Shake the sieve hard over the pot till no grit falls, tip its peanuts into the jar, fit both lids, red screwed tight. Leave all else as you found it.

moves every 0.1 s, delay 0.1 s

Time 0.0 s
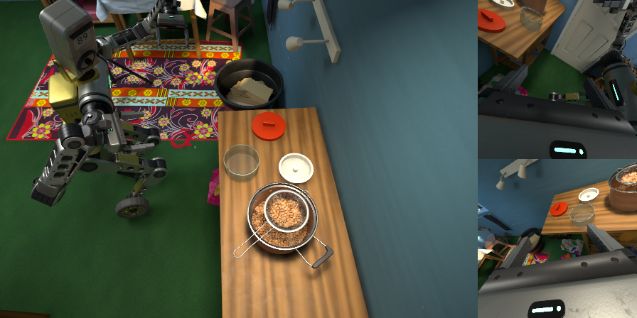C558 R427689394581541542537519409110e340722354 L429705521513543411407475474110e377735587

hold
B500500498
B500500492
B500500483
B500500474
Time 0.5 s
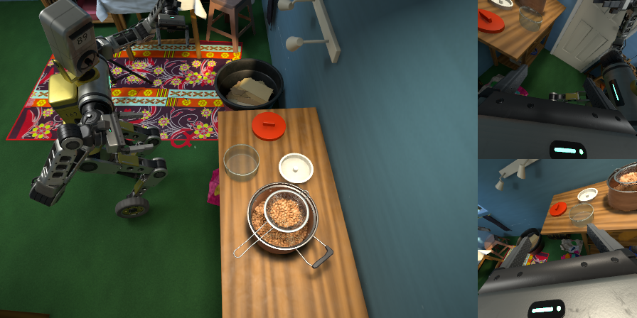C558 R425689393581541541536519409110e339722354 L430705520512543411406475475110e378735586

B500500466
R499500499 L500500499 B500500458
B500500451
B500500445
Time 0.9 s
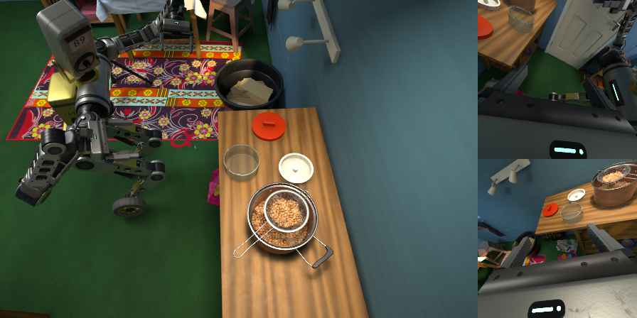C558 R418689385585541533528519406110e327722354 L434705511504543410404475484110e388735582

B500500439
B500500432
B500500427
L500500499 B500500424
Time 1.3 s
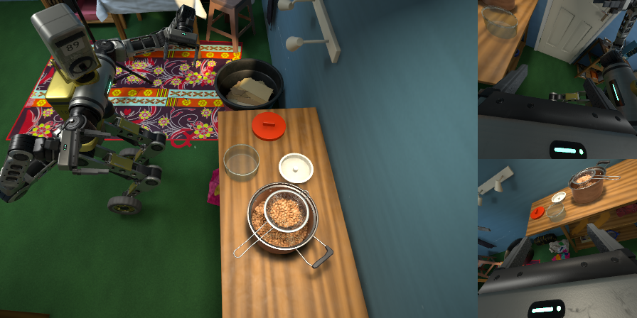C558 R397689369590541515507519402110e306723358 L439706489485543411403475504110e407735570

B500500421
B500500418
R499500500 B500500417
B500500417
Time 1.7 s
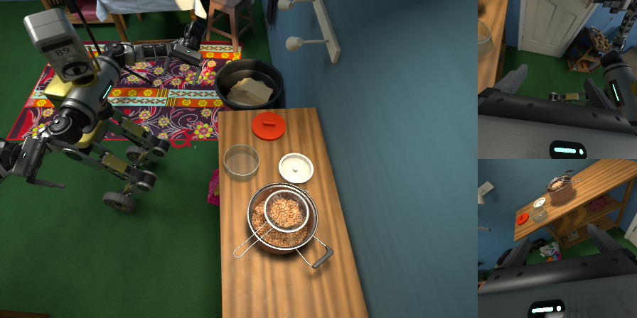C558 R371689358591541493484519403110e279723368 L440706464464543417407475527110e427735551

B500500417
B500500418
B500500420
B500500423
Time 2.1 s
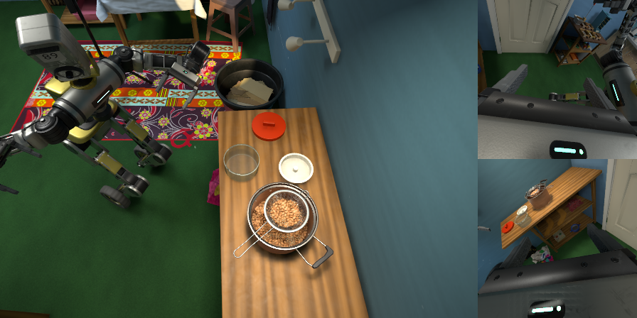C558 R341689352586541471461519410110e255723385 L434706438445543428416475549110e444735525

B500500426
B500500431
B500500437
B500500443
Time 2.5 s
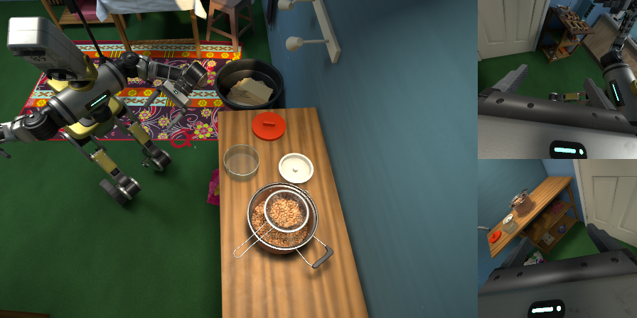C558 R315689354578541453442519421110e237723404 L424706418431543442429475566110e452735500

R501500499 B500500450
L501500500 B500500457
B500500465
L501500501 B500500472
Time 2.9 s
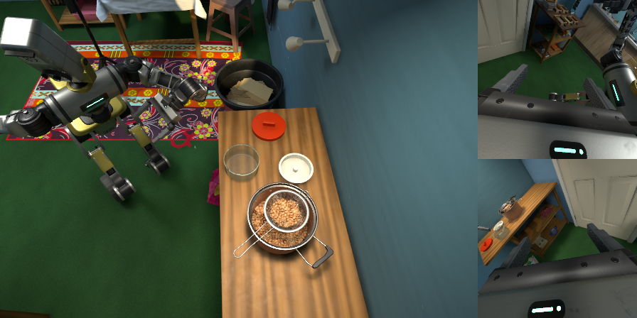C558 R298689358571541443432519430110e227723420 L415706405423543452439475575110e455735482

R501500500 B500500481
B500500489
B503500499
B513500511
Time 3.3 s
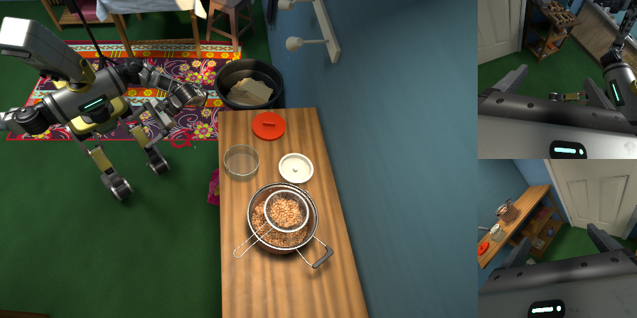C558 R292689360568541439428519433110e224722427 L412705402421543456443475578110e455735474

B528501524
R503501498 L502501499 B543502535
B553502543
B558502548
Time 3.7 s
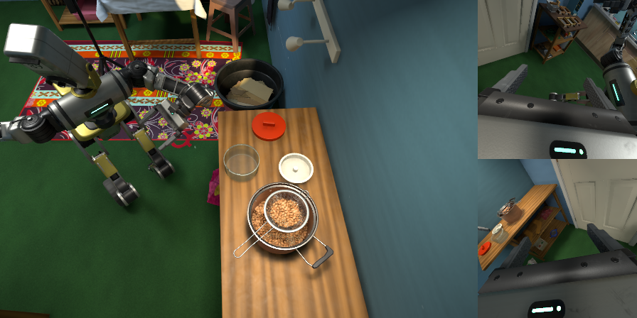C558 R310689347572541445434519428110e234722412 L426705398425543450437475573110e462735474

L501500500 B558502548
B553502545
B544502537
B532501527
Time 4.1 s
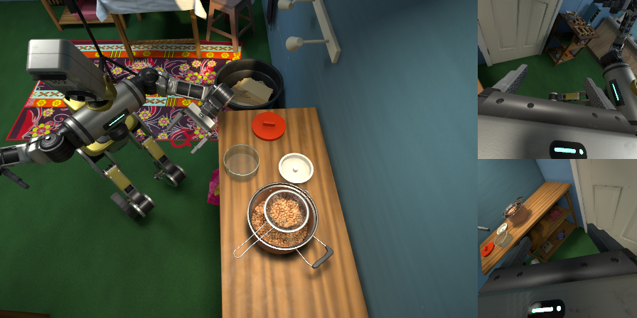C558 R345690326579542455444519419110e260722380 L452706393432543440427475564110e477735474

B516501514
R497499501 L498499500
hold
L499500500
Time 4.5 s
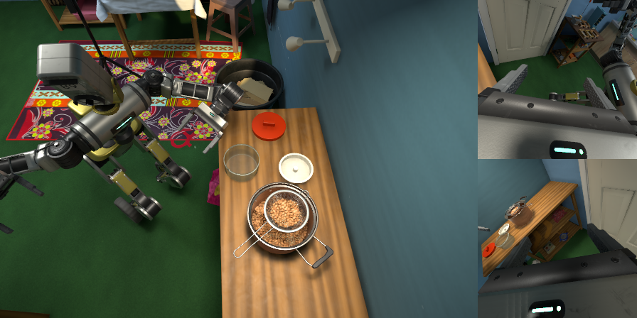C558 R354689323581541458447519417110e271722370 L459705393435543438425475561110e483735474

hold
hold
R501500500500500500496 L501500501500500500493
R509502500502499500500 L506499504501497499500
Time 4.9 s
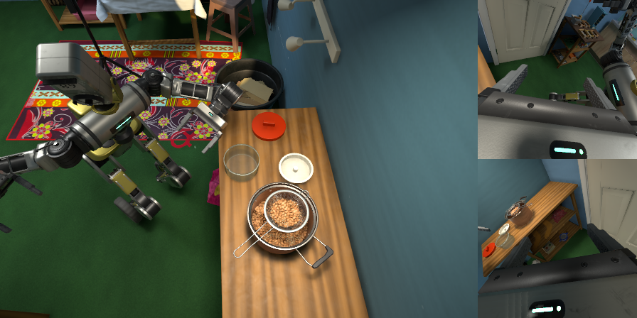C558 R353689323581541458447519417110e271722371 L459705393435543438425475561110e482735474

R519504500505498499487 L513499509502494498483
R534506500509497498500 L523498516504490496500
R545509500513496498491 L531498522506487494483
R551510500514496498500 L535498525506485493500
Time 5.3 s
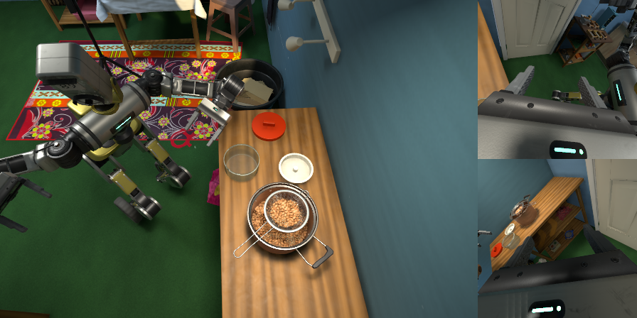C558 R364691322583544465450528418088e272719366 L466705398444549433418476552072e483733479

R551511500514496498491 L535498526506485493487
R551513500513497497500 L534497526506485493500
R550514499513497497492 L533497526506485493500
R549515498513498497500e533502459 L531497525505485493500
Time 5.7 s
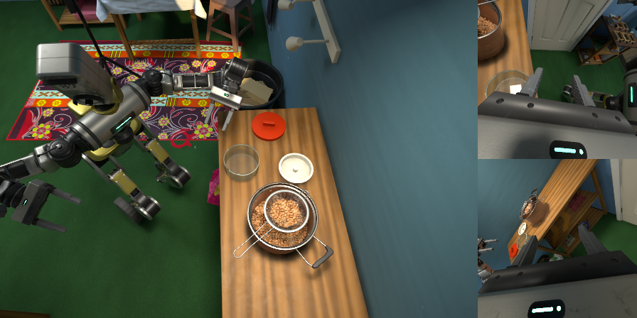C558 R386697322586547479456546423071e280712352 L481704409465559428406482530056e483728490

R549515497513498497491e539511457 L529496524505486493500
R548516496512499497500 L528496524505486493500
R548516496512499497492 L528497524505486493500
R548516496512500497500 L527497524505486493500
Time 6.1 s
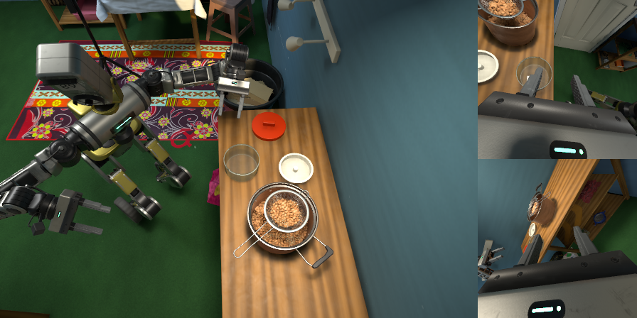C558 R407703321588546490460562432054e296716334 L494702420487567427401490508056e482723498

R548517495512500496492 L525498522505487493500
R547517495511501496500 L520498518503489495500
R547517495511501496500 L513499512502492497500
R547517495511502495500 L507500506
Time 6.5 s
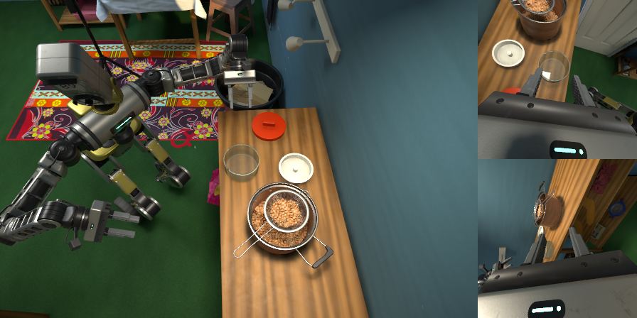C558 R427710318591542498464575445046e316727322 L503701428506571430401499490056e480720504

R547517494511503495500
R547517494511503494500
R547516494511503494500e535516499
R547517493511504493500e534515501
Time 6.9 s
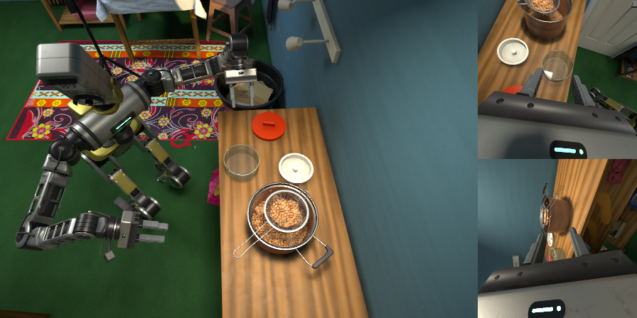C558 R448718316594535501468586459046e333735319 L504701429508572431401500488056e480720505

R547515494510505492500
R548515494511505491500
R548514495511505490500
R547516495511506490500
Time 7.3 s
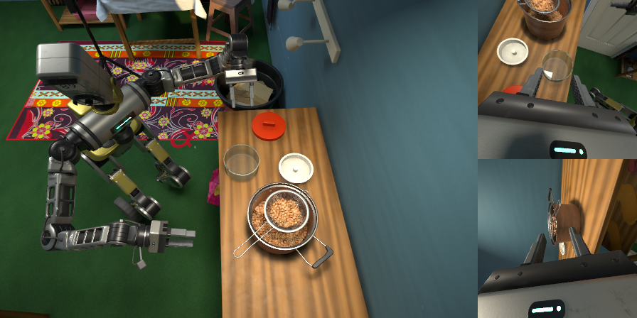C558 R469725313597524500477594476046e349742320 L504701429508572431401500488056e480720505

R546515495511506489500
R546515495511506488500
R543515496510506488500
R533511497508506490500
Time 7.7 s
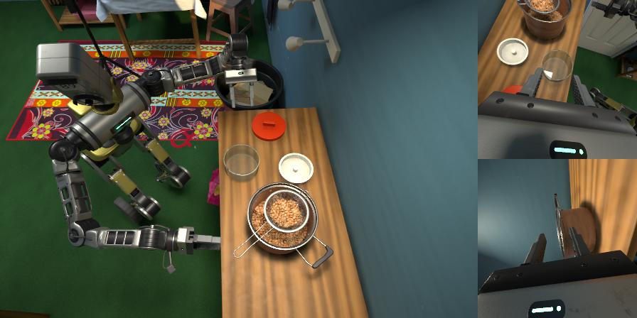C558 R486731312599511496489599491046e365750327 L504701429508572431401500488056e480720505

R522507497505504493500
R510503497503502496500
R503501498
hold
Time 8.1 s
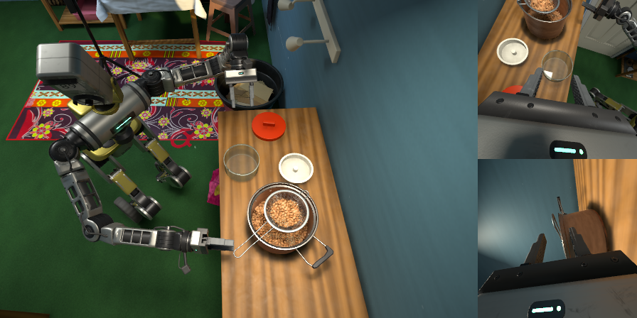C558 R497734311600500491500600500046e374753332 L504701429508572431401500488056e480720505

hold
hold
hold
R499499499
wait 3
R505500499
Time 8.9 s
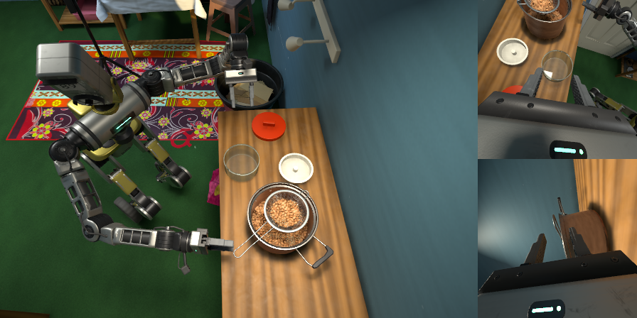C558 R497734311600500491500600500046e374753332 L504701429508572431401500488056e480720505

R511500498
R518500498
R522499498500501500500
R523500498
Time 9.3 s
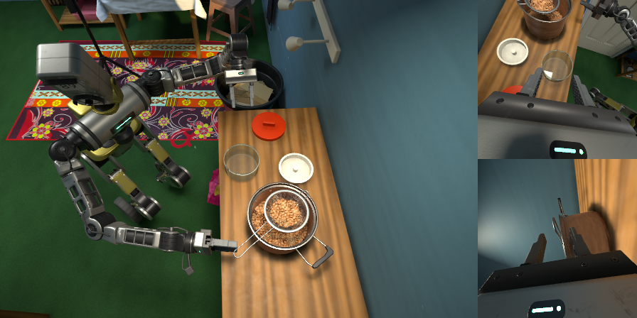C558 R500734310600500491500600500046e378751334 L504701429508572431401500488056e480720505

R522500498
R516500498
R511500499
hold
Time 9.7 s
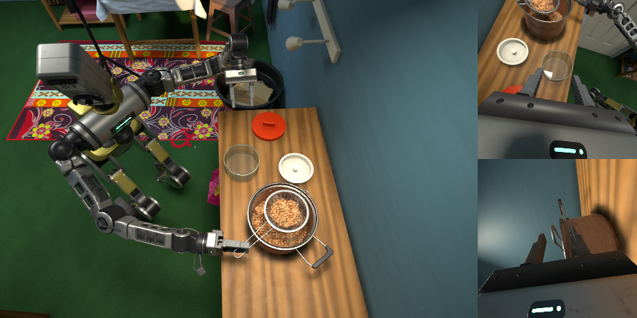C558 R510734310600500490500600500046e388747338 L504701429508572431401500488056e480720505

R502500499
hold
R500500501500500500460
R500500500500500500460
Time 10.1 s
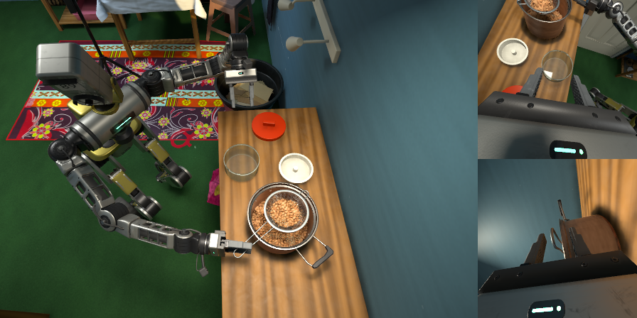C558 R511734309600500490500600500046e390746340 L504701429508572431401500488056e480720505

R500500500500500500460
hold
hold
hold
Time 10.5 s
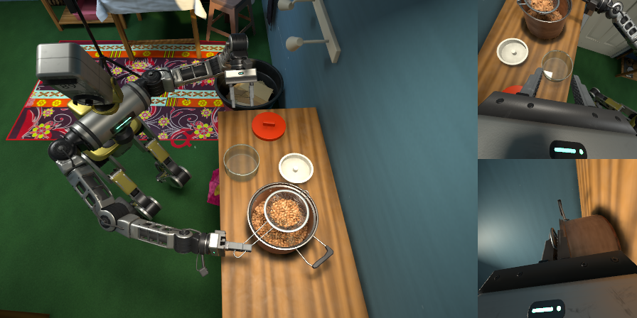C558 R511734309600500490500600500004e390746340 L504701429508572431401500488056e480720505

R500498500
R500496500
R499491500
R498486499
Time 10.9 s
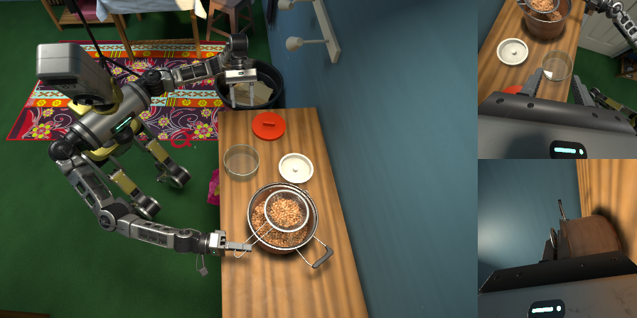C558 R511734309600501490499600500004e390745339 L504701429508572431401500488056e480720505

R496484497
R493486495
R492490494501500498500
R493493495
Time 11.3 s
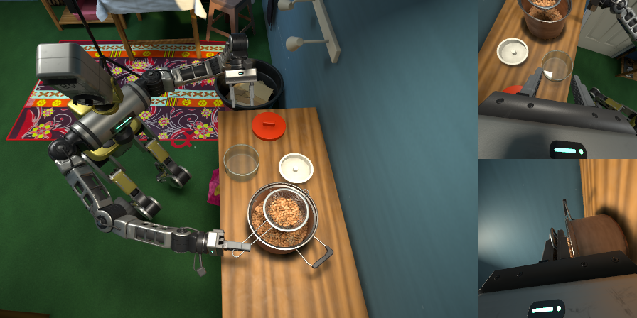C558 R510728308600501490499600500004e388743337 L504701429508572431401500488056e480720505

R496497496
hold
hold
hold
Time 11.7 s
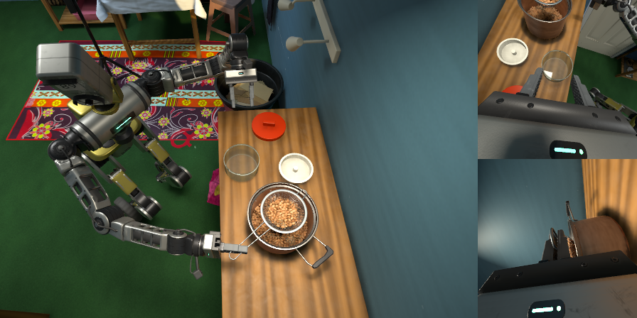C558 R508727306600500490500600500004e387743336 L504701429508572431401500488056e480720505

hold
hold
R499499501
hold
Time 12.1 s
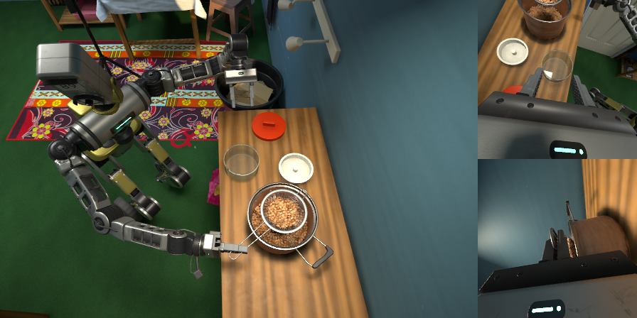C558 R508727306600500490500600500004e387743336 L504701429508572431401500488056e480720505

R500499501
hold
R500499501
hold
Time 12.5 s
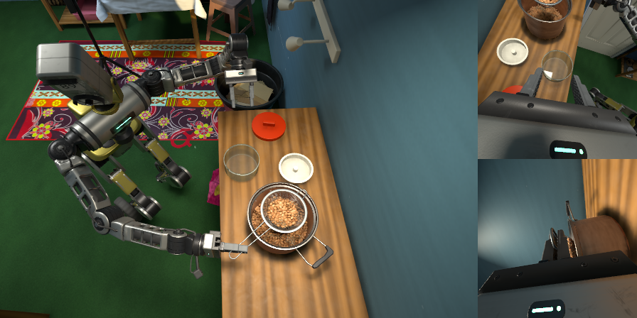C558 R508727307600500490500600500004e387743336 L504701429508572431401500488056e480720505

R503499508501499499500
R510499522501497499500
R502499505501499499500
R479499456501506499500
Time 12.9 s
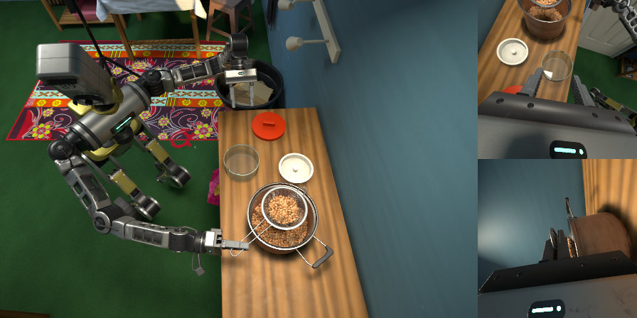C558 R510727311600500492500600500004e388743337 L504701429508572431401500488056e480720505

R481500461501505499500
R516500534501495499500
R525499550500494499500
R488498477500504499500
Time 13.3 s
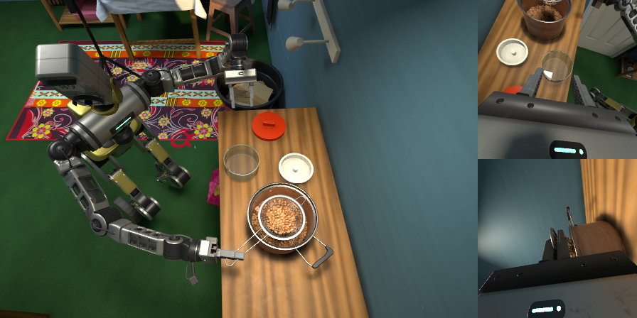C558 R508727307600500491500600501004e387743336 L504701429508572431401500489056e480720505

R476499453501506499500
R510500524501496499500
R524499548
R489498477501504499500
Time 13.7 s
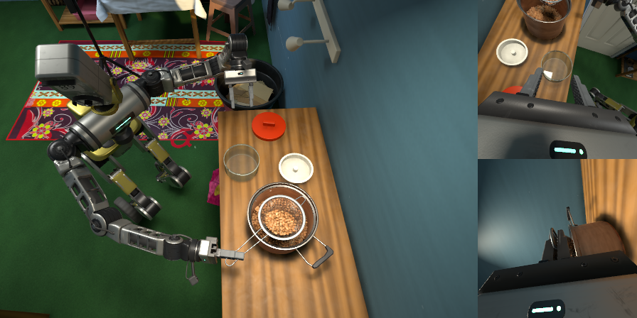C558 R508727307600500491500600500004e387743336 L504701429508572431401500489056e480720505

R476499453501506499500
R510500524501496499500
R524499547501494499500
R489498477500504499500
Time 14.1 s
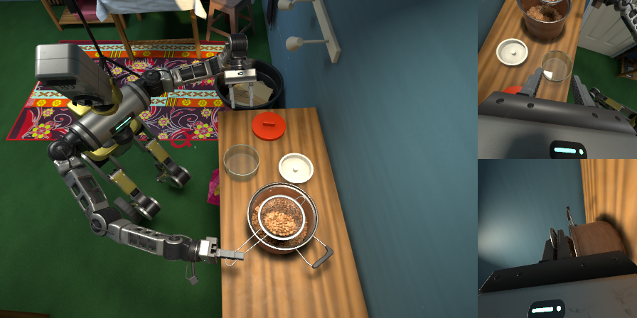C558 R508727306600500491500600500004e387743336 L504701429508572431401500489056e480720505

R476500454
R510500524501496499500
R523499547501494499500
R489498477501504499500
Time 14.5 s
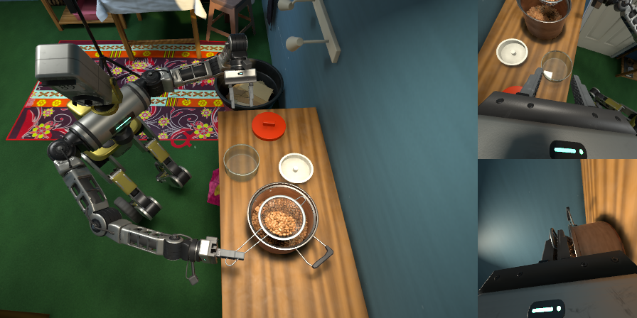C558 R508727306600500491500600500004e387742336 L504701429508572431401500489056e480720505

R476499454501506500500
R510499525501496499500
R524499547
R489498477500503499500
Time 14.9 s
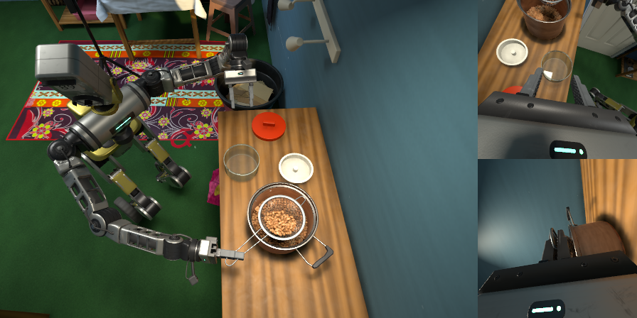C558 R508727306600500491500600500004e387742336 L504701429508572431401500489056e480720505

R476499453
R510500524501497499500
R524499548
R489498477501504499500
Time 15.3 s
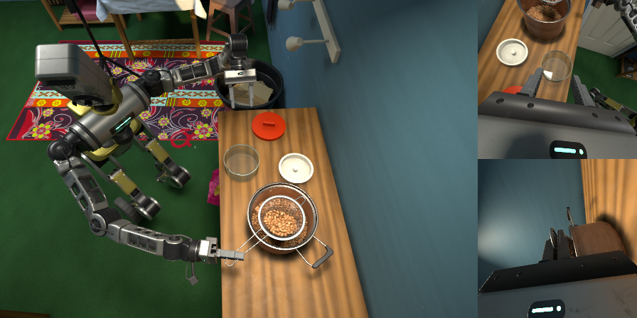C558 R508727306600500491500600500004e387742336 L504701429508572431401500489056e480720505

R476499453501506499500
R510500524501496499500
R524499548500494499500
R489498477500504499500
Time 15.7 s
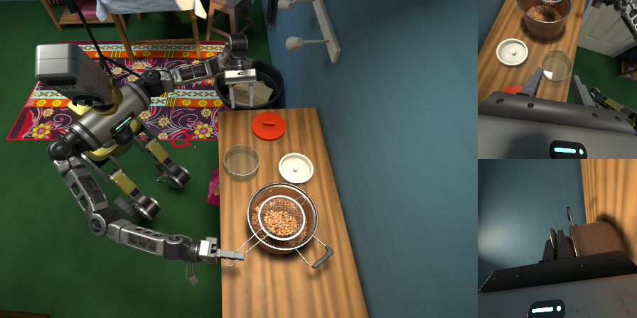C558 R508727306600500491500600500004e387742336 L504701429508572431401500489056e480720505

R476499453501506500500
R510500524501496499500
R523498548501494499500
R489498477501504499500
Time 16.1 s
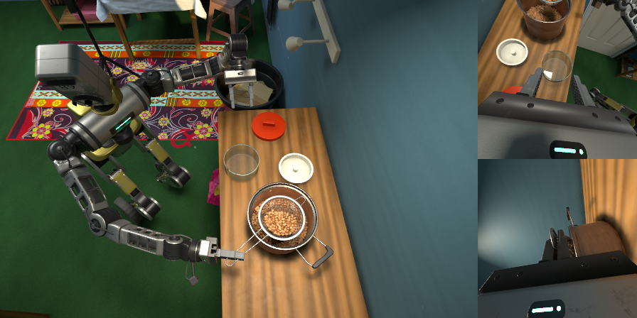C558 R508727306600500491500600500004e387742335 L504701429508572431401500489056e480720505

R476498453501506499500
R510500525501496499500
R524498548500494499500
R489498477500504499500
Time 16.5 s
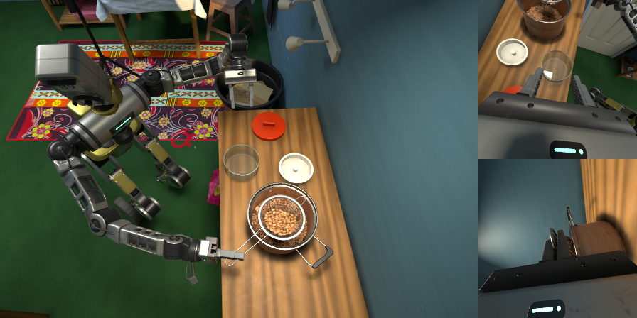C558 R508727306600500491500600501004e386742335 L504701429508572431401500489056e480720505

R476499453501506499500
R510500524501496499500
R524498548
R488498477500504499500
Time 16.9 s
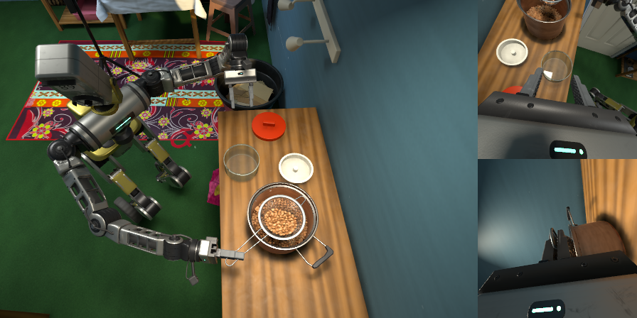C558 R508727306600500491500600500004e387742335 L504701429508572431401500489056e480720505

R473499447
R503500509501498500500
R525499549501494499500
R508498518501498499500
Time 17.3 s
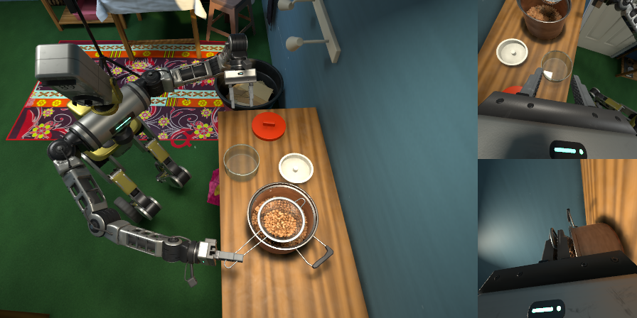C558 R506727304599500490500600500004e386741335 L504701429508572431401500489056e480720505

R490499483501502499500
hold
R499499499
hold
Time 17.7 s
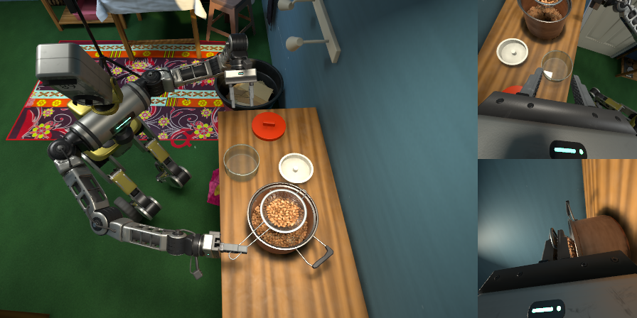C558 R507727306600500491500600500004e386741335 L504701429508572431401500488056e480720505

hold
R507499514500498499500
R510499521
R492499484501503499500
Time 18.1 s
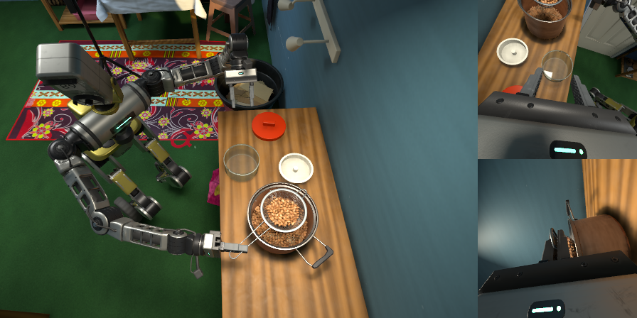C558 R509727308600500492500600500004e387741335 L504701429508572431401500488056e480720505

R474499448501507499500
R496500493501500500500
R527500557501492499500
R510497521501498499500
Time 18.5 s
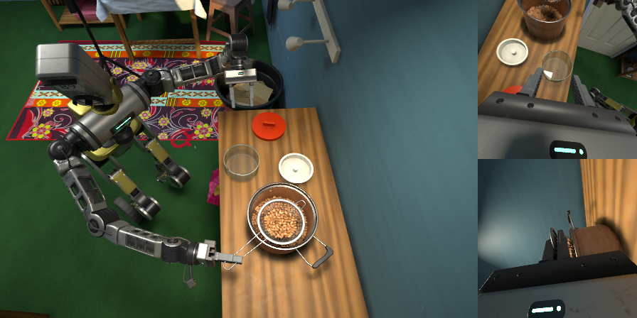C558 R505727301599500489500600500004e385741334 L504701429508572431401500489056e480720505

R475499449501507499500
R488499479501502499500
R524501551500493499500
R511498521500498499500
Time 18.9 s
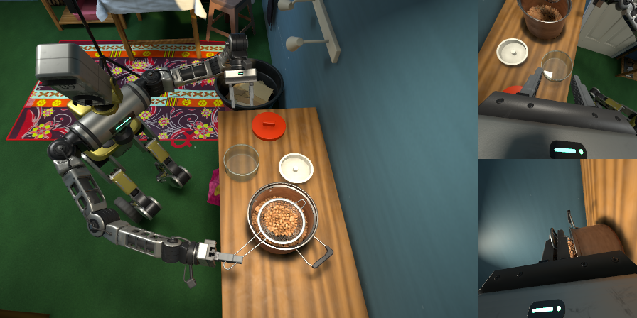C558 R505727301599500489500600501004e385741334 L504701428508572431401500489056e480720505

R475499450501507499500
R488500479501502499500
R524500550501493499500e515501513
R511498521500498499500e506501505
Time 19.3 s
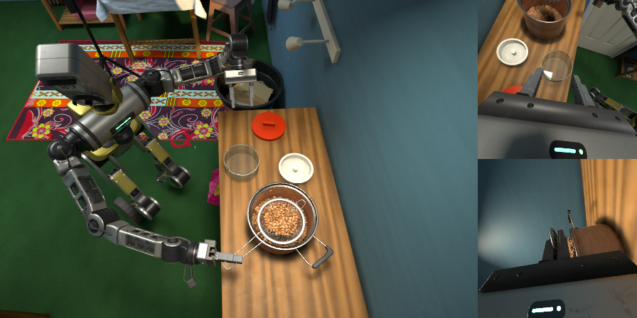C558 R505727301599500489500600500004e385741334 L504701428508572431401500489056e480720505

R474499450501507500500e486502489
R488501479501502500500
R524500551501493499500
R511497521500498499500
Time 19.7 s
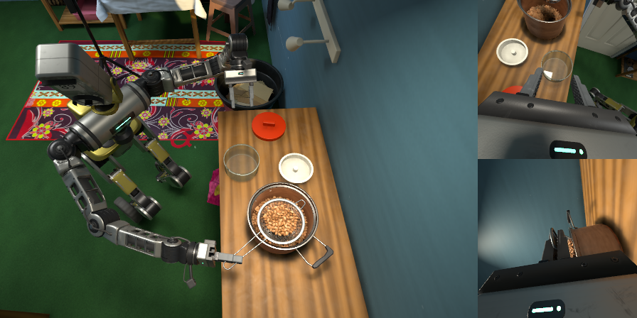C558 R505727301599500489500600500004e385741334 L504701428508572431401500489056e480720505

R475498450500507499500
R488500479501502499500
R524501551501493499500
R511497521501498499500
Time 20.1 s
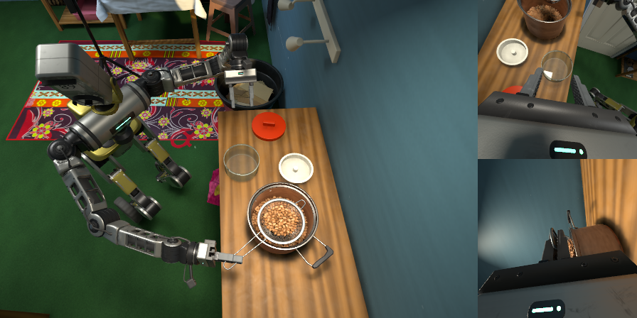C558 R505727301599500489500600500004e385741334 L504701428508572431401500489056e480720505

R475498450501507499500
R488500479501502499500
R524501551500493499500
R511497521500498499500
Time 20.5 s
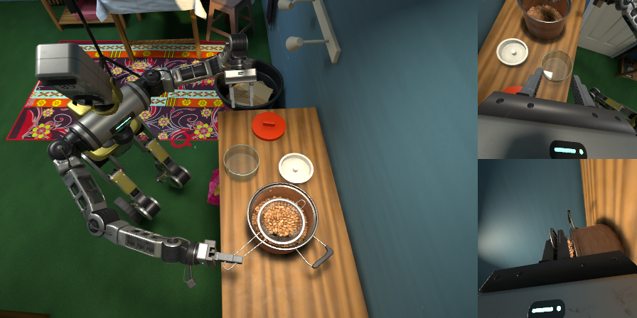C558 R505727301599500489500600501004e385741334 L504701428508572431401500489056e480720505

R475498450501507499500
R488500479501502499500
R524501552501493499500
R511498522501498499500
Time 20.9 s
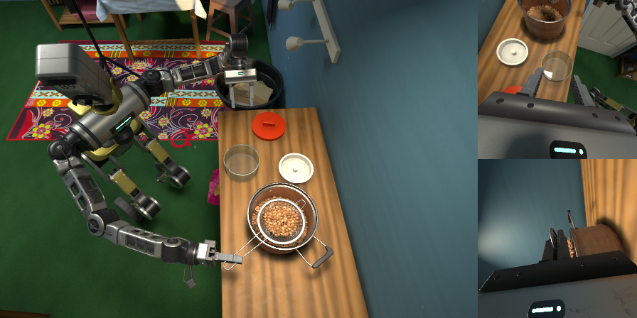C558 R505727301599500489500600500004e385741334 L504701428508572431401500489056e480720505

R475498450501507500500
R488500479501502500500
R524500551500493499500
R511498521500498499500
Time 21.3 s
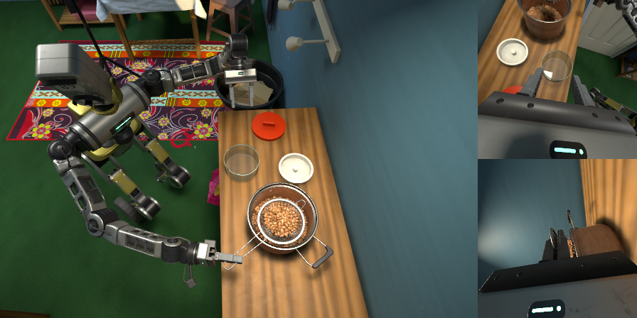C558 R505727301599500489500600501004e384740333 L504701428508572431401500489056e480720505

R475499450501507499500
R488500479501502499500
R524500551501493499500e516502513
R511498522500498499500e506501504
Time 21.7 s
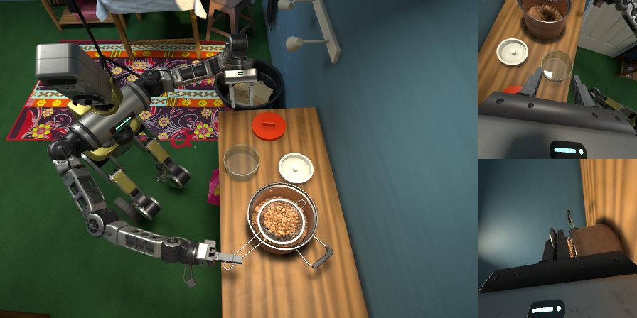C558 R505727301599500489500600500004e384741333 L504701428508572431401500489056e480720505

R475498450500507499500e486502490
R488500479501502499500e494502495
R524500551501493499500e515501512
R511498521501498499500e506500504
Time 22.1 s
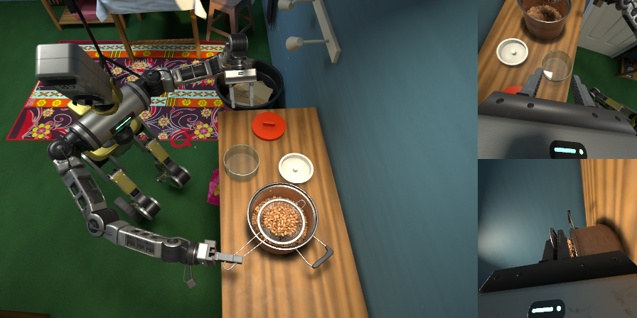C558 R505727301599500489500600500004e385741334 L504701428508572431401500489056e480720505

R474499448501507499500e486501489
R483500469501504499500e490502493
R518500540500495499500e510501508
R521497542500495499500e511501509
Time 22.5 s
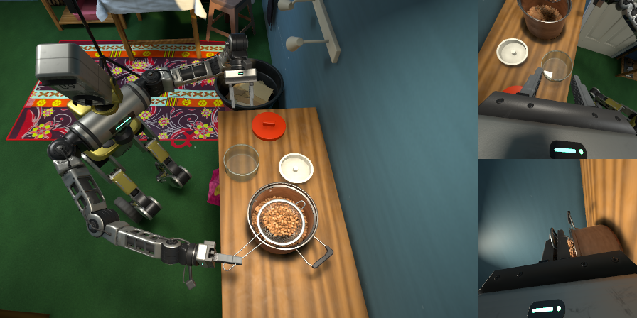C558 R504727299599500488500600500004e384741333 L504701428508572431401500489056e480720505

R498499496501501499500
R488500479
hold
hold
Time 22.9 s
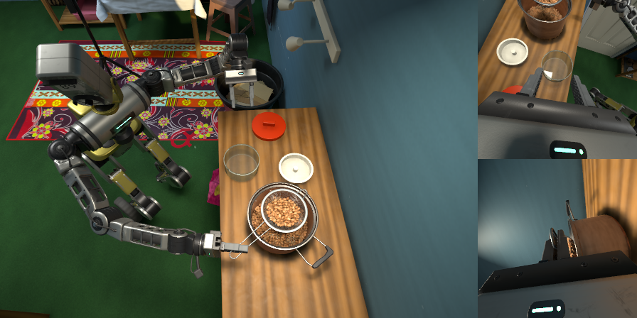C558 R507727306600500490500600500004e386741335 L504701429508572431401500488056e480720505

hold
hold
R507499515500498499500
R510499521500497499500
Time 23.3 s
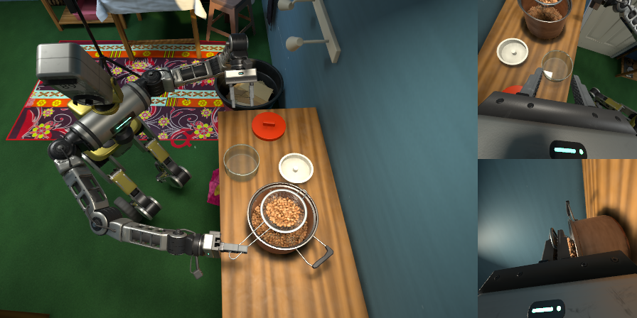C558 R508727306600500490500600500004e386741335 L504701429508572431401500488056e480720505

R492499484501502500500
R474499447501507500500
R496499492501501499500
R527500556501493499500
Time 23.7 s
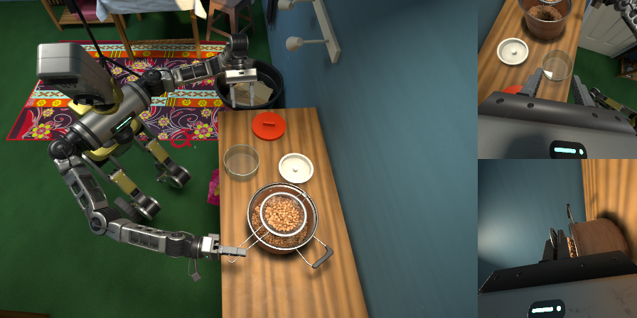C558 R505726300599500488500600500004e384740333 L504701429508572431401500488056e480720505

R510499521501498499500
R474499450501507499500
R489500480501502499500
R525500551500493499500
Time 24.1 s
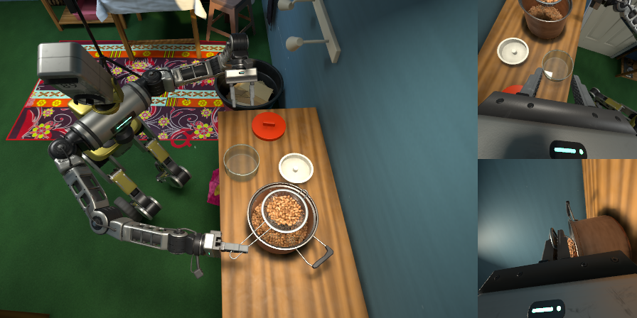C558 R505726302599500488500600500004e385740333 L504701429508572431401499488056e480720505

R511498521500498499500
R474499449501507499500
R488499479501502499500
R524500551501493499500
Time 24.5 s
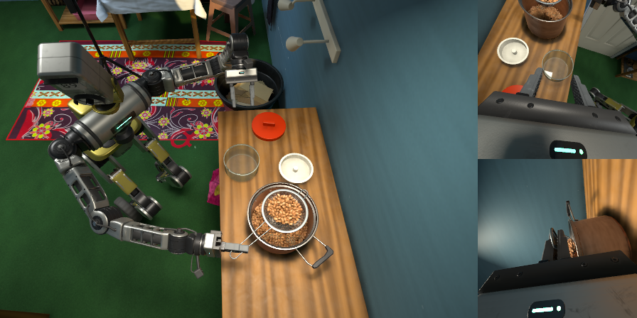C558 R505726302599500488500600500004e385740333 L504701429508572431401499488056e480720505

R511498522501498499500
R475499450501507500500
R488499479501502499500
R524500551500493499500
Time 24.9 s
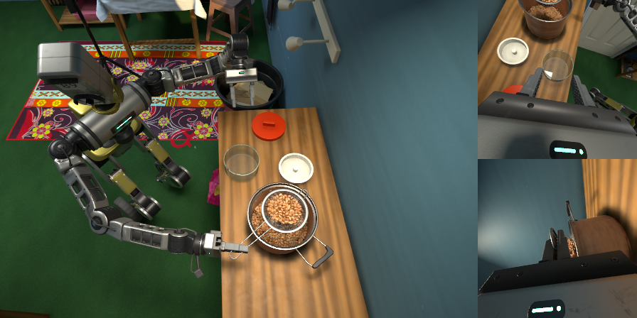C558 R506726302599500488500600500004e385740333 L504701429508572431401499488056e480720505

R511499521500498499500
R475499450501507499500
R488499479501502499500
R524500551501493499500e516501512
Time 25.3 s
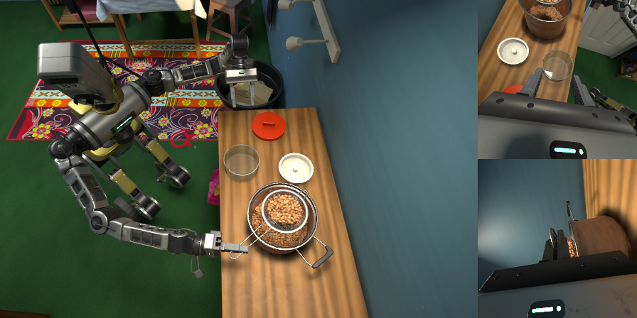C558 R506726302599500488500600500004e385740333 L504701429508572431401499488056e480720505

R511498522500498499500e507502505
R475499450501507499500e486502490
R488500479501502499500e494503496
R524500551501493499500e515501512
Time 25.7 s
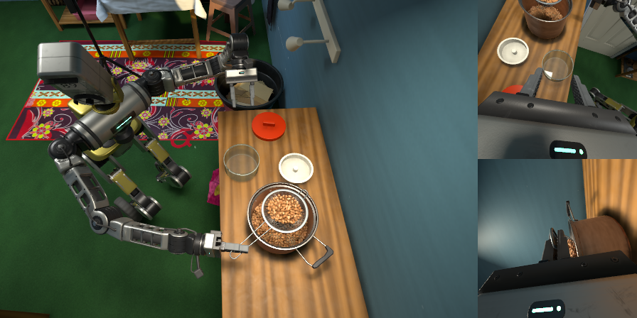C558 R506726302599500488500600500004e385740333 L504701429508572431401499488056e480720505

R512498522500498499500e506499504
R475498450500507499500e486500489
R488499479501502499500e494502495
R524500551501493500500e515501512
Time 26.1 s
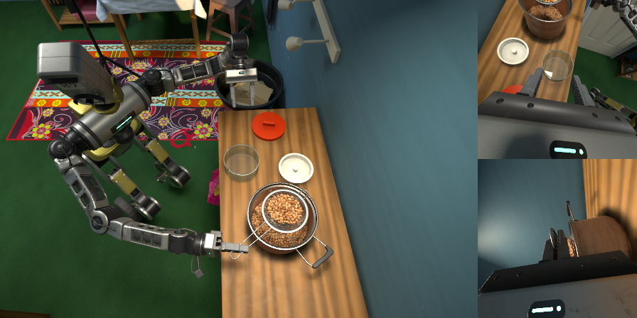C558 R506726302599500488500600500004e385740334 L504701429508572431401499488056e480720505

R511498522501498499500
R474499450501507499500
R488500479501502499500
R524500551500493499500
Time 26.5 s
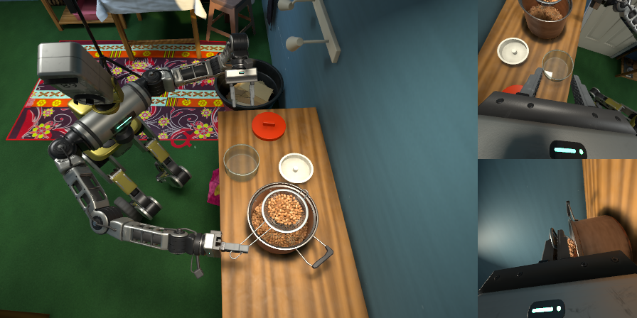C558 R505726302599500488500600500004e385740334 L504701429508572431401499488056e480720505

R512498522500498499500
R475499450501507500500
R488499479501502499500
R524500551501493499500
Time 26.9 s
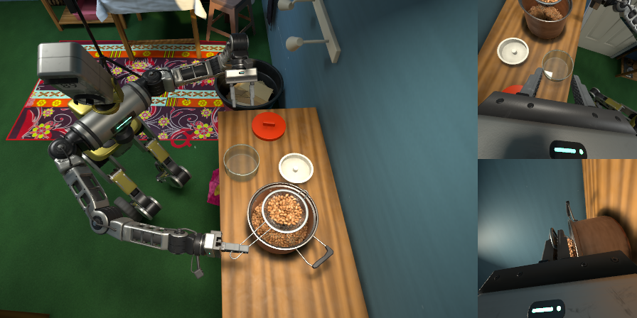C558 R506726302599500488500600500004e385740333 L504701429508572431401499488056e480720505

R512499522501498499500
R475498450501507499500
R488499479501502499500
R524500551500493499500
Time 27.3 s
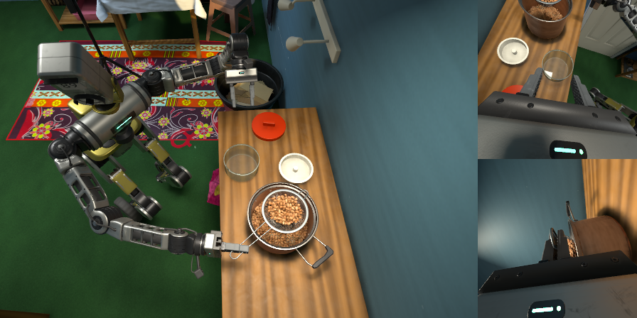C558 R506726302599500488500600500004e385740333 L504701429508572431401499488056e480720505

R511498522500498499500
R474499449501507499500
R483499470501503499500
R518500540500494499500
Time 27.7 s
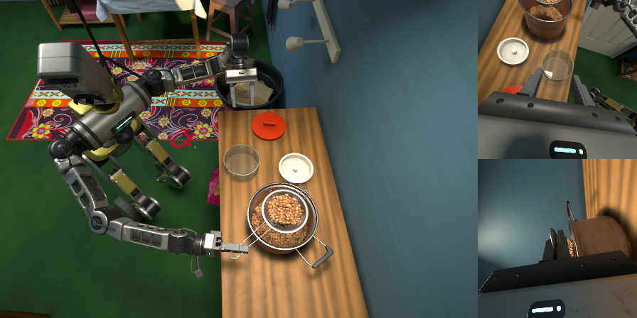C558 R505726301599500488500600500004e385740333 L504701429508572431401499488056e480720505

R521498541500495499500
R497499496501501499500
R488499479
R495499492
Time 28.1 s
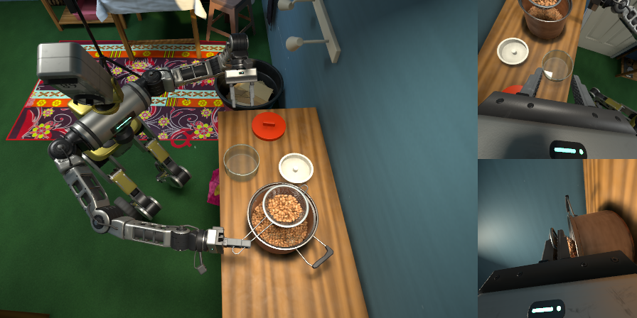C558 R509727308600500491500600500004e386740335 L504701429508572431401499488056e480720505

hold
hold
hold
R507499515501498500500
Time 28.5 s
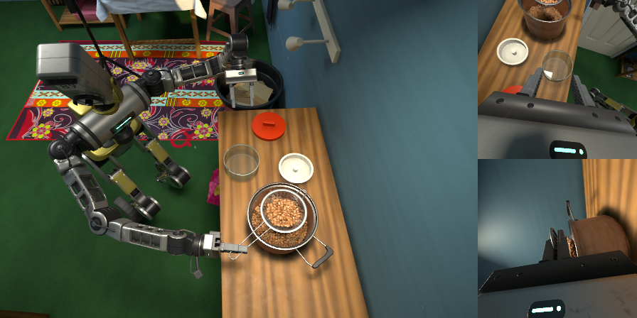C558 R508727306600500491500600500004e386740334 L504701429508572431401500488056e480720505

R510499521
R492499484501503499500
R474499447500507499500
R495500493501500499500
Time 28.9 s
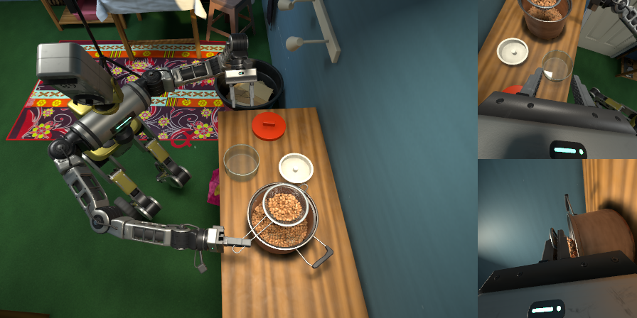C558 R509726308600500491500600500004e386739334 L505702430508572431401499488056e480720505

R527499557501492499500e517502514
R511498521500498499500e506502506
R475499449500507499500e486502490
R488500479501502499500e493502495
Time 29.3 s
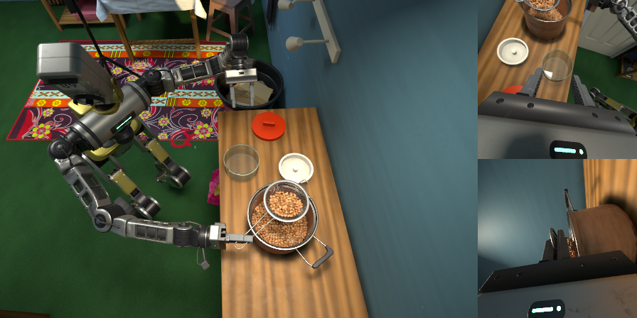C558 R512726314600500494500600500004e388740336 L505702430508572431401499488056e480720505

R524500551501493499500e515501512
R511498522501498499500e506500504
R475499450501507499500e485501489
R488500479501502499500e493502495
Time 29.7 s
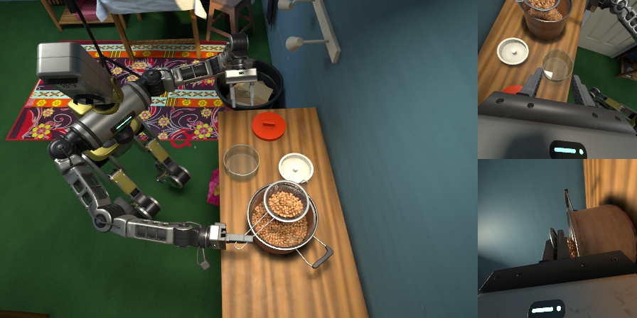C558 R511726312600500492500600500004e388740335 L505702430508572431401499488056e480720505

R524500552501493499500e515502512
R511497522500498499500
R475498450500507499500
R488500479501502499500
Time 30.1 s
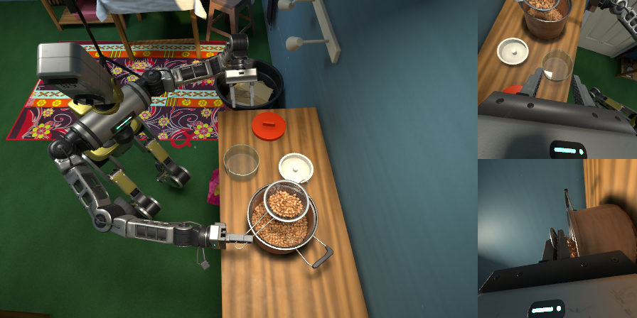C558 R511726312600500492500600500004e388740335 L505702430508572431401499488056e480720505

R524500551501493499500
R511498521501498499500
R475499450501507499500
R488500479501502499500
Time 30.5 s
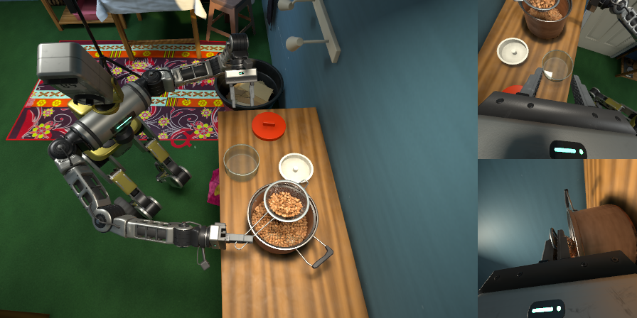C558 R511726312600500492500600500004e388740335 L505702430508572431401499488056e480720505

R524500551500493499500
R511498522500498499500
R475499450501507500500
R488499479501502499500
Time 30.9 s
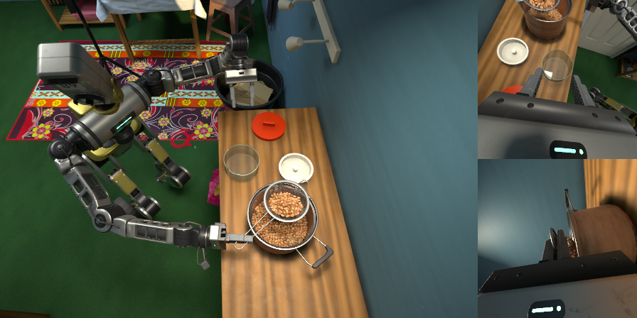C558 R511727312600500492500600500004e387740335 L505702430508572431401499488056e480720505

R524499551501493499500
R511498521501498499500
R474499450501507499500
R488501479501502499500
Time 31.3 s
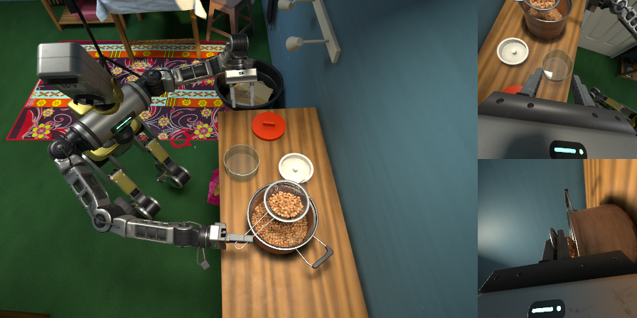C558 R511726312600500492500600500004e387739335 L505702430508572431401499488056e480720505

R524500551500493499500
R511497522500498499500
R475498450501507500500
R488500479501502500500
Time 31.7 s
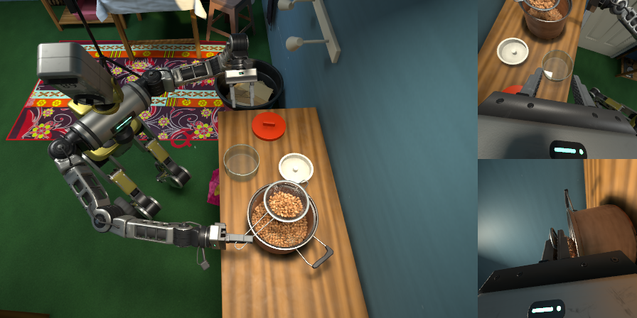C558 R511726312600500492500600500004e387739335 L505702430508572431401499488056e480720505

R524500551500493499500e516503513
R511498521500498499500
R475498450501507499500
R488499479501502499500
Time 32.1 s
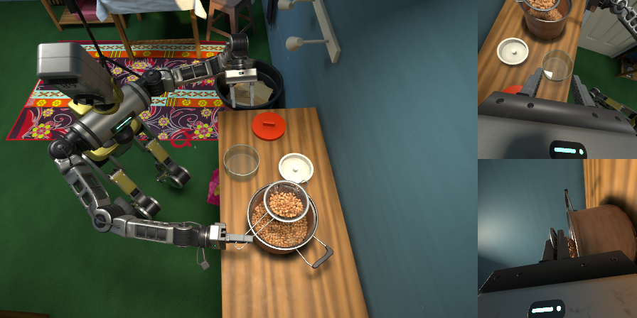C558 R511727312600500492500600500004e388739335 L505702430508572431401499488056e480720505

R524500551501493499500
R511498521501498499500
R475499450501507499500
R488500479501502499500
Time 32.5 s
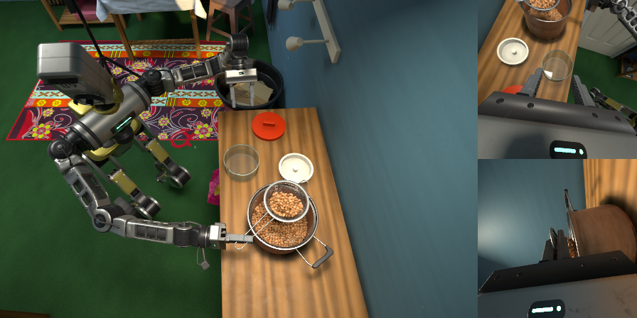C558 R511726312600500492500600500004e387739335 L505702430508572431401499488056e480720505

R524500551500493499500
R511497521500498499500
R474499448501507499500
R483500469501503499500
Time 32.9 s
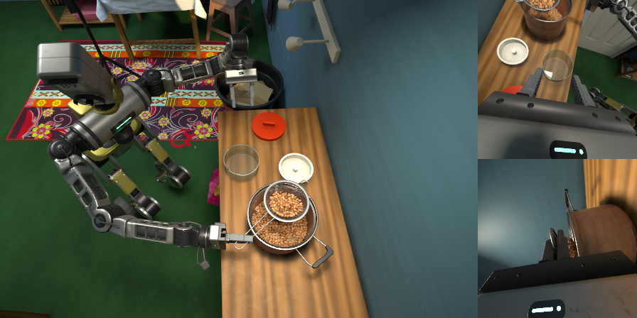C558 R511726312600500492500600500004e387739335 L505702430508572431401499488056e480720505

R518500540501495499500
R521498542
R497499496500501499500
R488500478
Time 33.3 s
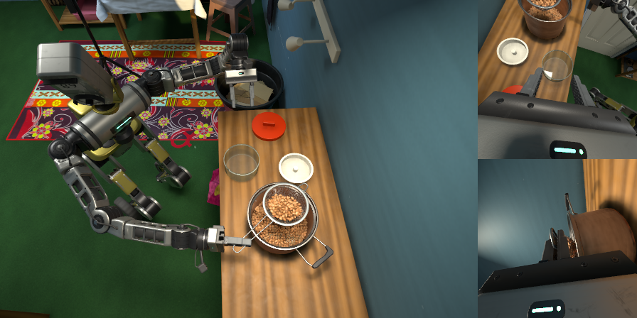C558 R511726312600500493500600500004e387739335 L505702430508572431401499488056e480720505

hold
hold
hold
hold
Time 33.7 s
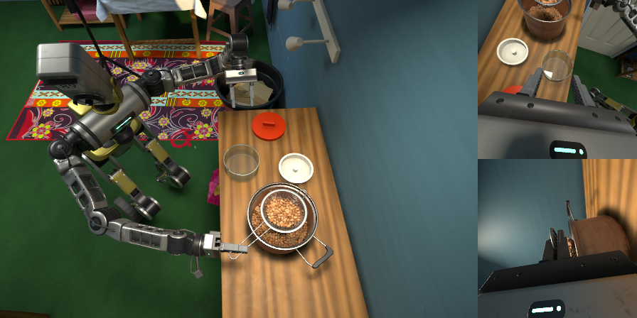C558 R508727306600500491500600500004e386739334 L504701429508572431401499488056e480720505

R499499500
R500499503
R507499515501498499500
R509499519501497499500
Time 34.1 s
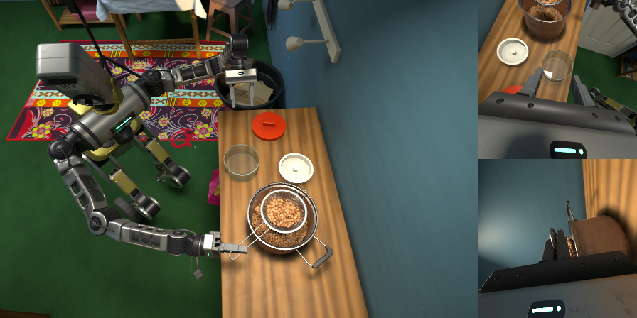C558 R508727306600500490500600500004e385739334 L504701429508572431401500488056e480720505

R491499482501502499500
R474499448501507499500
R496500493501501499500
R528500557501493499500
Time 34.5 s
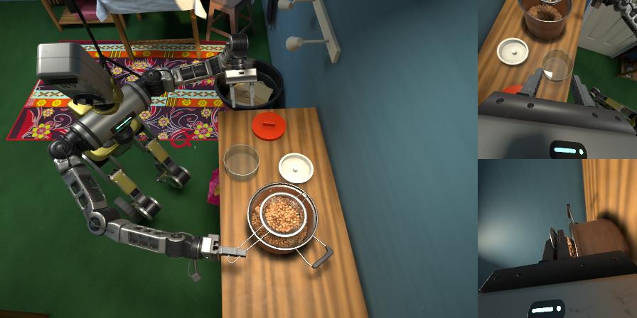C558 R505726300599500488500600500004e384740333 L504701429508572431401500488056e480720505

R511498521500498499500
R474498450501507500500
R488500479501502500500e494503496
R524500551501493499500e516502513
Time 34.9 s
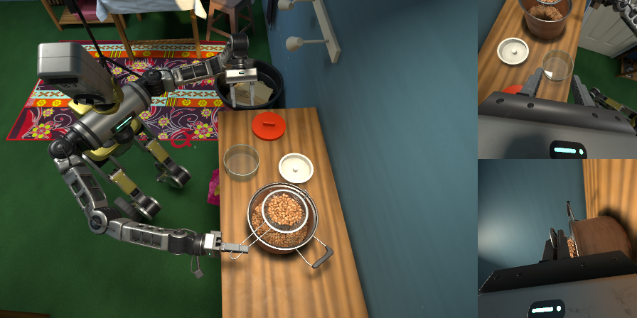C558 R506726302599500488500600500004e384739333 L504701429508572431401499488056e480720505

R512499522500498499500e506501505
R475498450500507499500e486502490
R488500479501502499500e494503496
R524500551501493499500e515500511
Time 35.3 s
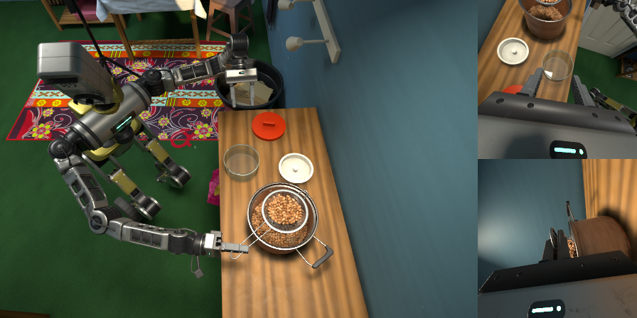C558 R506726302599500488500600500004e384739333 L504701429508572431401499488056e480720505

R511498522501498499500e505501504
R475498450501507499500
R488500479501502499500
R524500551500493499500
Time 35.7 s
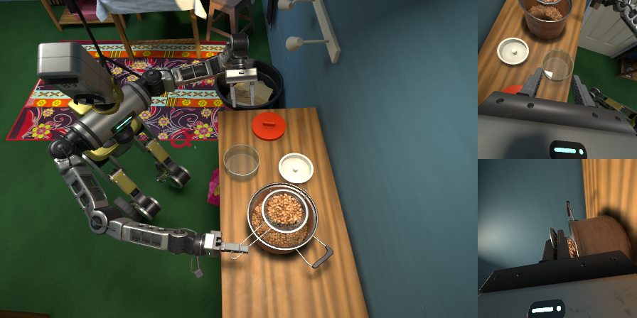C558 R506726302599500488500600500004e385739333 L504701429508572431401499488056e480720505

R511498522500498499500
R475499450501507499500
R488500479501502499500
R524500551501493499500
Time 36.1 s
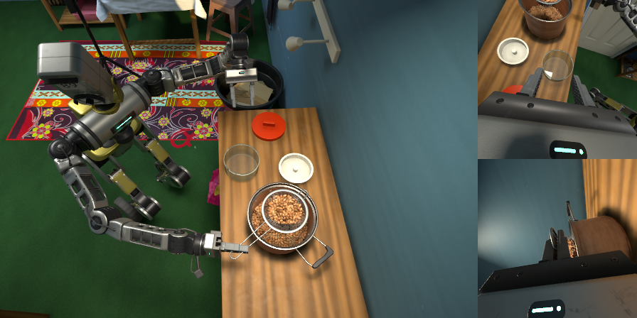C558 R506726302599500488500600500004e384739333 L504701429508572431401499488056e480720505

R511497522500498499500
R475498450501507499500
R488500479501502499500
R524500551501493499500
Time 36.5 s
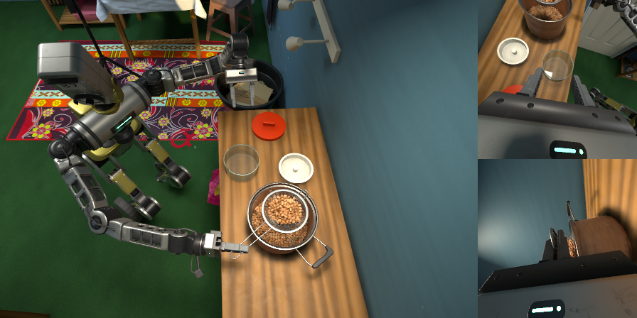C558 R506726302599500488500600500004e384739333 L504701429508572431401499488056e480720505

R511498521500498499500
R474498449500507500500
R488501479501502500500
R524500552501493499500
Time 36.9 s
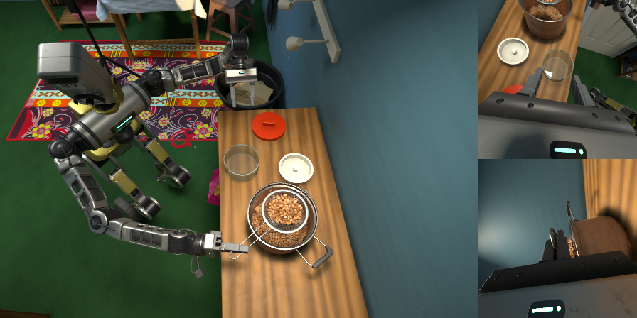C558 R506726301599500488500600500004e384739333 L504701429508572431401499488056e480720505

R512498522501498499500
R475498449501507499500
R488500479501502499500
R524500552500493499500
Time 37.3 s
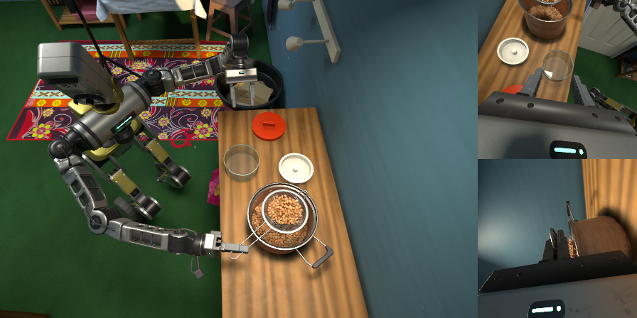C558 R506726301599500488500600500004e384739333 L504701429508572431401499488056e480720505

R511498522500498499500
R475499450501507499500
R488500478501502499500e494505497
R524500551501493499500e516501512
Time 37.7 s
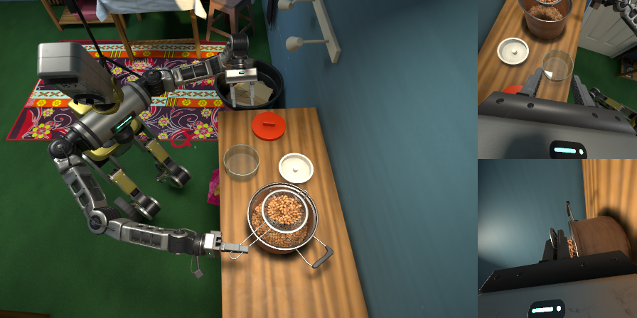C558 R506726301599500488500600500004e384739333 L504701429508572431401499488056e480720505

R511498521501498499500e506500504
R475498450501507499500e486502490
R488500479501502499500e494503496
R524500552500493499500e515500511
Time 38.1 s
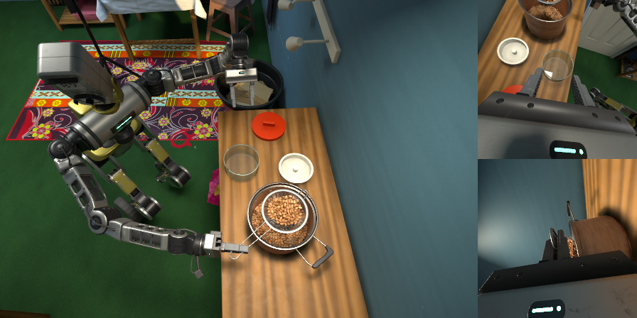C558 R506726301599500488500600500004e384739333 L504701429508572431401499488056e480720505

R511498522500498499500e506501504
R474499448501507499500e485503490
R483500469501503499500e491502493
R518499540501495499500e511499507
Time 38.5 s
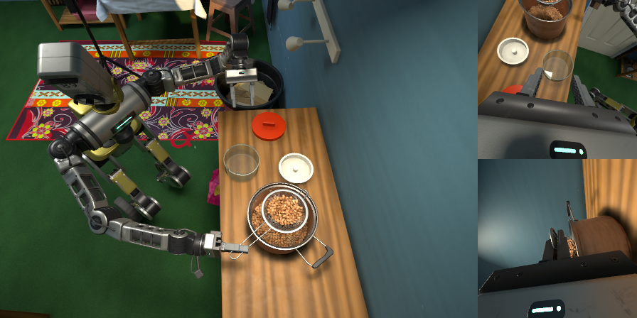C558 R505727301599500488500600500004e384739333 L504701429508572431401499488056e480720505

R521498542e511499508
R498499496501501499500e499501499
R488500479e494503495
R495500492e497503499
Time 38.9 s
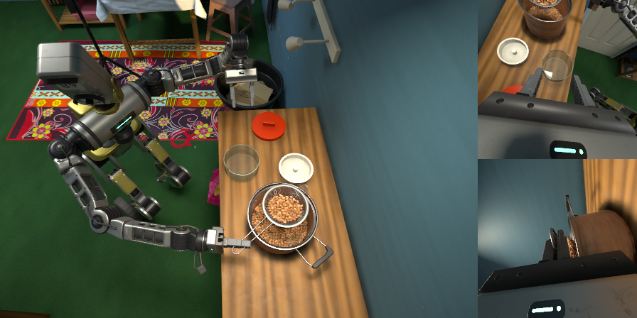C558 R509726308600500491500600500004e386739334 L504701429508572431401500488056e480720505

Re500502501
R500499500
hold
hold
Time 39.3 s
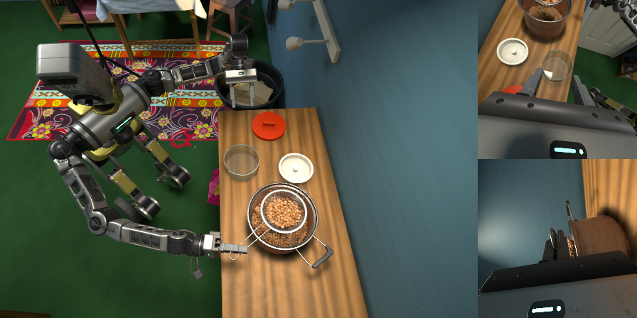C558 R508727306600500491500600501004e385739334 L504701429508572431401500488056e480720505

hold
hold
R500493500
R500486500
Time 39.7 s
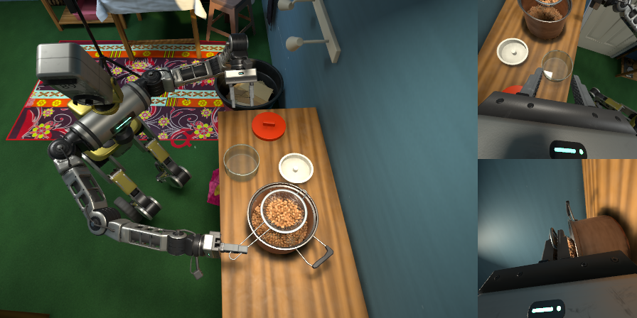C558 R508726306600500491500600500004e385739334 L504701429508572431401500488056e480720505

R499475502
R498468506500498500500
R495465515500494499500
R492469524500490499500
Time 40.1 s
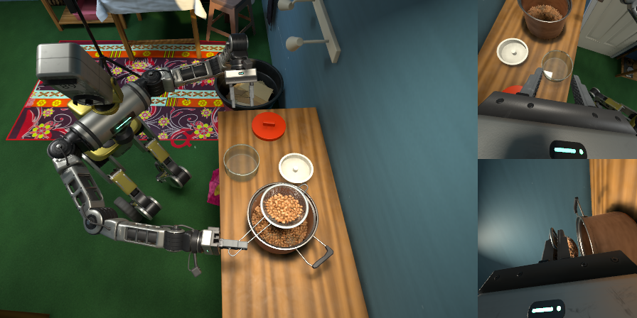C558 R507715308600500493500600500004e385733332 L504701429508572431401500488056e480720505

R490477530499487499500
R490483534496486498500
R492489534493488497500
R493491530490489497500
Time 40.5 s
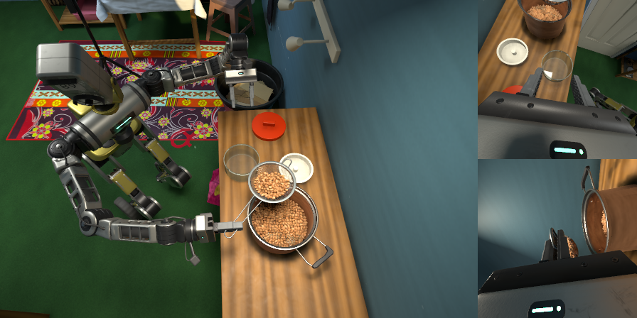C558 R503706321599499511501600495004e383731330 L504701429508572431401499488056e480720505

R494493528488490496500
R494494525489492495500
R496497520492494496500
R497498512494496497500
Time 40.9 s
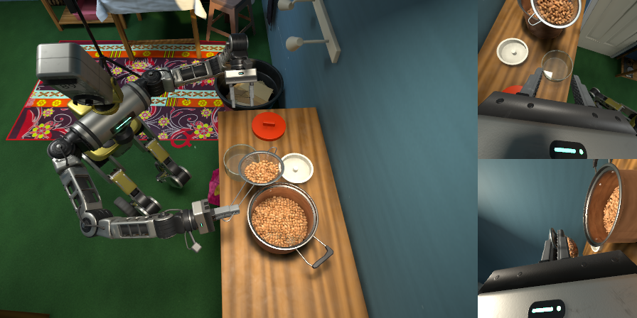C558 R501704333597498525508597478004e382734330 L504701429508572431401499488056e480720505

R499499506
hold
hold
R500500500501500500500
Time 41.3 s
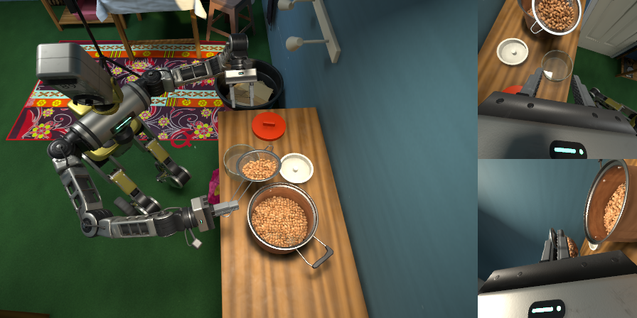C558 R500704335596498527510596474004e382734330 L504701429508572431401500488056e480720505

hold
hold
hold
hold
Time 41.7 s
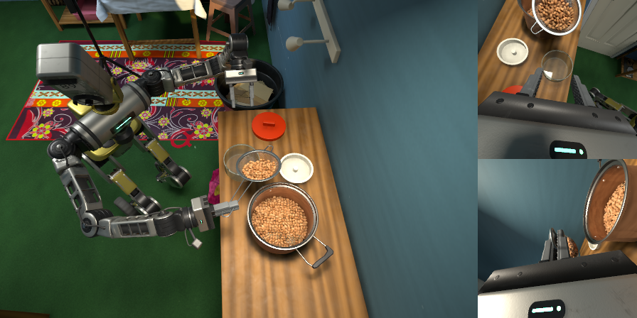C558 R500704335596498527509596474004e382734330 L504701429508572431401500488056e480720505

hold
R499500505498499498500
R497502512495497497500
R495506520492494496500
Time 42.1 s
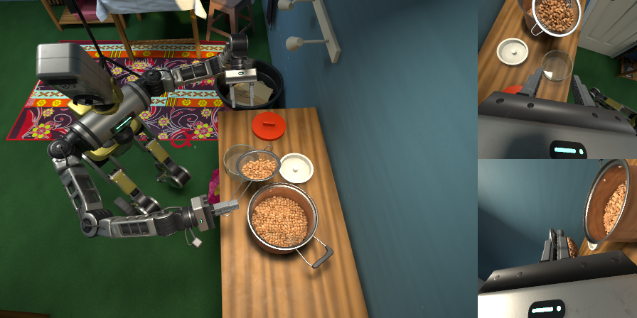C558 R500704336596498528510595471004e382735330 L504701429508572431401500488056e480720505

R493509525489493494500
R493510526487494493500
R493506523486495492500
R494496518485497492500
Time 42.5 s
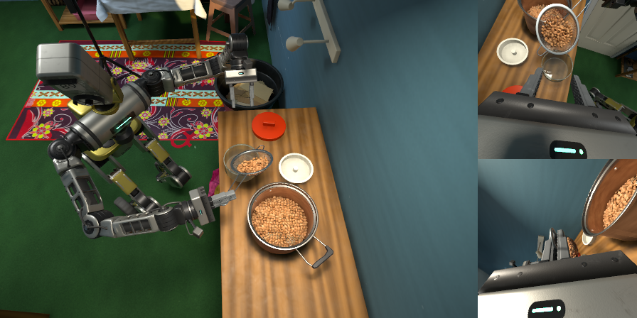C558 R497708346593497537521587456004e381739331 L504701429508572431401499488056e480720505

R495487514485498492500
R494481512485499492500
R493482513485500491500
R492484515485500491500
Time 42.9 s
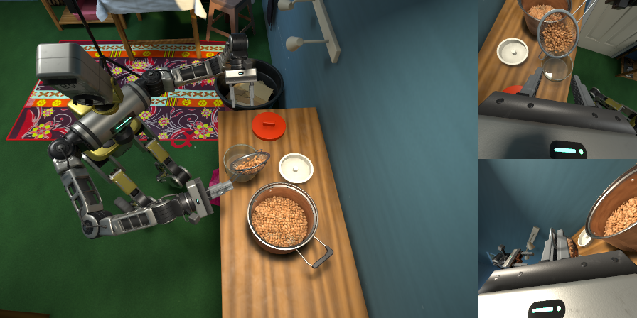C558 R495703352591496540531571437004e381739331 L504701429508572431401500488056e480720505

R492485517485500491500
R490486520485500492500
R488487523485500492500
R487487526485499491500
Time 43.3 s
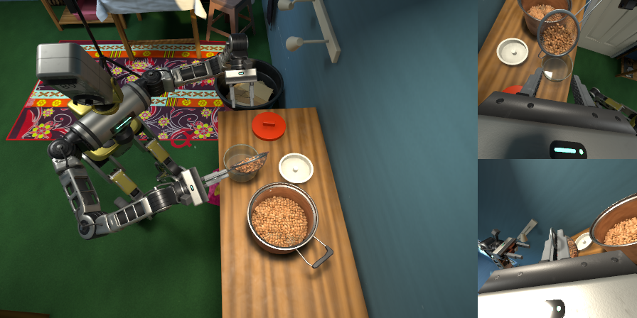C558 R491697360591495541538550422004e380736329 L504701429508572431401499488056e480720505

R487489527485499491500e498496498
R486491528484500491500e498496498
R485492528484500491500e498495498
R485495529485499492500e499497499
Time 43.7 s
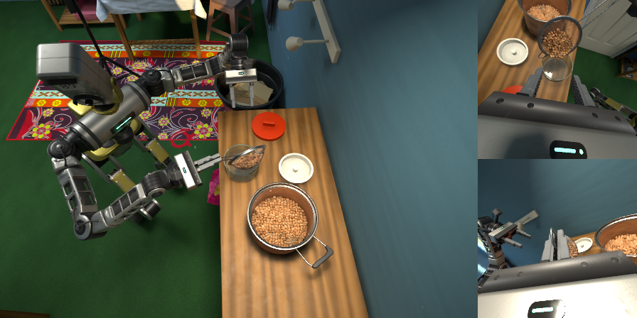C558 R485693372590494542542525413004e378734327 L504701429508572431401499488056e480720505

R486497530485499492500
R485499530484500491500
R485500531484500491500
R485503531485499492500
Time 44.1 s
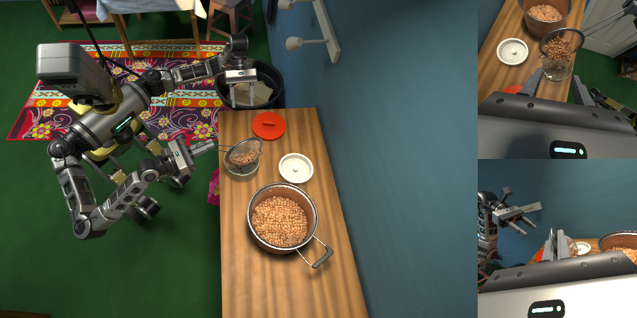C558 R479692384590494544544498410004e378733327 L504701429508572431401500488056e480720505

R485504531485499492500
R485507530484500491500
R485509531484500491500e505502503
R485511531484500492500e506501504
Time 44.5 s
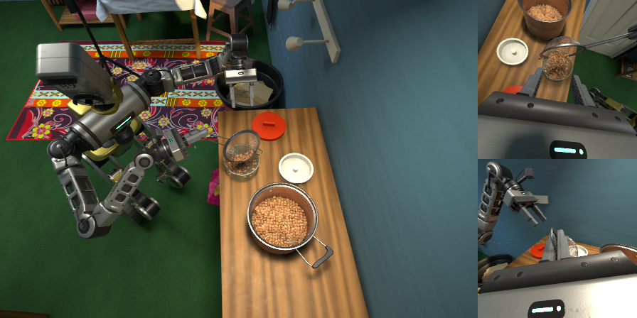C558 R473694398589494545542472414003e380734329 L504701429508572431401500488056e480720505

R484512531484499492500e507503506
R485514529484499492500
R487516527485500493500
R490513521488500495500
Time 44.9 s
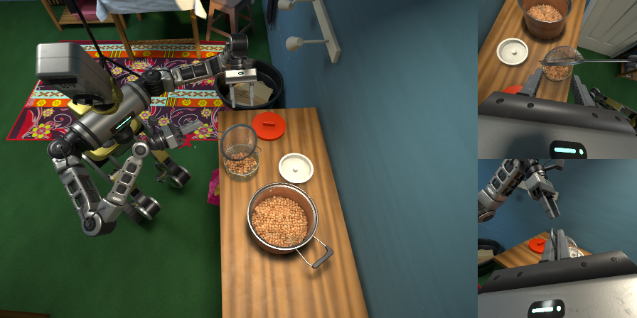C558 R467700410588495547537447424003e383736331 L504701429508572431401500488056e480720505

R493508514492500496500
R497503506
R499501502
hold
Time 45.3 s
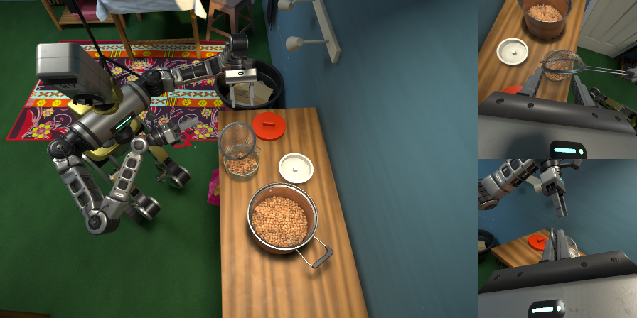C558 R464703415588495547534439429003e385737333 L504701429508572431401500488056e480720505

hold
R503495496503501501500
R506490491506501503500
R510483485510502505500
R513477480514504506500
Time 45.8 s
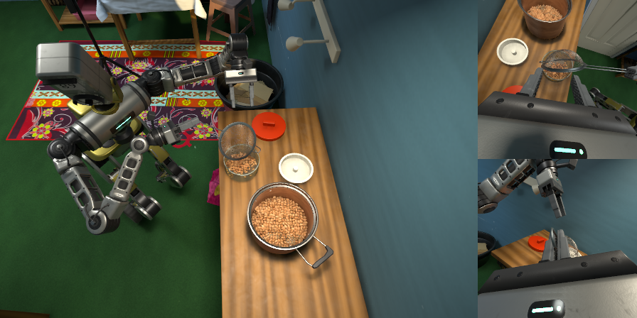C558 R465701414589496546536443426003e385737333 L504701429508572431401500488056e480720505

R514476478516505506500e503493500
R515478476517504506500 L501501500
R516481472517504506500 L506506497500498500500
R516483471517504506500 L513513493501496500497
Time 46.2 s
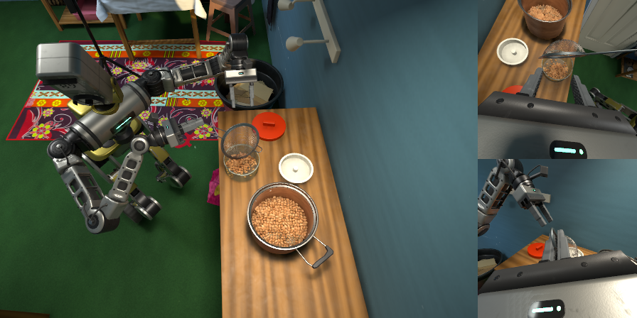C558 R470692406591495541535461415003e386734333 L504701429508572431401500488056e480720505

R517485470517505506500 L523522489502493501500
R517487469517504506500 L531528485502491501500
R517490468517504506500 L535532483501489501500
R516492467517504505500 L536533483501489500500
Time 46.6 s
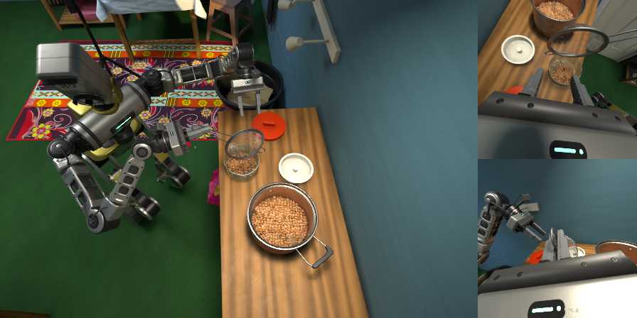C558 R478685392594494533532491406003e387733333 L513710425513573433402499479053e480723503

R516494467517504505500 L537533483501489500500
R516495466517504505500e500500500 L537532483501489500500
R515497465517505505500 L538532483500489500500
R514499464518505504500 L538532483500489499500
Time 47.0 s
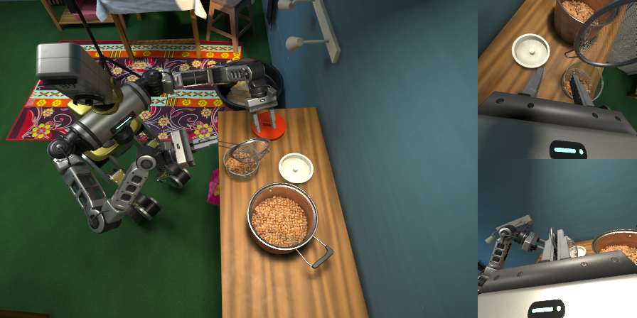C558 R485682378596495526527518405003e388734334 L529724417523575438407499464053e482727497

R515502465518504504500 L538533482499488498500
R515502465518504504500 L537533482499488498500
R514504466517504503500 L536533482499488498500
R513508466517504503500 L534531483499489498500
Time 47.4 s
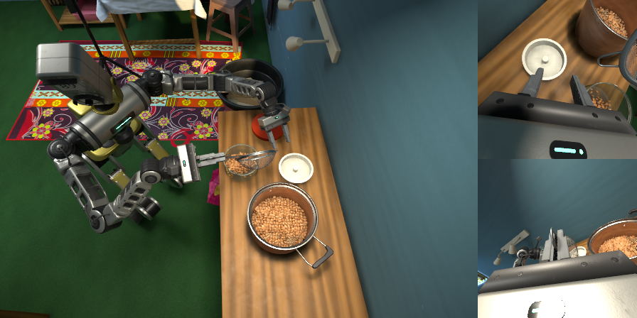C558 R491682362598495519519543412003e388735335 L545738410534574442414499449053e483731489

R513509466518505503500 L527525486498491498500
R513509467518505503500 L518518491499494499500
R512511467518504503500 L509508496499496499500
R512514467518504502500 L503502498
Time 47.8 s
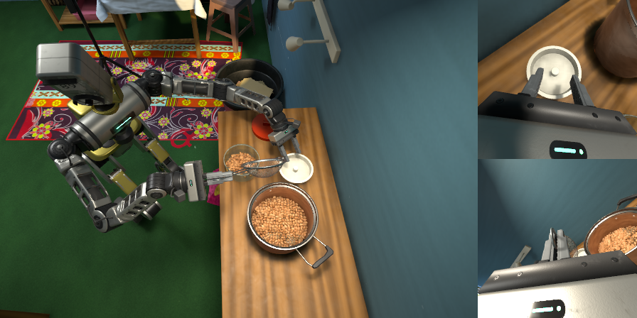C558 R497686348599495511511566426003e389737336 L557750404543573446421500438053e483733480

R512516468518504502500
R512516469518504502500
R511517470518504501500
R511519472518504501500
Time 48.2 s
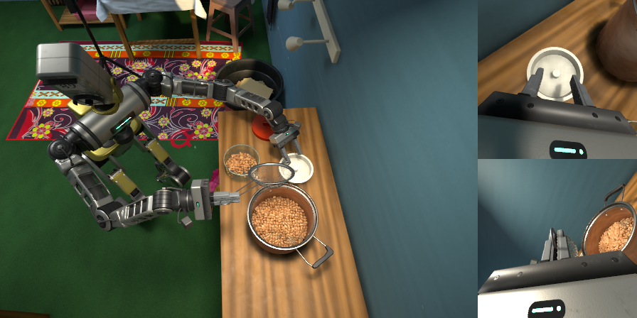C558 R502693334600497505505584445003e391739338 L557750403544572446422500437053e483733479

R511522472518504501500
R511522473518504501500
R511524474518505501500
R511526476518505501500
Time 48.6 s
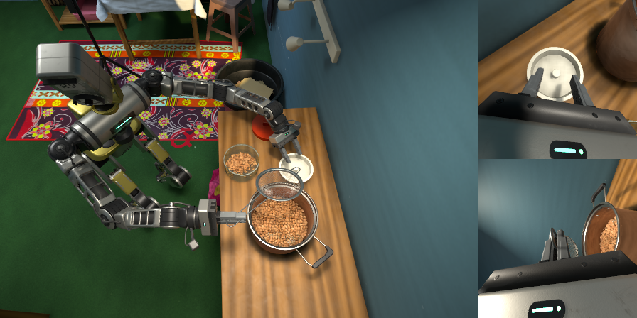C558 R507702322600497498502595469003e393741341 L557750403544572446422500437053e483733480

R510529478517504500500
R509530480516503500500
R507533486511502500500
R504534492506502500500
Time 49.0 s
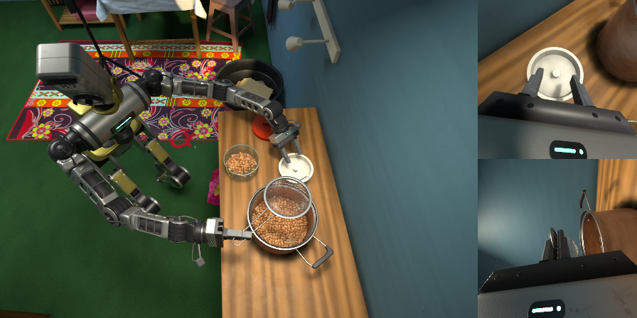C558 R511714312600499492500600494003e395742344 L557750403544572446422500437053e483733480

R501529496
R500519499
R500509501
hold
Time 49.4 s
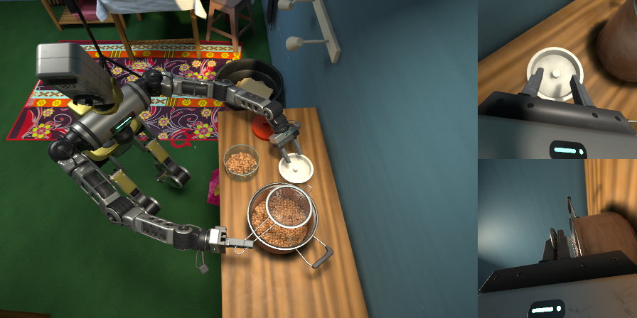C558 R512726310600500490500600500003e395746345 L557750403544572446422500437053e483733480

R500500500
R500500500501500500500
hold
hold
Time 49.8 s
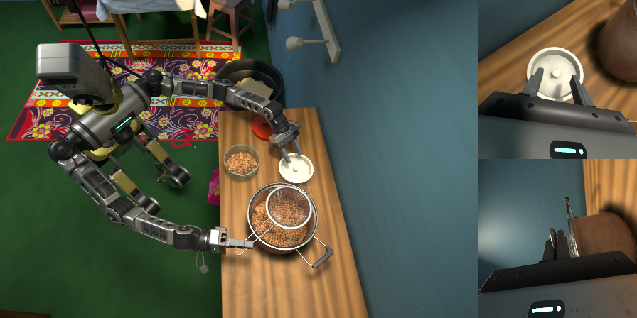C558 R512727310600500490500600500003e395747345 L557750403544572446422500437053e483733480

R500502500 L501503499
R500506500 L502508497
R500511500 L504514495
R500513500 L505518493
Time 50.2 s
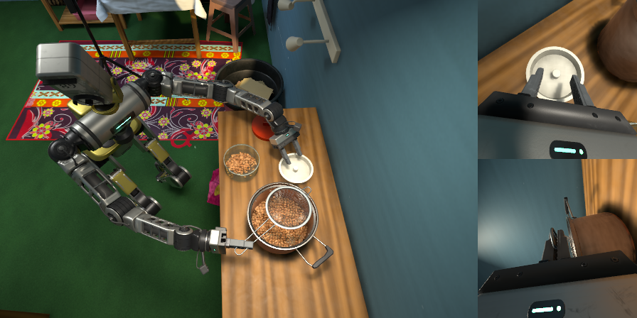C558 R512728310600500490500600500003e395747346 L558752403544572446422500437053e483734479

R500511500 L505520492
R500510500 L506519493
R500507500 L505517494
R500505500500500500536 L504514495
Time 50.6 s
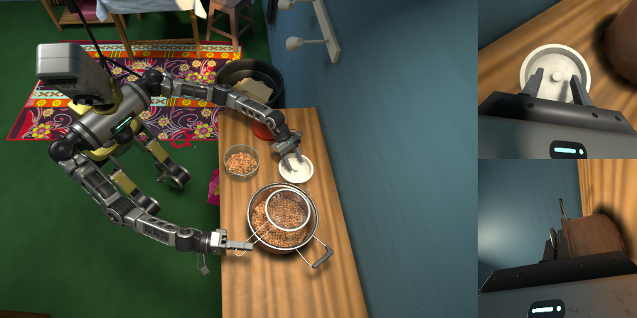C558 R512733310600500490500600500003e394749346 L560760400544572446422500437053e482736475

L503510496
L502507498
L501503499
hold
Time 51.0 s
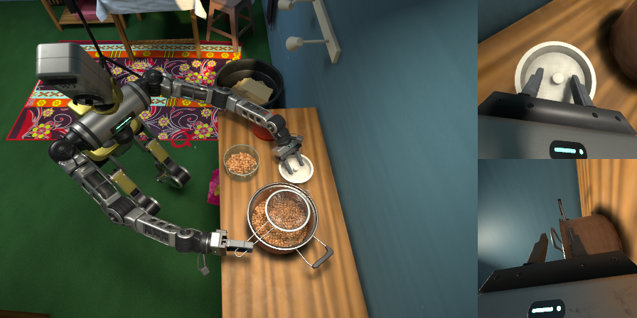C558 R512734310600500490500600500039e394750347 L562765398544572446422500437053e482737472

hold
L500500500500500500460
L500500500500500500460
L500500500500500500460
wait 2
L500500500500500500470
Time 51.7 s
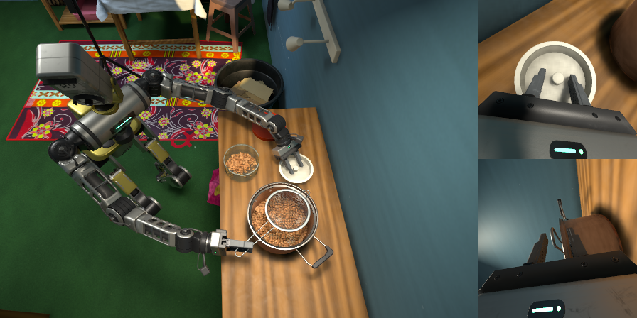C558 R512734310600500490500600500039e394750347 L562765398544572446422500437029e482737472

hold
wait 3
R496500500 L500496500
R490500501 L499490500
R482500501 L495480503
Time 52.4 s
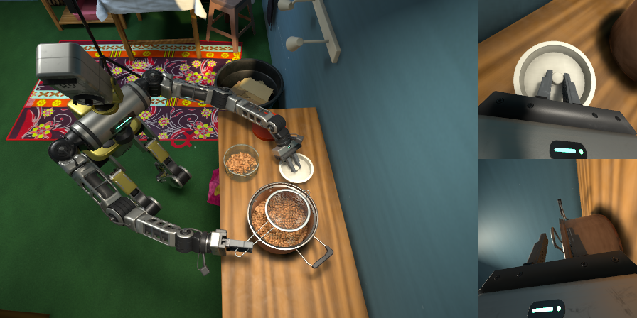C558 R512734310600500490500600500039e394750346 L562764398544572446422500437020e482737472

R476500502 L489473508
R473500503 L480467514
R474500503 L472466518
R479500502 L467468520500500501500
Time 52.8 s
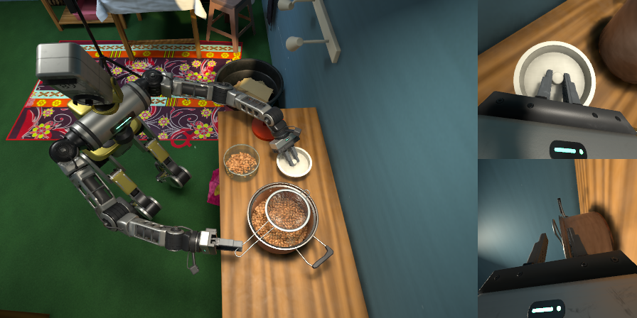C558 R502734311599500490500600500039e385758343 L557753401544572446422501437020e483734479

R487500501 L463472520
R494500501 L460478519
L457483517
L456489515
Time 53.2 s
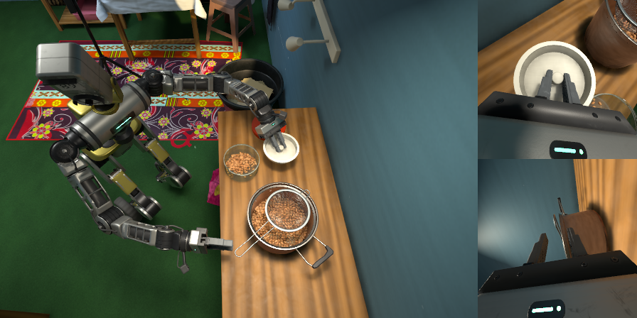C558 R496734311600500490500600500039e380763342 L542741410544572446423500437020e482733494

L455495514
L454499514
L455501514
L465502511
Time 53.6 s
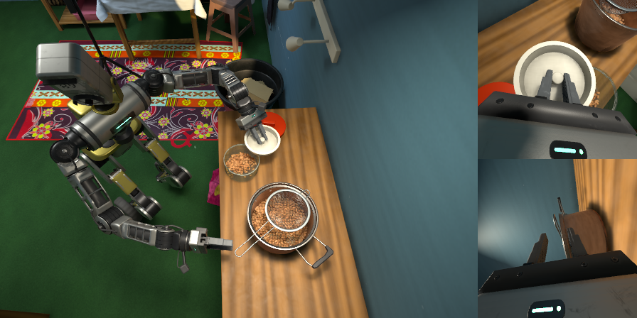C558 R496734312600500490500600500039e380763342 L525738415544572446423500437020e478733506

L477503508
L488503504
hold
hold
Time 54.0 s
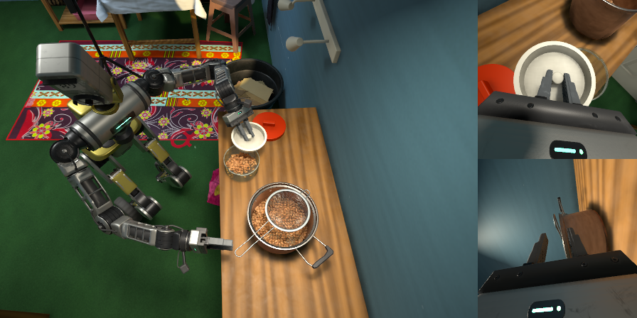C558 R496734312600500490500600500039e380763342 L512739420544572446423500437020e476732513

hold
hold
L499500495
L496501490
L493502482
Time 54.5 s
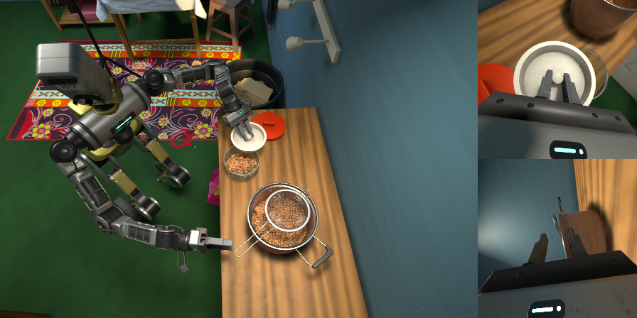C558 R496734312600500490500600500039e380763342 L511739419544572446422500437020e476732512

L492503476
L491504474
L490504474
L491505476
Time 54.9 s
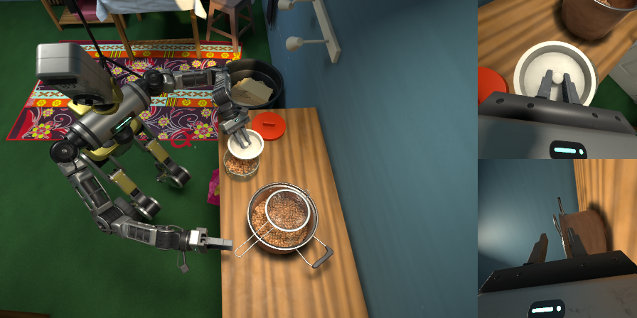C558 R496734312600500490500600500039e380763342 L508740410544572446422500437020e479734503

L492506479
L495509486
L497512493
L499515498
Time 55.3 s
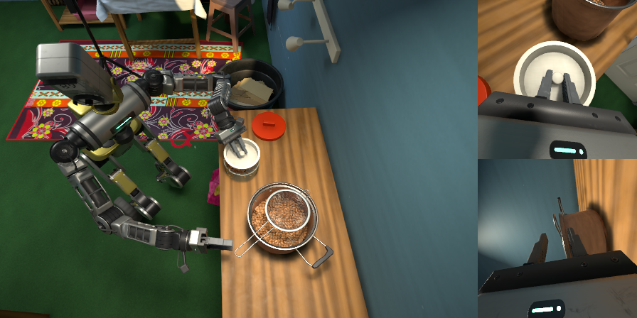C558 R496734312600500490500600500039e380763342 L505743402544572446423500437020e481736495

L500514500
L500513500
L500513500
L500511500
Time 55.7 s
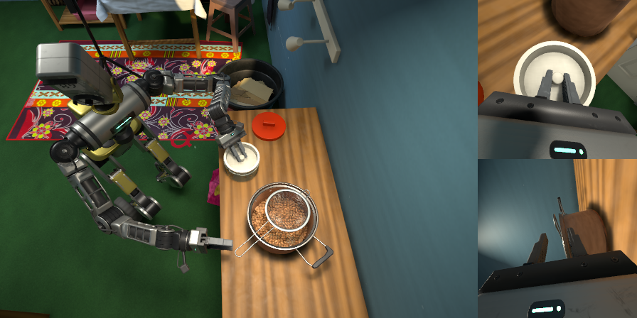C558 R496734312600500490500600500039e380763342 L504749401544572446422500437020e480739496

L500509500
hold
hold
L500505500
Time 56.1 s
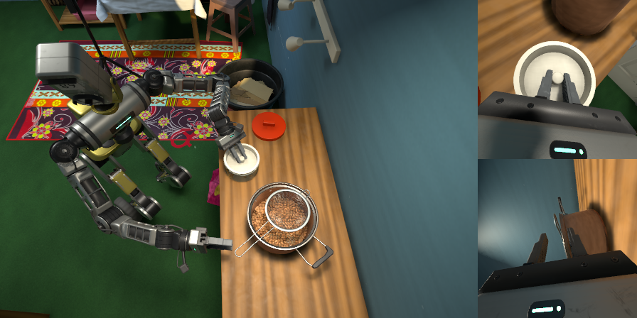C558 R496734312600500490500600500039e380763342 L505751401544571446422500437020e480740497

L500501500501500501526
L500500500
hold
hold
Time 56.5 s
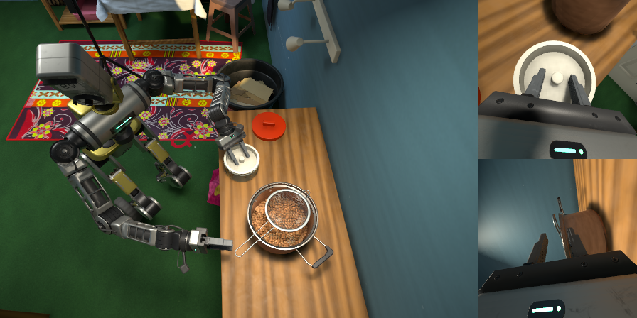C558 R496734312600500490500600500039e380763342 L505751401544572446422500437046e480740497

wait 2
L500499501
L499495502
L497489503
L495481505
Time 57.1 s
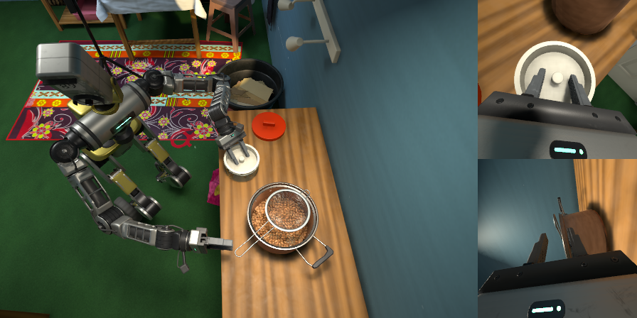C558 R496734312600500490500600500039e380763342 L504750401544572446422500437046e480739497

L494475507
L492472510
L490472512
L492477511
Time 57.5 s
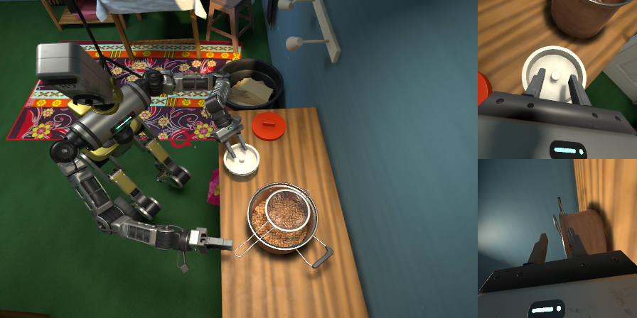C558 R496734312600500490500600500039e380763342 L502740404544572446422500437046e481735497

L494485507
L497492503
hold
L500500500
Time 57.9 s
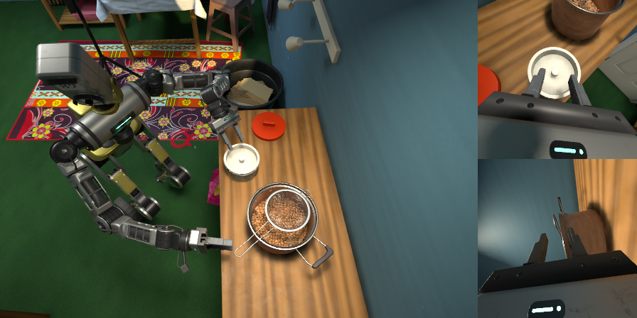C558 R496734312600500490500600500039e380763342 L499733408544572446422500437046e481732498

hold
R500500501499499500505 L501501501
R499502506497498500500 L507502506501498502500
R497504512494498501511 L515504512503495504503
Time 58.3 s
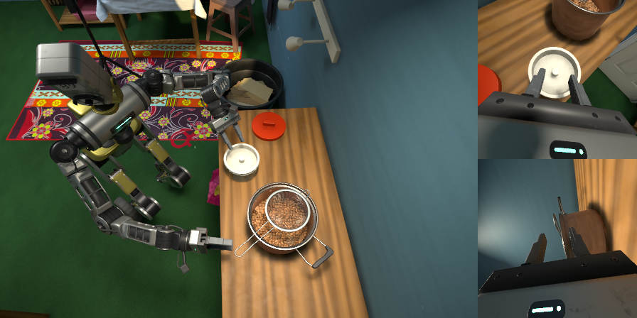C558 R496734312600500491500600500044e380763342 L499733408544572446422500437046e481732498

R496506522490496502500 L524507519505492507500
R494507530486494502511 L531510525506489509500
R493509532485493503500 L533513529506487511500
R493509532484493503511 L531515529506487511503
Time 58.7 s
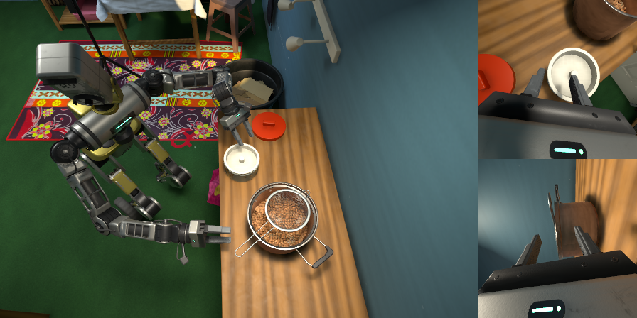C558 R494737322600502498498598483066e377765342 L510736417541581458432497427049e481731500

R493508531484493502500 L528516529507487511500
R492507530484493502512 L525516529507487511500
R491506528484493502500 L522516528507487512500
R491506527484493502511 L520514528506487512500
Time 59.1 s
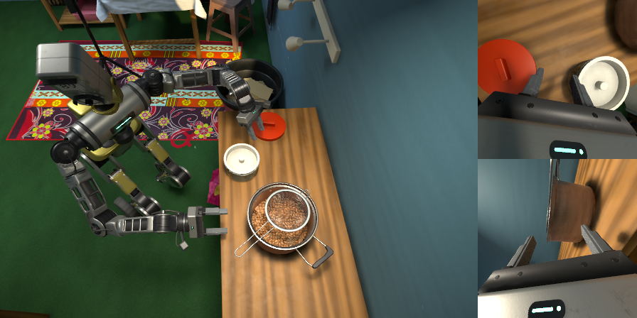C558 R491740335600506506497591460089e372768341 L522743429533590473448494415052e480730501

R491507526484493502500 L517512528506488512500
R491507525483493502509 L515510529506488511500
R492506525483492502500 L513507529507488512500e502489497
R492507524483492502500e493493491 L512506529507488512500e502484498
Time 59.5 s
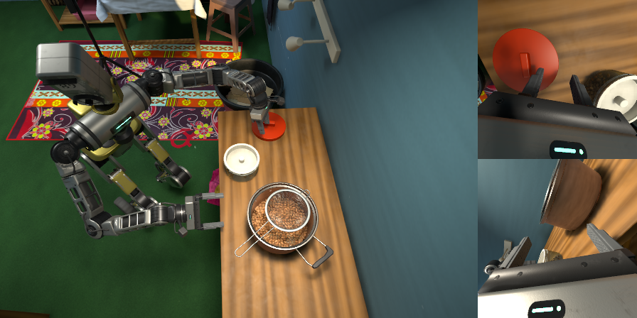C558 R487743346598512514499579438109e368768339 L529748441520597487465494406052e481729500

R492507524484493502500e494494492 L512504529506488512500e501482498
R493508524484493501500 L511503528506488511500e502483497
R494508526484493501500e498497497 L508501522505491508500e501486495
R495509527483494501500 L505500515503494506500e501492495
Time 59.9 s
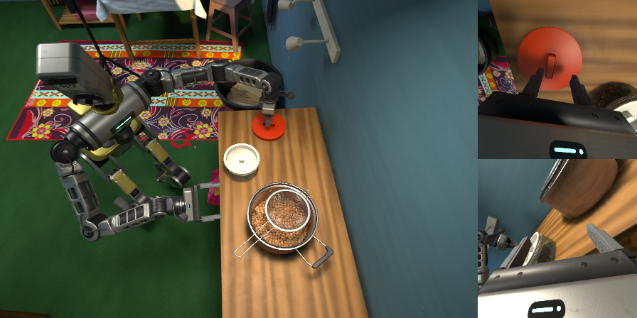C558 R484746357596519521505561421109e366766336 L534750453504600498483499401052e481722499

R496510529483494501500 L503500507e501496497
R497511530484493501500 L501500502501499501500
R498511532484493500500
R499513534484494500500
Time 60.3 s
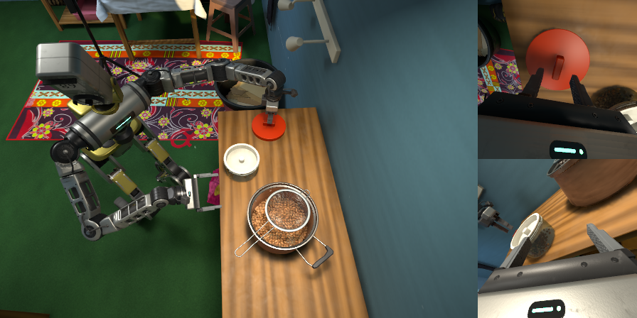C558 R482750368594525524511543410109e367765337 L535750456500600500487500401052e482720497

R501513536483494501500
R501512537483494501500
R502512539483494500500
R502512538484494500500
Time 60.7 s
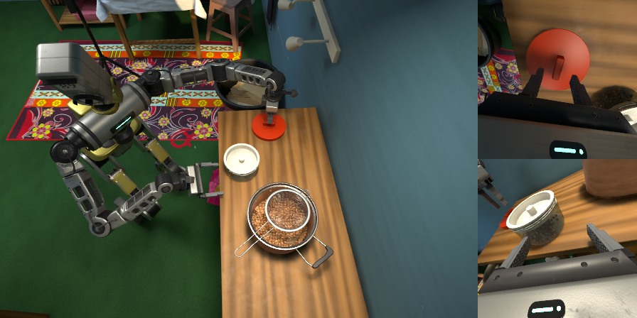C558 R483756385591533525520516403109e372766340 L535750456500600500487500401052e482720497

R502509530488495500500
R501506520492497500500
R501503510496499500500
R500501504
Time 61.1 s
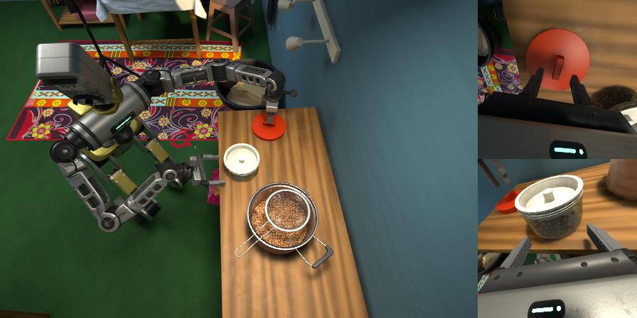C558 R483760396590537525526500404109e378767345 L535750456500600500487500401052e482720497

hold
hold
L500504500
L500509500
L500515500
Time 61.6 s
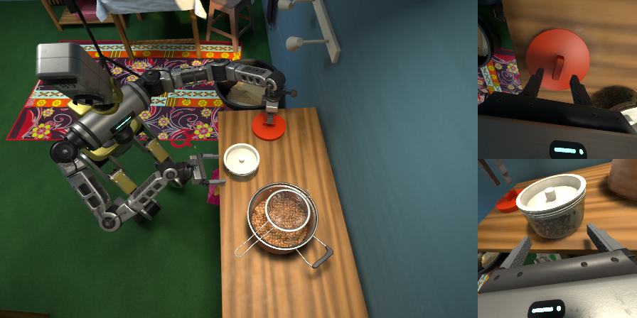C558 R483760397590537524526500403109e379767345 L535750456500600500487500401052e482720498

L500519500
L500519500
L500516500
L499511500
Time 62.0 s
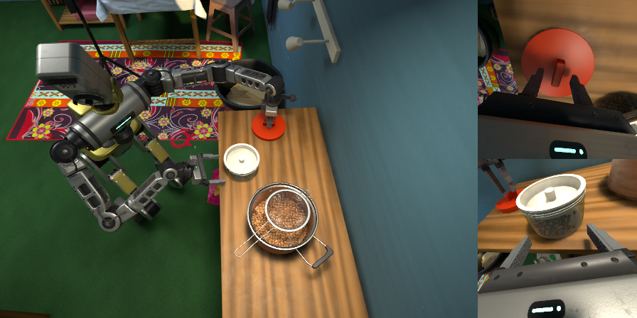C558 R483760397590537524526500403109e379767345 L535758456500600501487501401052e481723499

L500507500
L500503500
hold
L500500500500501500460
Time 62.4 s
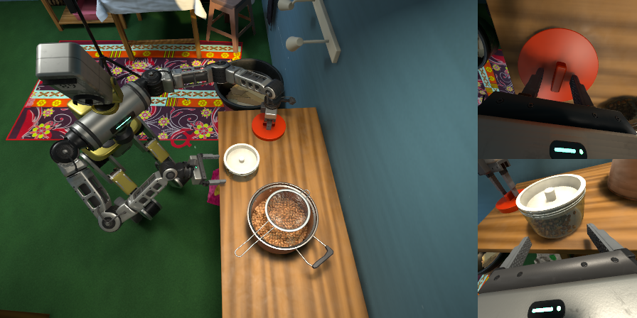C558 R483760397590537524526500403109e379767345 L535761456500600500487500401052e481724500

L500500500500501500460
L500501500500500500460
L500500500500500500483
hold
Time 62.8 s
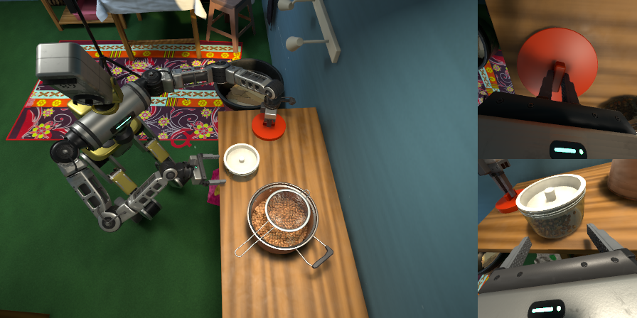C558 R483760397590537524526500403109e379767345 L535761456500600500486500401017e481724500

hold
L500496500
L500491499500499500500
L498486496500497500500
L496483492500494500500
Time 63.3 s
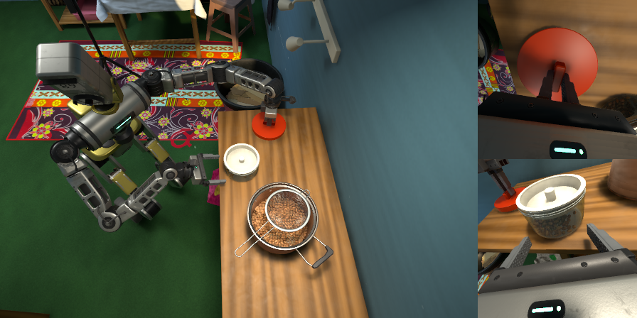C558 R483760397590537524526500403109e379767345 L535759456500600500487500401017e481724500

L493484487500489500500
Re500500500 L490486483500485500500e501493494
L488487482500483500500e500489496
L487486484500483500500e500489497
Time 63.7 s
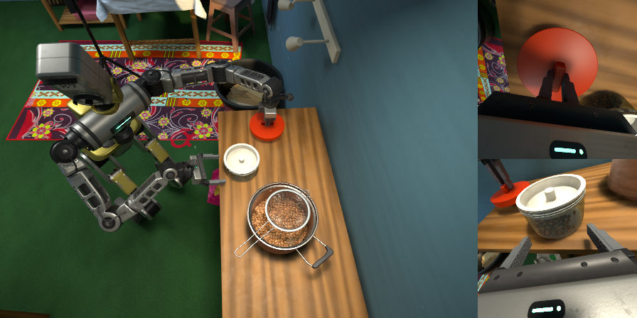C558 R483760397590537524526500403109e379767345 L532752450500600500505500400017e482721497

L486482486500483500500e500486497
L485479486500483500500e499482498
L485475485500483500500e499479495
L484475482500483500500e499477492
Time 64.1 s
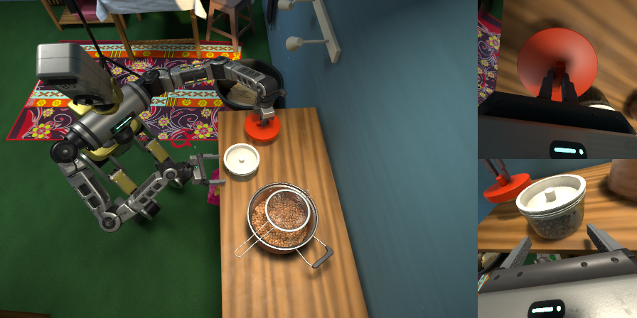C558 R483760397590537524526500403109e379767345 L525744444500600500530500405017e482715496

L484477477500482500500e498476489
L485480473499482500500e498476485
L486487467499483500500e498479480
L487493465500485500500e499484476
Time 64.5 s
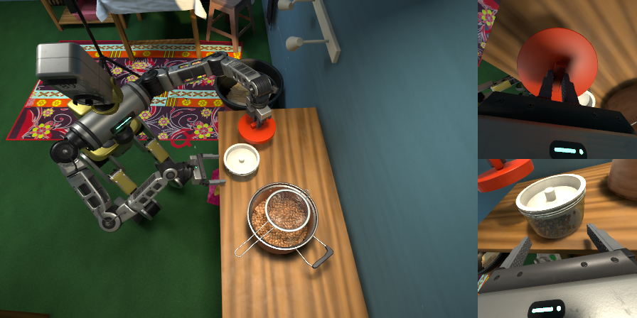C558 R483760397590537524526500403109e379767345 L519735434500600500553500415017e481705491

L490498469500488500500
L494501478500492500500
L497502489500496500500
hold
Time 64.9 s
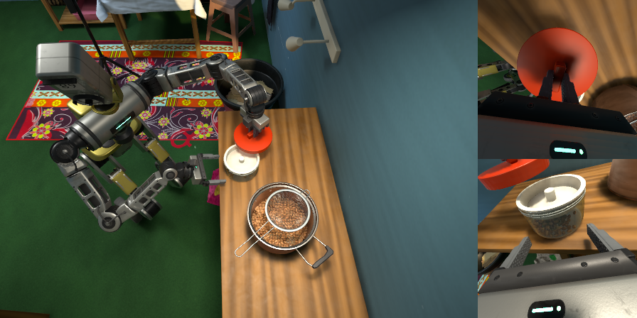C558 R483760397590537524526500403109e379767345 L515734422500600501566500425017e481701482

hold
hold
hold
R502500500 L501500500500490500500
R503500501 L501500500500480500500
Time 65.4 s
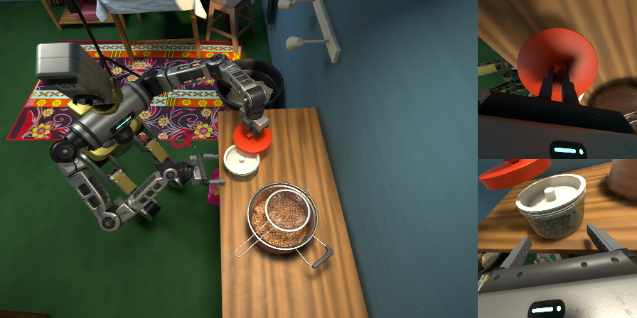C558 R483760396590537524526500403109e379767345 L515734422500600500567500426017e481701482

R506500502 L500500500500471500500
R508500502 L499499500500466500500
R509500502 L500499500500469500500
R508500502 L500500500500476500500
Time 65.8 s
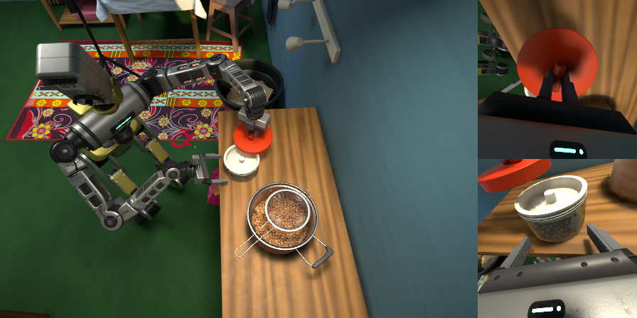C558 R486760397590537525526500404109e381766346 L515734422500600500592500461017e481700481

R508500503 L498500496500487500500
R508500503 L495501491
R507500501 L490502483
R504500501 L487503477
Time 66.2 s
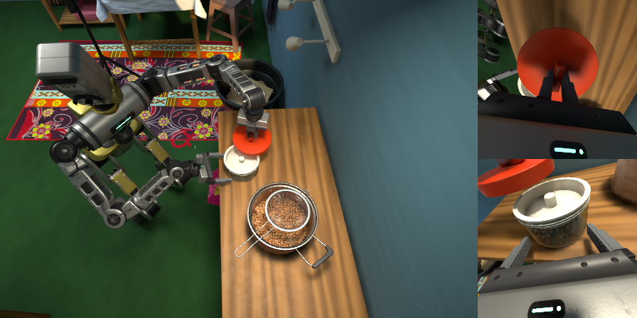C558 R489760398590537524526500403109e383766348 L514735420500600501597500477017e481700480

L486503474
L486504474
L486504475499500500500
L487504477
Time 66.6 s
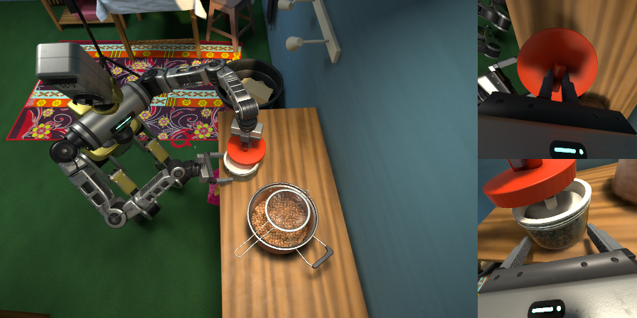C558 R490760398590537524526500403109e384765349 L508736410500600501597500477017e480700473

L491507484
L496510491
L499512497
L499512499
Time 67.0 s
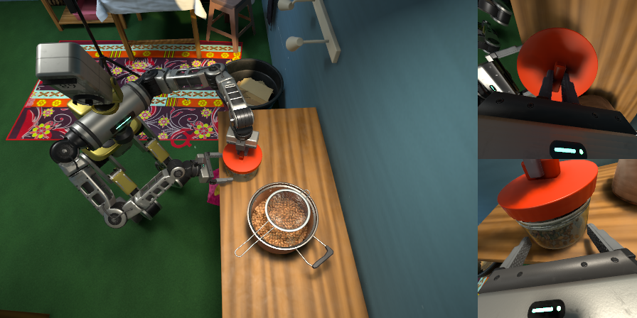C558 R490760398590537524526500403109e384765349 L504740402500600500597500477017e480701468

L500512500
L500512500
L501510500
R501500500 L501509500
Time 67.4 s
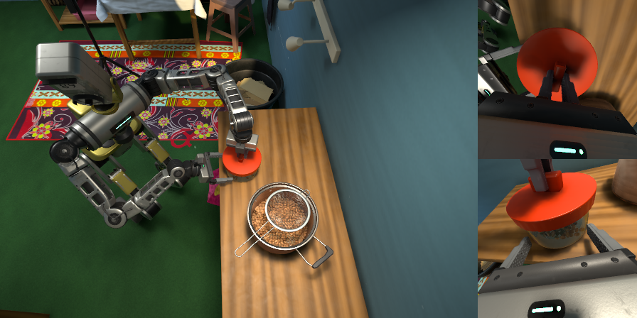C558 R490760398590537524526500403109e384765349 L504744402500600500597500477017e481703469

L501509501
hold
hold
hold
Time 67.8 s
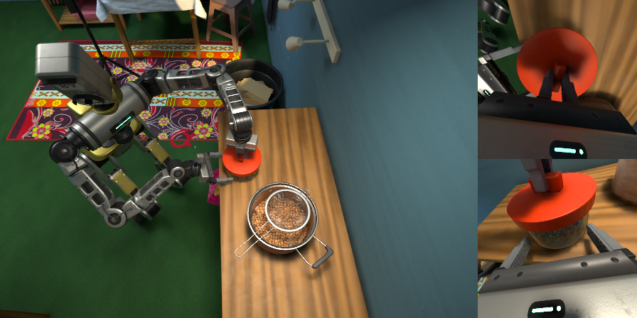C558 R490760398590537524526500403109e384765349 L504744402500600500597500477017e481703469

hold
R502501499
hold
hold
hold
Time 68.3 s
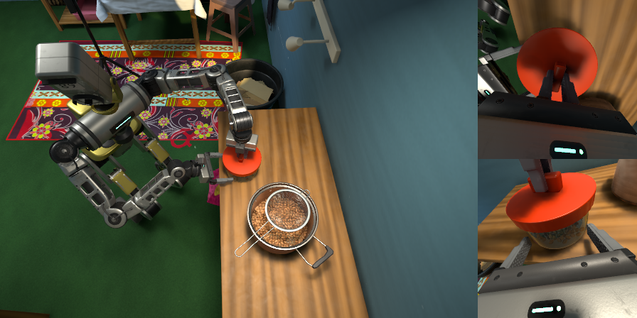C558 R491760398590537524526500403109e384765349 L504744402500600500597500477017e481703469

R503501501 L501509500500513500500
R506501502 L501509501500529500500
R507500501e506494500 L501509501501543500500
R505500501e505495499 L501509501501551500500
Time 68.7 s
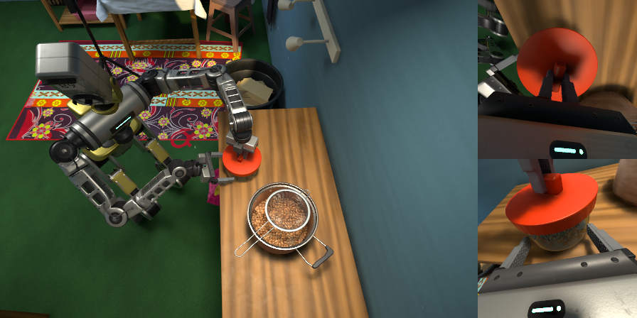C558 R492760399590537524526500403109e385765349 L504744402500600500588500452017e481704469

Re503498500 L501509501501555500500e501503501
L501509500501557500500e500501501
R503501500 L501509500501557500500e501505500
L501509501501557500500e501506502
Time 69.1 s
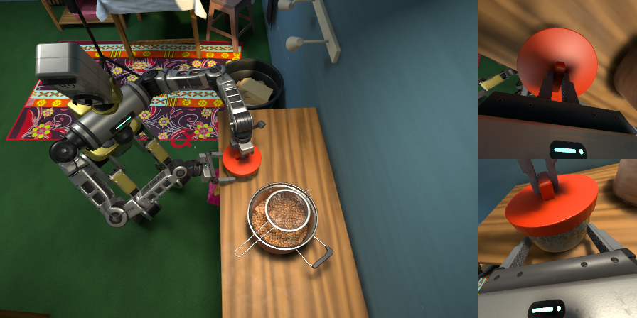C558 R492760399590537524526500403110e386764349 L504744402500600500527500404017e481704469

L501509501500557500500
L501508501500556500500
L501508501500556500500
L501508501500557500500
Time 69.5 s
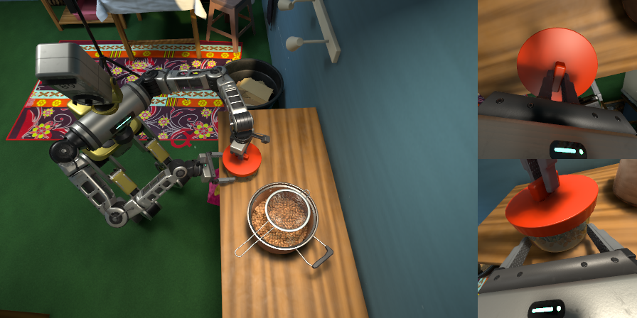C558 R492760399590537525526500404110e386764349 L504744402500600500448500415017e481705468

L501508501500557500500
L501508501500556500500
L501508501500556500500
L501508501500557500500
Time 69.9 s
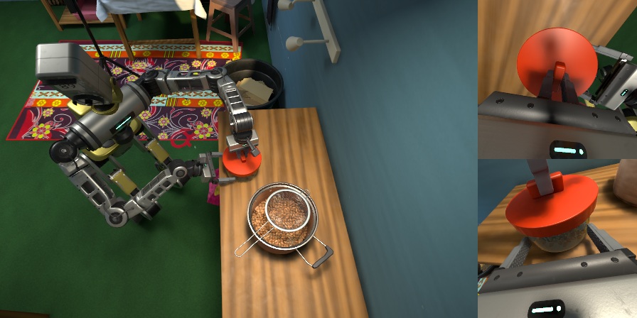C558 R492760399590537525526500404110e386764349 L504744402500600500402500479017e481706468

L501508501500557500500
L501507501500557500500
L501507501500557500500
L501507501500557500500
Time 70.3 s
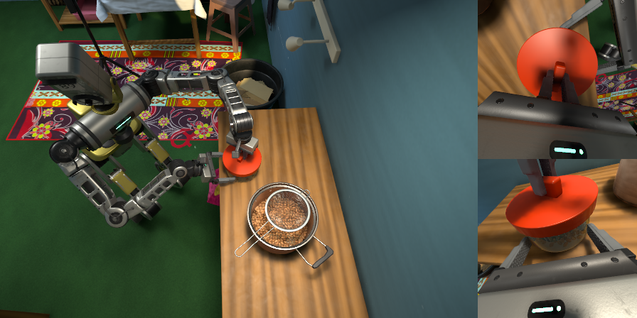C558 R492760399590537525526500404110e386764349 L504744402500600500419500558017e481707468

L501507501500556500500
L501507501500556500500
L501507501500557500500
L501507501500555500500
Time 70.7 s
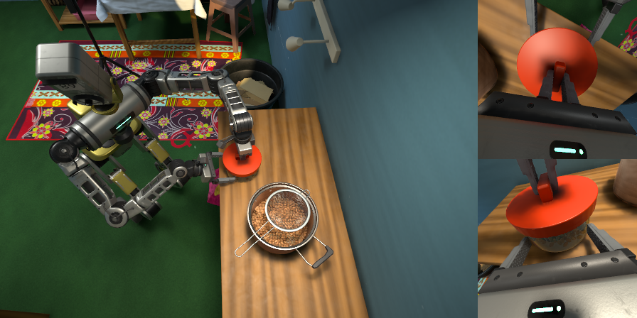C558 R492760399590537525526500404110e386764349 L504744402500600500486500599017e481708468

R501501500 L501506501500546500500e501500501
R499501499 L501506501500535500500
L501503500500520500500
L501501501500508500540
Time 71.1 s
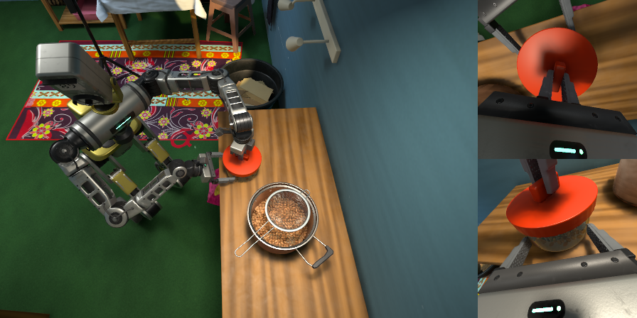C558 R492760399590537525526500404109e386764349 L504744402500600500545500589017e481708468

R500500500 L501500501500502500540
R499500500 L501499500500501500540
L500499500500500500518
hold
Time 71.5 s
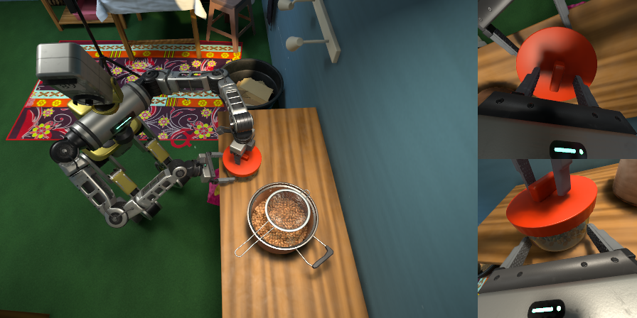C558 R492760399590537525526500404109e386764349 L504744402500600500548500588065e481708468

L500500500
L500500500500497500500
L500500500500479500500
L500500500500459500500
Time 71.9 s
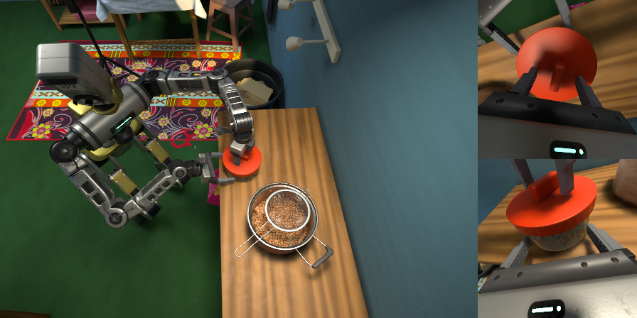C558 R492760399590537524526500403109e385764349 L504744402500600500543500590075e481708468

L500500500500449500500
L500500500500447500500
L500500500500447500500
L500500500500447500500
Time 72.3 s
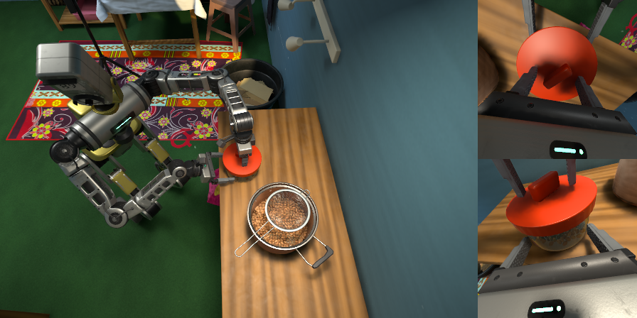C558 R492760399590537524526500403109e385764349 L504744402500600500471500596075e481707468

L500500499500447500500
L500500500500447500500
L500500500500447499500
L500500500500447499500e499495502
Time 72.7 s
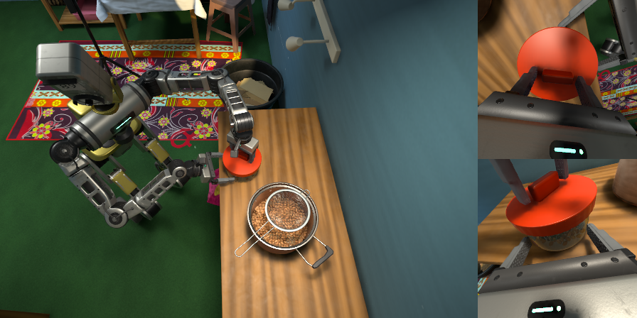C558 R492760399590537524526500403109e385764349 L504744402500600500412500547075e481707468

L500500500500447500500
L500500500500447500500
L500500500500447500500
L500500500500447500500
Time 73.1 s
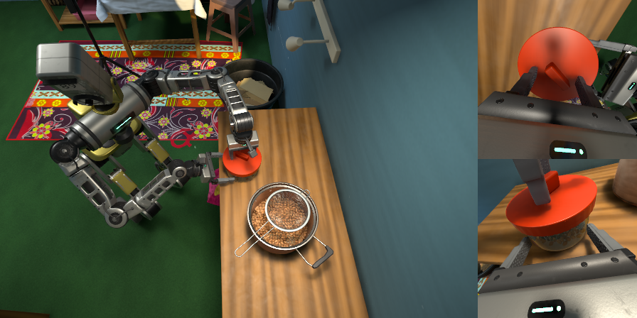C558 R492760399590537524526500403109e385764349 L504744402500600501404500472075e481706468

L500500500500447500500
L500500500500450499460
L500500500500468499460
L500500500500487500460
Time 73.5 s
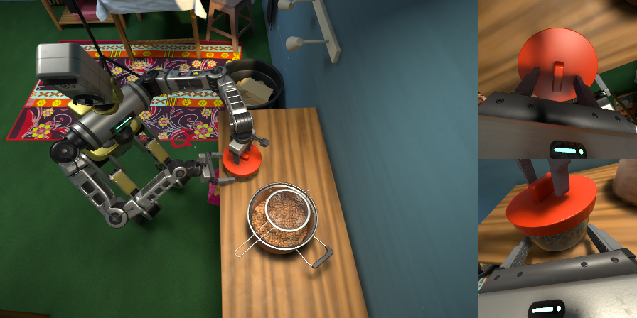C558 R492760399590537524526500403109e385764349 L504744402500600500447500415051e481705468

L500500500500497500464
hold
L500500500500500500500
hold
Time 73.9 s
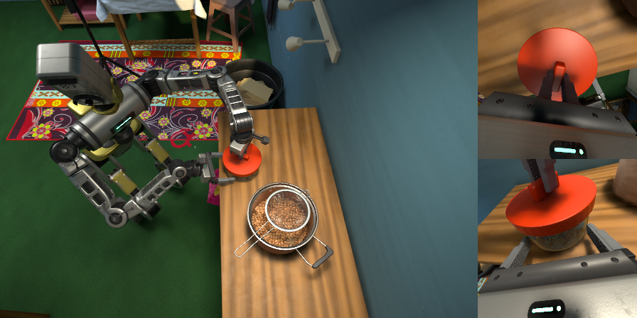C558 R492760399590537524526500403109e385764349 L504744402500600500452500412017e481705468

hold
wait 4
R499500500
hold
hold
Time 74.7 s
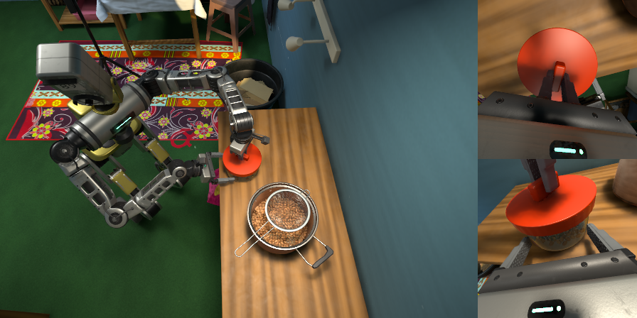C558 R492760399590537524526500404109e385764348 L504744402500600500452500412017e481705468

hold
R503500501 L498506500
R506500501 L497510499500502500500
R506500502 L496511499500512500500
R507500501 L497511499501525500500
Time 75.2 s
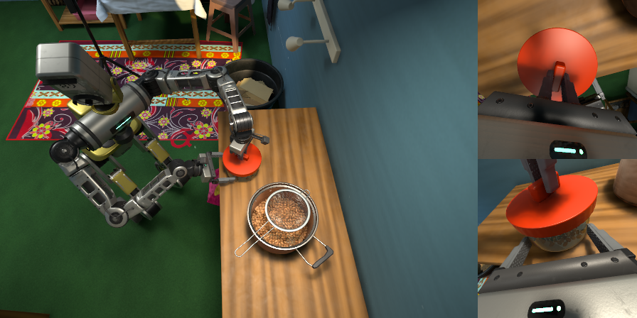C558 R492760399590537525526500404110e386764349 L504744402500600500452500412017e481705469

R508500502 L497512499501538501500
R509500502 L497511499501547501500
R509500502 L496511499500551500500
L496511499501552501500
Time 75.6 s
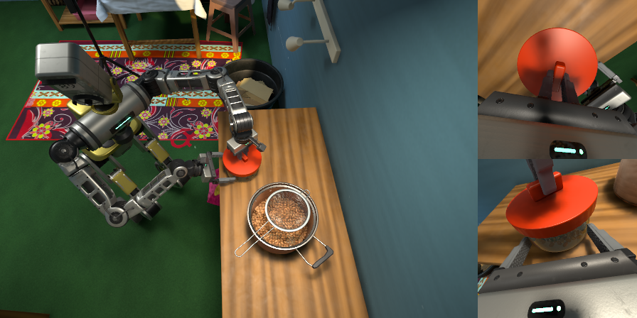C558 R493760399589537525527500404110e386764349 L504744402500600500417500445017e481706468

L496511499501552501500
L496511499501552501500
L496511499501552501500
L496511499501552501500
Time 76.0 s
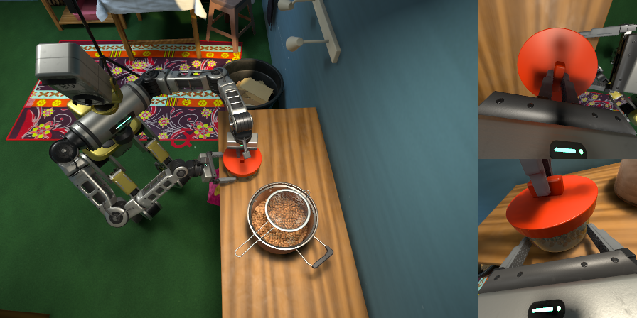C558 R493760399589537525527500404110e386764349 L504744402501600500401501515017e481707468

L496510499501552501500e500501502
L496510499501552501500
L496510499501551501500
L496510499502551501500
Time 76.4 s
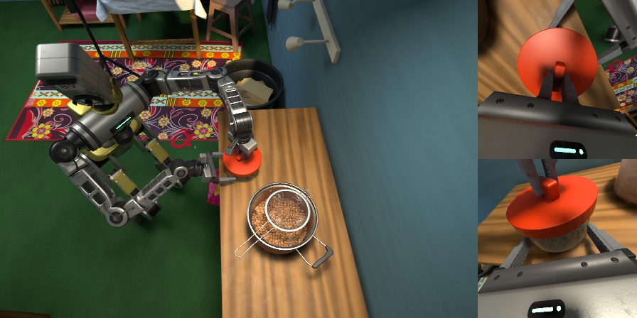C558 R493760399589537525527500404110e387764349 L504745402501600499437501578017e481707469

L496510499502550500500
L496510499502547500500
L496510499502542500500
R508500501500500500500 L496510499502536501500
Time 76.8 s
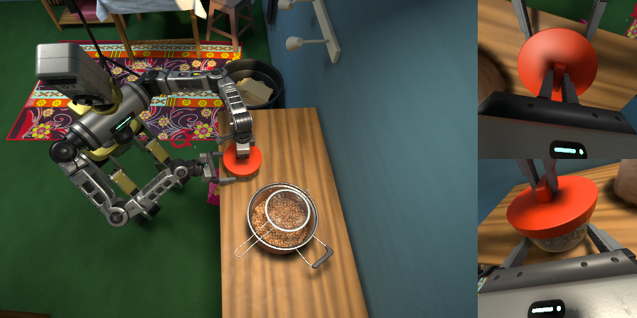C558 R493760399589537525526500404110e387764349 L504745402500600499501501600017e481708469

L496510499501529500500
L495509499501523500500
R507500502 L495510499501515501500
hold
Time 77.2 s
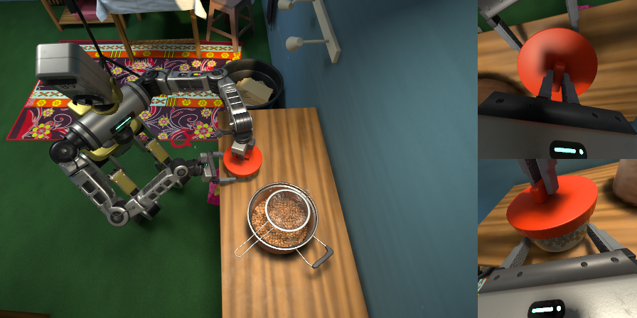C558 R493760399590538523525500403110e387764350 L504745402501600499537500593018e482708469

hold
hold
R501500501 L497505500501501501500
R495500499 L500501500501496502532
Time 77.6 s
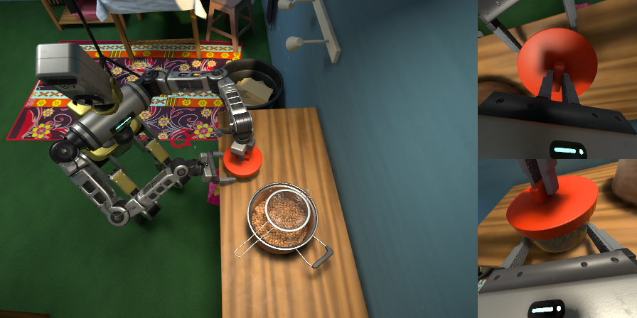C558 R493760399590538523524501403110e387764350 L505745402501600499539500592018e481708468

R491500498 L500500501501495501500
R489500497 L500499501
R483499496
R477497494 L500498500
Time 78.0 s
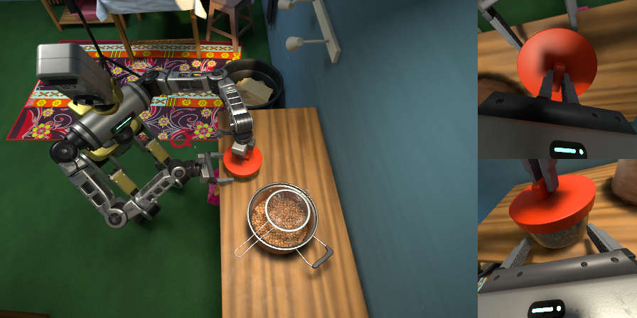C558 R490760398590537524526500403109e384765348 L504745402501600500534500594017e481708468

R473493492 L500494500
R473489493 L500489500
R479490494 L499483501e497487499
R486493496 L497476502e495480501
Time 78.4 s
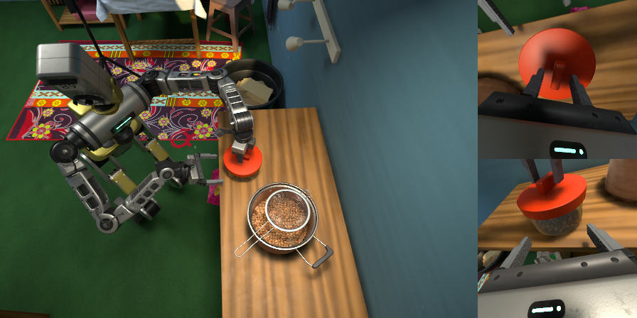C558 R480757395590537524526500403109e377766343 L505742402500600500535500594050e481707467

R493496498 L494472505e494475504
L491472507e494477506
L492478507e495484506
R500501500 L495486505e496489505
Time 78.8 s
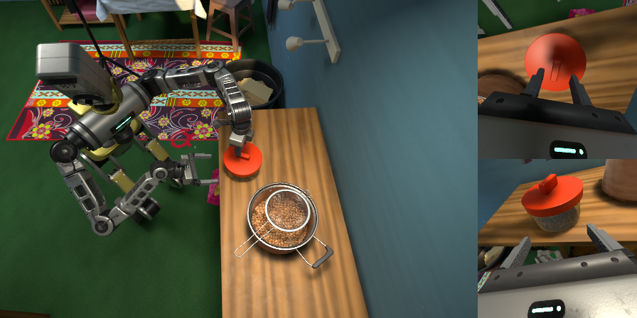C558 R476755394590537524526500404109e375765341 L502731404501600500535500594050e479697469

L498493502
hold
hold
hold
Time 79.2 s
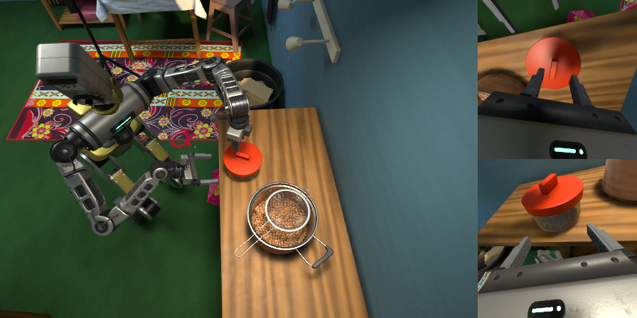C558 R476755394589537525526500404109e375765341 L501727405500600500535500594050e478694470

hold
hold
hold
hold
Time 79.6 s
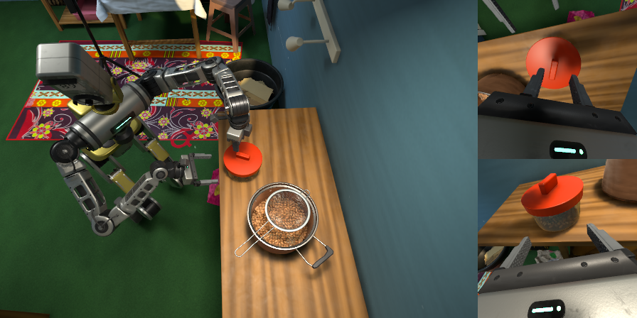C558 R476755394589537525526500404109e375765341 L501727405500600500535500594050e478694470

hold
hold
hold
hold
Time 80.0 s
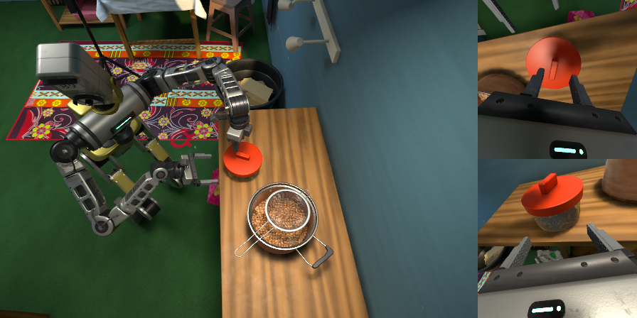C558 R476755394589537524526500404109e375765341 L501727405500600500535500594050e478694470

done
